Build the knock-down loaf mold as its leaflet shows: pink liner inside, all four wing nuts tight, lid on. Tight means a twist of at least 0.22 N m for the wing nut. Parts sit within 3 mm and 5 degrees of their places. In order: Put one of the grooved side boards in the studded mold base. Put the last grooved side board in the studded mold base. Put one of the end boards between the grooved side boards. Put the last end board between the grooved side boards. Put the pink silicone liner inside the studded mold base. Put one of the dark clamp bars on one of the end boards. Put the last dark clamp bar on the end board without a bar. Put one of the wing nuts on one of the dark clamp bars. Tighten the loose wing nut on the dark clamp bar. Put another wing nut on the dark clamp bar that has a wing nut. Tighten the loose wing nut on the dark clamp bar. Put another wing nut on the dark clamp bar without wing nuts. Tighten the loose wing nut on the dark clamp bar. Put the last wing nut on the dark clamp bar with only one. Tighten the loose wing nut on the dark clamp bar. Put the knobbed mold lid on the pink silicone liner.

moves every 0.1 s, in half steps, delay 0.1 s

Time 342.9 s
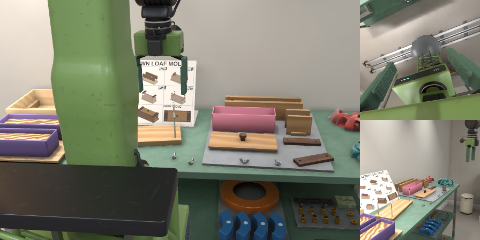C524 R486586477500600499597500478104e468433406

hold
B500497501
B500490504
B500480508
B500469513
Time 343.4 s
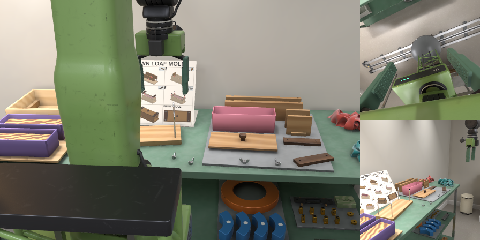C524 R488586477500600499598499478104e470433406

B499460517
B499452520
B498445522
B497440525
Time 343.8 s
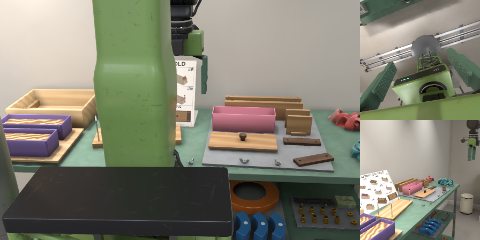C524 R500586476501600499599499484104e484433404

B496437527
B494435527
B492434527
B492436526
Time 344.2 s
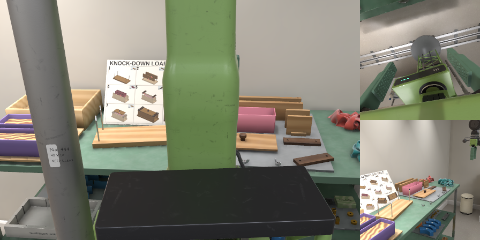C524 R520586474501600499600499491104e509433402

B491440525
B490445524
B491451521
B492458518
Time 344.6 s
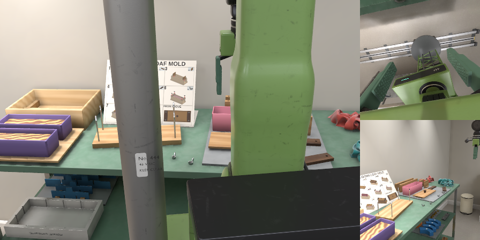C524 R538586471500600500600500499104e533433398

B492467514
B494477510
B497487506
hold
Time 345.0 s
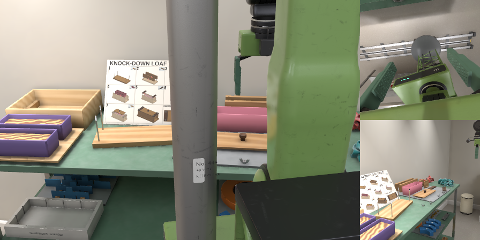C524 R548586470500600500600500502104e547433397

hold
hold
hold
hold
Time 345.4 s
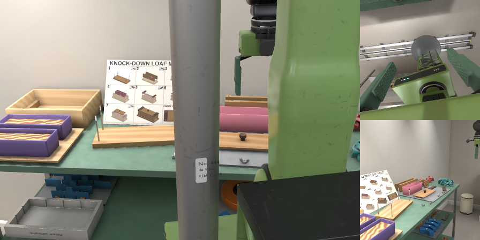C524 R547586470500600499600500503104e548433397

hold
R504506523
R511512549500502500500
R517522582
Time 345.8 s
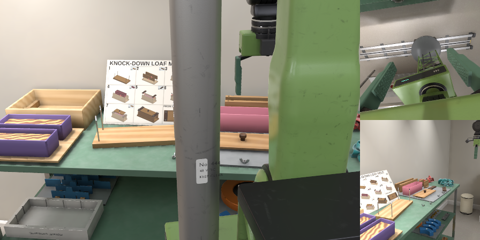C524 R548586473500600500600500503104e548433399

R522526603500504500500
R525530617500504500500
R525532622502504501500
R526530620502504501500
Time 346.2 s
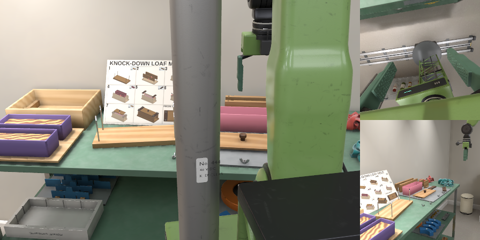C524 R553592495500600499600500500104e549437421

R526530620502504501500
R525532622501504498500
R527532622501504498500
R525530622503506499500
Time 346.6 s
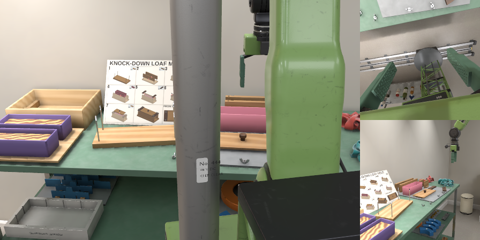C524 R558599520500600499600500497104e552444446

R525530622
R525530624502504501500
R525530624502504501500
R527530622503504499500
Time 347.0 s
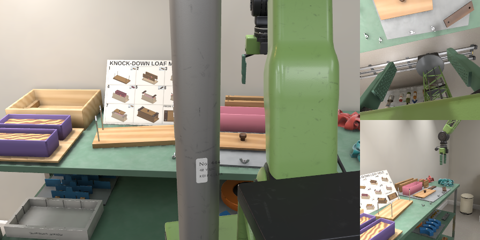C524 R563605546500600499600500493104e556454468

R526530620503504499500
R525530617502504501500
R523528610502504501500
R516520584
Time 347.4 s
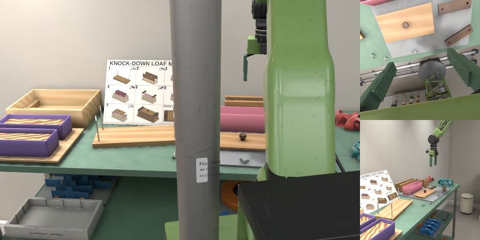C524 R569612571499600499600501490104e559466487

R510514556501502498500
R506506528
hold
hold
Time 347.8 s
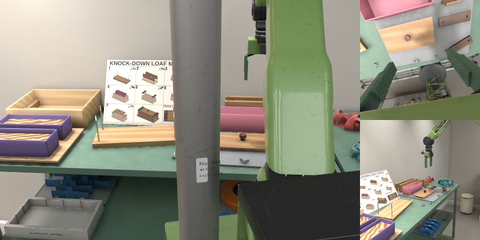C524 R571614582500600499599500489104e561474497

R498498499
hold
hold
R506512522502516501460
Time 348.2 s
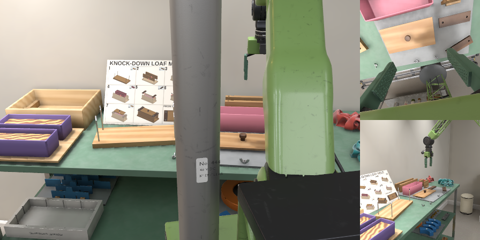C524 R571614582500600500599500489104e561473497

R512526546500534500460
R518542574500552500460
R521548588500566500460
R525552596500572500461
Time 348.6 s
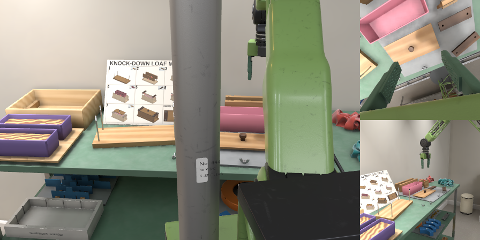C524 R573620593500600500592500461074e562480504

R527556601500572500500
R525556600502574501500
R526556598502574501500
R526554598502574501500
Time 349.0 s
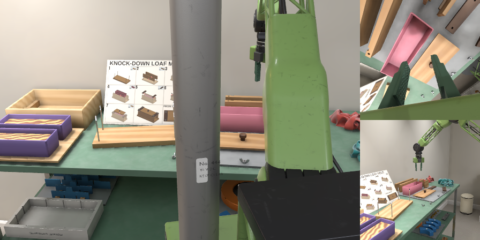C524 R578631614499600500559500419042e566498520

R527554601501572498500
R526554598501572498500
R524554593503568499500
R518542574502556501500
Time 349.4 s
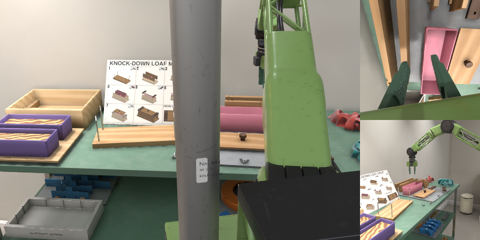C524 R584643635500600499509499400042e570519534

R514528553502540501500
R506514528503520499500
R503506510
hold
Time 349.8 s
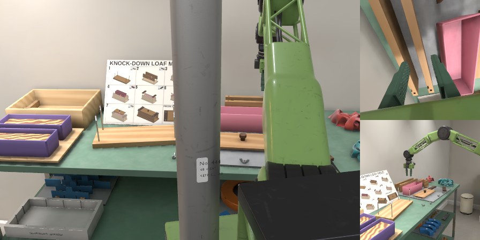C524 R586648644500600500485500401042e571534541

R500498500500500500500
hold
hold
R502522501
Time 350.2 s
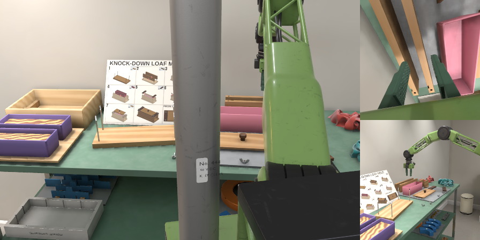C524 R586648644500600500485500401042e571534542

R503548499
R503572499
R503578499
R503574499
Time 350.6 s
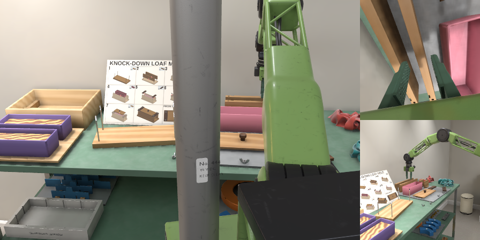C524 R587659644500600500485500401042e572538544

R503566499
R500550500
R500536500
R500520500
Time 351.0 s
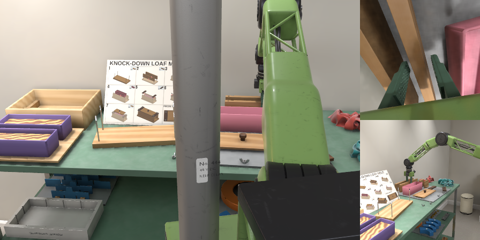C524 R587672644500600500485500401042e573547547

hold
hold
R500500500500502500460
R500500500500502500460
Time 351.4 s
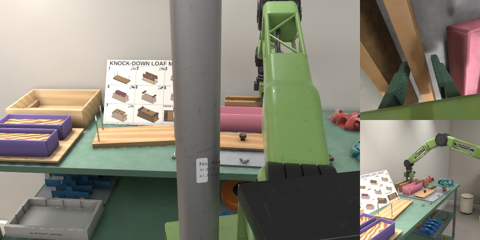C524 R587673644500600500485500401042e573548547

R500500500500500500461
hold
hold
hold
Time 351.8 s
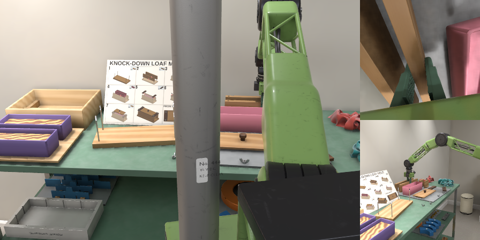C524 R587673644500600500484500401019e573548547

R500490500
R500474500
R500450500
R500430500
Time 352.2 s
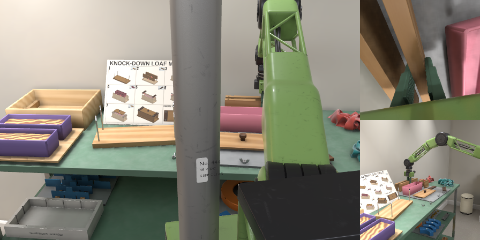C524 R587670644500600500484500401019e573547547

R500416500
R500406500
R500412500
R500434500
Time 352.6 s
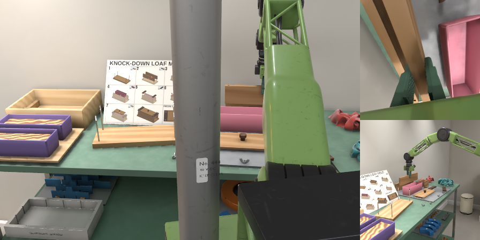C524 R587652644500600500484500401019e572537543

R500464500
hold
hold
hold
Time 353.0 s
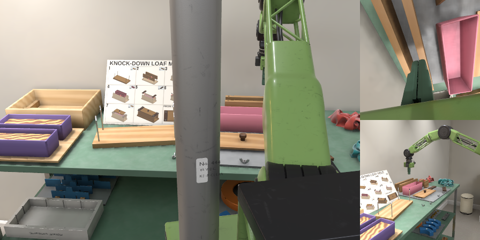C524 R587645644500600500484500401000e572532541

hold
R496510500500500500540
R493520502500500500540
R495516502500500500538
hold
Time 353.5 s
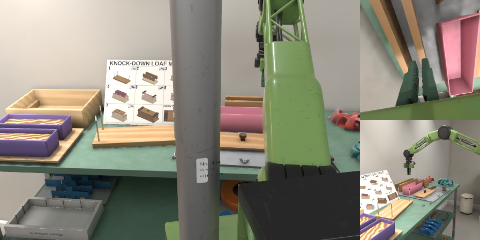C524 R586648644500600500484500401016e571533541

hold
hold
hold
hold
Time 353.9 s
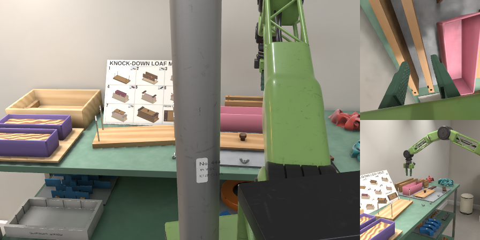C524 R586648644500600500484500401042e571534542

R502522501
R503548499
R503572499
R503578499
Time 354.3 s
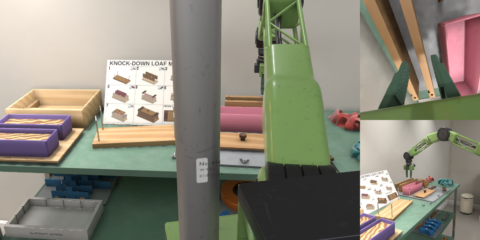C524 R586655644500600500484500401042e572536543

R503574499
R503566499
R500550500
R500536500
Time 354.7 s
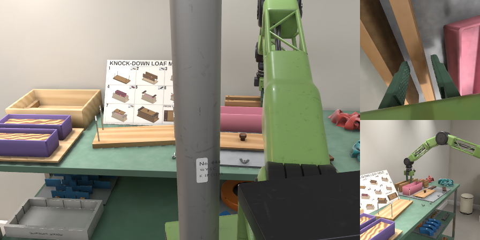C524 R587670644500600500484500401042e573545546

R500520500
hold
hold
R500500500500502500460
R500500500500502500460
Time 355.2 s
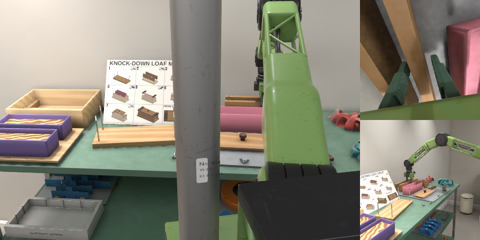C524 R587673644500600500484500401042e573548547

R500500500500500500461
hold
hold
hold
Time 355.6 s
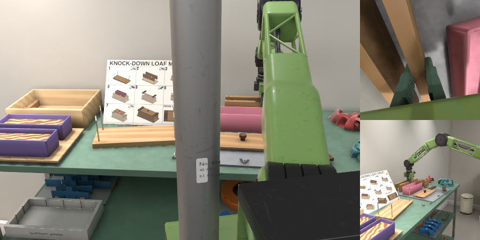C524 R587673644500600500484500401020e573548547

R500496500
R500482500
R500462500
R500438500
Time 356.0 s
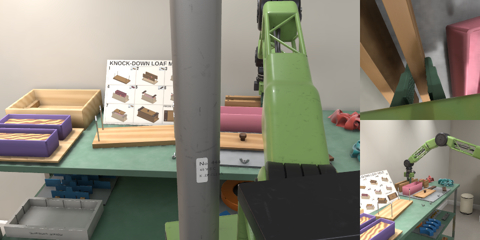C524 R587672644500600500484500401019e573547547

R500422500
R500410500
R500406500
R500424500
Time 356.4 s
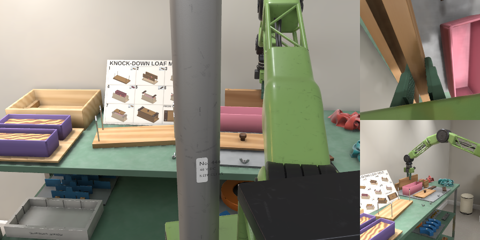C524 R587657644500600500484500401019e572538544

R500450500
R500476500
hold
R500496500
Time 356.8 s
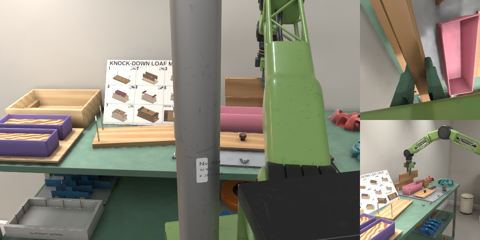C524 R587646644500600500484500401019e572532541

hold
R498494499500498500500
R483480500500484500500
R465462497500468500500
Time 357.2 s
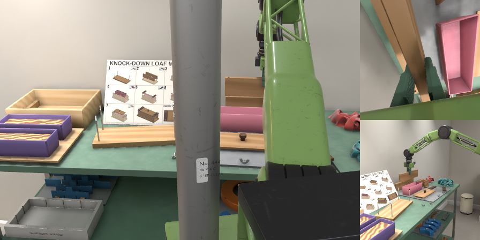C524 R587645644500600500486500401019e572532541

R445442493500452500500
R430434492500440500500
R422430491500432500500
R416430490500432500500
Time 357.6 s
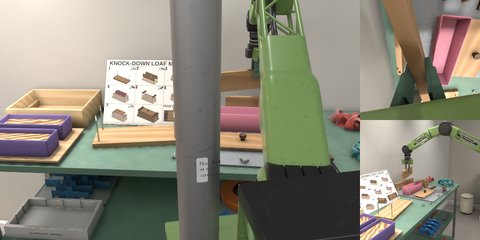C524 R574634643500600500524500403019e565525538

R416432490500432500500
R412438489500432500500
R409442490500432500500
R407444489500432500500
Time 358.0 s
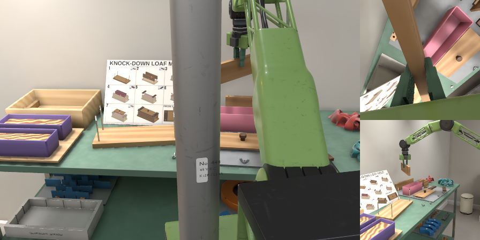C524 R556620640500600500569500428019e554515533

R407448491500432500500
R406450489500432500500
R403456490500432500500
R401460489500432500500
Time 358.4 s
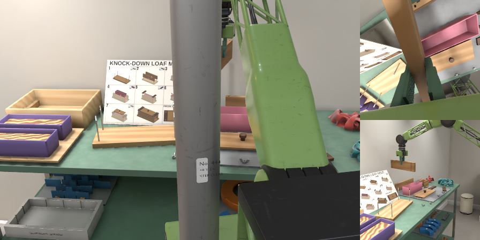C524 R536610638500600500596500472019e543509529

R399464490500432500500
R397470489500432500500
R397478489500432500500
R395486489500430500500
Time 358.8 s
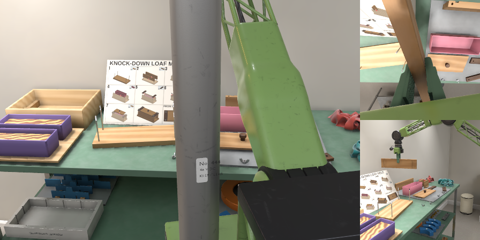C524 R514603636500600500597500523019e531506526

R395498489499430502500
R395510489499432502500
R401526489500432500500
R406540489500432500500
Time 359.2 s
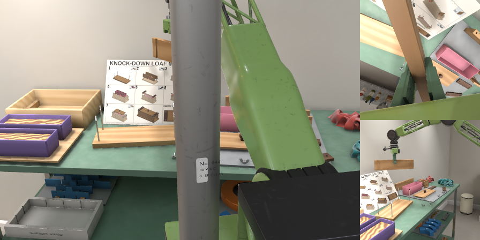C524 R492604634500600500573500568019e518508525

R419560492500432500500
R436576494502432501500
R455590495502434501500
R471590497500438500500
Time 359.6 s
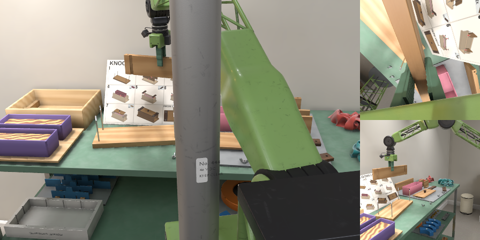C524 R475618632500600500529500596019e507514527

R486576497500450500500
R494552498500464500500
R499522497500480500500
hold
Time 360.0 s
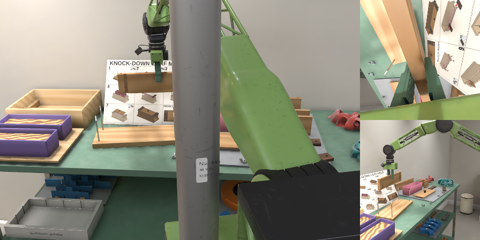C524 R473633631500600500496500600019e504522531

hold
hold
hold
hold
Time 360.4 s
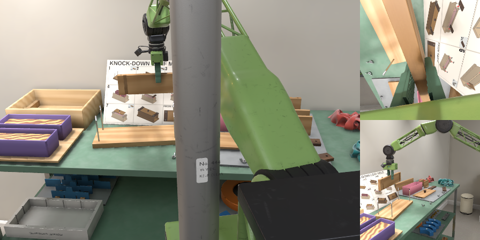C524 R473633631500600500495500600019e504522531

R478502491
R454508480
R432514471
R424514468
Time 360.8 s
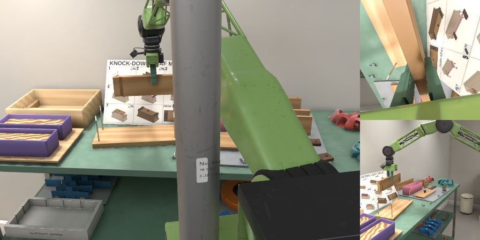C524 R466635629500600500495500600019e501522530

R424516468
R432516471
R454518480
R477520489
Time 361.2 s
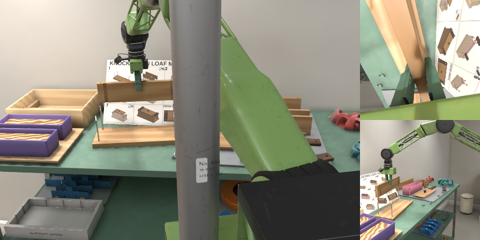C524 R451639622500600500495500600019e491523527

R491524496
R496526499
R500530500
R502534501502502501500
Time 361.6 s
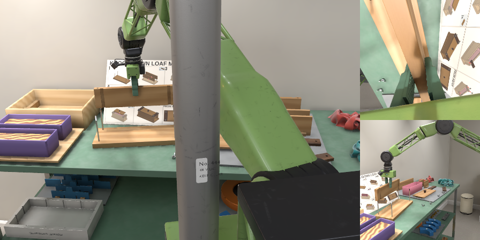C524 R449644622500600500495500600019e489526528

R501546498
R501560498
R500570500
R500570500
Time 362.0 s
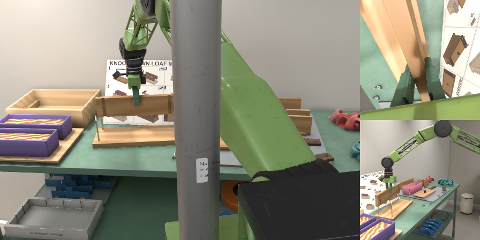C524 R449656622500600501496499600019e488531530

R502556501
R502542501
R500530500
R500522500
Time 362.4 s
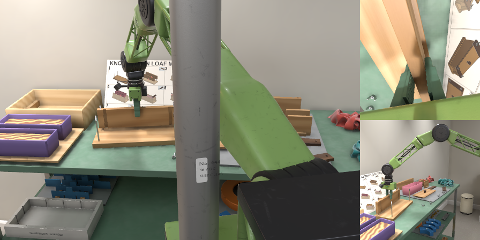C524 R449668622500600501496499600019e487539533

R500512500
hold
R500500500500500500500
hold
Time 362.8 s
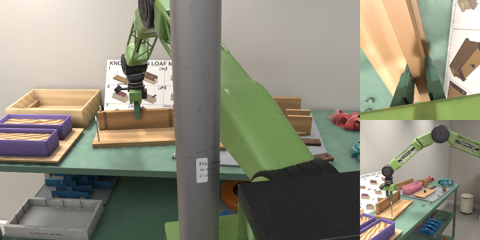C524 R449670622500600500496500600019e486541534

R500504500500500500522
hold
hold
R500500500
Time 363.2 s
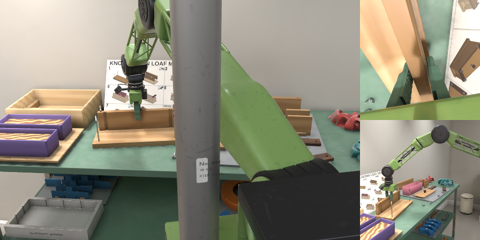C524 R449670622500600500496500600033e486541534

hold
hold
R500496500
R500476500
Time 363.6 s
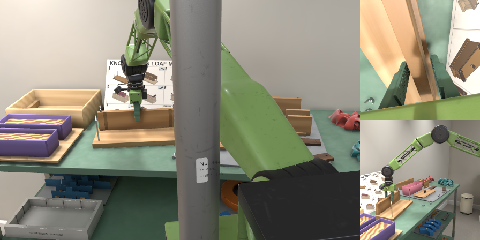C524 R449670622500600500496500600041e486541534

R504450501
R524428505
R549420511500502500500
R582430521500504500500
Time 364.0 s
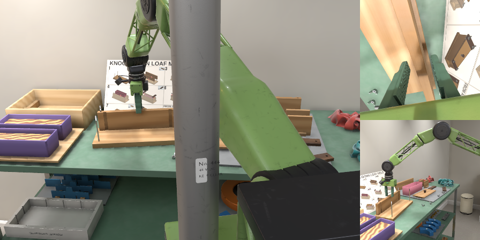C524 R452659623500600501496499600041e488535532

R605448528500504500500
R619464532498506499500
R621466532
R621470532500504500500
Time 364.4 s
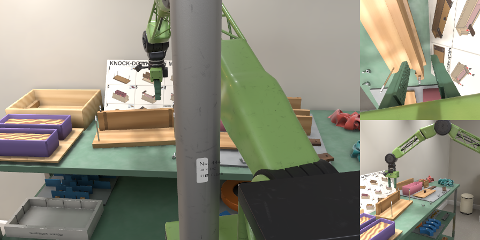C524 R475648628500600500500500600041e502527533

R621476530500506500500
R623478531500506500500
R622480533500504500500
R624482534500504500500
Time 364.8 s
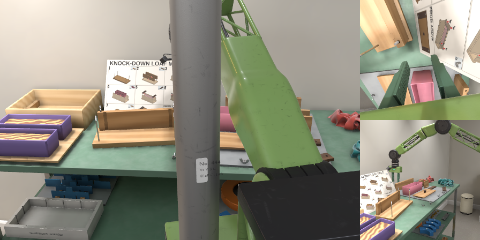C524 R501643635499600500503500600041e518524535

R624486534501506498500
R624490534501506498500
R623494531500504500500
R625498532500504500500
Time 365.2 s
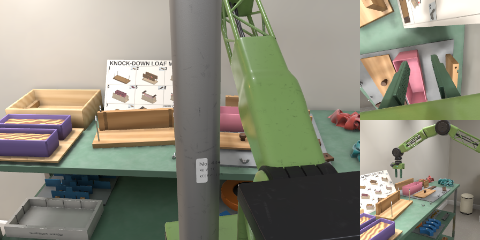C524 R527640642500600500507500600041e534525538

R625500532500506500500
R622502533
R624508534501504498500
R625516532501506498500
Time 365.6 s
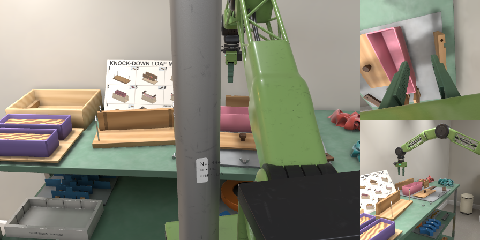C524 R553640649499600500510500600041e550531542

R622520533500506500500
R615526530500504500500
R605530528500504500500
R582526521503504499500
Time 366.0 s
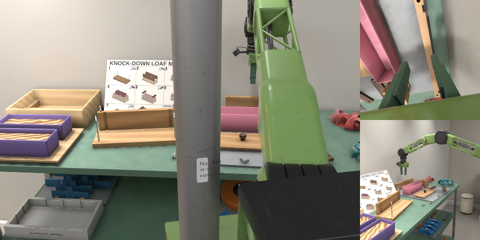C524 R579645656500600500514501599041e565543547

R556522516
R527510508
R507504503500500500500
hold
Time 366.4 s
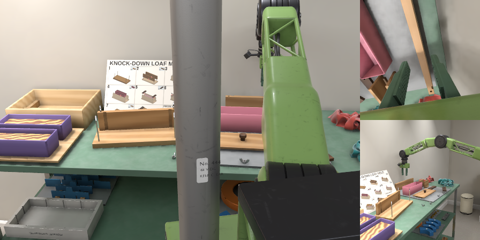C524 R589648659500600500515500599041e573552549

hold
R500522500
R500548500
R500570500
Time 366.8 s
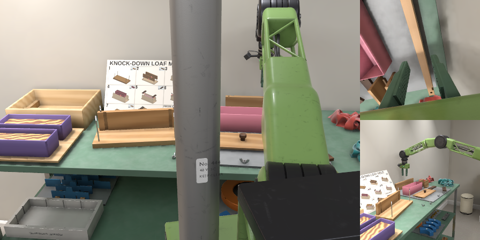C524 R589651659500600500515500599041e573553549

R500578500500502500500
R501576498
R500566500
R500548500
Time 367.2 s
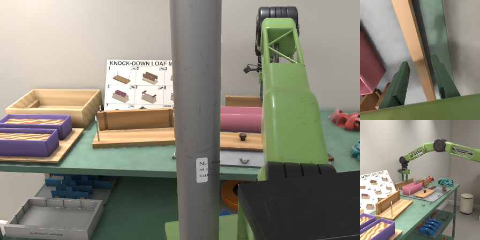C524 R589667659500600500516500599041e573561551

R500534500
R500518500
hold
R500502500
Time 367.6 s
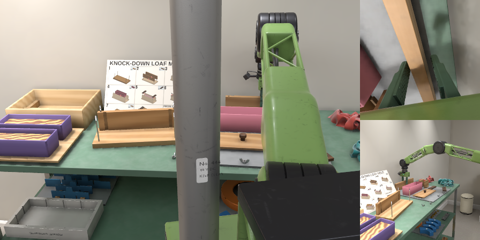C524 R589673659500600500516500599041e574566553

R500500500500500500460
R500500500500500500460
R500500500500500500460
hold
hold
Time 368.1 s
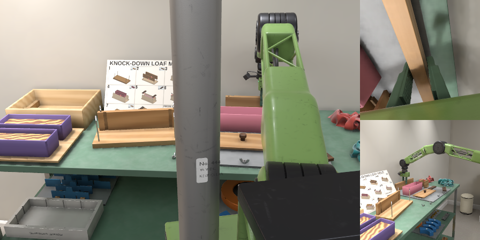C524 R589673659500600500516500599020e574566553

hold
R500498500
R500482500
R500462500
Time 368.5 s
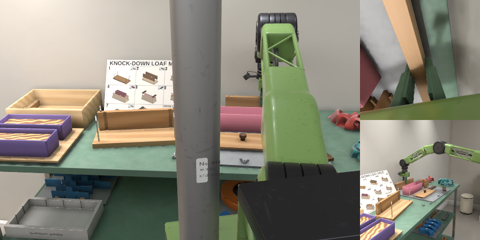C524 R589673659500600500516500599019e574566553

R500438500
R500422500
R500408500
R501406498
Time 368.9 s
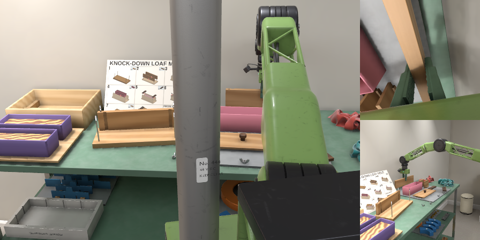C524 R589662659500600500516500599019e573560551

R500424500
R500450500
R499474502
hold
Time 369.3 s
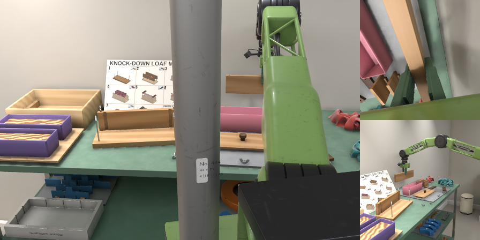C524 R589647659500600500516500599019e573552548

hold
hold
hold
hold
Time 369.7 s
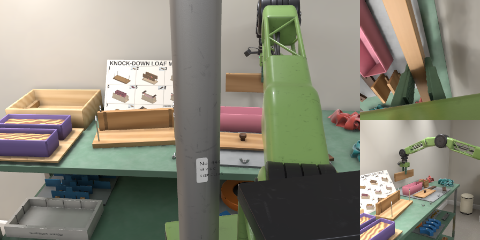C524 R589646659500600500516500599019e573551548

B499494502
B496482507
B491468512
B488457516
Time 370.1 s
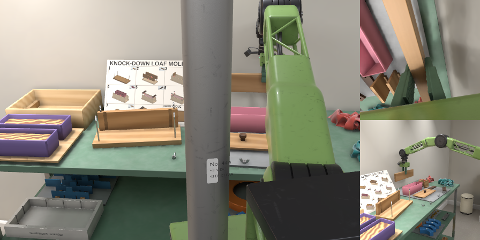C524 R590646659500600500515500599019e574551548

B486448519
B483442522
B481439523
B480439523
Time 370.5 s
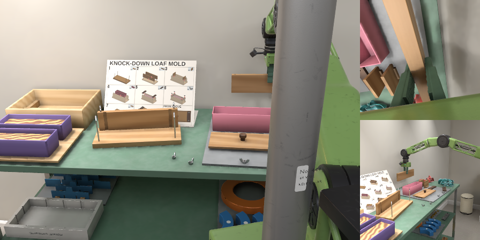C524 R596646657500600500509500600019e586551547

B480443522
B482449519
B484458516
B487469512
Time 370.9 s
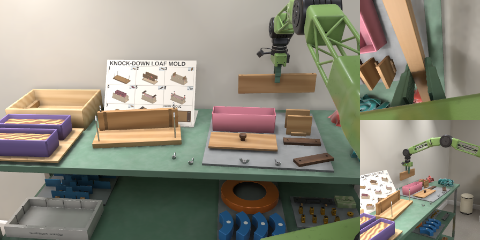C524 R603646655500600500503500600019e601551544

B492480508
hold
hold
hold
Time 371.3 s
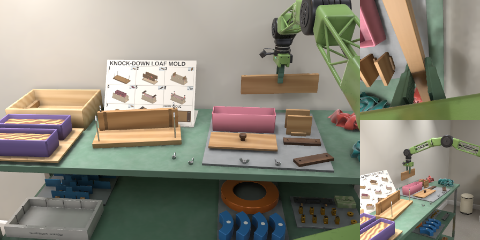C524 R606646654500600500501500600019e606551543

hold
hold
hold
hold
R480492492
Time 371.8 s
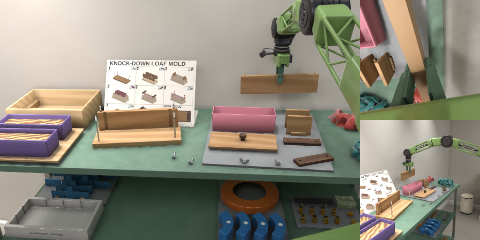C524 R605646654500600500501500600019e606551543

R455486482
R423478472
R404476465500498500500
R391476459
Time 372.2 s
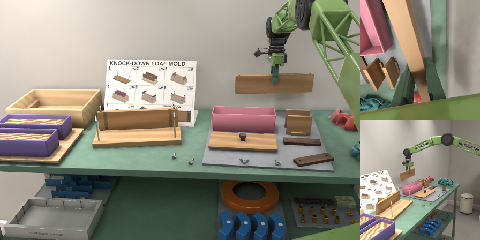C524 R596644651500600500501500600019e601545541

R386476457
R384480457
R384482457500498500500
R386484457
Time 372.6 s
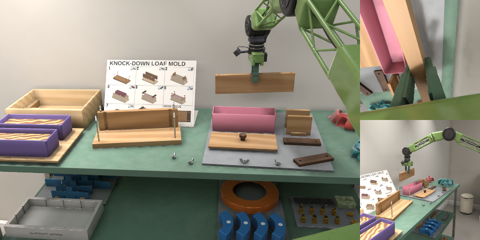C524 R573640642500600500500500600019e587534535

R384484457
R384488457
R384490457
R384490457500498500500
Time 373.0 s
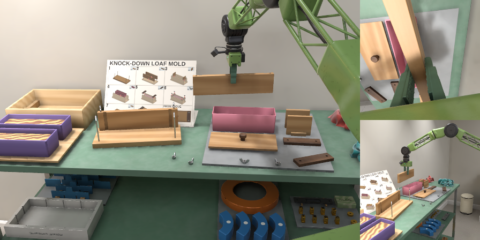C524 R548637633500600501499499600019e572528529

R384490457
R384492457
R384496457497498501500
R384494457
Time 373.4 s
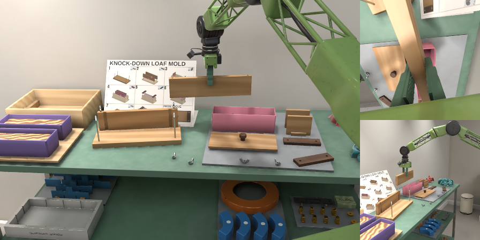C524 R523636624500600501499499600019e557525524

R384492457500498500500
R384492457
R386492457500498500500
R391492459
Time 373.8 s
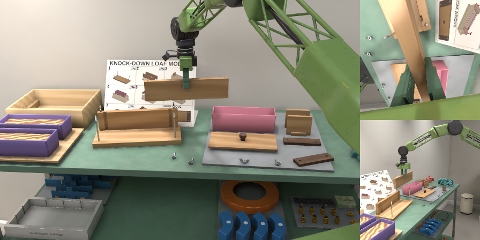C524 R498635614500600500497500600019e543525518

R399490462
R421490471
R447494481
R474496490
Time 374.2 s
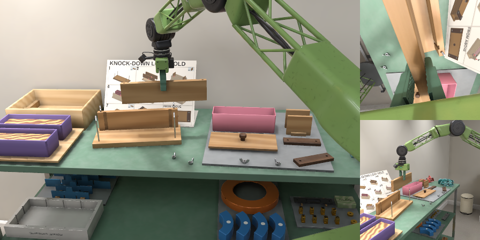C524 R477634607500600500497500600019e531527513

hold
hold
hold
R480502492
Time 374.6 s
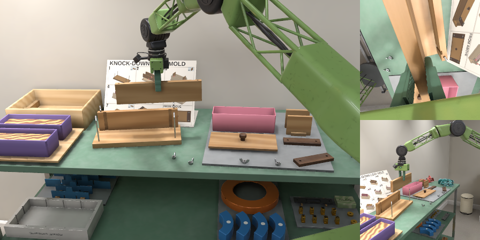C524 R474633605500600500497500600019e529528512

R454506480500498500500
R433512469
R423514466
R423516466
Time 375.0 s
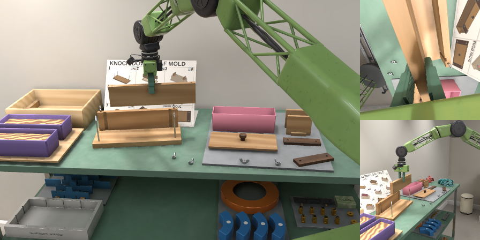C524 R466635602500600500496500600019e524530511

R429518468
R452518479
R474520490
R491524496
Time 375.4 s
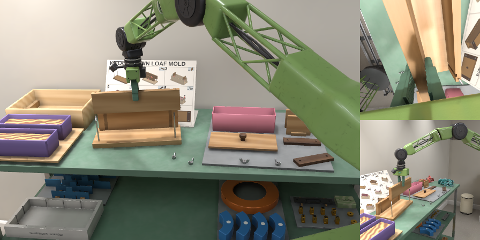C524 R451639595500600500496500600019e515535507

R497526497
R501530498
R502538501
R502544501
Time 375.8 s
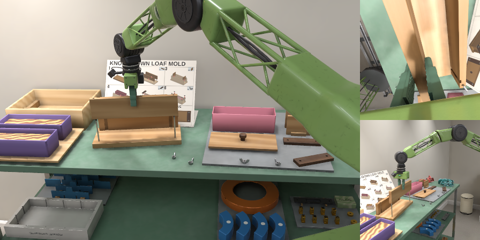C524 R450645595500600500496500600019e513538508

R502562501
R502574501
R502570501
R502554501
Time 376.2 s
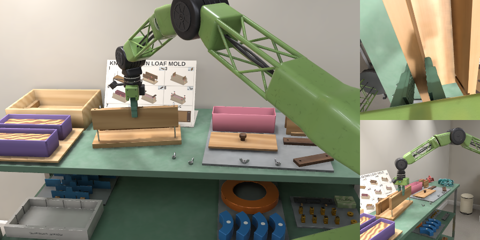C524 R450658595499600500496500600019e512545510

R502544501
R502532501
R502524501
R502512501
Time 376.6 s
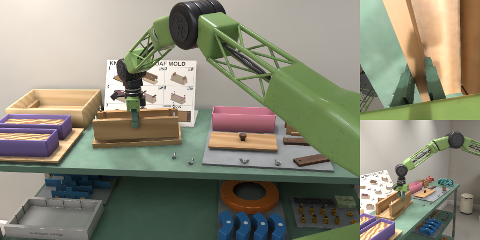C524 R450668595499600500496500600019e510551512

hold
hold
R503504499500500500522
hold
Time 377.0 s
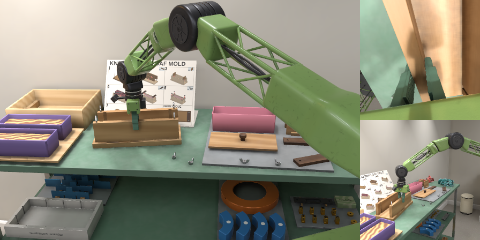C524 R450670595499600500496500600020e510552512

hold
hold
hold
hold
R500486500
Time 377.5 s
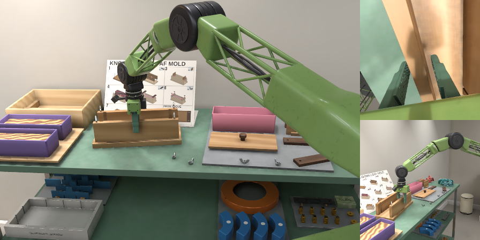C524 R450670595499600500496500600041e510552512

R500462500
R514438501500500500494
R542426502500502500500
R578430505500504500500
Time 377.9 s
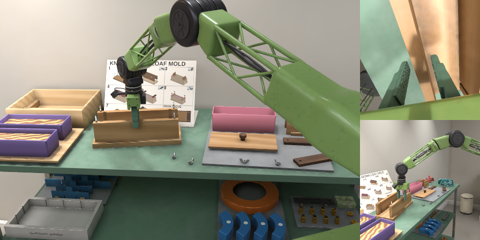C524 R451663595500600500496500600040e512547511

R607450506500504500500
R624470506498504499500
R631478506498504499500
R631480506500504500500
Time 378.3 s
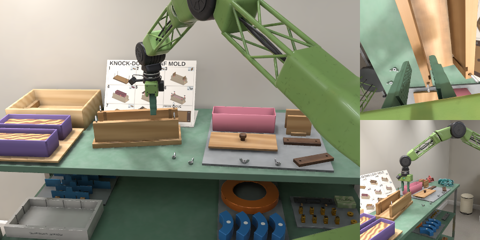C524 R472652596499600500499500600035e525530511

R631482506501504498500
R631486506499504497500
R631488506498504499500
R633488505500506500500
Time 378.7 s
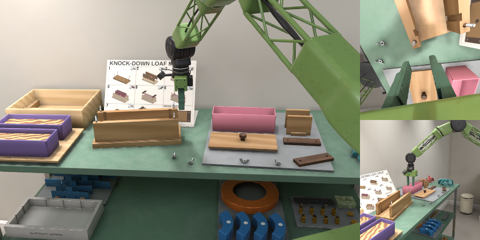C524 R500648597500600500501500600035e541518513

R633490505
R631492506498504499500
R631496506498504499500
R633496507501504498500
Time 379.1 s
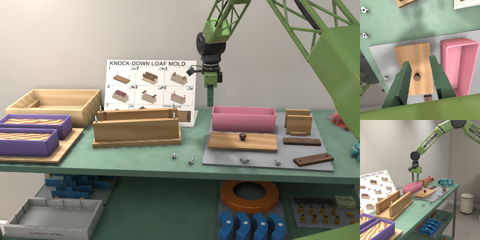C524 R528646599499600500505500600035e559510515

R633494505501504498500
R632498504498504499500
R631502506498506499500
R631502506
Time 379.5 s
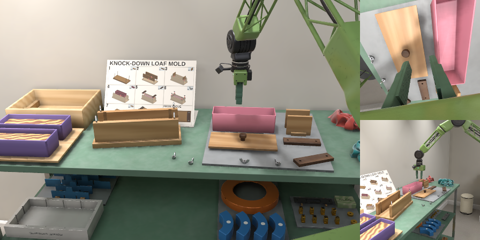C524 R556646600499600500508500600035e576505516

R633504507501504498500
R633508507500504500500
R631510506500506500500
R629512506
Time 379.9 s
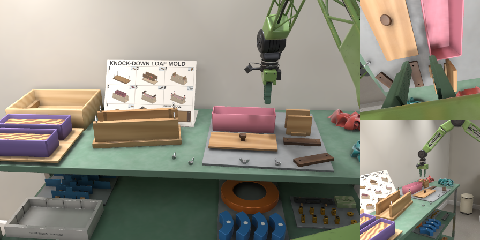C524 R584647601499600500511500599035e593504518

R624516506501504498500
R606516505
R576512504500502500500
R544508502500502500500
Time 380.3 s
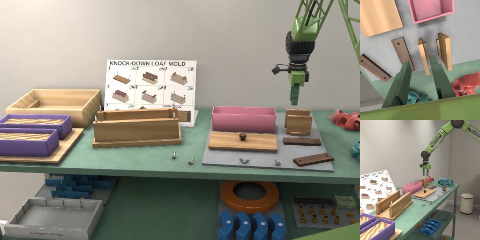C524 R610650603500600500514500599035e609506520

R519504501
R504502500
hold
hold
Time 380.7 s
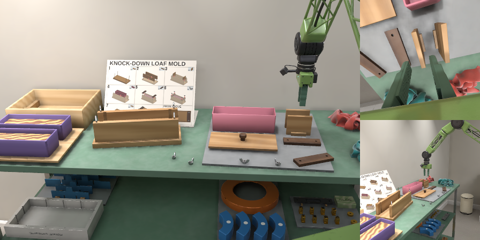C524 R616651603499600500515500599035e613507520

R498528499
R498556499
R498578499
R500576500
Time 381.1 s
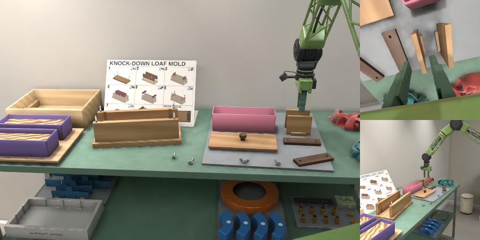C524 R616659603500600500515500599035e613510523

R501562498
R500544500
R500522500
R500506500
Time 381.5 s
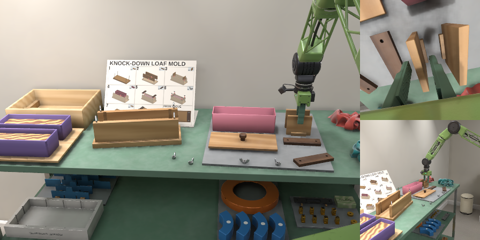C524 R616671602500600500515500599035e613519528

hold
R500498500501500498464
hold
hold
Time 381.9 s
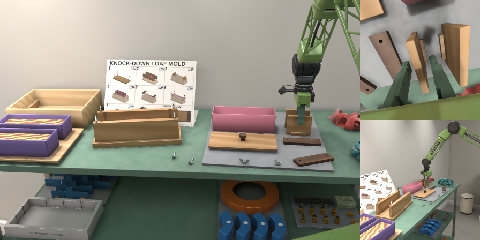C524 R616671603500600500515500599032e613519528

hold
hold
hold
R500496500
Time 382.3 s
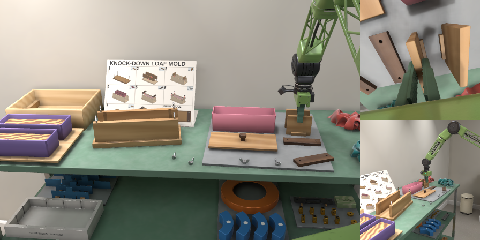C524 R616671603500600500515500599011e613519528

R500482500
R500464500
R500442500
R500428500
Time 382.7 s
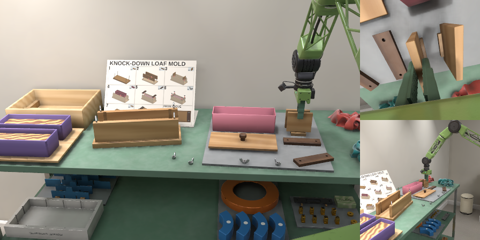C524 R616666603500600500515500599011e613516527

R500414500
R500410500
R500426500
R500450500
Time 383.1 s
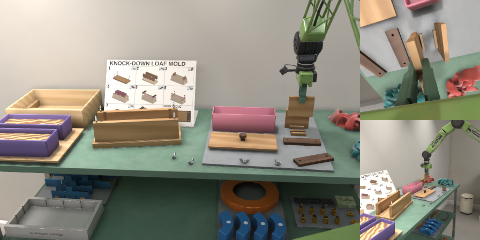C524 R616648603500600500515499599011e612506520

R500476500
hold
hold
hold
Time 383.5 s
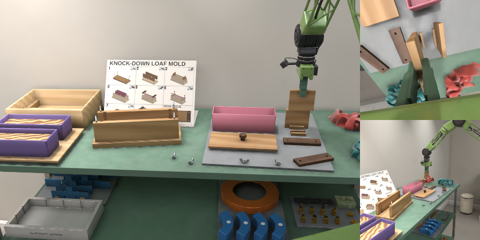C524 R616643602500600500515500599011e612502517

R476498501499508502500
R447496503499516502500
R414494505500524500500
R392490507500532500500
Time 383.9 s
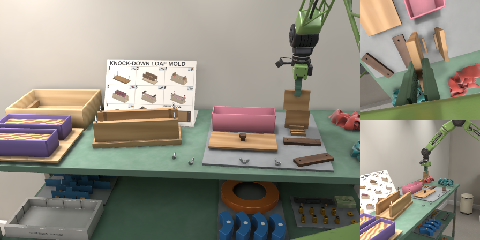C524 R608643603500600500523500597011e609502517

R377490507500536500500
R372490508500538500500
R372490508500538500500
R373490506500538500500
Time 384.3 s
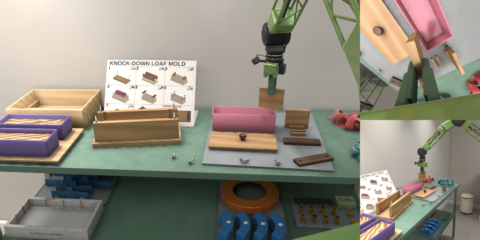C524 R582641604500600500548500588011e594502517

R373492506499538502500
R372490508499538502500
R372488508500538500500
R372488508500538500500
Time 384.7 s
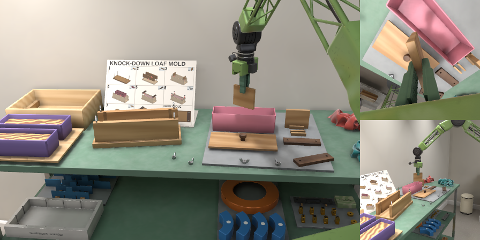C524 R555639606500600500571500571011e578505516

R372490508500538500500
R373492506499538502500
R372492508501538503500
R372488508502538501500
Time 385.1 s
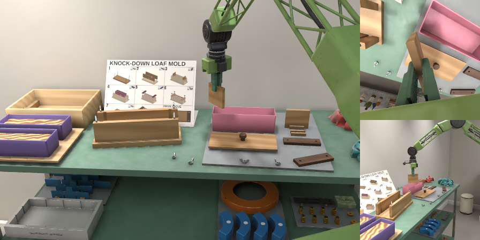C524 R528637607500600499588500548011e562510516

R373490506500538500500
R372492508500536500500
R379492508500536500500
R388492507500534500500
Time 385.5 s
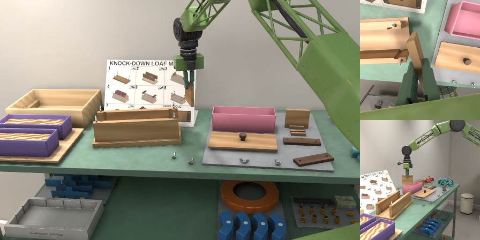C524 R501634609500600500598500522011e546518515

R412494504501526503500
R441496503501518503500
R473496502
R491500501
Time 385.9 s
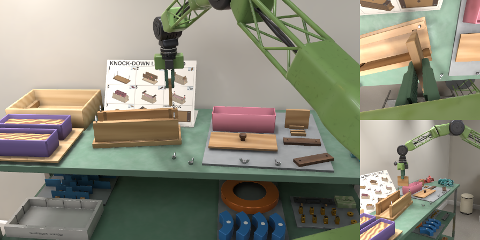C524 R485633610500600500600500505011e535526515

hold
R500498500500500500500
hold
R500504500
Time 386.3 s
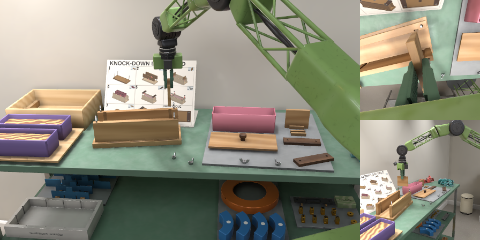C524 R484633610500600500600500504011e535526515

R501520498
R500538500
R500550500
R500550500
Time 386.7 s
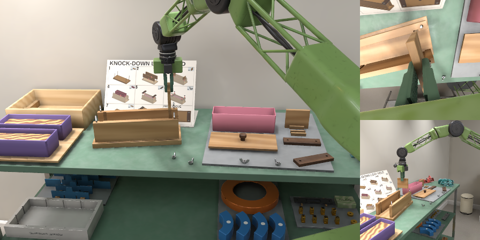C524 R484639610500600500600500504011e534528516

R501542498
R500534500
R500526500
R500524500
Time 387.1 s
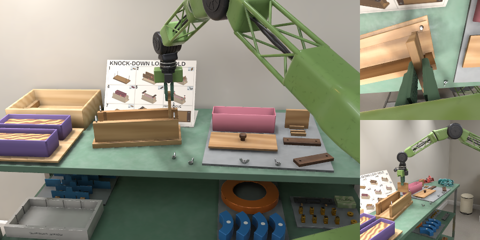C524 R484647609500600500600500504011e533533518

R500532500
R500540500
R500554500
R500562500
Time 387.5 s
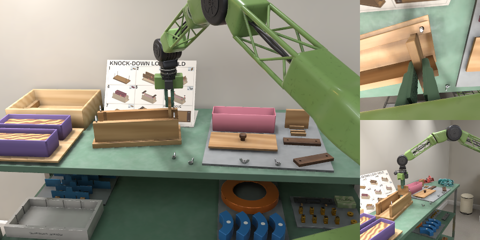C524 R484655609500600500600500504011e532536519

R500554500
R500542500
R500530500
R500522500
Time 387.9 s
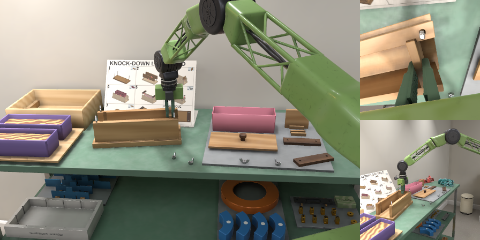C524 R484666609500600500600500505011e531543522

R500512500
hold
R500504500
hold
R500504500500500500525
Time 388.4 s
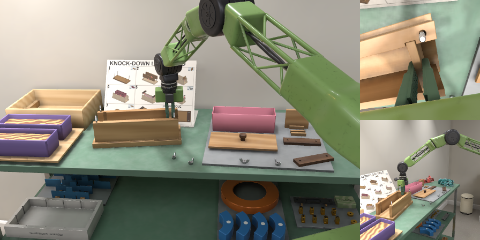C524 R484667609500600500600500505011e531545522

hold
hold
hold
R500496500
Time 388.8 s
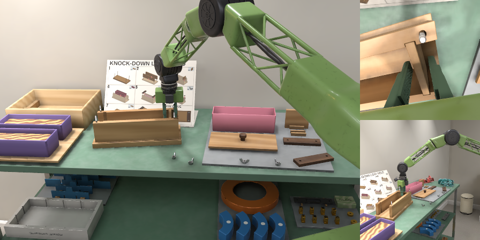C524 R484668609500600500600500505036e531545522

R500476500
R506454500
R536442501500490500500
R569446504500478500500
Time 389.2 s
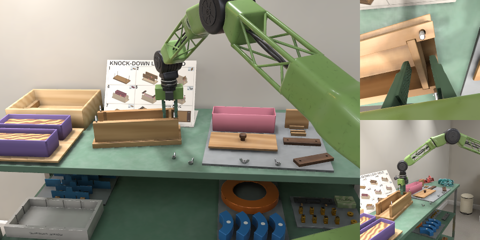C524 R484663609500600500600500505036e532542521

R600462507500468500500
R617476507500464500500
R626490509500464500500
R628492507498464499500
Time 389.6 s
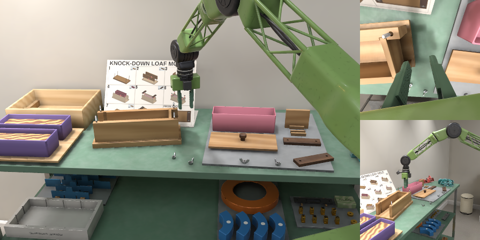C524 R504655611500600500597500525036e544530521

R627494509499464497500
R627496509501464498500
R626496509500464500500
R626494507500462500500
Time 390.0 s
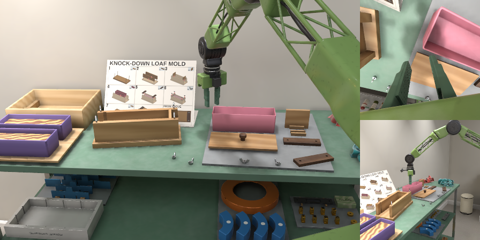C524 R531654613500600500586500550036e560523523

R627496509500462500500
R627498509500464500500
R627498509501464498500
R626496507501464498500
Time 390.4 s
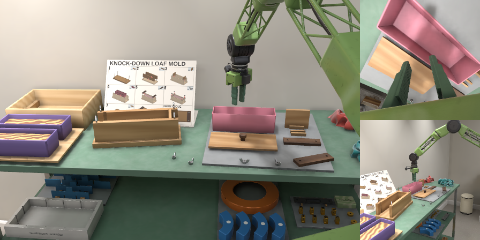C524 R558653615499600500570500572036e577518525

R626496509500464500500
R627498509500464500500
R628498507501462498500
R624496506501462498500
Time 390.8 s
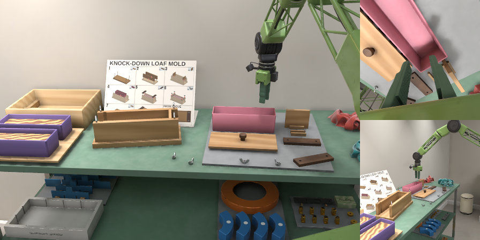C524 R585652616499600500548500588036e594516526

R620496506500466500500
R611498507498468499500
R588496507500474500500
R558496506501484498500
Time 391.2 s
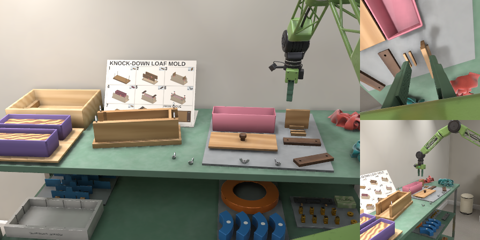C524 R610651618500600500523500597036e609517527

R529498503501492498500
hold
R500500500
hold
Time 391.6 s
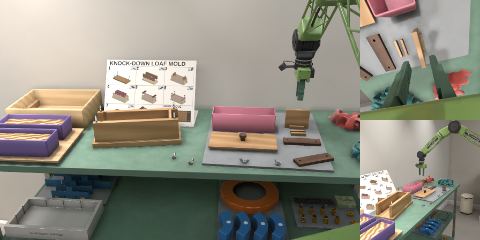C524 R618651619500600500515500599036e614517527

hold
hold
R500528500
R500556500
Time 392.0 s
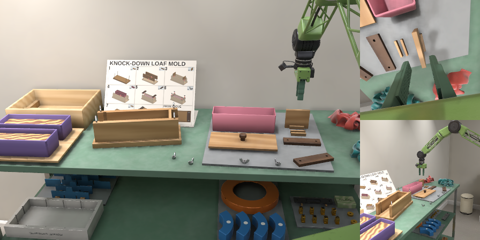C524 R618651619500600500515500599036e614517527

R500578500
R498576499
R500562500
R500544500
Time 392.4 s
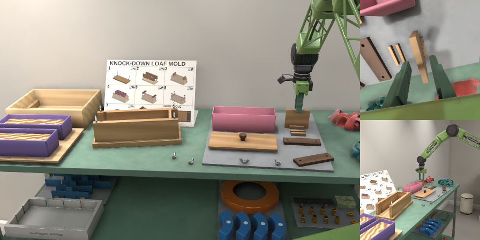C524 R618667618500600500515500599036e614525532

R500522500
hold
hold
R500500500500500500464
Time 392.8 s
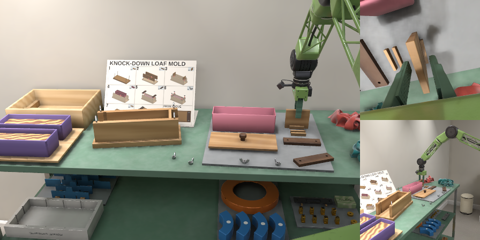C524 R618671619500600500515500599036e614529534

hold
hold
hold
hold
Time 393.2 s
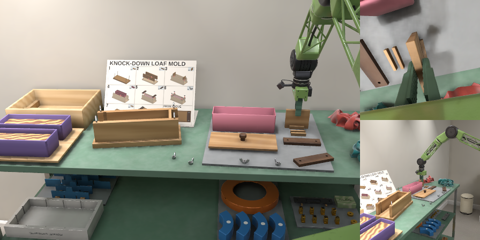C524 R618671619500600500515500599011e614529534

hold
R500496500
R500482500
R500464500
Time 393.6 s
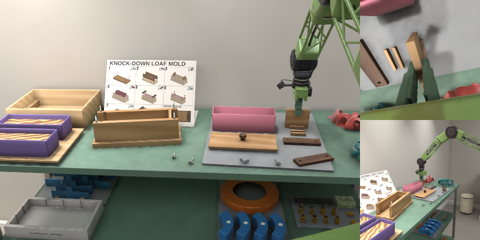C524 R618670619500600500515500599011e614529534

R500442500
R500426500
R501414498
R500410500
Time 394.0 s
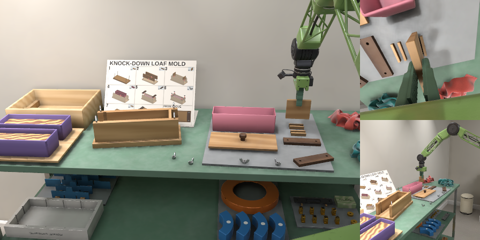C524 R618657619500600500515500599011e614522530

R500426500
R500450500
R500476500
hold
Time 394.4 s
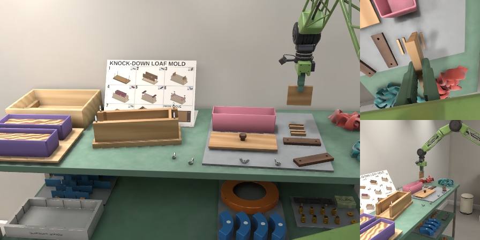C524 R618644619500600500515500599011e614513525

hold
hold
hold
B500501500
B504509500
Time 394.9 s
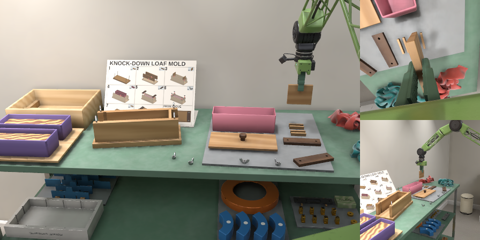C524 R618643618500600500515500599011e614513524

B510522500
B515536499
B520547499
B522551499
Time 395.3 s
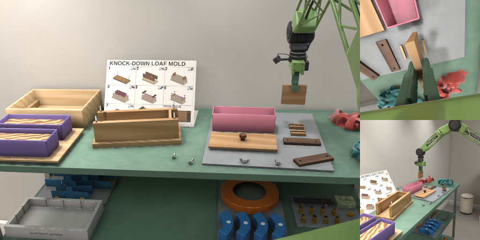C524 R610643619500600500516500599011e605513525

B521550499
B518542500
B513530500
B506515500
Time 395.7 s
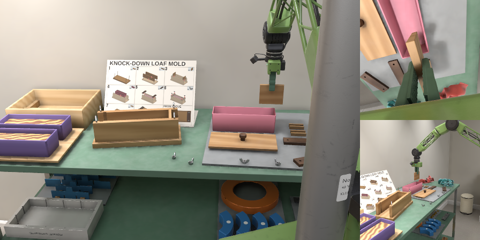C524 R588643622500600500516500599011e583513528

hold
hold
hold
hold
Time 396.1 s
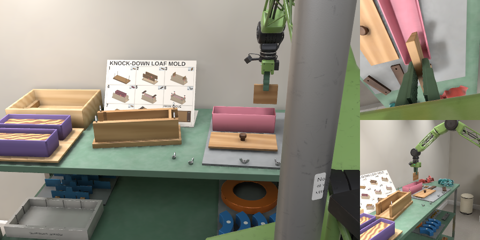C524 R584643622500600500516500599011e579513528

hold
hold
R477496498500506500500
R450490495500512500500
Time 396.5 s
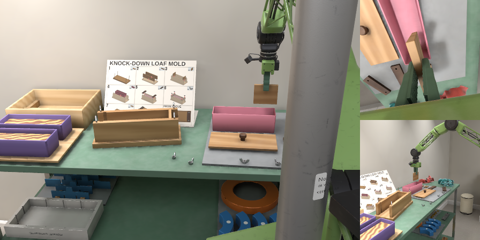C524 R584643622500600500516500599011e579513528

R417484493500518500500
R396482491500524500500
R381480490500528500500
R376480488500528500500
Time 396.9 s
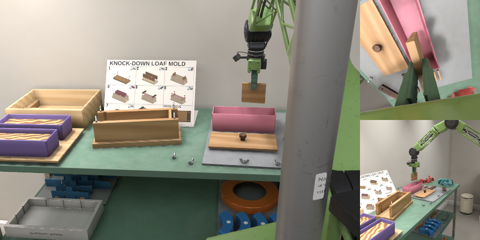C524 R568641621500600500528500596011e570510527

R376480488499528502500
R375482490499530502500
R375484490500530500500
R375486490500528500500
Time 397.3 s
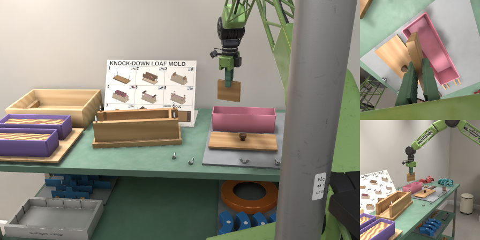C524 R542636618500600500548500588011e554507524

R375488490499528502500
R375490490499530502500
R373490489500530500500
R373490489500528500500
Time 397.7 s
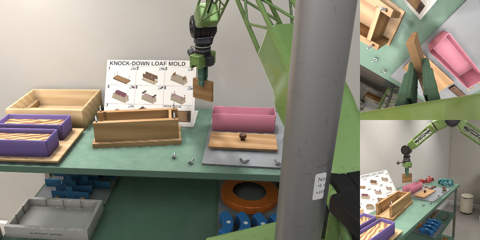C524 R515634616500600500566500575011e538508522

R376492488500528500500
R375494490499528502500
R373494489499530502500
R373496489500530500500
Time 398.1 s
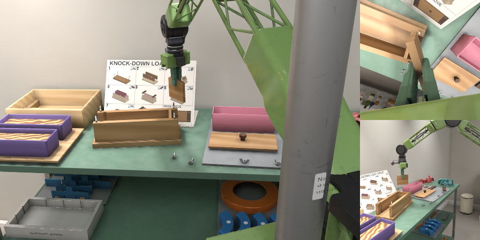C524 R488632614500600500581500559011e522511519

R375498490500528500500
R375498490500528500500
R375502490500528500500
R373504489500530500500
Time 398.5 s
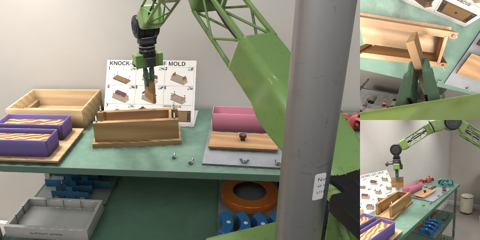C524 R462631611501600500591500540011e507518517

R373504489501530503500
R375504490501528503500
R380504487500526500500
R390506489500526500500
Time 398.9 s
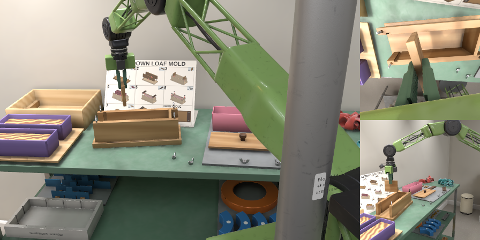C524 R435632609500600500598500520011e491530516

R415506492500520500500
R444504495499514502500
R470502499
hold
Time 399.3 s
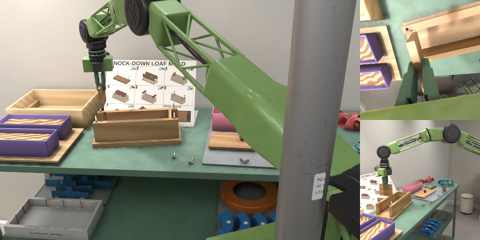C524 R416633607500600500600500505011e480541515

hold
hold
hold
hold
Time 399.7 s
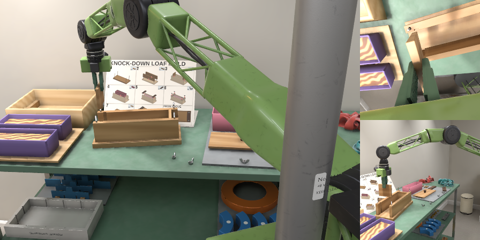C524 R415633607500600499600500504011e479543515

R501520498503500499500
R501540498
R501552498
R502550501
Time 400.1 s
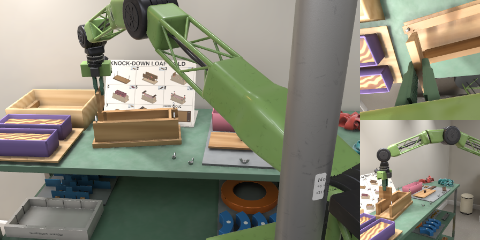C524 R415639607500600501600500504011e479543515

R502542501
R500532500
R500526500
R500526500
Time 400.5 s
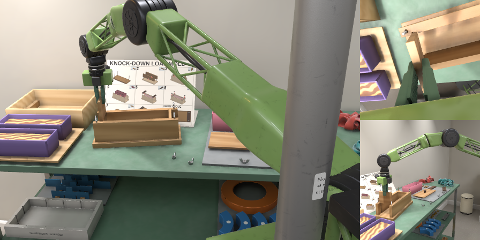C524 R415647607500600500600500504011e478547517

R500534500
R500540500
R500552500
R500562500
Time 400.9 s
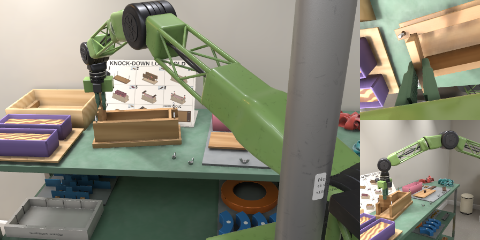C524 R415655607500600501600500504011e478551518

R500556500
R500540500
R500530500
R500524500
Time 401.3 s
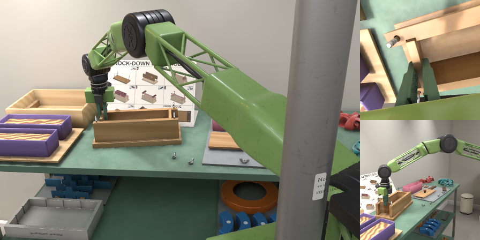C524 R415666607500600501600500504011e476557519

R500512500
hold
hold
R500504500500500500525
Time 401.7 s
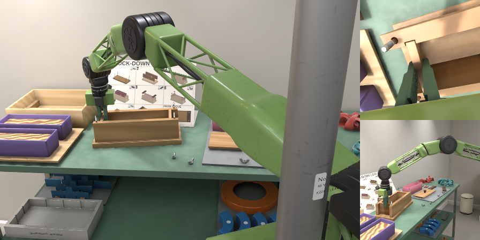C524 R415667607500600501600500504011e476559520

hold
hold
hold
hold
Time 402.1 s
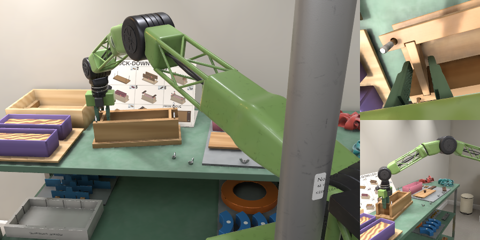C524 R415668607500600500600500504036e476559520

hold
R500488500
R500464500
R519446501500500500504
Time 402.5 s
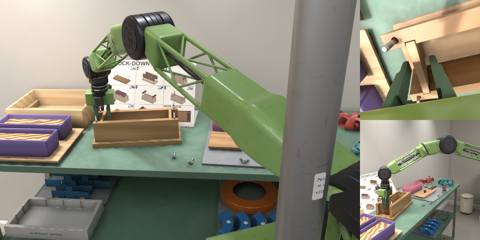C524 R415666607500600500600500504036e476559520

R552440503
R587452508
R610466511
R622482512
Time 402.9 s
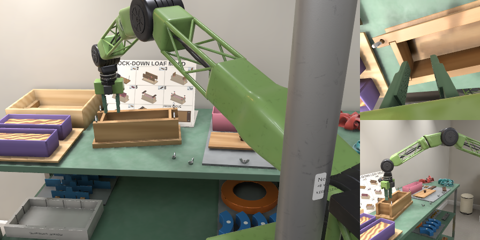C524 R428655608500600501600500504040e483546519

R625486510
R625488510500490500500
R626490513498472499500
R626490513499460497500
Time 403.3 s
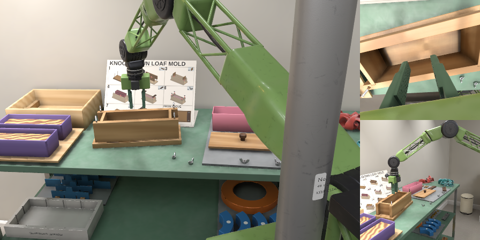C524 R455653610500600501600500509040e498532521

R626492513501456498500
R625490510500456500500
R627492511500456500500
R626492513500456500500
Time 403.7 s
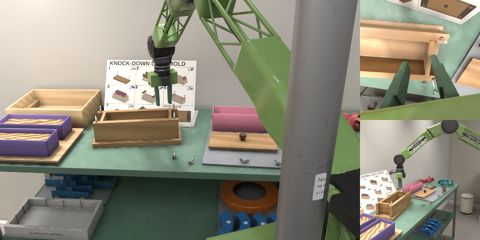C524 R482651613500600500591500541040e514523524

R626492513501456498500
R626494513499456497500
R627494511499454497500
R627492511500454500500
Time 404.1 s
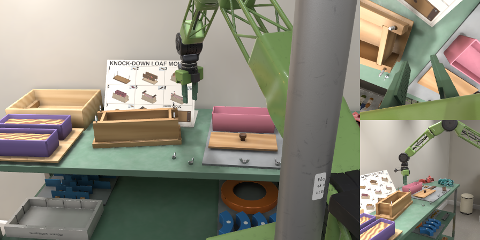C524 R508649616500600500573500568040e531517526

R625492510500456500500
R624494512500456500500
R624492512501456498500
R624490512501456498500
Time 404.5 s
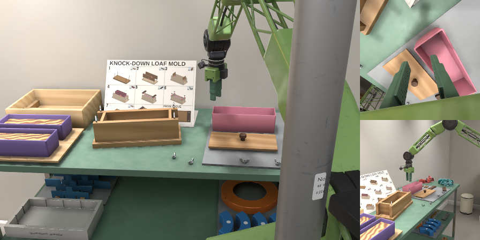C524 R535648618500600500547500588040e547514527

R618490512500458500500
R600494509500466500500
R572496507501474498500
R542496503501484498500
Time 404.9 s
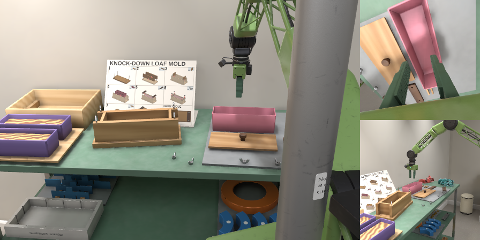C524 R558646621500600501521500598040e562513528

hold
R504500500
hold
hold
R500518500498500499500
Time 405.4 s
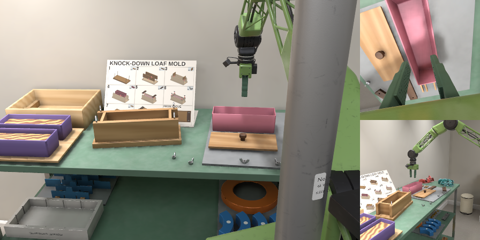C524 R562646621500600501516499599040e566513528

R498540499
R499564502
R499574502
R500572500
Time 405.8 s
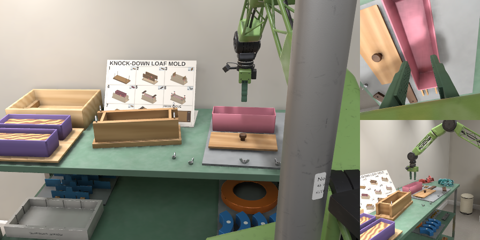C524 R562653621500600500516500599040e565517531

R500562500
R500544500
R500530500500500500532
R500516500
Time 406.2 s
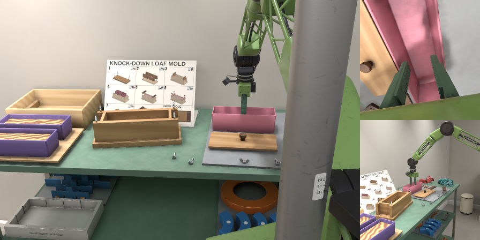C524 R562666621500600500516500599040e565525536

R500504500
R500496500
hold
R500494500
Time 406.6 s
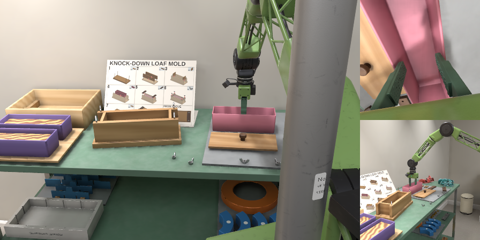C524 R562668621500600500516500599058e565527536

R500492500
R500480500
R500464500
R500444500
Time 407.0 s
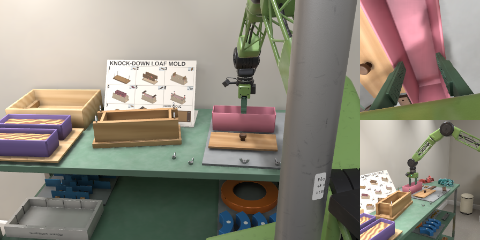C524 R562667621500600500516500599060e565525536

R500428500
R500416500
R500416500
R499434502
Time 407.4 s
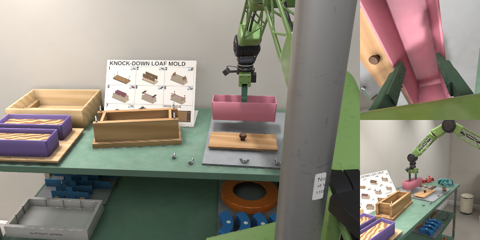C524 R562653621501600500516500599060e565517531

R500456500
R499476502
R500490500
hold
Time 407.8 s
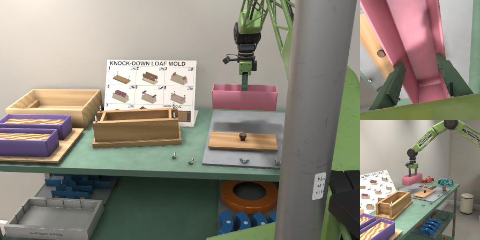C524 R562642621501600500516500599060e565511528

hold
hold
hold
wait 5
R477488493500498500500
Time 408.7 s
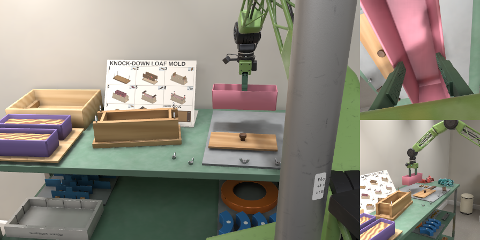C524 R562643621501600500516500599060e565512528

R448478484500496500500
R414468473500494500500
R395462465500494500500
R382462462500492500500
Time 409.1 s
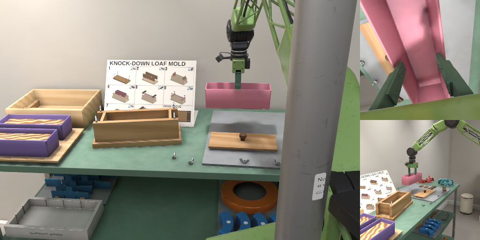C524 R552639618500600500513500599060e559508525

R376464460500492500500
R373470461499492502500
R373472461499492502500
R372478460500492500500
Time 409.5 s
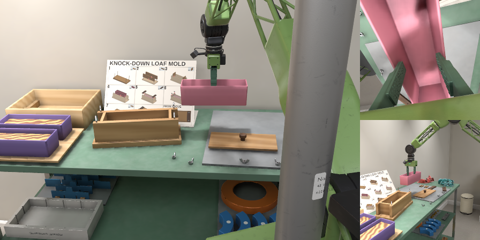C524 R526632610500600500508500600060e544501518

R372482460500492500500
R372488458500492500500
R374492459500492500500
R375498462500492500500
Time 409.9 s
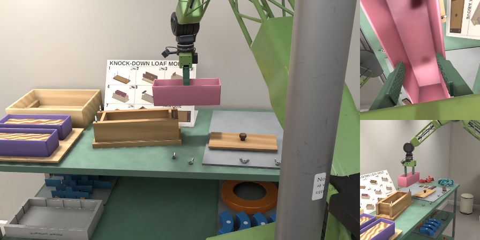C524 R499628601500600500502500600060e528498512

R383502465499494502500
R410502471499494502500
R439500480
R469498490
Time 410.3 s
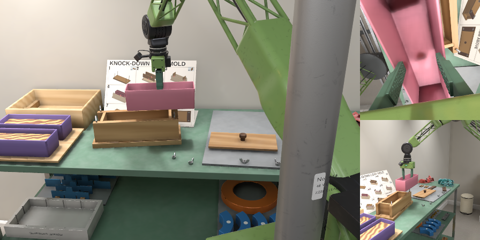C524 R475629594500600500497500600060e515500507

hold
R500498500
hold
hold
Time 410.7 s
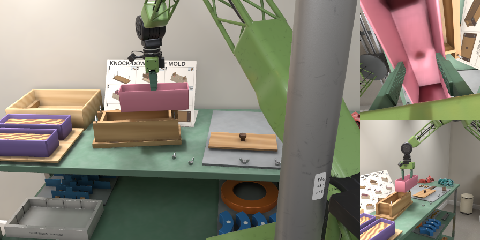C524 R471629592500600500496500600060e512500507

hold
hold
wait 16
R482502514
R460508530
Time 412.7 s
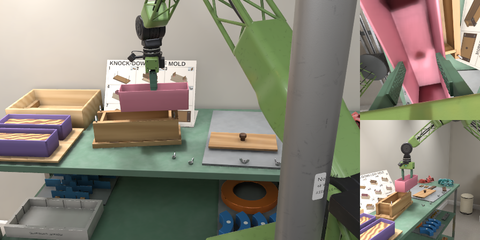C524 R471629593500600500496500600060e512500507

R440516543
R433518549
R430518552
R433524549
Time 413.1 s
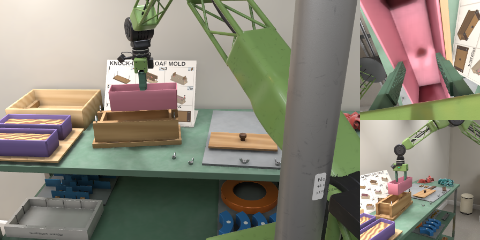C524 R458632602500600500496500600060e506511512

R455538534
R479548515
R496544505
R499534502
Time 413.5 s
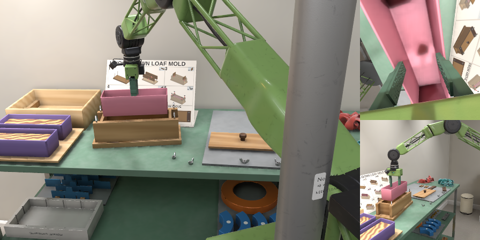C524 R450641608500600500496500600060e499524517

R501528498
R501526498
R500528500
R502534501
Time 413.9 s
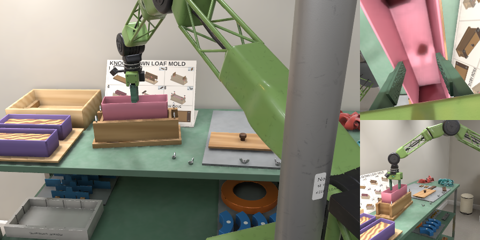C524 R450647608500600500496500600060e498528519

R502550501
R500562500
R500560500
R500544500
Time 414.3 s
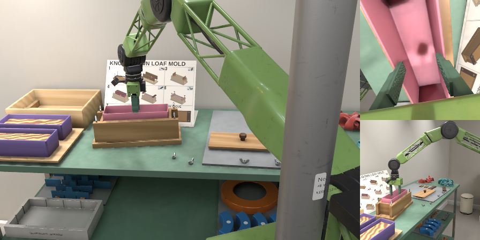C524 R450659608500600500496500600060e497533521

R501530498
R500522500
R499512502
R500504500
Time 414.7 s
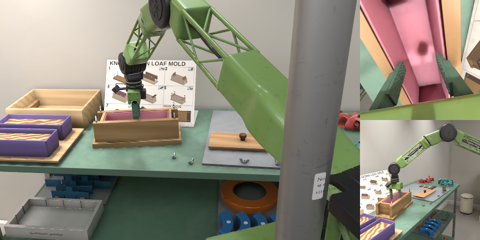C524 R450665608500600500496500600060e496538523

hold
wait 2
R500504500502500501480
hold
hold
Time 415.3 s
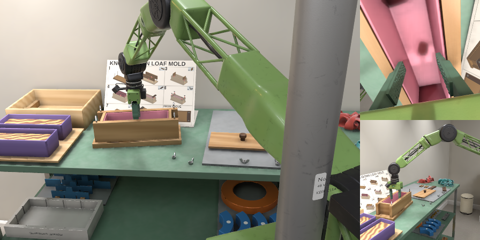C524 R450665608500600500496500600060e496538523

hold
hold
R500488500
R500468500
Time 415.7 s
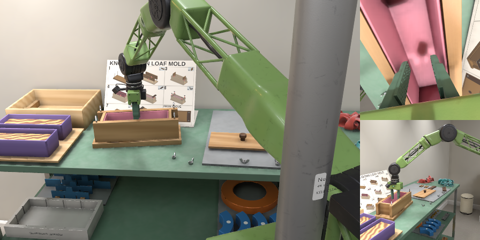C524 R450665608500600500496500600040e496538523

R500442500
R500426500
R500430500
R500444500
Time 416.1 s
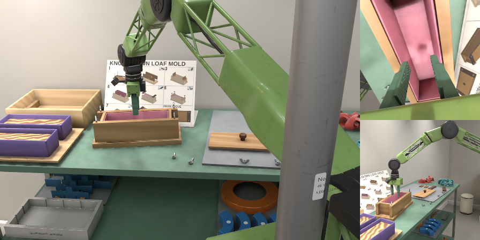C524 R450655608500600500496500600040e497532521

R500468500
hold
R500498500
hold
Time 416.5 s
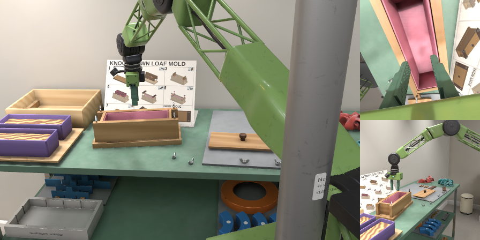C524 R450647608500600500496500600040e498528519

hold
B498495500
B494485500
B488470500
B482458500
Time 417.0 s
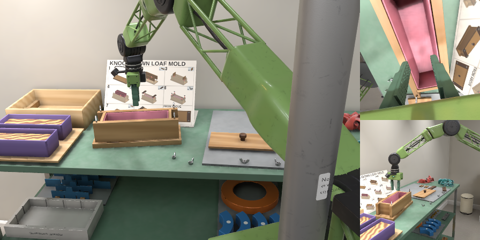C524 R452647608500600500496500600040e501528519

B478450500
B477446499
B478448499
B481455500
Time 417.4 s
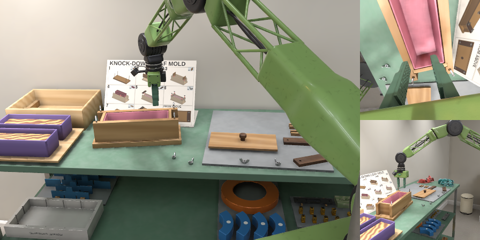C524 R474647605500600500496500600040e522528516

B486466500
B491480500
hold
hold
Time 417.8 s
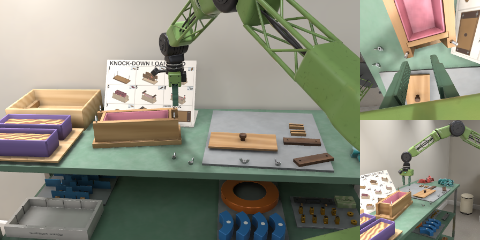C524 R491647604499600500497500600040e539528514

hold
hold
hold
hold
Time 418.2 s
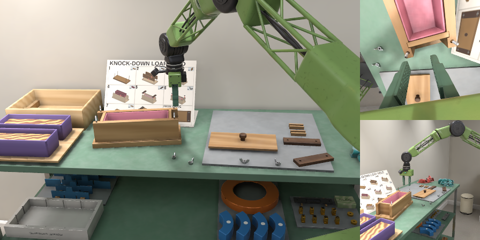C524 R491647603500600500496500600040e539528514

R523504496500502500516
R549506491
R580510488500504500500
R599516483500504500500
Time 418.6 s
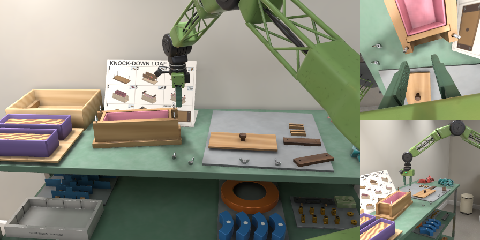C524 R495647603500600500497500600047e542525514

R612518482500504500500
R619518480500506500500
R621520481498506499500
R621520481498504499500
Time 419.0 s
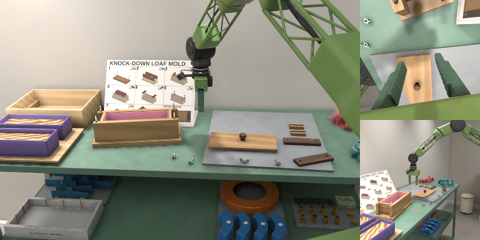C524 R518651599499600501501499600056e554517515

R619518480500504500500
R619518480500506500500
R620518478499506497500
R622520479499506497500
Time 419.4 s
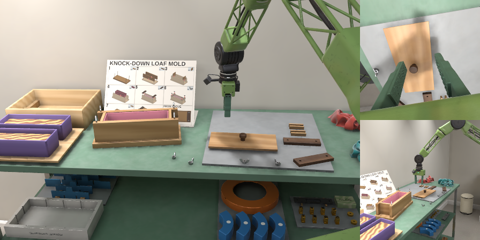C524 R544655595499600501505499600056e569511516

R619520480500506500500
R619518480500506500500
R619518480
R619520480498504499500
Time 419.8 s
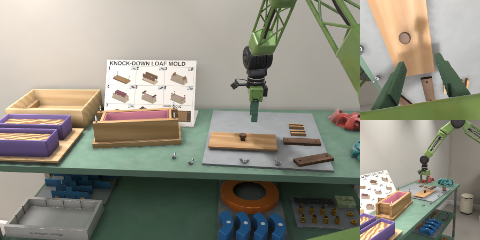C524 R570660591499600500509500600056e585508518

R621520481500506500500
R621520481501506498500
R615518481501506498500
R604516483
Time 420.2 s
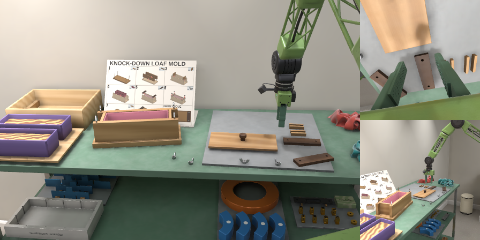C524 R595664587500600500513500599056e601507519

R581514487498504499500
R555508491
R526504495
hold
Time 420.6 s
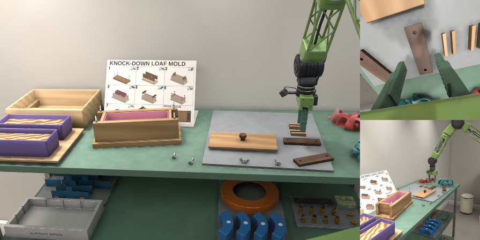C524 R613667584500600500515500599056e613507520

R500500500
hold
R502504501
R500524500
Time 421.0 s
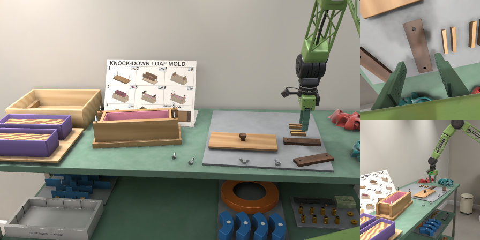C524 R614667584500600500515500599056e614507520

R500546500
R500564500
R500566500
R500556500
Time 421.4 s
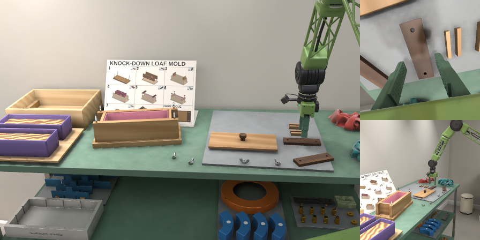C524 R614675584500600500515500599056e614513524

R500538500
R500518500
hold
hold
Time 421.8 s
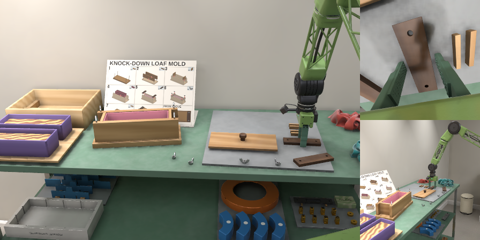C524 R614684584500600500515500599056e614519528

R500500500500502500460
R500500500500502500460
R500500500500500500460
R500500500500500500460
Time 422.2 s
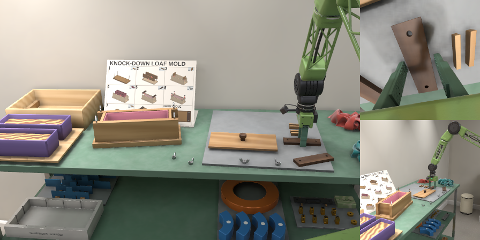C524 R614684584500600500516500599048e614520528

R500500500500500500490
R500500500500500500490
R500496500500500500490
R500476500
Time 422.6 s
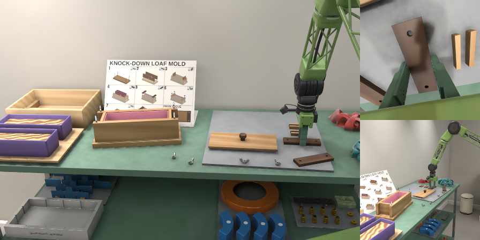C524 R614684584500600500516500599041e614520528

R500454500
R500440500
R500444500
R500466500
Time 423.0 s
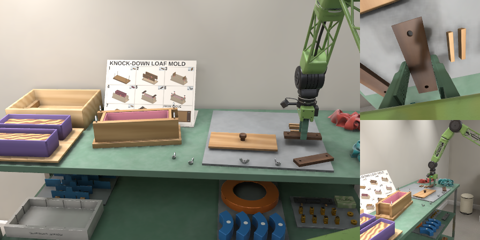C524 R614676584500600500516500599041e614514524

hold
R500500500
hold
hold
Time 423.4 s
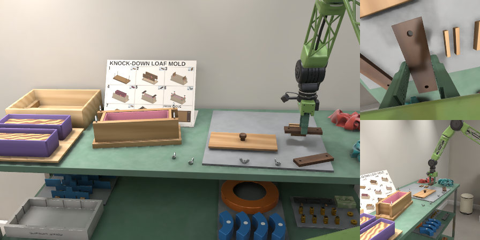C524 R614672584500600500516500599041e614510522

hold
R500502500
hold
hold
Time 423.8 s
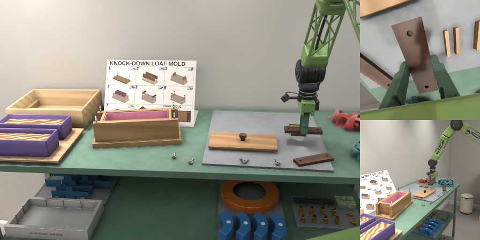C524 R614672584500600500516500599041e614510522

R476496506500508500500
R453488511500516500500
R422480517500526500500
R403476522500534500500
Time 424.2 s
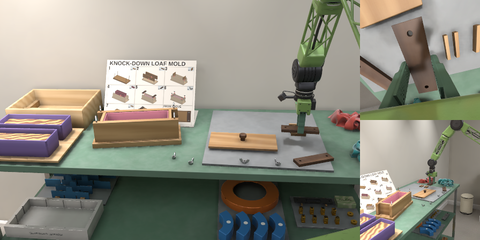C524 R609671585500600500522500598041e610510522

R389472525500540500500
R385472526500542500500
R383470525502544501500
R382472527502542501500
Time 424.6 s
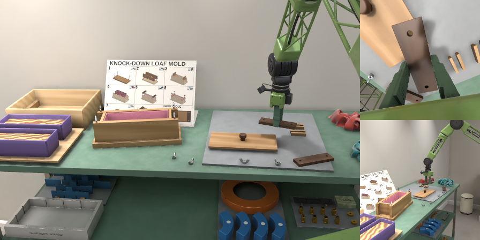C524 R587665590500600500548500588041e595509521

R383472525499542502500
R384472527499542502500
R384470527500544500500
R383472525500542500500
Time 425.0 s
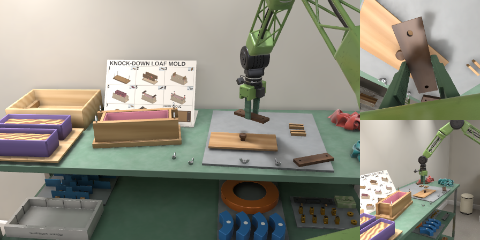C524 R562659595500600500573500568041e580511519

R383472525502542501500
R385472526502542501500
R385470526499542502500
R385472526499542502500
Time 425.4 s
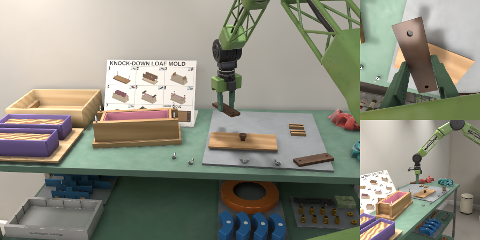C524 R537653601501600500591499542041e565514517

R389474525500542500500
R397476522502538501500
R420482518502528501500
R448488512499518502500
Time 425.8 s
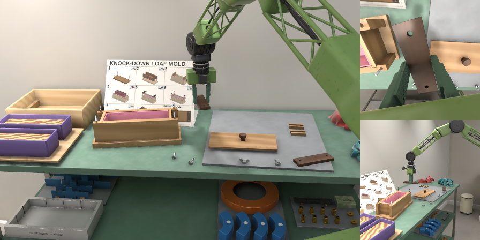C524 R514647606500600500599500513041e552521516

R474494507499510502500
hold
hold
hold
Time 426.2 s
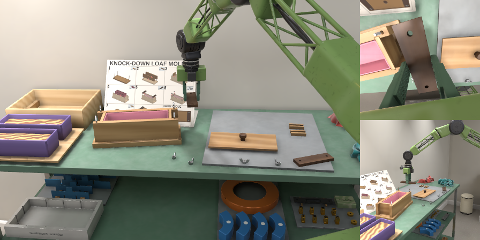C524 R507645607500600500600500504041e549524517

R475508503
R448514506
R425520509
R421522510
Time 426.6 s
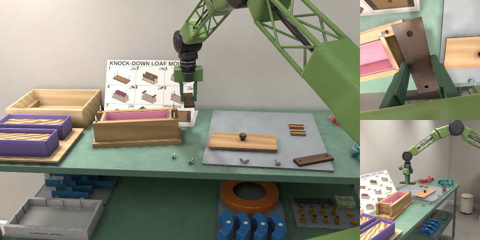C524 R502646608500600500600500504041e546527517

R441522507
R464526503
R484524502
R493526502
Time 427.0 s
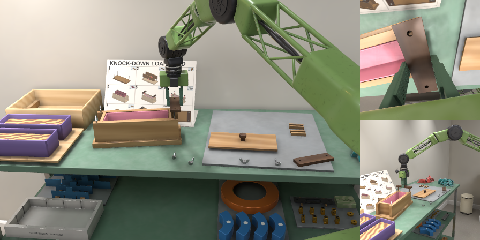C524 R489651609500600500600500504041e538536518

R500526500
R503524499
R500524500
R499526502
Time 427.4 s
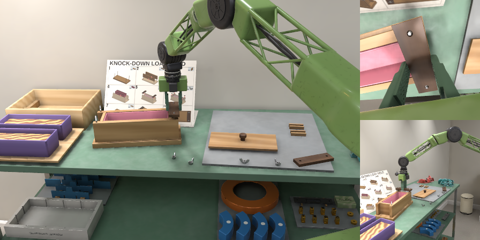C524 R488657609500600500600500504041e537539519

R500516500
hold
hold
R500506500501500498515
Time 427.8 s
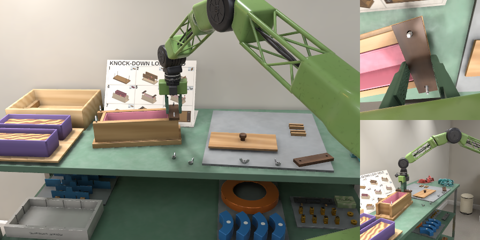C524 R488659609500600500600500504041e536541520

R500506500500500500513
R500506500500500500500
hold
R500498500
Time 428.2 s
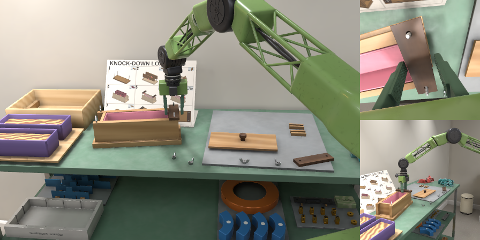C524 R488660609500600500600500504053e536542520

R503478499500502500500
R513458494500506500500
R548458476500516500500
R588474457500526500505
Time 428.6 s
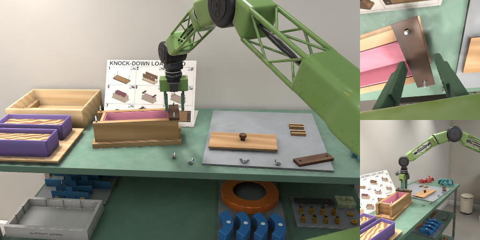C524 R490655608500600500600500501054e537538519

R611488447500532500500
R614496444500534500500
R614502444498536499497
R617504443498536499500
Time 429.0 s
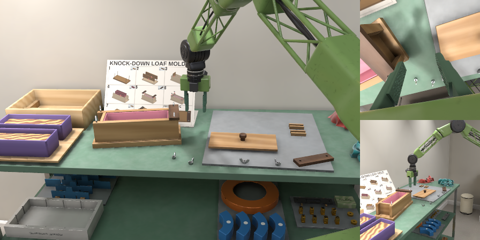C524 R513653597500600501597500477059e549520515

R617506443500536500500
R616508445500534500500
R614510444498534499500
R616512445498534499500
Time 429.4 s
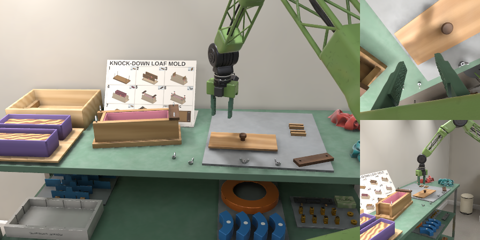C524 R538654585499600501588501453056e563507512

R616512445498536499500
R614512444498536499500
R614514444499534497500
R614516444499534497500
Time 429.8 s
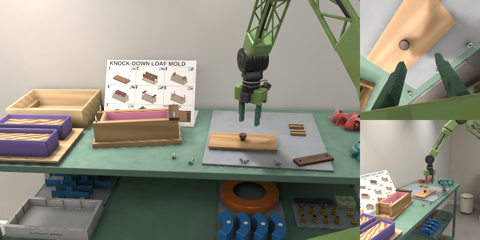C524 R563657574500600500573501432056e577499510

R616518445500534500500
R616518445500534500500
R614518444498534499500
R612520445498534499500
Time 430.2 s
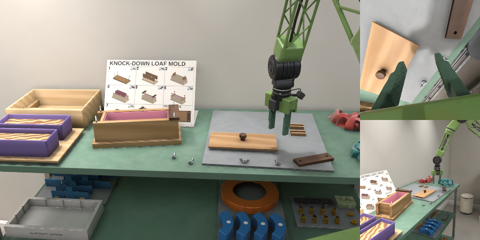C524 R587661562500600501554501416056e593495509

R608524448500534500500
R601522451500532500500
R577518462499524497500
R553512474499516497500
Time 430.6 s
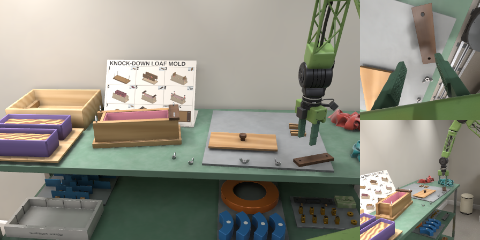C524 R609665551499600501532501405056e609494510

R527506487
R510502495500502500500
R500502500
hold
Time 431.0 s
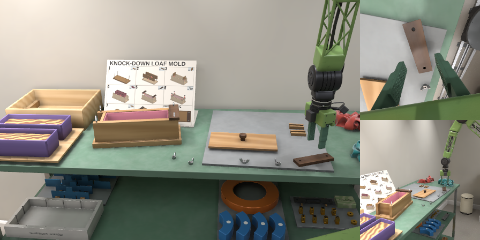C524 R615667549500600500527500404056e614494510

R500504500
R500522500
R499546502
R499564502
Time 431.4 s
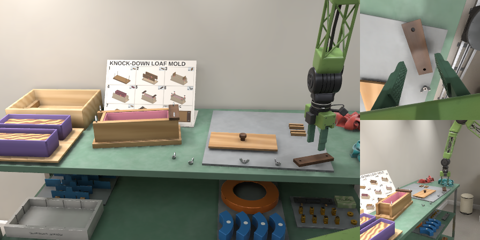C524 R614670549500600500527500404056e614496511

R500568500
R500556500
R500538500
R500518500
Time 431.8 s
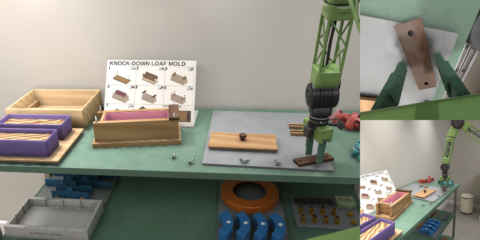C524 R614683549500600500527500404056e614506520

hold
hold
R500498500500500500460
R500500500500500500460
R500500500500500500460
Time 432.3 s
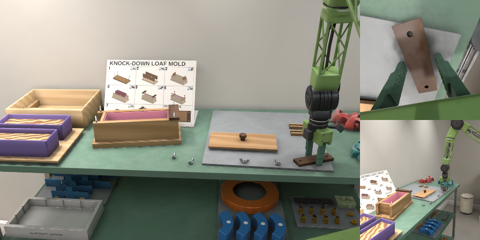C524 R614684549500600500527500404056e614508521

R500500500500500500460
R500500500500500500490
R500500500500500500490
R500496500500500500490
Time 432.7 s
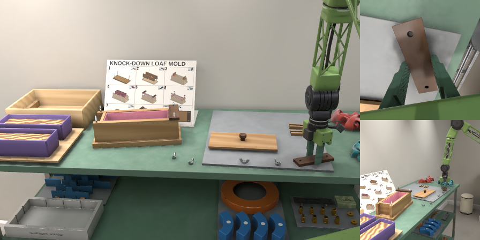C524 R614684549500600500527500404041e614508521

R500476500
R500454500
R500440500
R500444500
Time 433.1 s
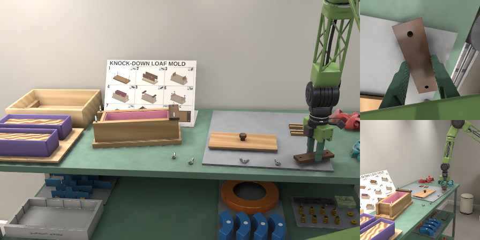C524 R614679549500600500527500404041e614504518

R500466500
hold
R500500500
hold
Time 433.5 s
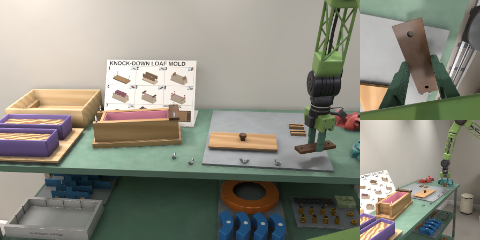C524 R614671549500600500527500404041e614498513

hold
hold
B502503500
B505511500
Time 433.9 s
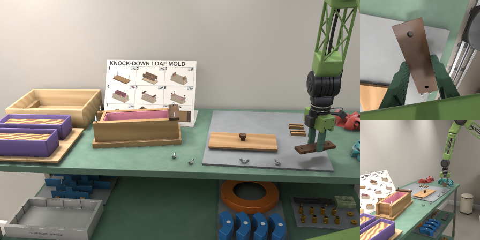C524 R614672549500600500527500404041e614498513

B510523500
B515535501
B519545501
B522552501
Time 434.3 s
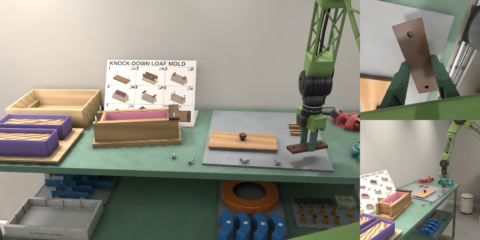C524 R605672550500600500527500404041e605498515

B524557501
B525560501
B526560501
B525556501
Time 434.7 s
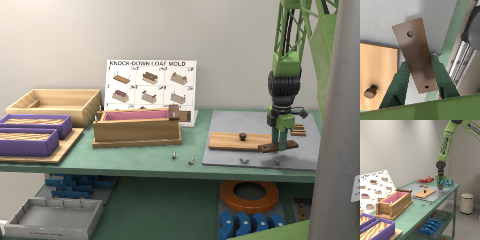C524 R579672553500600500528500404041e579498517

B521551501
B518543501
B515533501
B510522501
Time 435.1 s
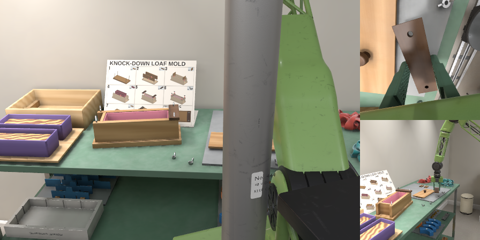C524 R554671555500600500528500404041e554498520

B504510500
hold
hold
hold
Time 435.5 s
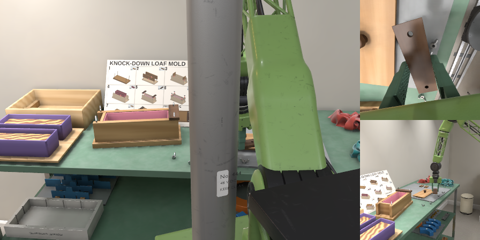C524 R548671556500600500528500404041e548498521

hold
hold
hold
R480490507500494500500
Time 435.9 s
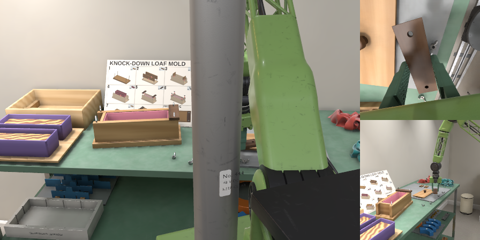C524 R548672556500600500528500404041e548498521

R457478517500486500500
R427464527500478500500
R407454534500472500500
R395450538500468500500
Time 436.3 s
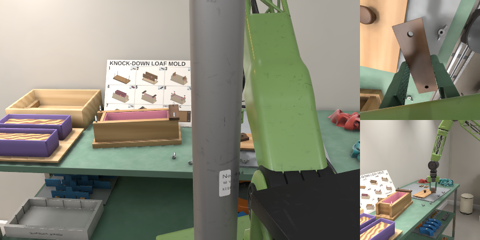C524 R537666560500600500539500408041e541496519

R391452541500466500500
R388458544500466500500
R386460543499466502500
R386462543499466502500
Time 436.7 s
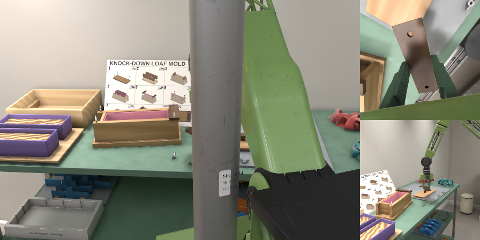C524 R514656569501600500561499420041e525492514

R386466543502468501500
R384470545502468501500
R384472545500466500500
R384476545499466502500
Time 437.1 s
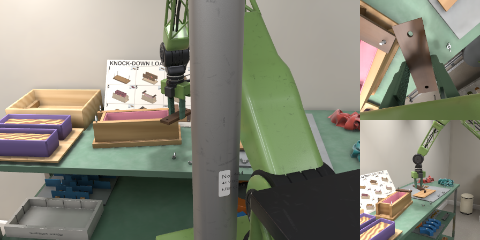C524 R489649578501600500578499438041e511493512

R384480545499466502500
R381484546502466501500
R381488546502468501500
R381494546502468501500
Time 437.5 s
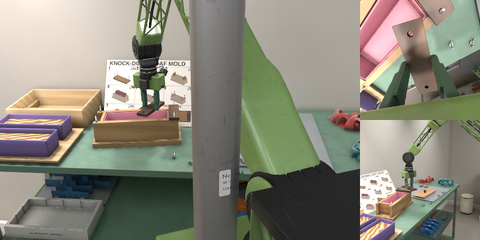C524 R464645588501600500591499459041e497499512

R381496546499466502500
R381500546499466502500
R383504546502468501500
R386508543502468501500
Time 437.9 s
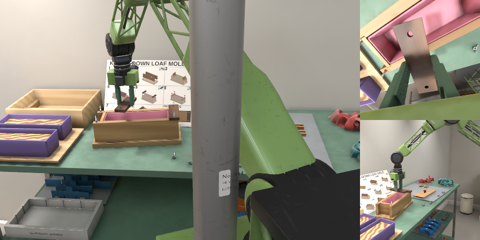C524 R439644597500600499599499483041e483510515

R395510538502470501500
R419510531502476501500
R444508521501484503500
R474502511
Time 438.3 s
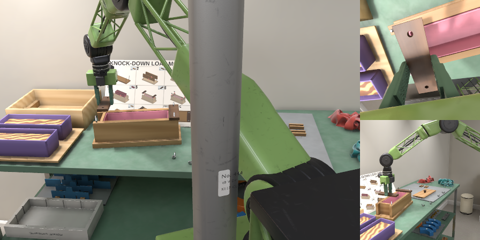C524 R419646605501600500600499503041e470525518

hold
R500498500500500500500
hold
R500502500
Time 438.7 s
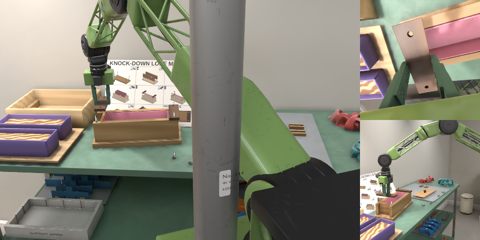C524 R417646606500600500600500504041e469527518

hold
hold
R502498501
R504498500
hold
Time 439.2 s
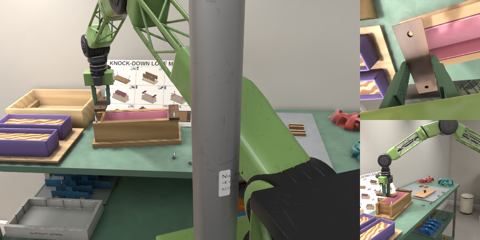C524 R417646606500600500600500504041e469527519

hold
hold
R481512503
R465524506
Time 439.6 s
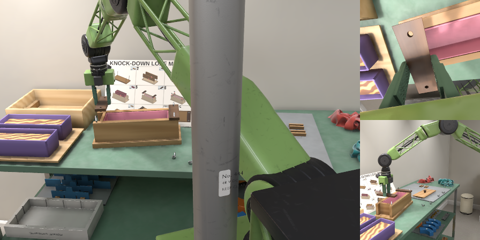C524 R417646606500600500600500504041e469527518

R468532505
R481528503
R493524502
R496526500
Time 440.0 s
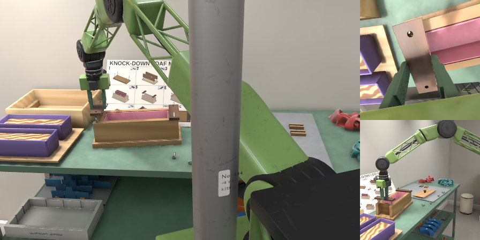C524 R412651606500600500600500504041e465534520

R498528499
R498540499
R500550500
R498558499
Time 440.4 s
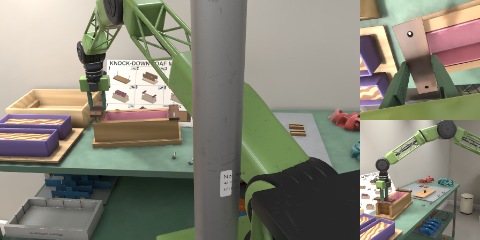C524 R411653607499600500600501504041e465535520

R498552499
hold
hold
hold
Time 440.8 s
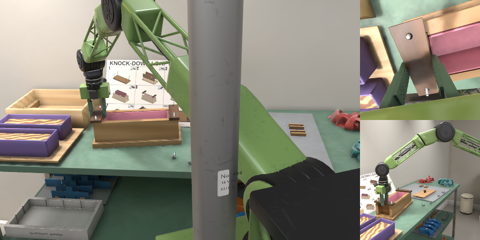C524 R411660606501600500600499504041e463539521

hold
hold
hold
hold
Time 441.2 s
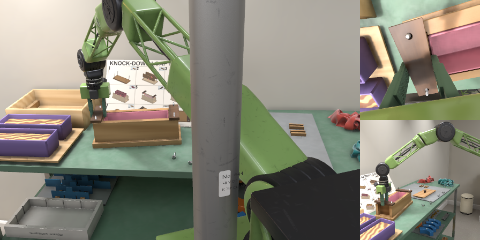C524 R411660607500600500600500504041e464539522

R500472500
R500444500
R503432499
R502444501
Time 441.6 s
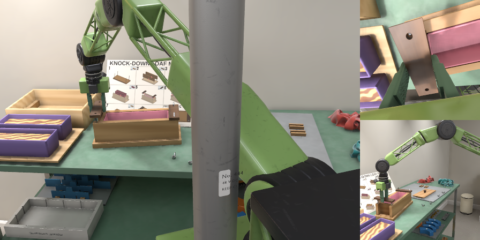C524 R411652606500600500600500504041e464535520

R501468503
R500486500
hold
hold
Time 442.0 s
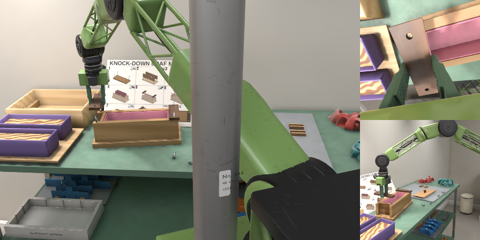C524 R411646607500600500600500504041e466531519

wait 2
R498502499
hold
R497500501
hold
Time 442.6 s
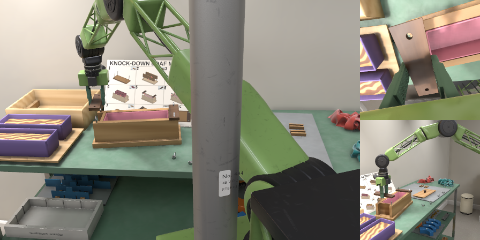C524 R411647606500600500600500504041e465531519

R500500500
hold
R500510500498500499500
R500528500494500500500
R499540502492500499500
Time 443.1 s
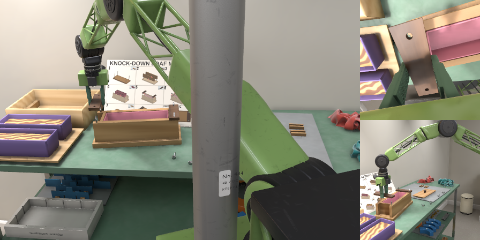C524 R411647607500600500600500504041e465532519

R499534502494500500500
R500526500
R500524500
R500526500
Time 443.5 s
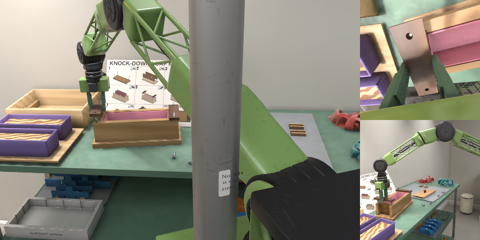C524 R411654607501600495600500504041e464539522

R500528500
R500526500
R500524500
R500520500
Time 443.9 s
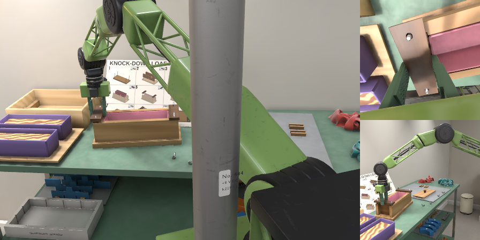C524 R411660607500600495600500504041e464541523

hold
hold
R500492500
R499466502
R500440500
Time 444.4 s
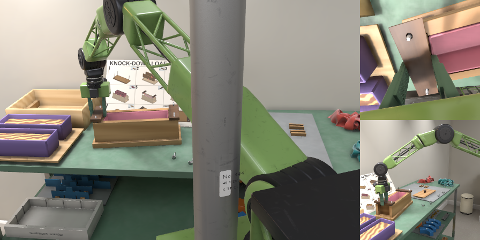C524 R411660607500600495600500504041e464541523

R500438500
R500462500
hold
hold
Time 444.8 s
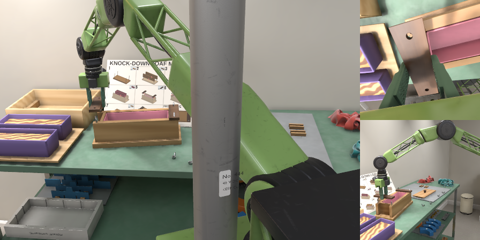C524 R411649607500600495600500504041e465535521

hold
R502512501
R502524501
R503526499
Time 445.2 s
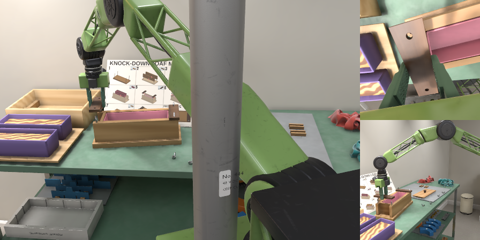C524 R411650607500600495600500504041e465536521

R503520499
R502516501
R499516502
R499510502
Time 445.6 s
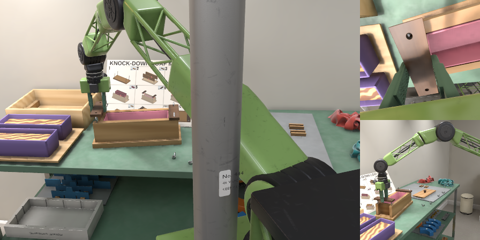C524 R411655607500600495600500504041e465538522

R499508502
hold
R497508501
R496508499
R497508497
R500508496
hold
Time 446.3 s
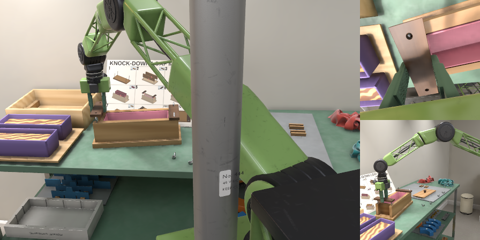C524 R411655607500600495600500504040e465539522

R503508497
hold
R504508501
hold
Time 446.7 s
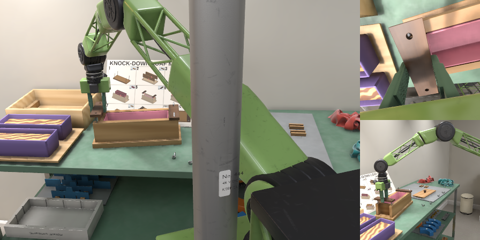C524 R411655606500600495600500504040e465538522

R500508504
R499508504
hold
R499508497
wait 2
R501508503
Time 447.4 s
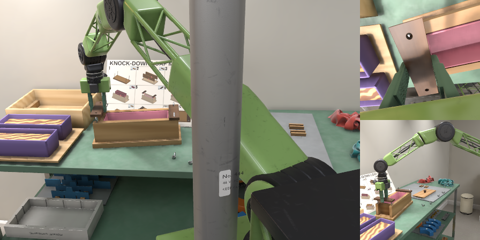C524 R412655607500600495600500504040e465538522

R500508506
R496508505
R494508500
R494508493
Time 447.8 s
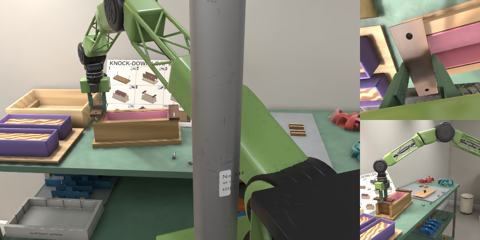C524 R411655607501600495600500504041e465539522

R495508491
R499508491
R505506493
R510498497
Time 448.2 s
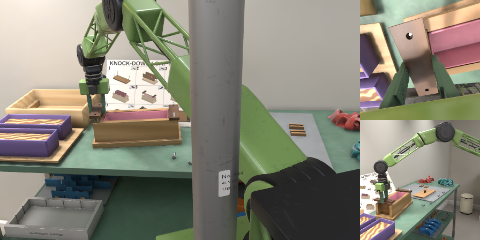C524 R411656606500600495600500504041e464539522

R509498499
R509498504
R508498507
R503498510
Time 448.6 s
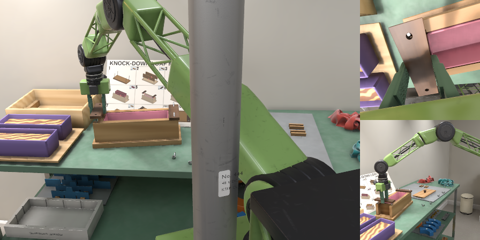C524 R411656606500600495600500505041e464538522

R501498509
R501498503
R503498499
hold
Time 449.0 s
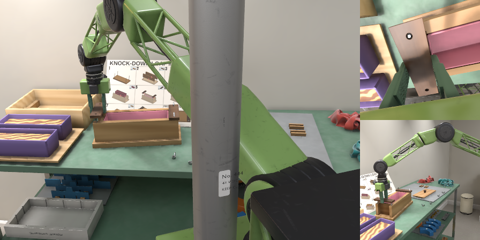C524 R411656607500600495600500504041e464539522

hold
R503508499
R503516499
R502522501
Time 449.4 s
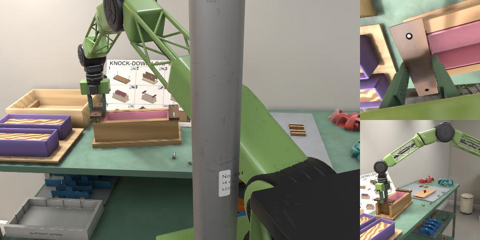C524 R411657607500600495600500504041e464539522

R502522501
R502522501
R501518503
R499516502
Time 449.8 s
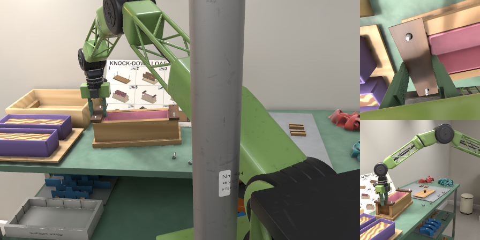C524 R411660607501600496600500504041e464541523

R500516500
hold
hold
R499488502
R500460500
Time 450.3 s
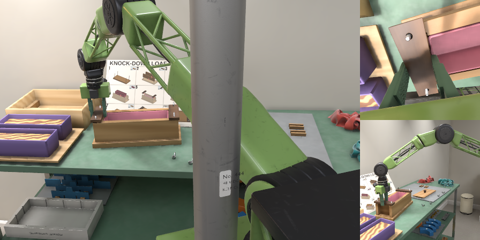C524 R411660607501600496600499504040e463542523

R503438499
R503438499
R502466501
R502488501
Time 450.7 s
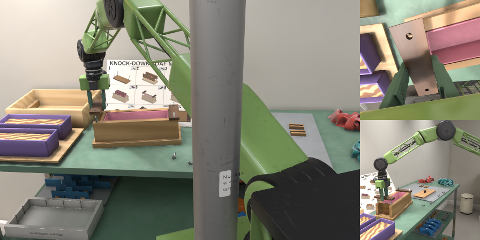C524 R411650607500600495600500504041e465536521

hold
hold
R498512499
R497524501
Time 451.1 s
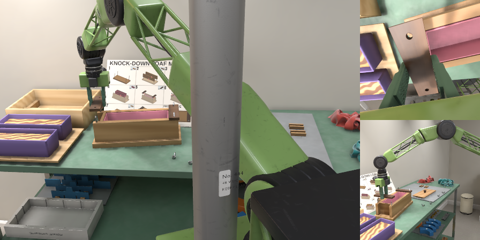C524 R411649607500600495600500504041e465535521

R497528501
R497520501
R498516499
R500516500
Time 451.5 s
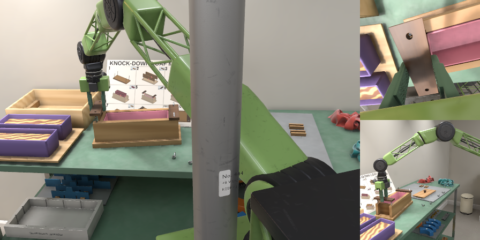C524 R411654607500600495600500504041e464538522

R501512503
hold
R499500504
R497500501
R496500500
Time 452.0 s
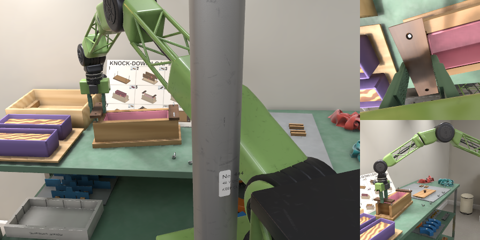C524 R411656607501600495600500504041e464540522

R496500499
R501500498
R503500497
R505500498
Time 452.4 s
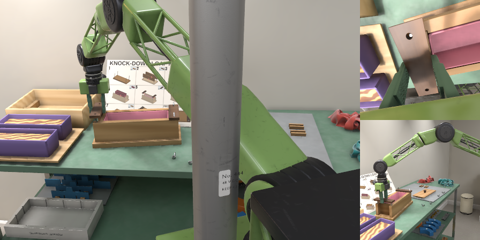C524 R411656607500600495600500504041e464539522

R504498500
R503498503
R502498505
R500500504
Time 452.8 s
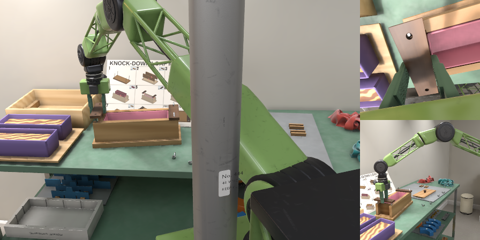C524 R411656606500600495600500504041e464539522

R499500504
R499500502
R500500500
hold
R500500500
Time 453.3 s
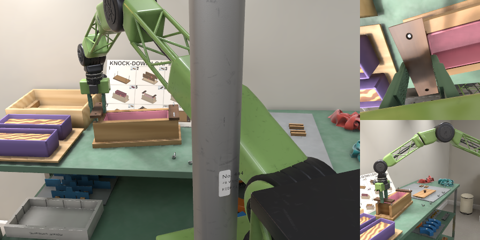C524 R411656607500600495600500504041e464539522

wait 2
R500508500
R500516500
R500522500
R500522500
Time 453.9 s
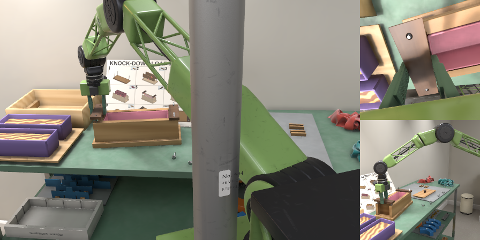C524 R411658607500600495600500504041e464540523

R500520500
R500518500
R500516500
R500516500497500501500
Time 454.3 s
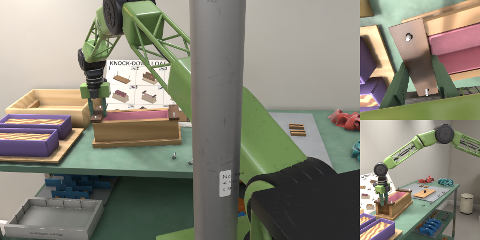C524 R411660607501600496600499504040e463542523

hold
hold
R498508499
R500500500499500502515
R500496500499500502513
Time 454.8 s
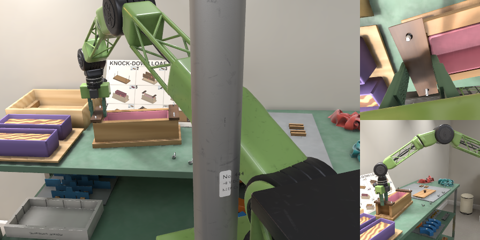C524 R411660607501600495600499504040e463542523

R500496500
hold
hold
hold
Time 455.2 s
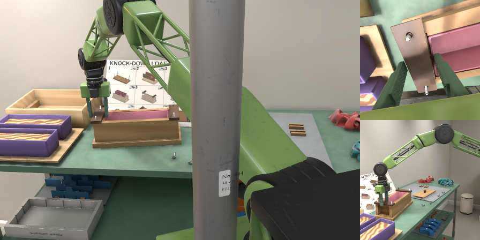C524 R411660607501600495600500504054e464542523

hold
hold
R503478497500502500500
R512460492500504500471
R547462473500510500500
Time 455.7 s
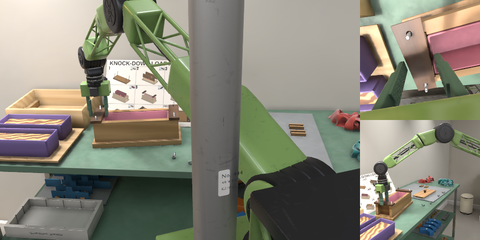C524 R411657606500600495600500503053e464540523

R580484454500516500500
R603500441502520501500
R606506438502520501500
R607514437500520500500
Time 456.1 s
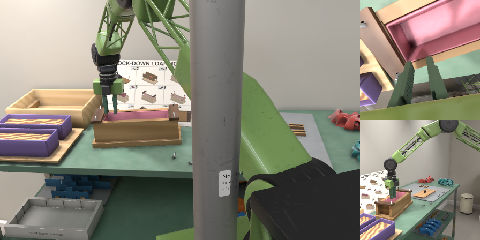C524 R429654597499600496600500491025e473524519

R608518439501522498500
R608520439501522498500
R606522438501520498500
R606526438501520498500
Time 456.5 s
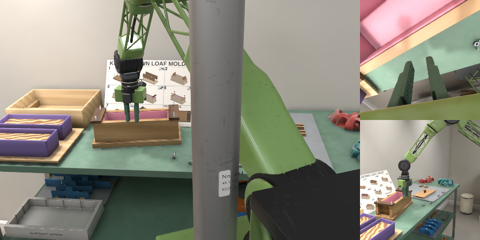C524 R451658583499600498597501476025e484510515

R606526438501520498500
R606526438501522498500
R605528440500522500500
R604532438500520500500
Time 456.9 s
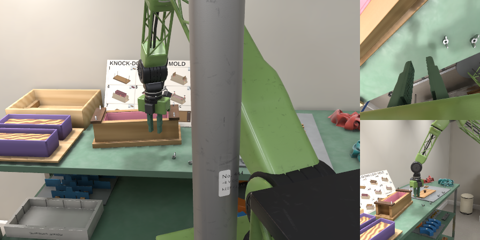C524 R474664570499600499592501461025e495503515

R605534440501520498500
R600532443501520498500
R590532447499518497500
R569528461499514497500
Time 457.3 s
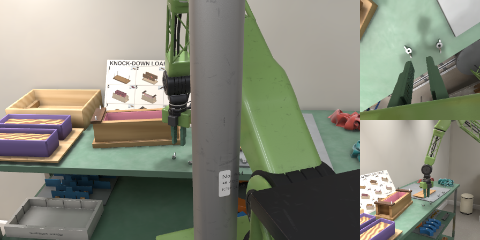C524 R496671558499600500585501448025e507500517

R547520473501510498500
R523508485
hold
hold
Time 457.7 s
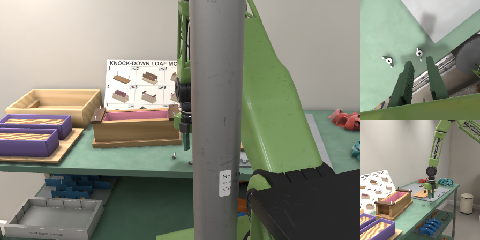C524 R504674553500600500582500443025e513501519

R500520500
R502540501
R501552503
R500552500
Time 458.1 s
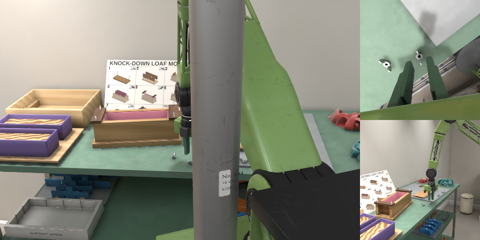C524 R504680553500600500582500443025e513504521

R501542498
R500532500
R500516500
hold
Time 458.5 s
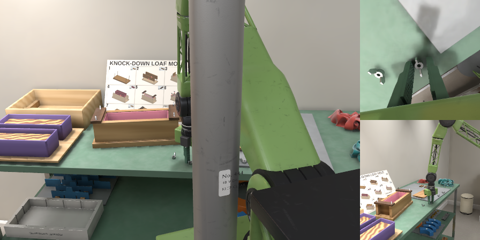C524 R504688553500600500582500443025e511512526

hold
R500500500500500500475
hold
hold
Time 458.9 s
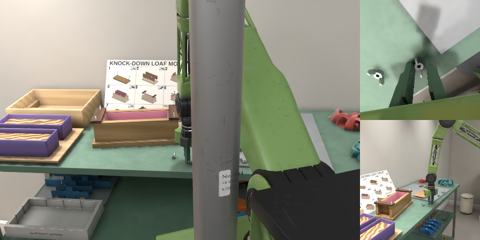C524 R504688553500600500582500443016e511512527

hold
hold
hold
R500496500
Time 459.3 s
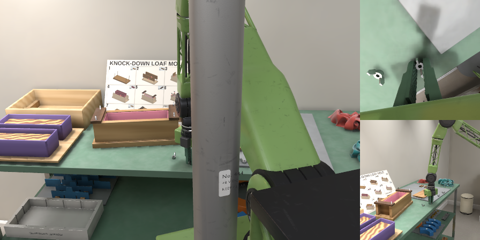C524 R504688553500600500582500443013e511512527

R500476500
R500454500
R500442500
R500446500
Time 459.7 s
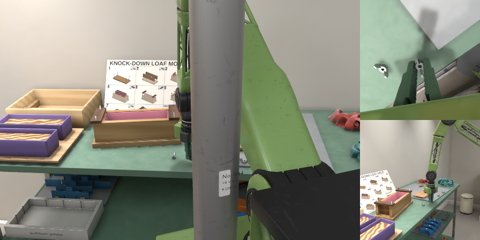C524 R504682553500600500582500443013e512508524

R500466500
hold
R500500500
hold
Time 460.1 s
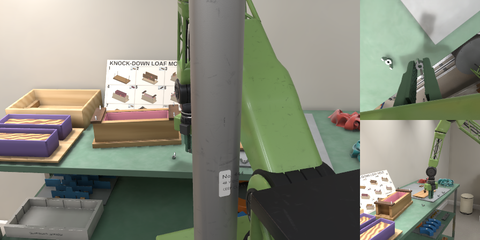C524 R504676553500600500582500443013e513502520

R497498501
R479494509500498500500
R456488519500494500500
R426478531500488500500
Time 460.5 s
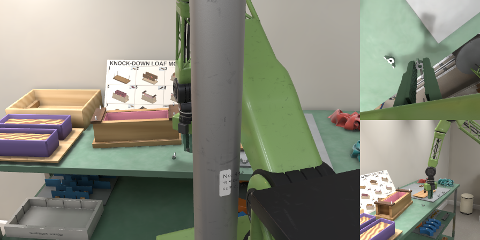C524 R501675554500600500583500444013e512502519

R403472544500486500500
R390468549500484500500
R386466550500482500500
R387466548499482502500
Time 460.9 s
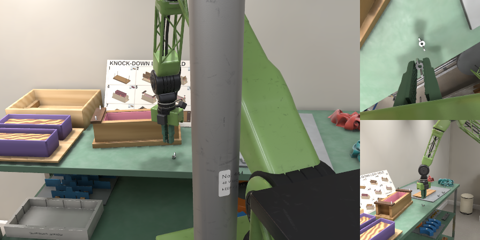C524 R481669563501600499589499454013e500502516

R386468550501484503500
R388468550502484501500
R386468550500484500500
R386466550500484500500
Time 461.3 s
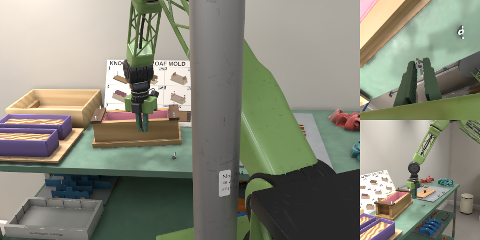C524 R457662574501600500594499465013e488504513

R386466550501482503500
R389468549501482503500
R389468549502484501500
R391468547502484501500
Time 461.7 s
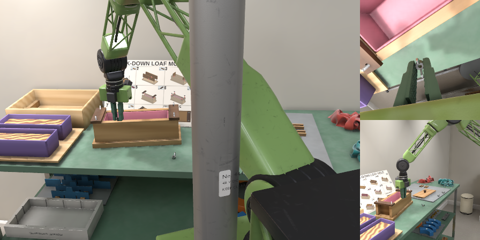C524 R433654584500600499597500477013e476511512

R399472544500484500500
R422478534499488502500
R448486523501492503500
R476492512
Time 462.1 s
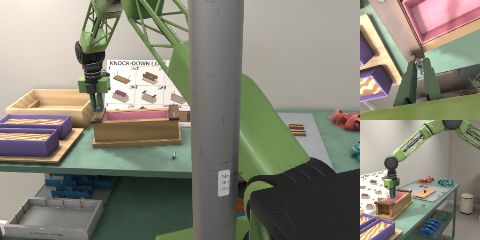C524 R413649592500600499599500487013e466520512

R492498503
hold
hold
hold
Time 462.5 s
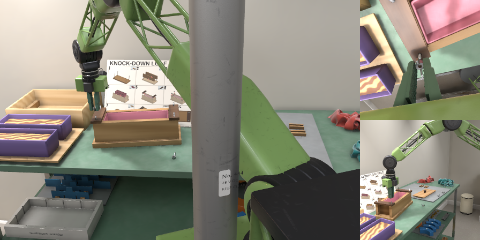C524 R411648593499600500599501488013e465521512

hold
R500518500
R500534500
R499538502
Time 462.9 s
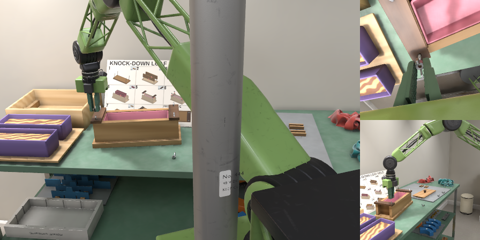C524 R411650593499600500599501488013e465522513

R500524500
R500512500
hold
hold
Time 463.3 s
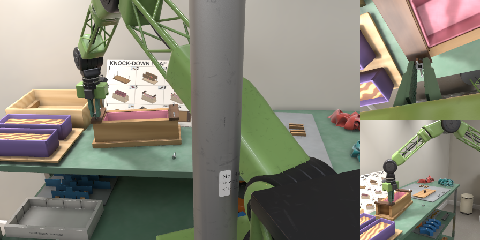C524 R411655593499600500599501488013e464525514

R500498500501500498500
hold
R500500500
R500502500
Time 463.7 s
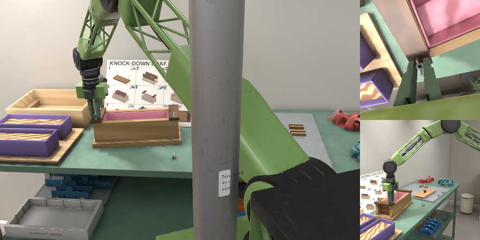C524 R411655593500600500599500488013e463526514

R500510500
R500518500500502500500
R499514502500516500500
R499506502500534500500
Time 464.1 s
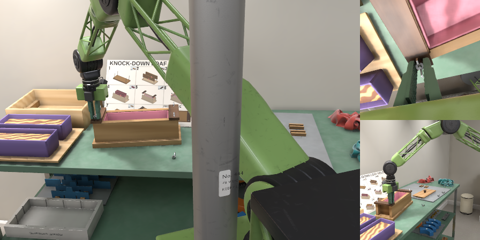C524 R411657593500600500599500486013e463527515

R499506502500552500500
R499506502500566500500
R499506502500572500500
R499506502500570500500
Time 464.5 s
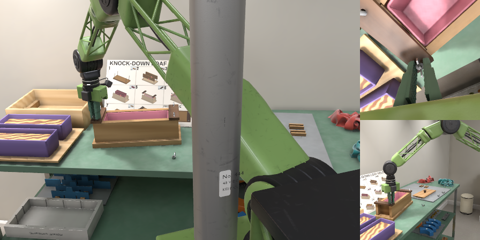C524 R411657593500600500586500448013e463527515

R499506502500556500500
R499506502500540500515
R499504502500522500514
R502500501500508500522
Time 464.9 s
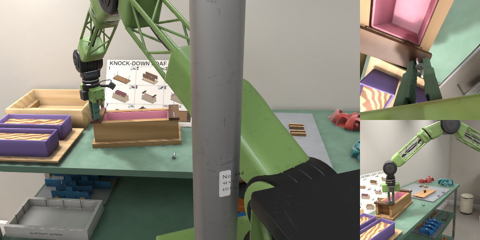C524 R411657593500600500562500421017e463527515

R504486495
R509478493
R525484503500494500500
R541494512498488499500
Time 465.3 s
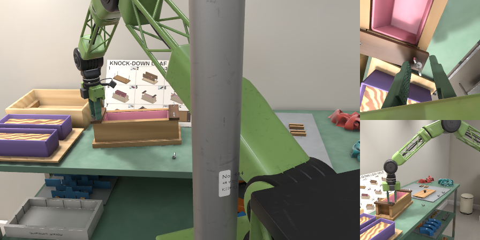C524 R413655593500600500561500421036e464525514

R546498499498486499500
R535500477500486500500
R511498461500486500500
R488500459500486500500
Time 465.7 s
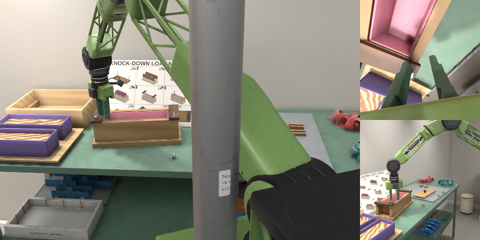C524 R420654591500600500569500427036e468521514

R470500462500484500500
R462498472500484500500
R458500497498484499500
R463502522498486499500
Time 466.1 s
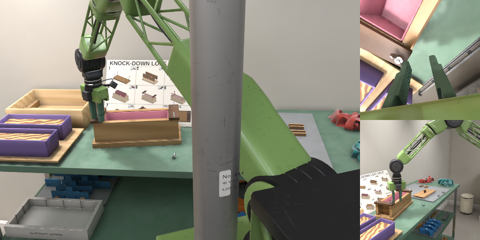C524 R414654584500600500576500435036e465518510

R486502542500486500500
R509502549501486503500
R529500548501486503500
R538500541500486500500
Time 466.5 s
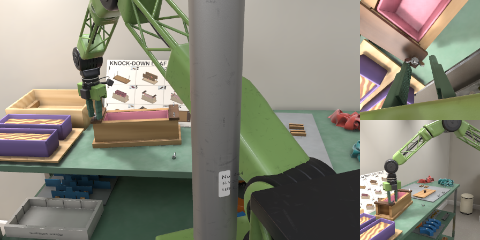C524 R413654592500600500583500444036e463524513

R542500514500484500500
R539500488500484500500
R523498468500486500500
R502500458500486500500
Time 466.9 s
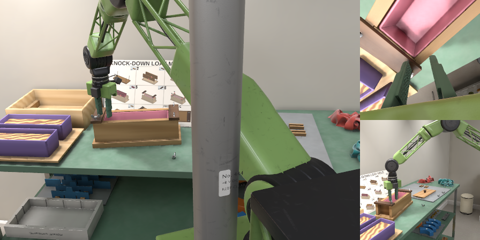C524 R421654594500600499588500453036e469523516

R483500455500486500500
R473500459500486500500
R462498483500484500500
R460500510500484500500
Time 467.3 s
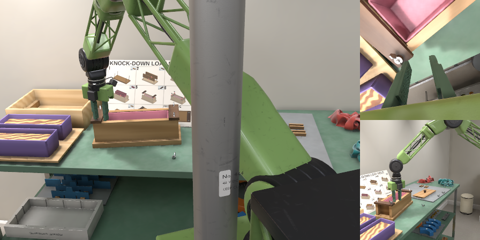C524 R417654586500600500593500463036e467518511

R472502534500486500500
R490502548500486500500
R511502554500486500500
R521500549500486500500
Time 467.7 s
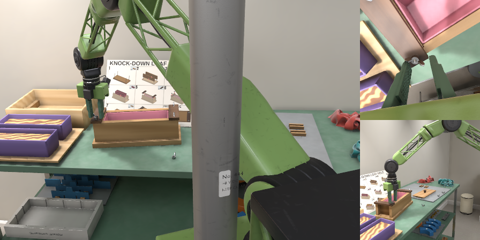C524 R413654593500600500596500473036e464523513

R516500530
hold
hold
hold
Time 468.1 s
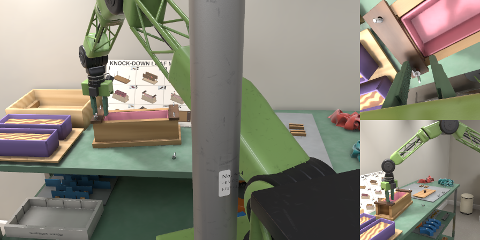C524 R415655598500600500598500478036e466527517

R520498497500492500500
R538498491500486500500
R536498475500486500500
R518498460500486500500
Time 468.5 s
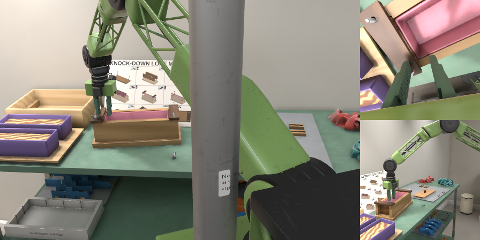C524 R420654597500600500599500484036e468525517

R497500452500484500500
R483500455500484500500
R468500472500486500500
R458498497500486500500
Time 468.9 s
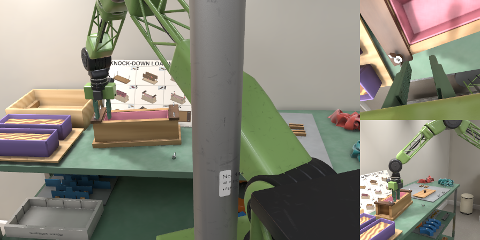C524 R419654588500600500600500495036e468518512

R465500523498484499500
R477500542498484499500
R492502553499486502500
R507502554501486503500
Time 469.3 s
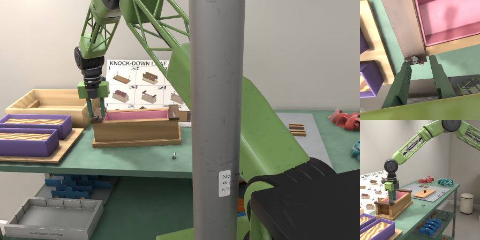C524 R413654593501600499600499506036e464523514

R525502540502486501500
R538500517500486500500
R539498489502486501500
R530500469502486501500
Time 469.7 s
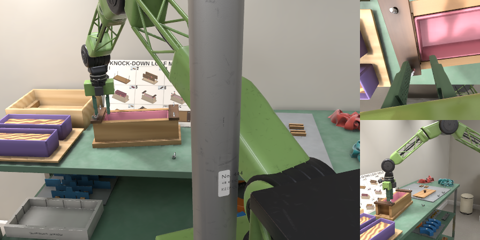C524 R418654599500600499599501516036e467527518

R516498455501484498500
R501500453499484497500
R480498464500486500500
R462500483500486500500
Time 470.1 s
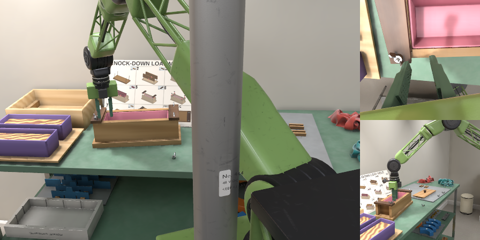C524 R421654591500600500596500527036e469520514

R458502509498484499500
R463502528498486499492
R473512524500492500500
R482520508502498501487
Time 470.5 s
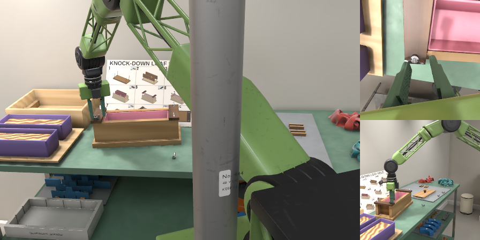C524 R413654593501600499593500536031e465524514

R490520498
R498512499500500500478
R500504500
hold
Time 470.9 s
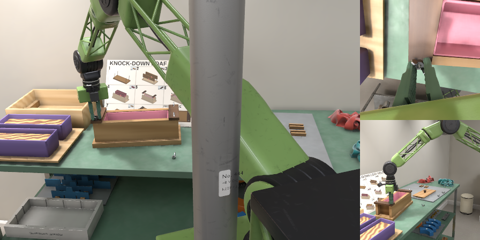C524 R411658593500600500593500537014e463527515

hold
R500500500500504500500
R500500500500520500500
R500500500500538500500
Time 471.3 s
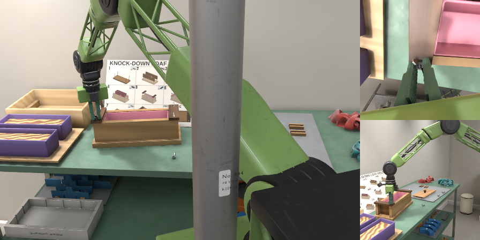C524 R411658593500600500594500534013e463527515

R500500500500558500500
R500500500500574500500
R500500500500580500500
R502500501500582500500
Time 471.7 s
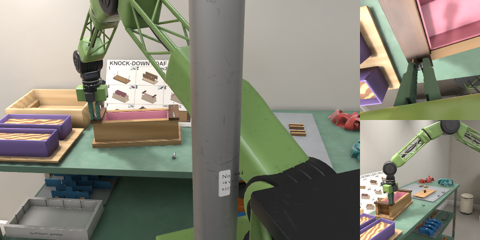C524 R411658593500600500599500490013e463527515

R502500501500582500500
R502500501500582500500
R502500501500582500500
R502500501500582500500
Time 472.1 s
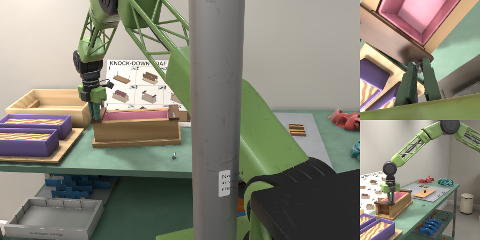C524 R411658593500600500576500435013e463527515

R503500499500582500500
R503500499500582500500
R503500499498582499500
R503500499498580499500
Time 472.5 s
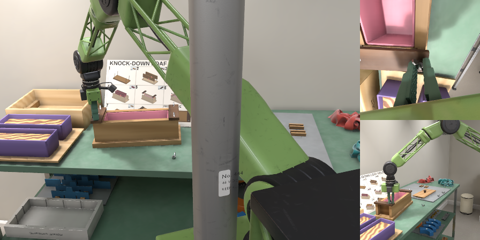C524 R411658594499600501527501404013e463527515

R503500499498568499500
R503500497498550499500
R503500497498530499500
hold
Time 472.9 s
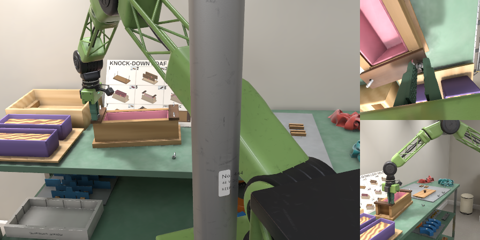C524 R411658594500600501487501401013e463527515

hold
R503500497498502499514
R503498497498498499500
R503496499
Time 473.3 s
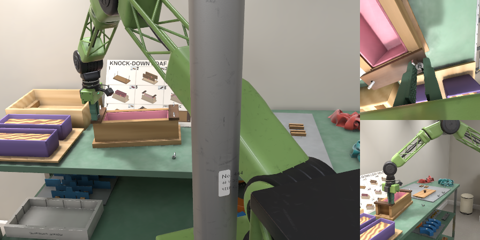C524 R411658593500600500485500401018e463527515

R500492500
R501474498500498500500
R510454495500492500497
R550458483500474500500
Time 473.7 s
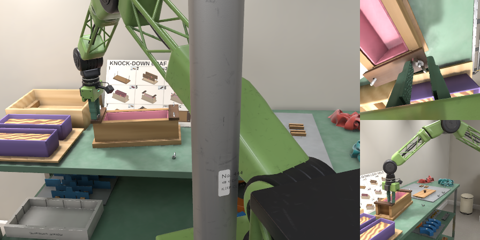C524 R411654593500600500487500401027e463525514

R590478467500456500500
R616496457500444500500
R621508455500440500500
R621524455498440499500
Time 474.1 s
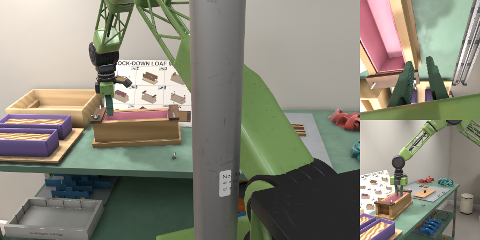C524 R431650586500600501520501402024e473512511

R621530455498442499500
R618534456501442498500
R616540455501440498500
R614546457498440499500
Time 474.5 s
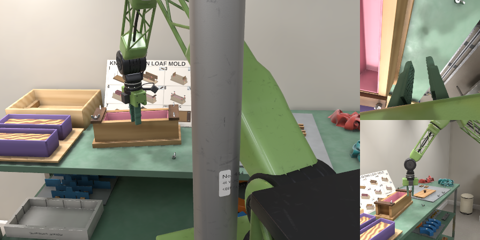C524 R456657577500600501560501420024e486504511

R611552458498442499500
R605556462500442500500
R596556464501446498500
R573548473499458497500
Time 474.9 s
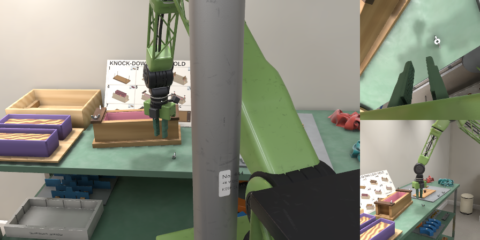C524 R479668568499600500588501453024e498503515

R546536482498472499500
R523518492500486500500
hold
hold
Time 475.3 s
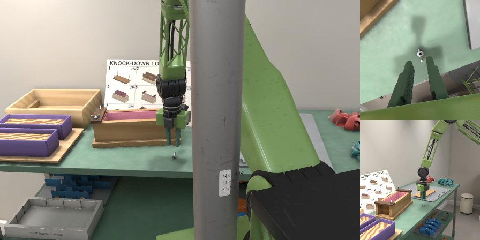C524 R488674565500600500595500469024e503506520

hold
hold
hold
R500520500
R501540498500502500500
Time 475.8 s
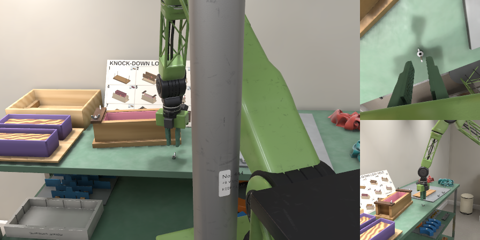C524 R488674565500600500595500469024e503506520

R501552498
R501550498500502500500
R500542500
R500534500
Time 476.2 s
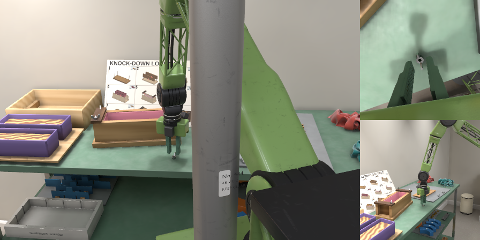C524 R488684565500600500595500468024e502513524

R500516500
hold
hold
R501500498500500500475
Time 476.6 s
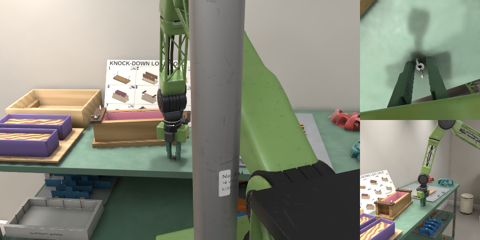C524 R488688565500600500595500468024e501516526

hold
R500500500
hold
hold
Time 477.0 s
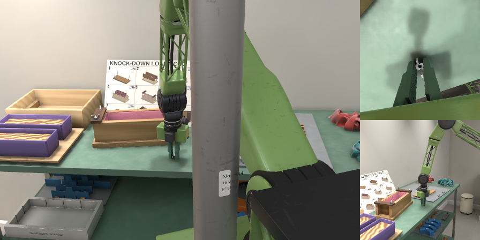C524 R488688565500600500595500468014e501516526

hold
R500488500
R500464500
R500446500
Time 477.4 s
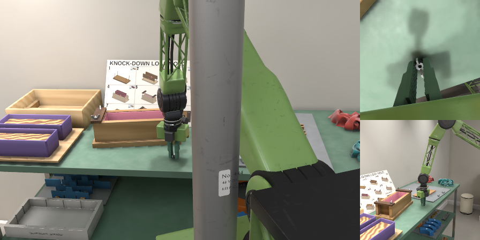C524 R488686565500600500595500468013e501516526

R500440500
R500454500
R500476500
hold
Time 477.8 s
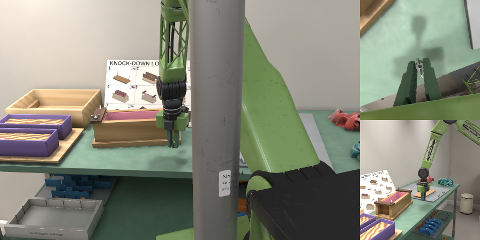C524 R488675564500600500595500468013e503507521

hold
hold
R485486511
R466472525500498500500
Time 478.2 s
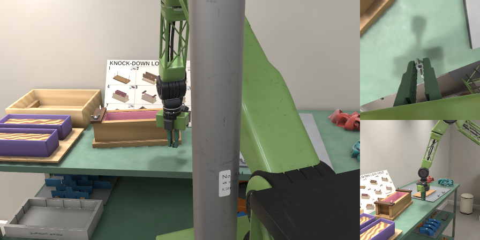C524 R488675565500600500595500467013e503506520

R443454540500496500500
R428446551500496500500
R416444560500496500500
R411446564500494500500
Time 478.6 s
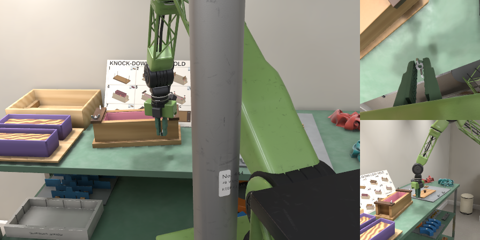C524 R475665574500600500595500470013e498504517

R406452569500494500500
R404458570502494501500
R404466570502494501500
R404470570502494501500
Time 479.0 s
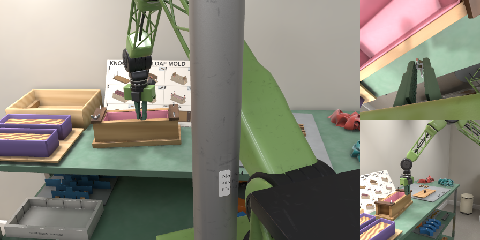C524 R455655588501600500597499474013e489507516

R402476573499494502500
R401480573499494502500
R399486572502494501500
R401490573502494501500
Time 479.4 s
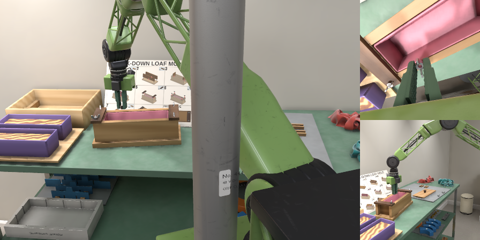C524 R434650603500600499598499478013e479519519

R404494570502494501500
R412496564
R432496548502496501500
R455498534
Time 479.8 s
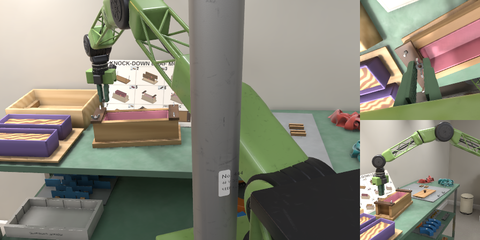C524 R415648617501600499598499481013e469538524

R478500517
R493500506
hold
R502502501
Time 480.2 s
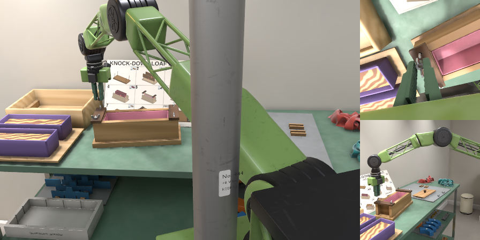C524 R410648620500600500598500482013e465546526

hold
hold
R500518500
R501534503
R501538503
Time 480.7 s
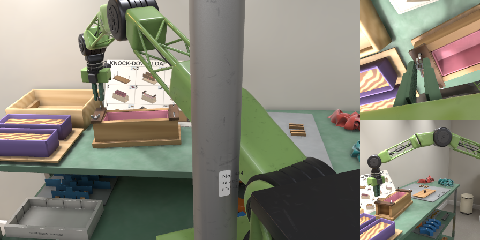C524 R410649620500600500598500482013e465547526

R500524500
R501512498
R500510500
hold
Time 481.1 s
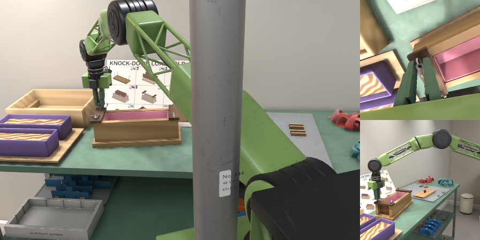C524 R410655620500600500598500482013e465550527

hold
R500508500
R499518502500502500500
R499516502500516500500
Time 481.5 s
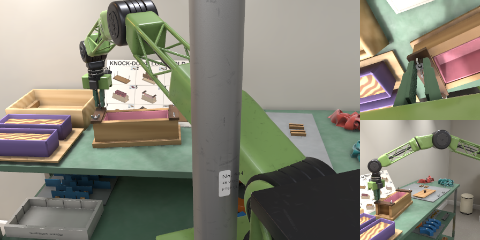C524 R410656621500600500598500482013e465550528

R500506500499534502500
R502506501500552500500
R502506501500566500500
R502506501500572500500
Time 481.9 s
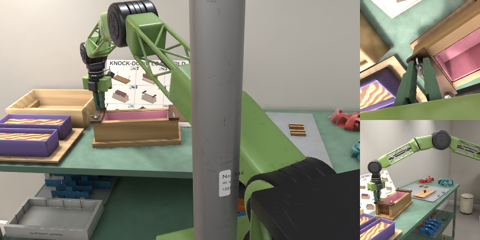C524 R410657621500600500592500461013e465551528

R502506501500570500500
R502506501500556500500
R502506501498540499514
R502504501498522499500
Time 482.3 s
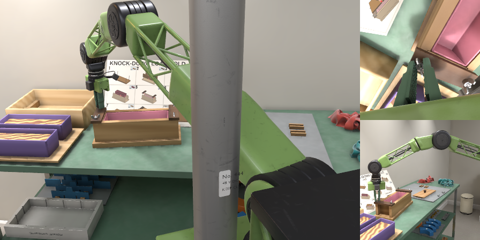C524 R410657621500600500564500423013e465551528

R502498501500508500521
R502484494
R507480492
R525486501500494500500
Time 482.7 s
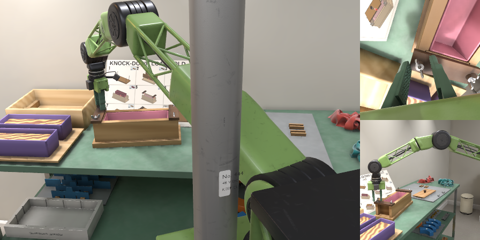C524 R411656620500600500556500417036e465550528

R542494508500488500500
R545500496500486500500
R532498474500486500500
R509498461500484500500
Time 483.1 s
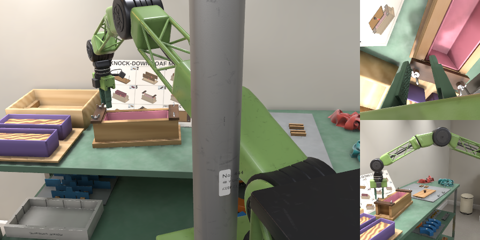C524 R418655620500600500562500421037e469545528

R488498461500484500500
R466500465500486500500
R456500474498486499500
R458500498498484499500
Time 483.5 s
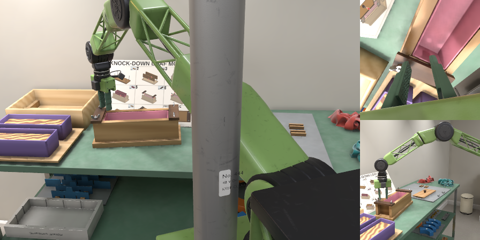C524 R417654613500600500570500428036e468538524

R467502524500484500500
R488502541500486500500
R510500547500486500500
R529500546500486500500
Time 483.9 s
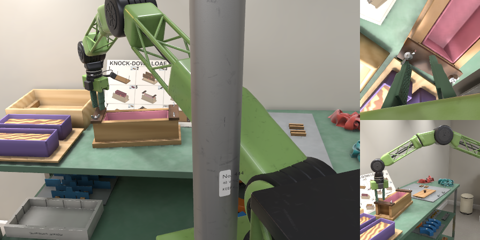C524 R410654616500600500577500437036e464545525

R540500539502486501500
R544502513502486501500
R541500488502486501500
R522498466500486500500
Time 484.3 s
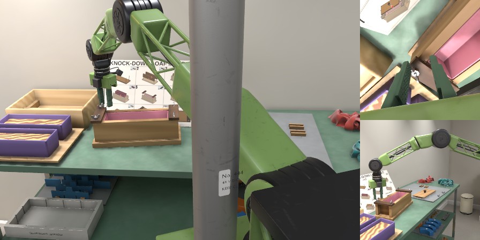C524 R417655623500600500584500445037e469547529

R502498458500486500500
R481500456500484500500
R470500462498484499500
R460500487498486499500
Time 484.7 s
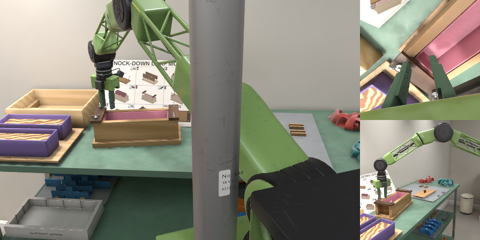C524 R419654615500600500589501455036e469539525

R459500512500486500500
R476500534500484500500
R494502547500484500500
R513502555500486500500
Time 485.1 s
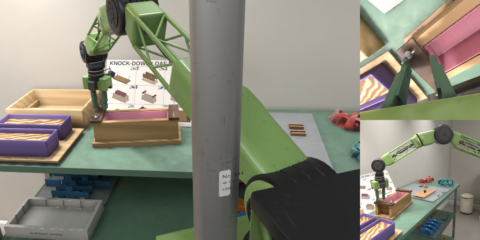C524 R412654616500600500594500465036e465544525

R523502550502488501500
R520500531502492501500
R507500509
hold
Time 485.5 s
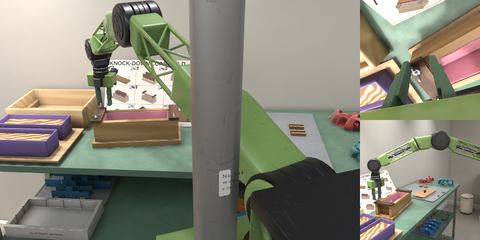C524 R415654625500600500596500473036e468552530

hold
R520500497500494500500
R538500491500488500500
R534498475500486500500
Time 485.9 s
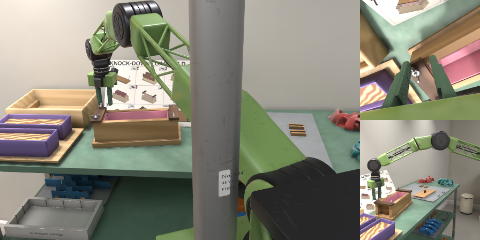C524 R416655625500600500597500475037e468551530

R516500459500486500500
R496498451500486500500
R483500457500486500500
R468498477500484500500
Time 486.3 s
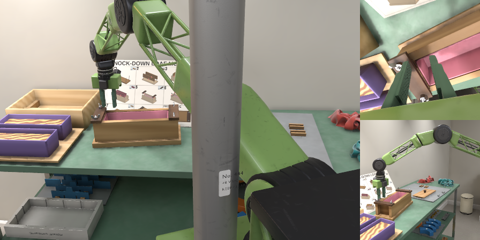C524 R420654618500600500599500485036e470541526

R460500499498484499500
R464502525498486499500
R479502543500486500500
R496502554500484500500
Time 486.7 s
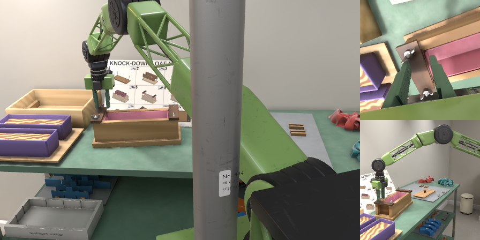C524 R413654617500600500600500496036e466544526

R509502553502484501500
R526502538501486503500
R539500515501486503500
R539498488500486500500
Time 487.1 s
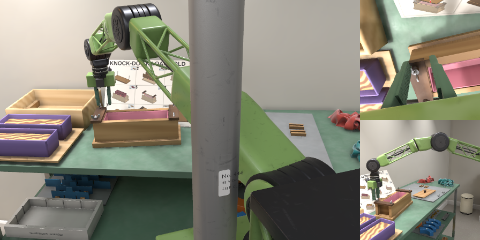C524 R414655626500600500600500507037e468554530

R530498467501486498500
R512498453501486498500
R497498452500484500500
R477500465500484500500
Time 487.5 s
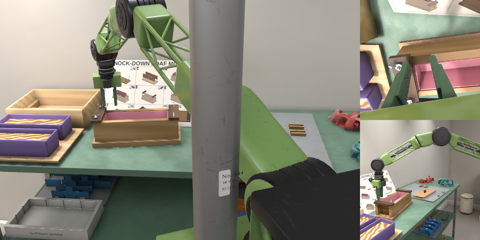C524 R421654621500600500599500517036e471544528

R462500487500486500500
R459502512498486499500
R465502529498486499491
R473512526
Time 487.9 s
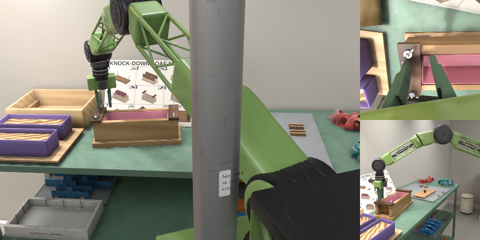C524 R415654618500600500596500528036e467544526

R481520510501498503489
R490520503502500501500
R497510501500500500478
R498506499500500500500
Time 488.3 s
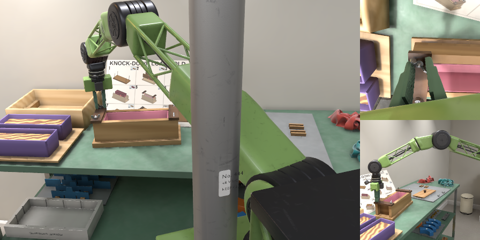C524 R411657621500600500595500532021e465551528

R500502500
hold
R501500498500504500500
R501500498500520500500
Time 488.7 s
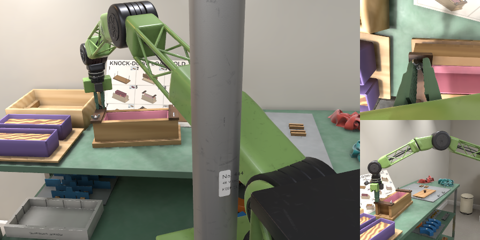C524 R410658621500600500595500532013e465552528

R501500498500538500500
R501500498500558500500
R501500498500574500500
R501500498500580500500
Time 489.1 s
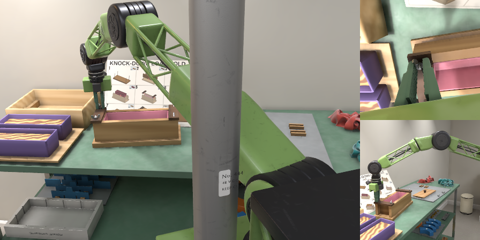C524 R410658621500600500600500507013e465552528

R501500498498582499500
R503500499498582499500
R503500499500582500500
R503500499500582500500
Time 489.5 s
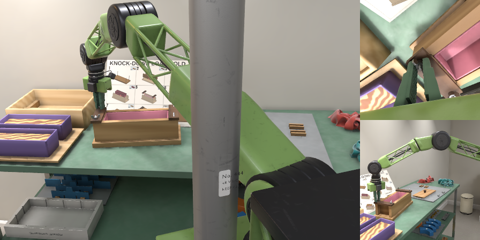C524 R410658621500600500587500450013e464552528

R501500498498582499500
R503500499498584499500
R503500499500584500500
R503500497500584500500
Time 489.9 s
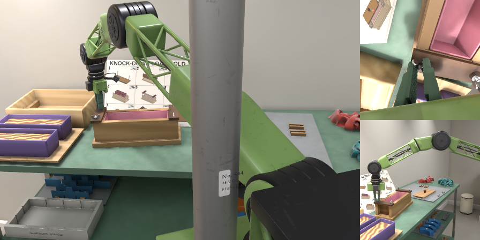C524 R410658621500600500544500410013e464552528

R503500497498580499500
R503500497498566499500
R503500497498550499500
R503500497498532499500
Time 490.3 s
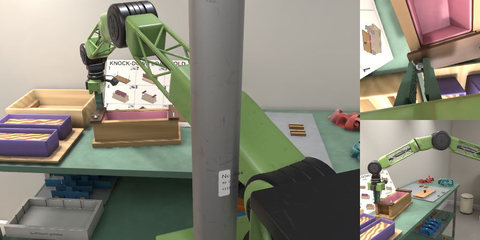C524 R410658621500600501494501400013e464552528

hold
hold
R503500497498502499515
R503500497498500499500
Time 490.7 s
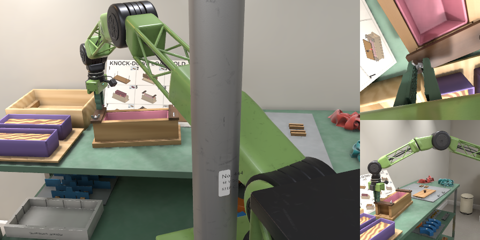C524 R410658621500600501482501402013e464552528

R501496498500500500500
R500492500
R502476501500500500500
R510458495500494500497
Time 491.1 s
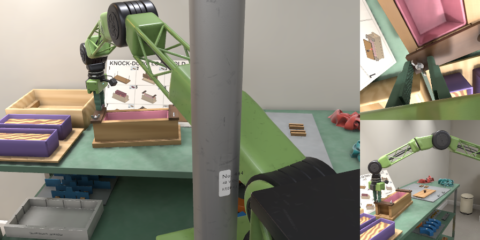C524 R410657621500600500483500401028e465551528

R543460478500472500500
R579476458500448500500
R602490448500436500500
R608498444498432499500
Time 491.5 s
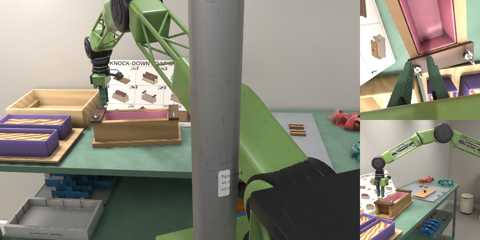C524 R419650616500600501503501400025e470537525

R609506442498432499500
R608510444500432500500
R611510442500432500500
R610512444498430499500
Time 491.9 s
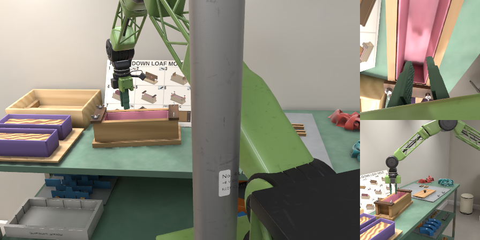C524 R442651604499600501551501414025e483519521

R610514444498430499500
R608514444499430497500
R608516444501432498500
R608516444500432500500
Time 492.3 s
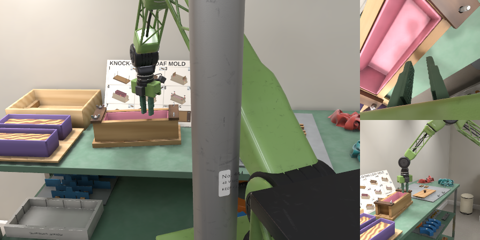C524 R466654592500600500587501450025e495507518

R608518444498430499500
R609518446499430497500
R607520445501432498500
R608518444500432500500
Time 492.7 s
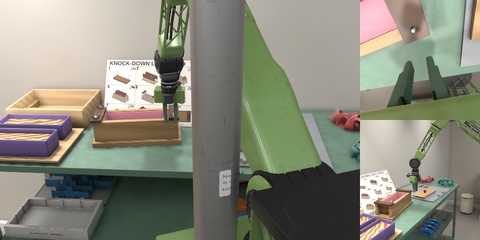C524 R489658581500600500600500499025e508500517

R608520444498430499500
R607522445498430499500
R605522447500432500500
R603520446501434498500
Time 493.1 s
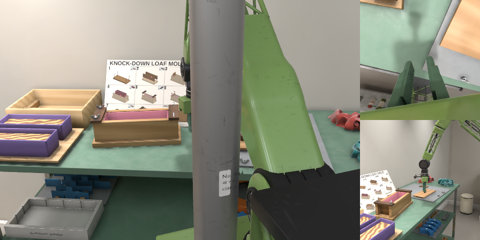C524 R512663569499600500588501548025e522496517

R603524446501434498500
R600526447498434499500
R600524447498436499500
R594524451501438498500
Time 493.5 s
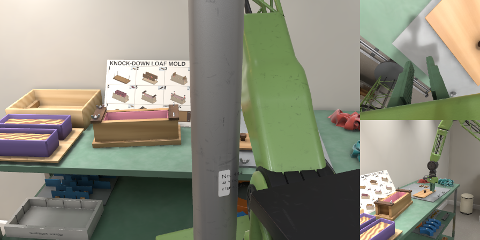C524 R533667558499600500555500584025e537495518

R576520459501450498500
R554514472498466499500
R529508486498480499500
hold
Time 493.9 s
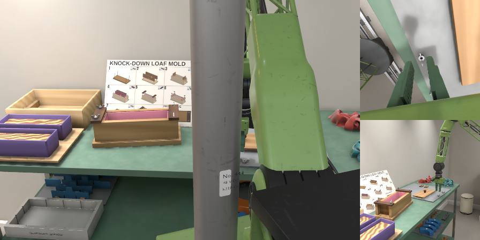C524 R550672549500600500521500598025e550496520

hold
hold
R502518501500512500500
R504538501500522500500
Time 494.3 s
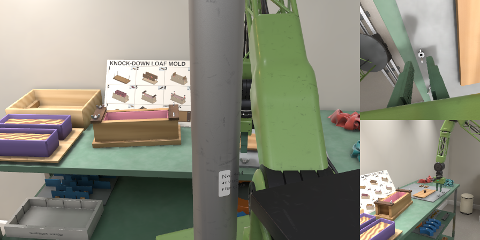C524 R551672548500600500518500598025e551497520

R504552501500520500500
R504552501500514500500
R503542499
R502532501
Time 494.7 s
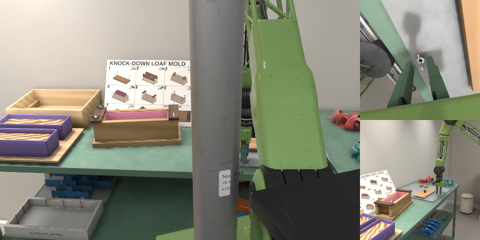C524 R552681548500600499531501595025e552505526

R500516500
hold
hold
R500500500502500501475
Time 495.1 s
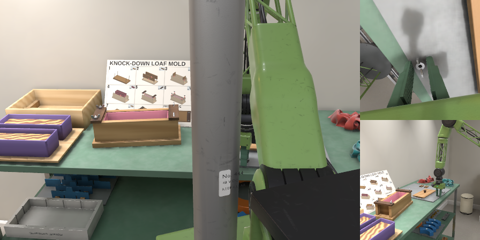C524 R552686548500600499531501595025e552508528

hold
R500500500
hold
hold
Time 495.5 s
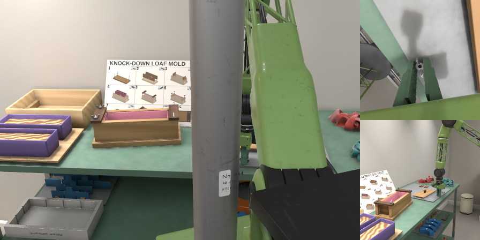C524 R552686548499600500531500595014e552508528

hold
R500496500
R500476500
R500454500
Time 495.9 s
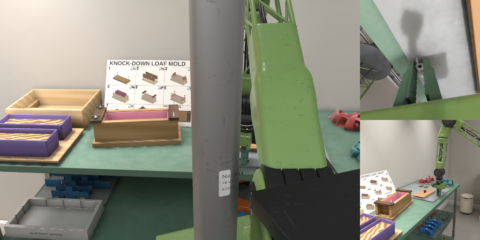C524 R552685549499600500531500595013e552508528

R500442500
R500444500
R500466500
hold
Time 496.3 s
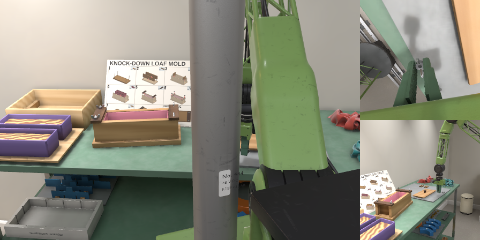C524 R552675549499600500531500595013e552499521

R500502500
hold
B500499500
B497493500
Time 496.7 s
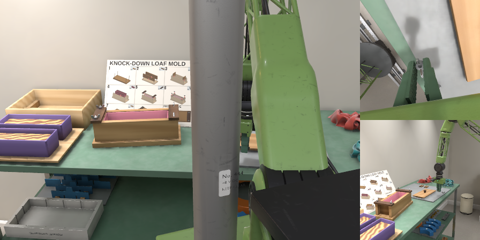C524 R552673548499600500531500595013e552498520

B491481500
R503498499 B485466500
B481454499
B477447499
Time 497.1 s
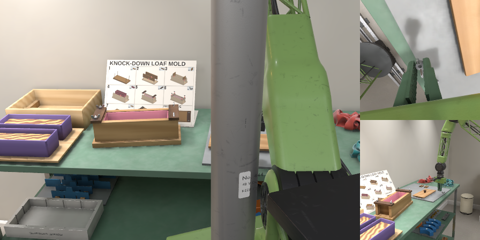C524 R560673547500600500531500595013e560498519

B476445499
B477447499
B480453499
B484462499
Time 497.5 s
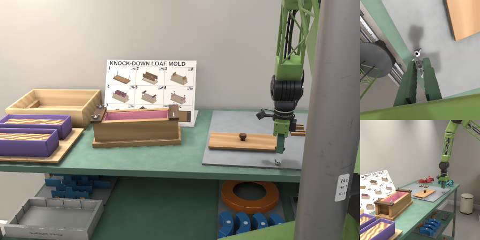C524 R585673545499600500532500595013e585498517

B489475500
R498500499499500497500 B495489500
hold
hold
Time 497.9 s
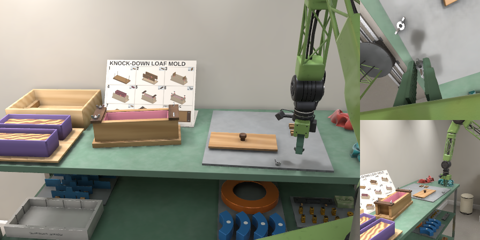C524 R599673543500600500532500595013e598498515

hold
hold
hold
R477494510
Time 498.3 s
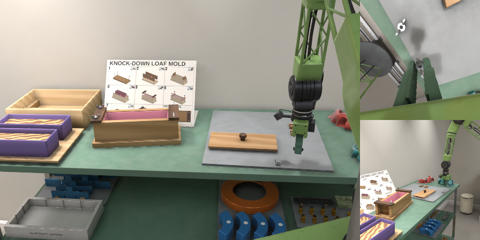C524 R598673543500600500532500595013e597498515

R452488524
R420482539
R400478551
R386476554
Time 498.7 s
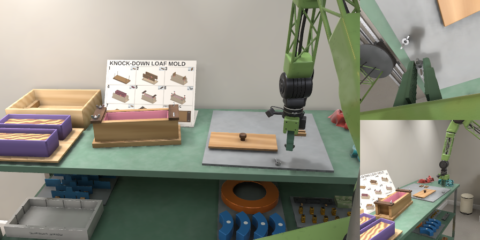C524 R589671548501600500532500595013e589497515

R382474555
R383474557
R383474557
R383476557
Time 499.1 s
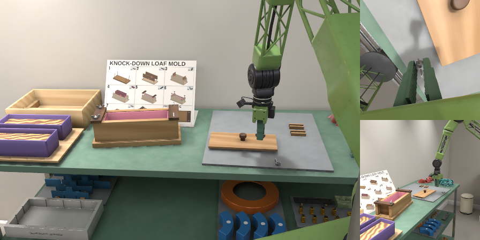C524 R564665560501600500532500595013e571497513

R383474557
R383474557
R383476557
R383476557
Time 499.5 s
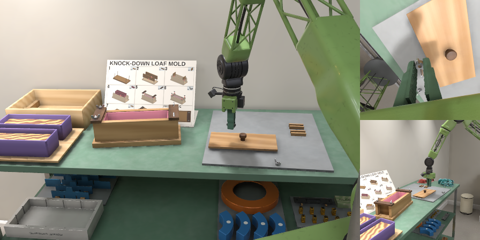C524 R539660572501600500532500595013e556499512

R383474557
R383474557
R383476557
R386476556
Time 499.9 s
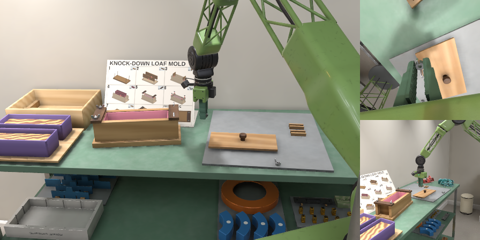C524 R514654584501600500532500595013e542505512

R394476551
R418482539
R445490526
R473494513
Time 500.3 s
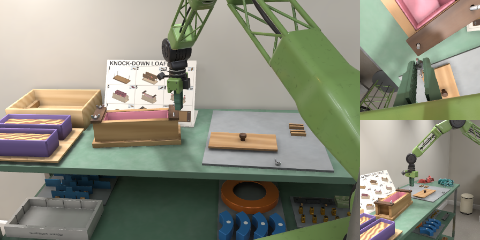C524 R492650594501600500532500595013e530513513

R491498505
hold
R500500500
R500502500
R500514500500498500500
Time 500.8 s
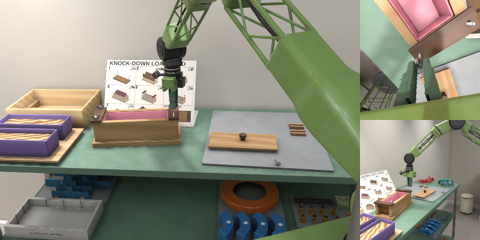C524 R489649596501600500532500595013e528515513

R497530501
R497532501
R500524500
R500510500
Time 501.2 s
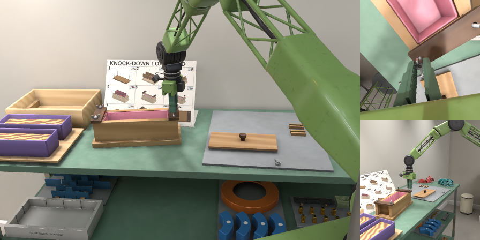C524 R488654596501600500531500595013e527518515

hold
hold
hold
R500510500
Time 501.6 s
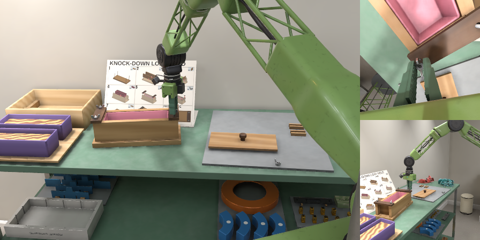C524 R488655596501600500531500595013e527519515

R500518500499504502500
R500516500499516502500
R500506500500532500500
R500506500500552500500
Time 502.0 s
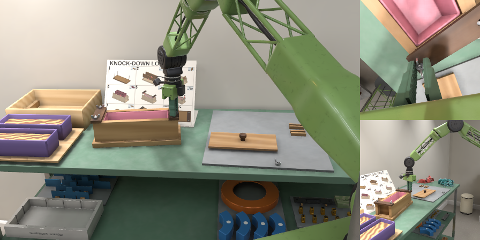C524 R488657596500600500539500592013e527520516

R500506500500566500500
R500506500500572500500
R500506500498570499500
R500506500498556499500
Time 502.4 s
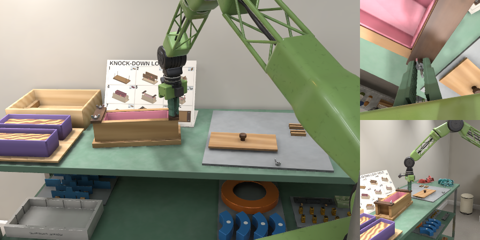C524 R488657596500600500576500565013e527520516

R500504500500540500514
R500502500500522500500
R500498500500508500522
R506488502
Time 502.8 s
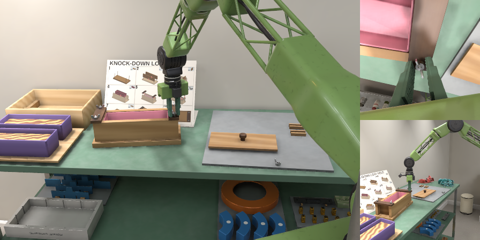C524 R488657596500600500590500544028e527520516

R508480507
R503486525500494500500
R497494542500488500500
R509502542500486500500
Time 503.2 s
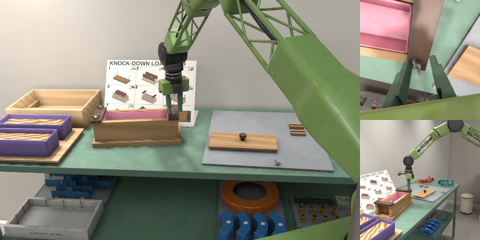C524 R489654600500600500589500547036e528520516

R529502531500486500500
R541498505500486500500
R541498482500484500500
R530498462500484500500
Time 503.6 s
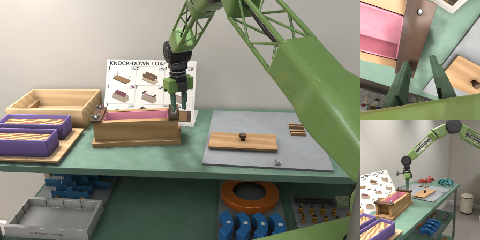C524 R495655604500600499583500555036e531522519

R518500455500486500500
R494500461500486500500
R473498470500484500500
R458500492500484500500
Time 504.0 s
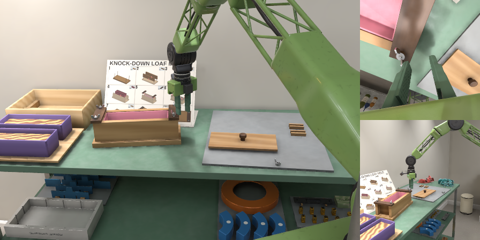C524 R497654596500600500577500564035e533516516

R453500516500486500500
R458502535498486499500
R467502545500486500500
R491502546500486500500
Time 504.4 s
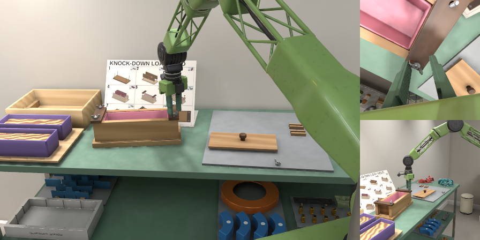C524 R488654600500600500569500572036e528520516

R518500537500486500500
R536500516502486501500
R545500496502484501500
R542498476500484500500
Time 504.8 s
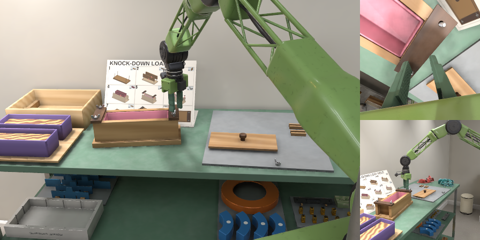C524 R492655605500600500561500579036e529524520

R534500464500486500500
R508500458500486500500
R482500463500486500500
R461500480498484499500
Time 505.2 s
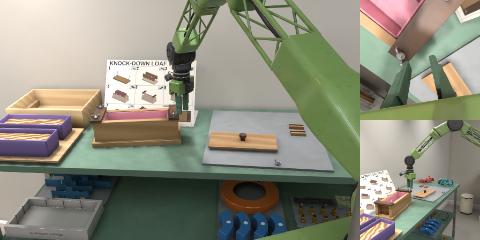C524 R496654598500600500552500585035e533518517

R451498500498484499500
R449500521500486500500
R456500530500486500500
R473500519
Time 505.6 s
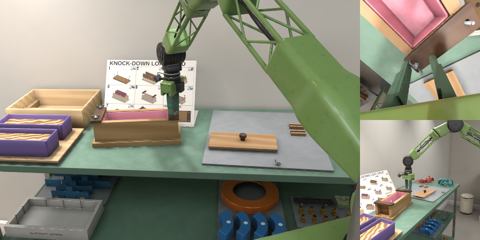C524 R487654599500600500542500591036e528520516

R491502507
hold
hold
R506502522500494500500
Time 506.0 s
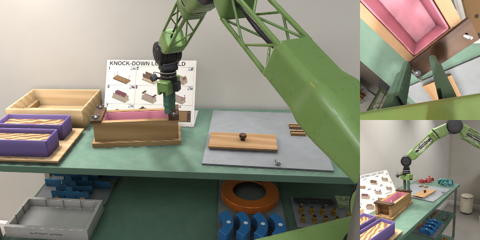C524 R485654601500600500540500592036e526523517

R516500536499488502500
R531502530499486502500
R544500509502486501500
R547500490503484499500
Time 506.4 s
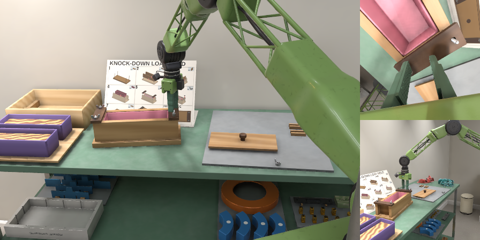C524 R489654606500600499533501594036e528525520

R543500478500484500500
R520500465500486500500
R495498459500486500500
R469500469499484497500
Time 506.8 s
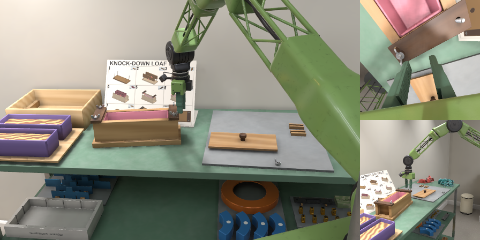C524 R495654601499600500523500597035e532520518

R454500486498484499500
R445500502500486500500
R447498516500486500500
R466500532500486500500
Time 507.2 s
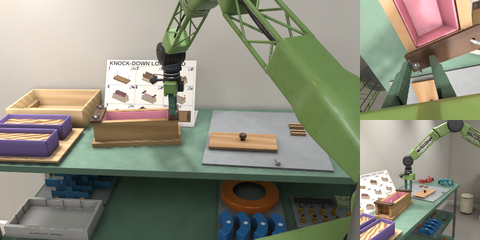C524 R486654599500600500512500599036e527520516

R492502542500486500500
R520502536499486502500
R539502522502484501500
R549500506502484501500
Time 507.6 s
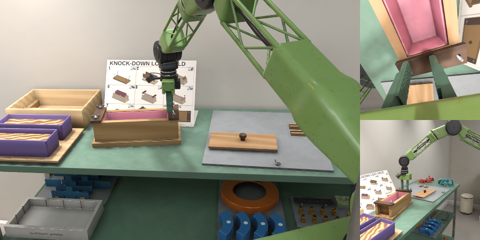C524 R486654605500600499501501600036e526526519

R547498490500486500500
R532500474500486500500
R509500461500484500500
R481498460500484500500
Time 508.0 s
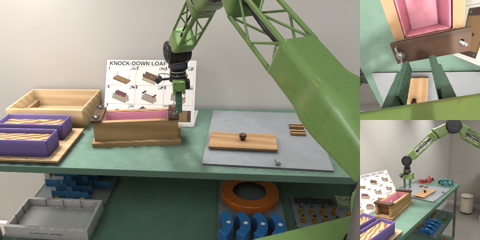C524 R493655603499600500490500600035e531522519

R464502471498486499492
R471512480
R487520484500498500487
R499518491
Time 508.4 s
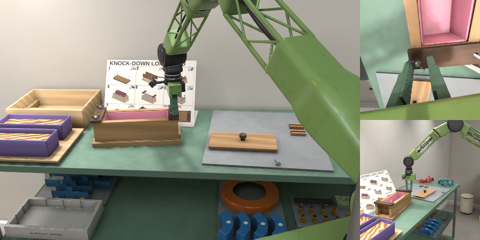C524 R488656597500600500482500598024e528520516

R499510497500500500478
R500504500
R500502500
hold
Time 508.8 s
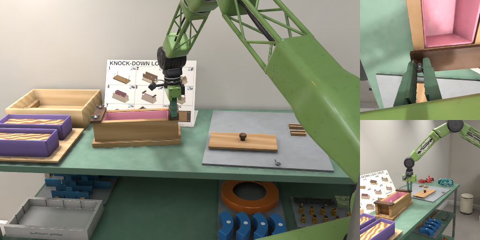C524 R488658596500600500482500598013e527520516

R500502500500504500500
R500502500500520500500
R500502500500538500500
R502502501500558500500
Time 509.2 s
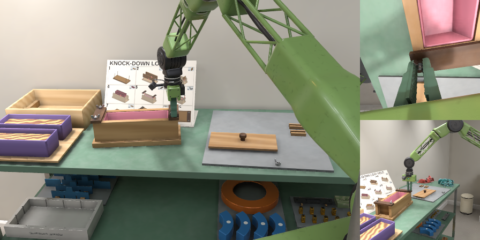C524 R488658596500600500492500600013e527520516

R502500501500572500500
R500500500500578500500
R500500500500580500500
R500500500500580500500
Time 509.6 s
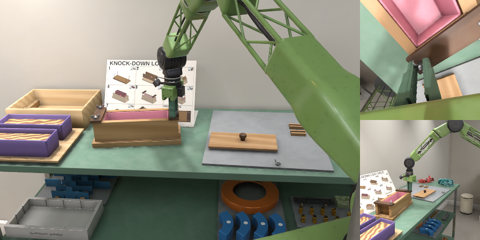C524 R488658596500600500543500590013e527520516

R502500501498580499500
R502500501498580499500
R500500500500582500500
R500500500500582500500
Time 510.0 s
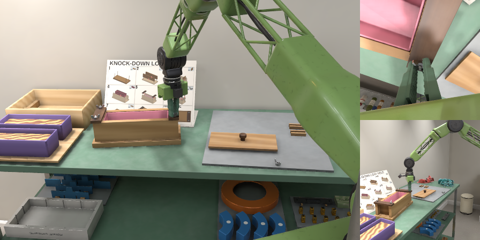C524 R488658596500600500586500552013e527520516

R500500500500582500500
R500500500500580500500
R500500500500578500500
R500500500500566500500
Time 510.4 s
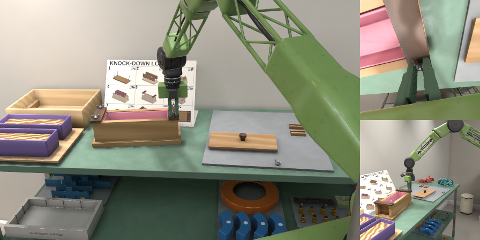C524 R488658596500600500600500497013e527520516

R500500500499550502500
R500500500499528502500
hold
R500500500500506500500
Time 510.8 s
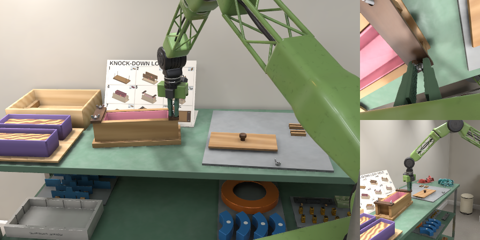C524 R488658596500600500595500470013e527520516

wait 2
R500500500500502500515
R500500500500498500500
R500498500
R500492500
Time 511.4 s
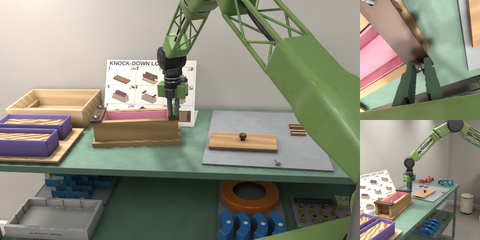C524 R488658596500600500596500471022e527520516

R502474501
R508456497500498500497
R542460476500492500500
R578478453500484500500
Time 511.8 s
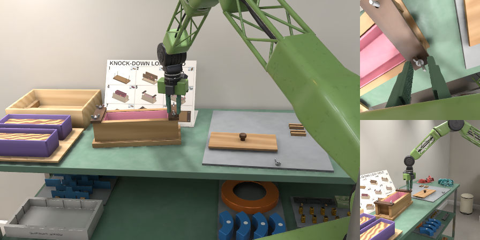C524 R489653596500600500596500471027e528517514

R602498443500480500500
R608508439498478499500
R608516439498478499500
R608518439500478500500
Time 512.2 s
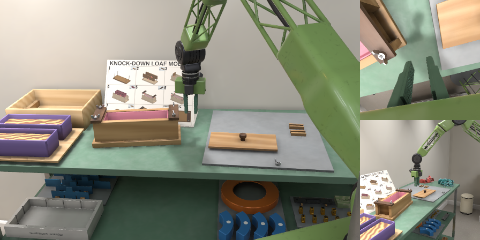C524 R508651585500600500599500485025e539505510

R608522439500478500500
R608524439498478499500
R608526439498478499500
R606528438499478497500
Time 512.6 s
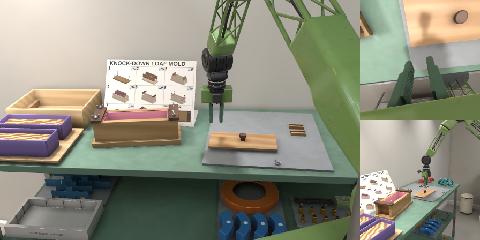C524 R531656572499600500600501501025e552497509

R605528440501478498500
R605530440500478500500
R605532440498478499500
R603536440498478499500
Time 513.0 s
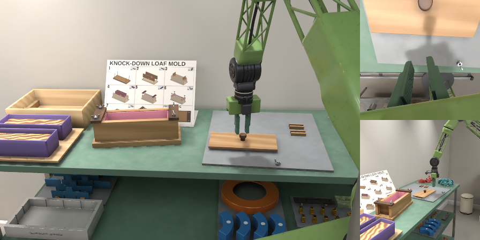C524 R554662559499600501598501517025e565494510

R597536444498480499500
R591534448501482498500
R569528461501484498500
R547520473500490500500
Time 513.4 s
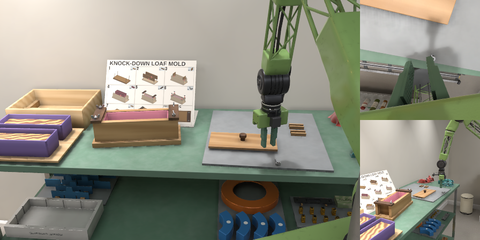C524 R575669547500600500595500532025e579496513

R522510487498494499500
hold
R498500499
hold
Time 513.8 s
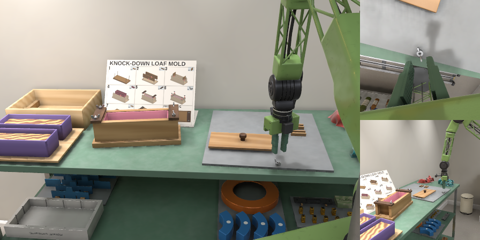C524 R581672544500600500593500537025e583497514

R502502501500502500500
R500518500500504500500
R499538502500504500500
R499550502500504500500
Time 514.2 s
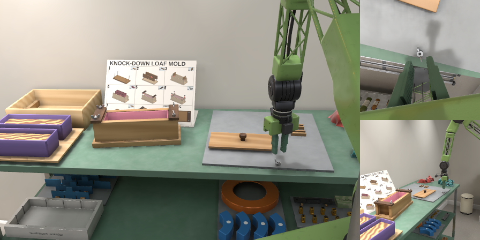C524 R581673544500600500593500536025e583498515

R499550502
R498542499
R500532500
R500516500
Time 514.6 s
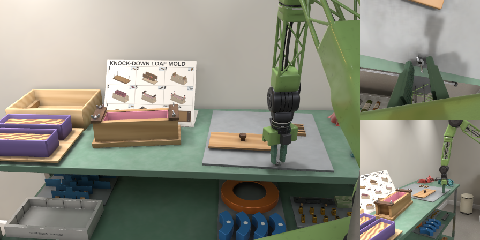C524 R581684544500600500594500534025e583507522

hold
R500500500
R500500500500500500475
R500500500
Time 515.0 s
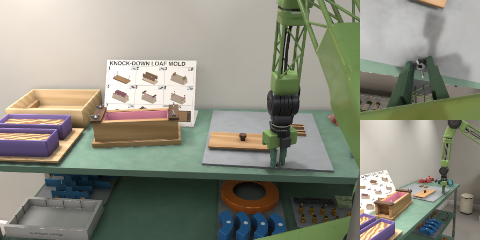C524 R581686544500600500594500534025e583509523

hold
hold
hold
hold
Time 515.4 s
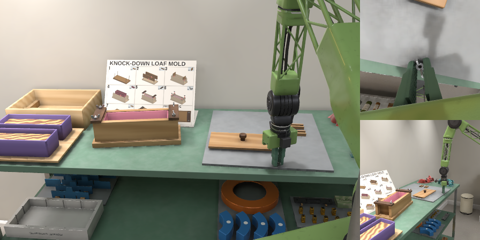C524 R581686544500600500594500534014e583509523

R500488500
R500464500
R500446500
R500440500
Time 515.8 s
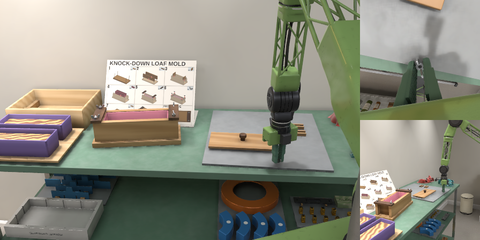C524 R581681544500600500594500534013e583506521

R500454500
hold
R500496500
hold
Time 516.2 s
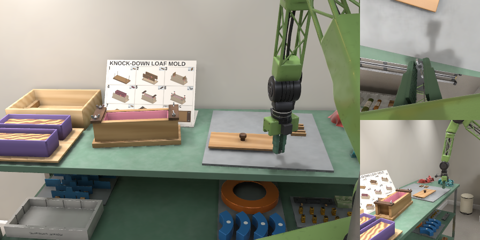C524 R581673544500600500594500534013e583498515

hold
hold
R483496517
R461488534
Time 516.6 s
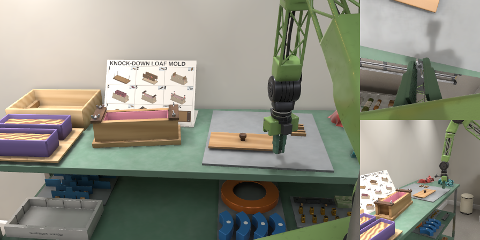C524 R581673544500600500594500534013e583498515

R437482557
R422478573
R410474581
R406472586
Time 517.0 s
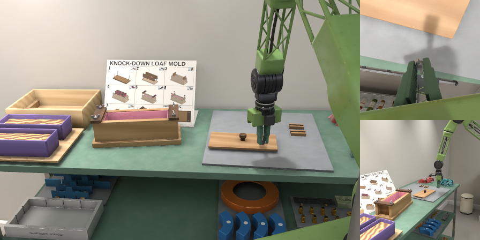C524 R566669557500600499594500534013e574498515

R406472586
R406474586
R406474586
R408472586
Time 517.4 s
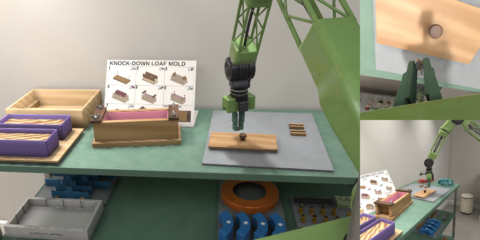C524 R546663575500600499594500534013e562501515

R408474586
R406474586
R406472586
R406472586502500501500
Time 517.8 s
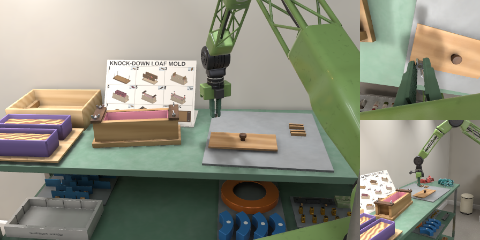C524 R527657593500600499594500534013e551508517

R408472586
R407476584
R410476581
R416476577
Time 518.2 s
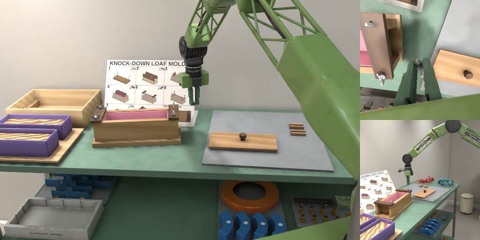C524 R507651611501600499594500534013e541520522

R435482561
R458490541
R479494520
R493498506
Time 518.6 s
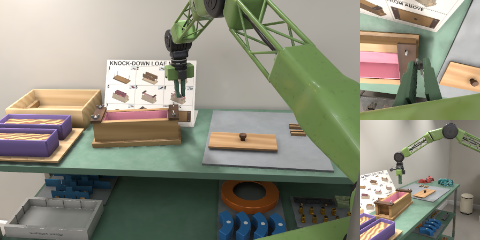C524 R494648622500600500594500534013e534533526

hold
hold
R484510502
R468520505
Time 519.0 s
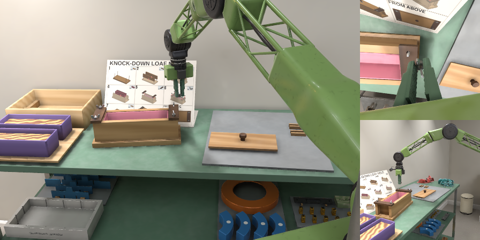C524 R494648623500600500594500534013e533533526

R466528504
R478530502
R491522501
R496520500
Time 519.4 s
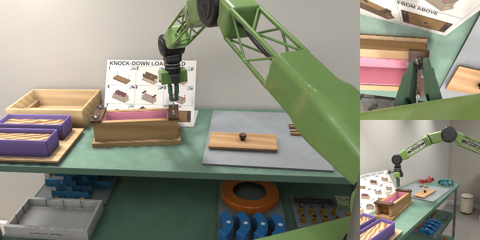C524 R488653623500600500594500534013e529539527

R500512500
hold
hold
hold
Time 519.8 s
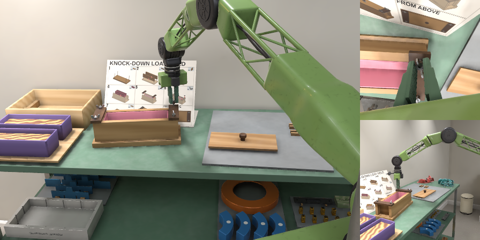C524 R488655623500600500594500534013e529541528

R500510500
R500518500500502500500
R501516503500516500500
R501506503500534500500
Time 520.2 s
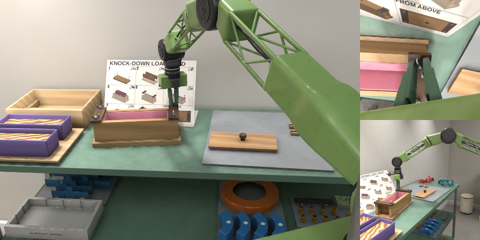C524 R488657623500600500595500532013e529542528

R501506503500552500500
R501506503500566500500
R501506503500572500500
R501506503500570500500
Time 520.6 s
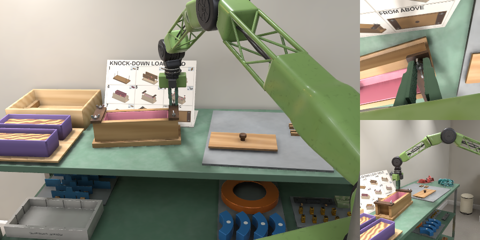C524 R488657623500600500600500493013e529542528

R501506503500556500500
R501506503500540500514
R501504503500522500500
R502498501500508500520
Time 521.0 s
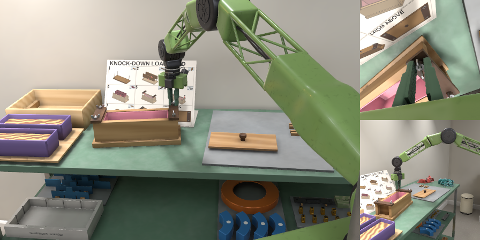C524 R488658623500600500591500458021e529542528

R506484496
R512480498
R523484513500494500500
R532494528500488500500
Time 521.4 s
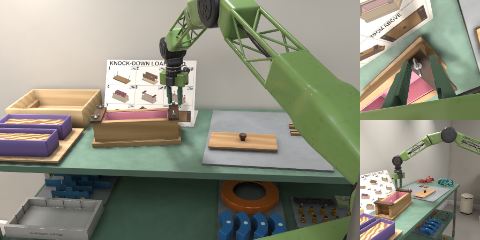C524 R490654623500600500590500457036e530540528

R539502520500486500500
R538502496500486500500
R526496472500486500500
R510498459500486500500
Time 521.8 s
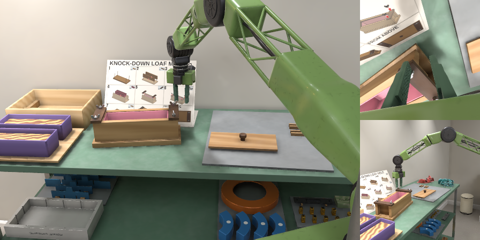C524 R497654625500600500594500467036e534539529

R490500453500486500500
R476500456500484500500
R463500479500484500500
R458498503500486500500
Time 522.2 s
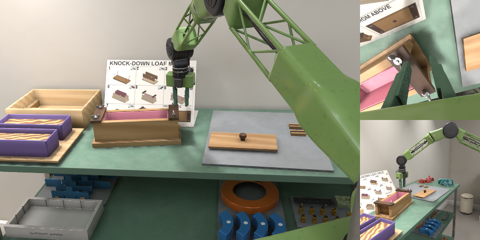C524 R495654616500600500597500477036e533531525

R469500529500486500500
R484500545500484500500
R502502555500484500500
R516502553500486500500
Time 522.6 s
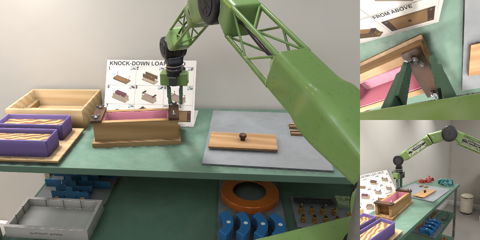C524 R490654623500600500599500488036e530538527

R532502534500486500500
R541500510500486500500
R535498482502486501500
R523498464502486501500
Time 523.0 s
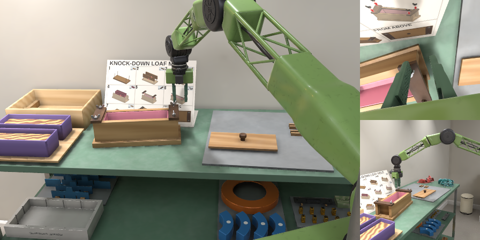C524 R496655628500600500600500499036e533543531

R506498453500486500500
R492500454498486499500
R474500468500484500500
R459500490500484500500
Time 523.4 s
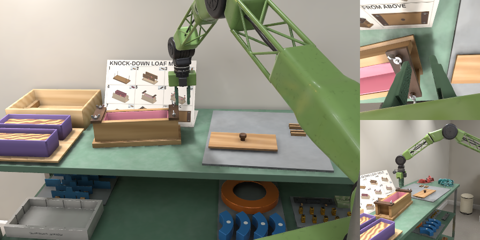C524 R497654619500600500600500509036e535534527

R459500516498486499500
R468500537498486499500
R484500552500484500500
R494500554501486503500
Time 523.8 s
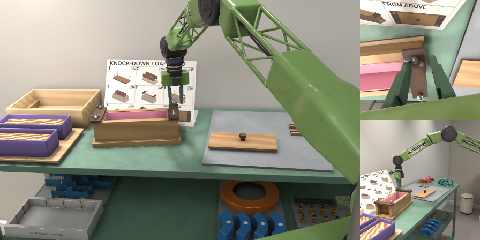C524 R490654623501600500598499520036e530539527

R501502535
R503500514502498501500
hold
hold
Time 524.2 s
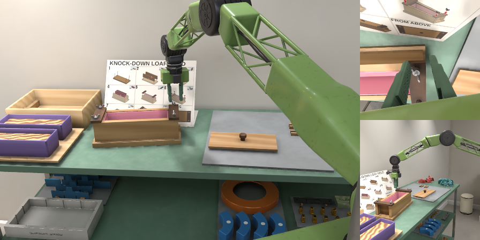C524 R490654629500600500597500525036e531546531

hold
hold
R517502505498494499500
R536502508498488499500
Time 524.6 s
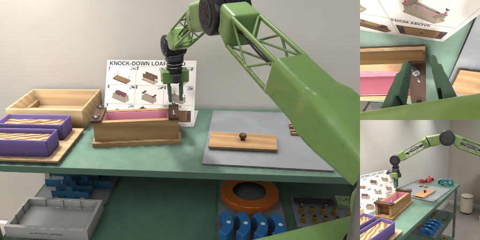C524 R490654629500600500597500525036e531546531

R542502493500484500500
R534500473500484500500
R521498457500486500500
R509498454500486500500
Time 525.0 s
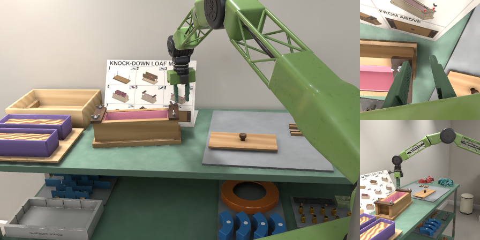C524 R497655627500600500594500535036e534542530

R485498462501484498500
R466498478499484497500
R455502504498486499500
R459502527499486502500
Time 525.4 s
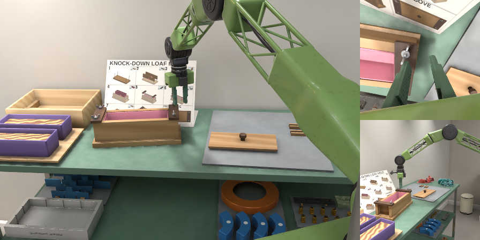C524 R494654620501600500589499545036e533535527

R470502544499484502500
R480500550500484500500
R504502545500486500500
R528500533500486500500
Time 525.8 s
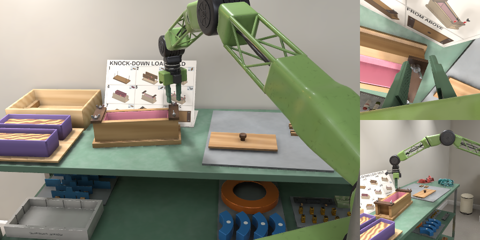C524 R488654629500600500583500555036e529546530

R541500510502486501500
R542500486502486501500
R534498464500486500500
R523498458500486500500
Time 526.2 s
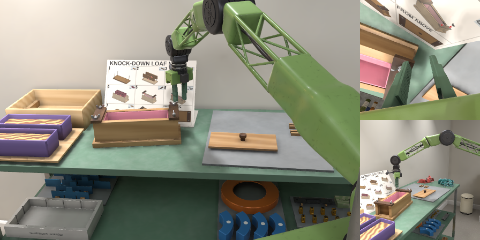C524 R495654629500600500577500563036e533545532

R498498461500486500500
R474498468500484500500
R457500489500484500500
R454502508498486499491
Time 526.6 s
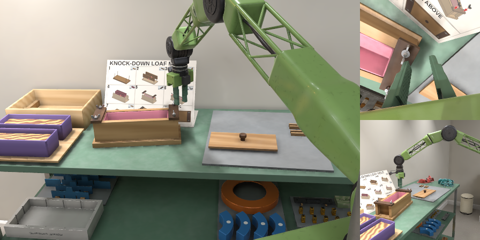C524 R494654622500600500570500572036e534537528

R464512510498492499500
R478522500500498500488
R493518495
R498510499500500500477
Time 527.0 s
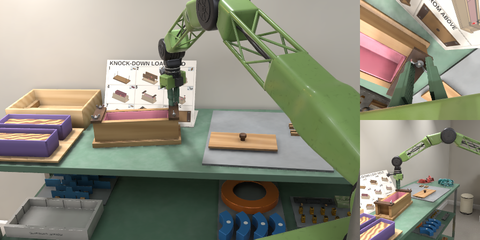C524 R488657623500600500566500575022e529542528

R500504500
R498502499
hold
R498502499500504500500
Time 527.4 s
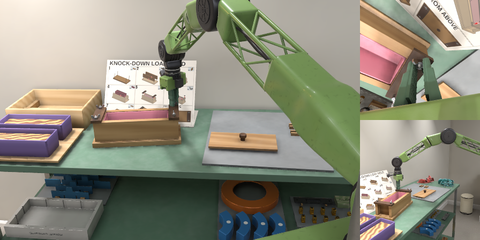C524 R488658623500600500566500575013e529543529

R498502499500518500500
R498502499500538500500
R500502500500558500500
R500502500500574500500
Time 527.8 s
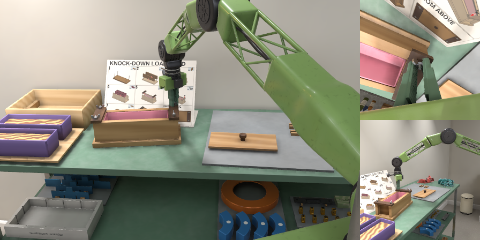C524 R488658623500600500579500561013e529543529

R500502500500580500500
R498500499500582500500
R500500500500582500500
R500500500500580500500
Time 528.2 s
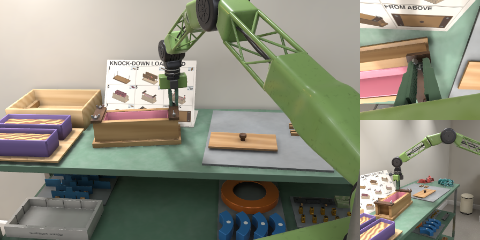C524 R488658623500600500600500507013e529542528

R500500500500580500500
R500500500500580500500
R503500499500582500500
R503500499498582499500
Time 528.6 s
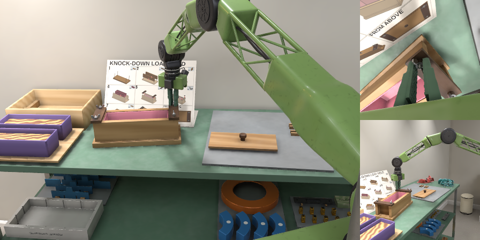C524 R487658623500600500587500451013e529542528

R503500499498582499500
R503500499498580499500
R503500499498566499500
R503500499498548499500
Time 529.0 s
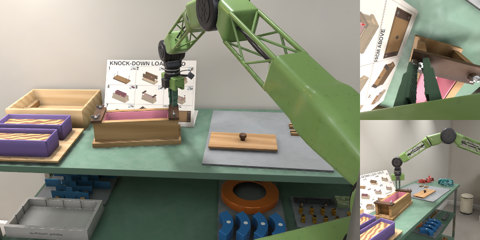C524 R487658623499600500548501412013e529542528

R503500497498528499500
R503500497498514499500
hold
hold
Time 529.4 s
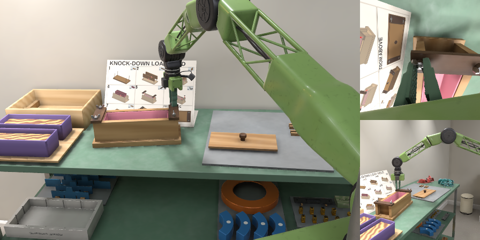C524 R487658623499600501534501406013e529542528

R503500499499502497514
R503500499499498497500
R503498499
R501492498
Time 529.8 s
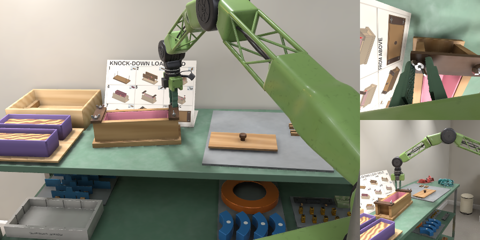C524 R488658623500600500535500407027e529542528

R501474498
R506456496500502500514
R538456480500508500500
R574470460500516500500
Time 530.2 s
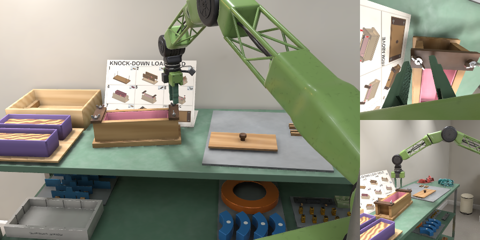C524 R489652622500600500534500406041e529539527

R598484446500522500500
R603496441500522500500
R604508442498522499500
R607512441498522499500
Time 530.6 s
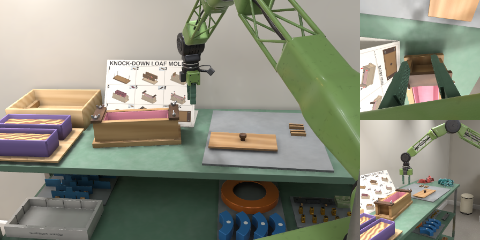C524 R509649611500600501519501402042e540521522

R607516441498522499500
R605520440500522500500
R604522442500524500500
R602526443498522499500
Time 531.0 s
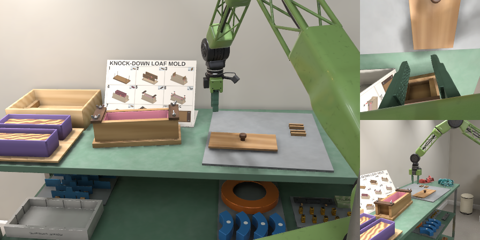C524 R532653599500600501503501400042e553510519

R597528446498520499500
R588530451498520499500
R568524462500516500500
R546516475500510500500
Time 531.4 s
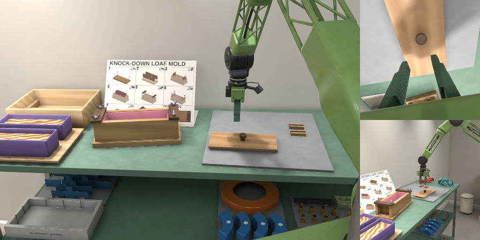C524 R552659588500600500487500401042e564505518

R522508487
hold
hold
hold
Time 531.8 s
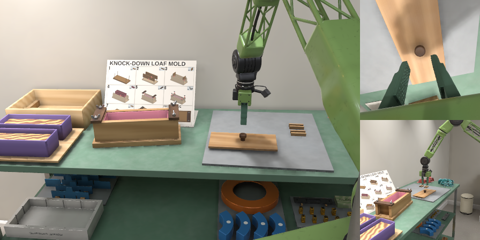C524 R556661585500600500485500401042e568504518

hold
R500526500
R500554500
R500574500
R500572500
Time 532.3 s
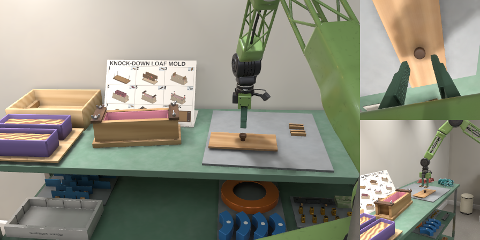C524 R556666585500600500485500401042e568508521

R500558500501502498500
R500542500
R500520500500500500500
hold
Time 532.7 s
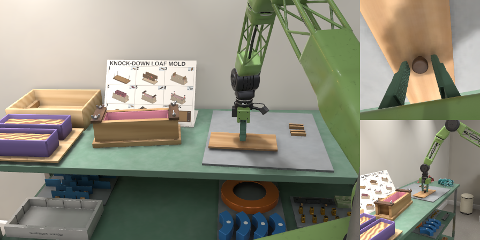C524 R556679585501600500484500401042e566516526

R500502500
R501500498500500500460
R500500500500500500460
R500500500500500500461
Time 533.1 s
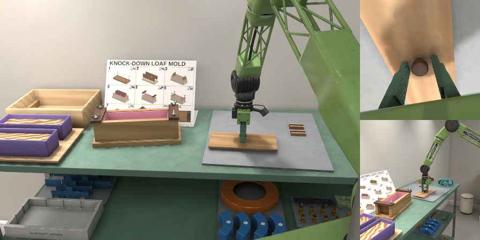C524 R556680585500600500485500401039e566517527

hold
hold
R500500500
R500498500
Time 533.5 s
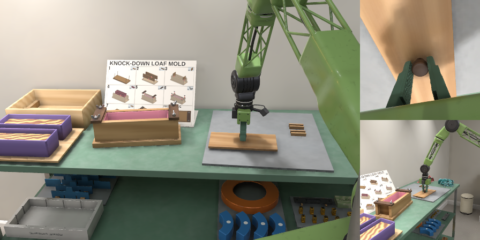C524 R556679585500600500485500401027e566517527

R500484500
R500468500
R500450500
R500444500
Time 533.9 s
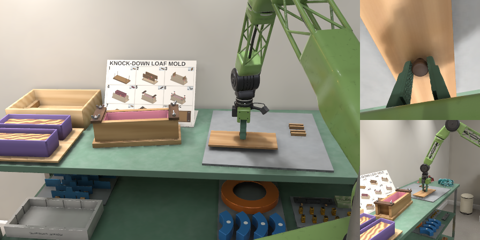C524 R556677585500600500485500401027e567515525

R500448500
R500460500
R500478500
R500492500
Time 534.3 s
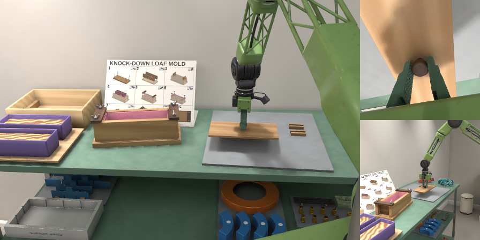C524 R556667585500600500485500401027e567508521

hold
hold
R482480502
R461462502500498500500
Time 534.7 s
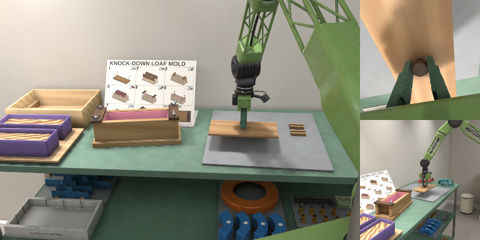C524 R556666585500600500485500401027e567507521

R432442503500496500500
R412432506500494500500
R398428509502494501500
R390434506500494500500
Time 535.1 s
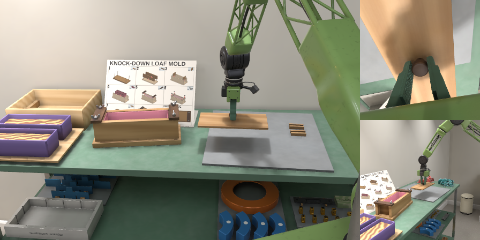C524 R543655586500600500487500401027e560502515

R383446508500492500500
R377456507500492500500
R374468509499494502500
R374476509501494503500
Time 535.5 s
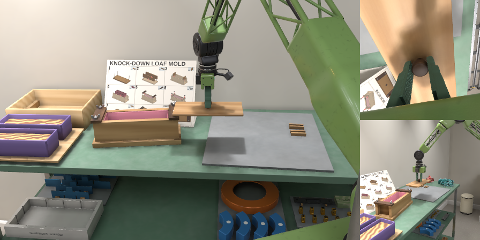C524 R519643588501600500492500400027e546500509

R372486510502494501500
R370490507500494500500
R370498509500494500500
R372500510499494502500
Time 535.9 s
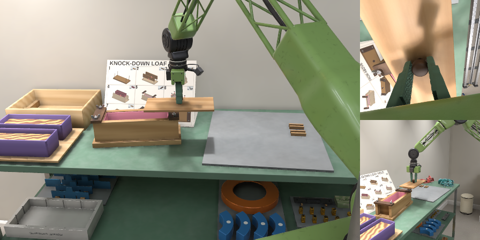C524 R491640589501600500496500400027e531506507

R377502507501492503500
R385502509502494501500
R410500505502496501500
R438498504500496500500
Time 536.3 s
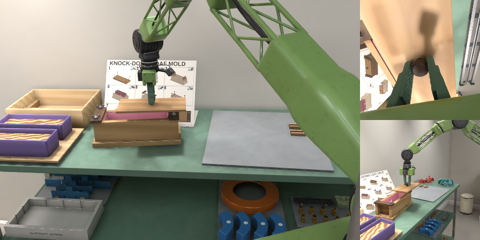C524 R465640591500600500501500400027e516516507

R473498502
hold
hold
hold
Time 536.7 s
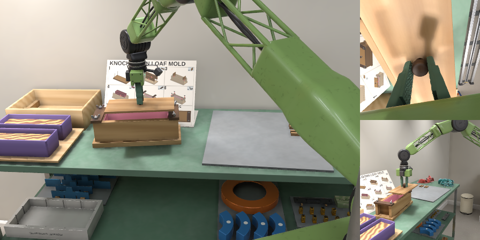C524 R457640592500600500503500400027e511520507

R489504522
R480510546
R472518566
R472518571
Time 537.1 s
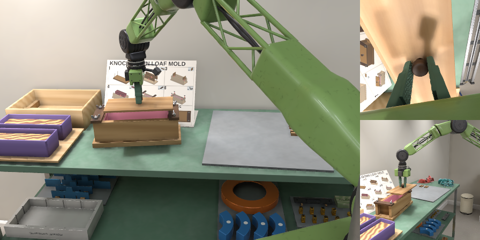C524 R455641596501600500503500400027e510525510

R478520556
R485524537
R493520519
R497522507
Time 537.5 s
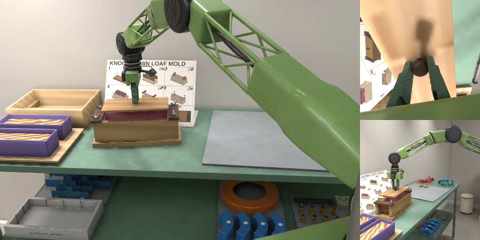C524 R450646608501600500503499400027e507541517

R499522502
R500522500
R501522498
R501524498
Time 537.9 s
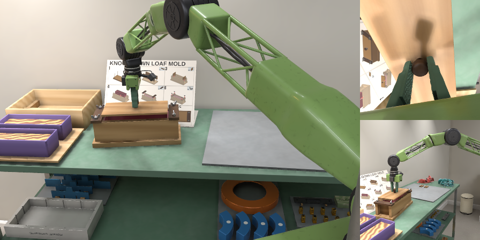C524 R449651609500600500503500400027e506545518

R500524500
R500522500
R500512500
hold
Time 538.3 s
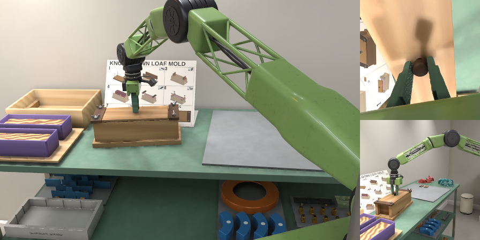C524 R449657609500600500503500400027e506548519

hold
R500504500500500500515
hold
hold
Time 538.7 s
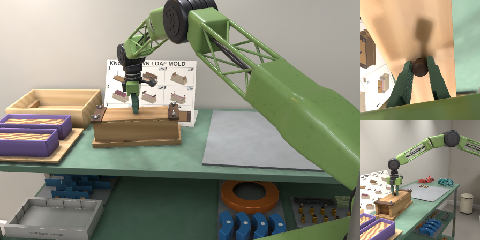C524 R449657609500600500503500400029e506548519

hold
R502486501
R502464501
R506436490502500501528
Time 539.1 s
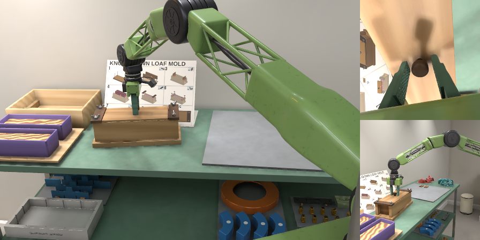C524 R450657609500600500503500400042e506548519

R515416472
R530406452
R540406436
R546412428
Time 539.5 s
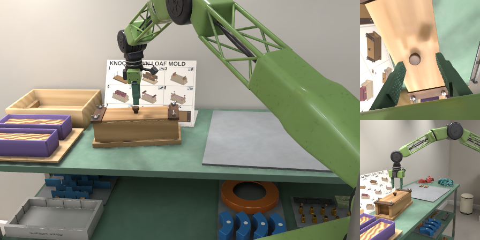C524 R453640603500600501503501400066e509531513

R544418425
R537432437
R528450455
R517472474
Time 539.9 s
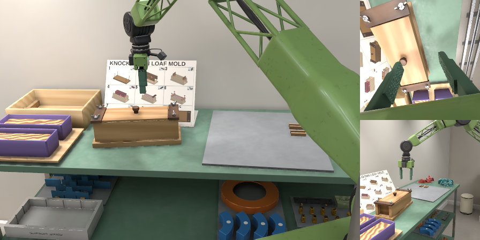C524 R462623589500600501503501400070e517507501

hold
hold
hold
R500500500
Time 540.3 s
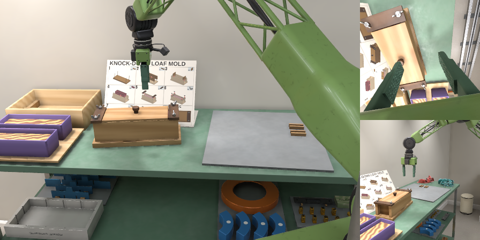C524 R464620585500600501503501400070e519502498

hold
hold
hold
hold
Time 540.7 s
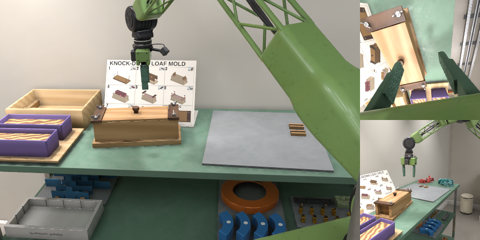C524 R464620585500600501503501400070e519503498

hold
hold
hold
hold
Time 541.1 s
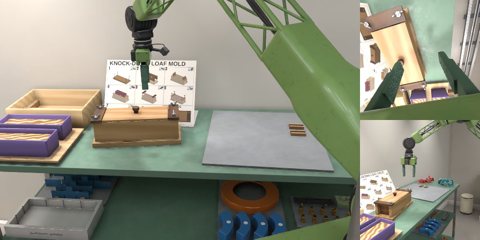C524 R464620585500600501503501400070e519503498

hold
hold
hold
hold
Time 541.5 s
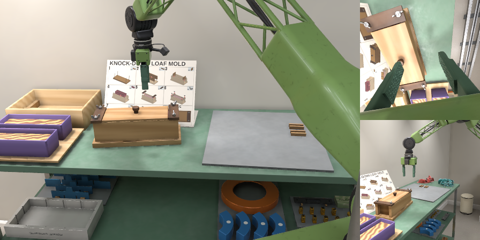C524 R464620585500600501503501400070e519503498

done
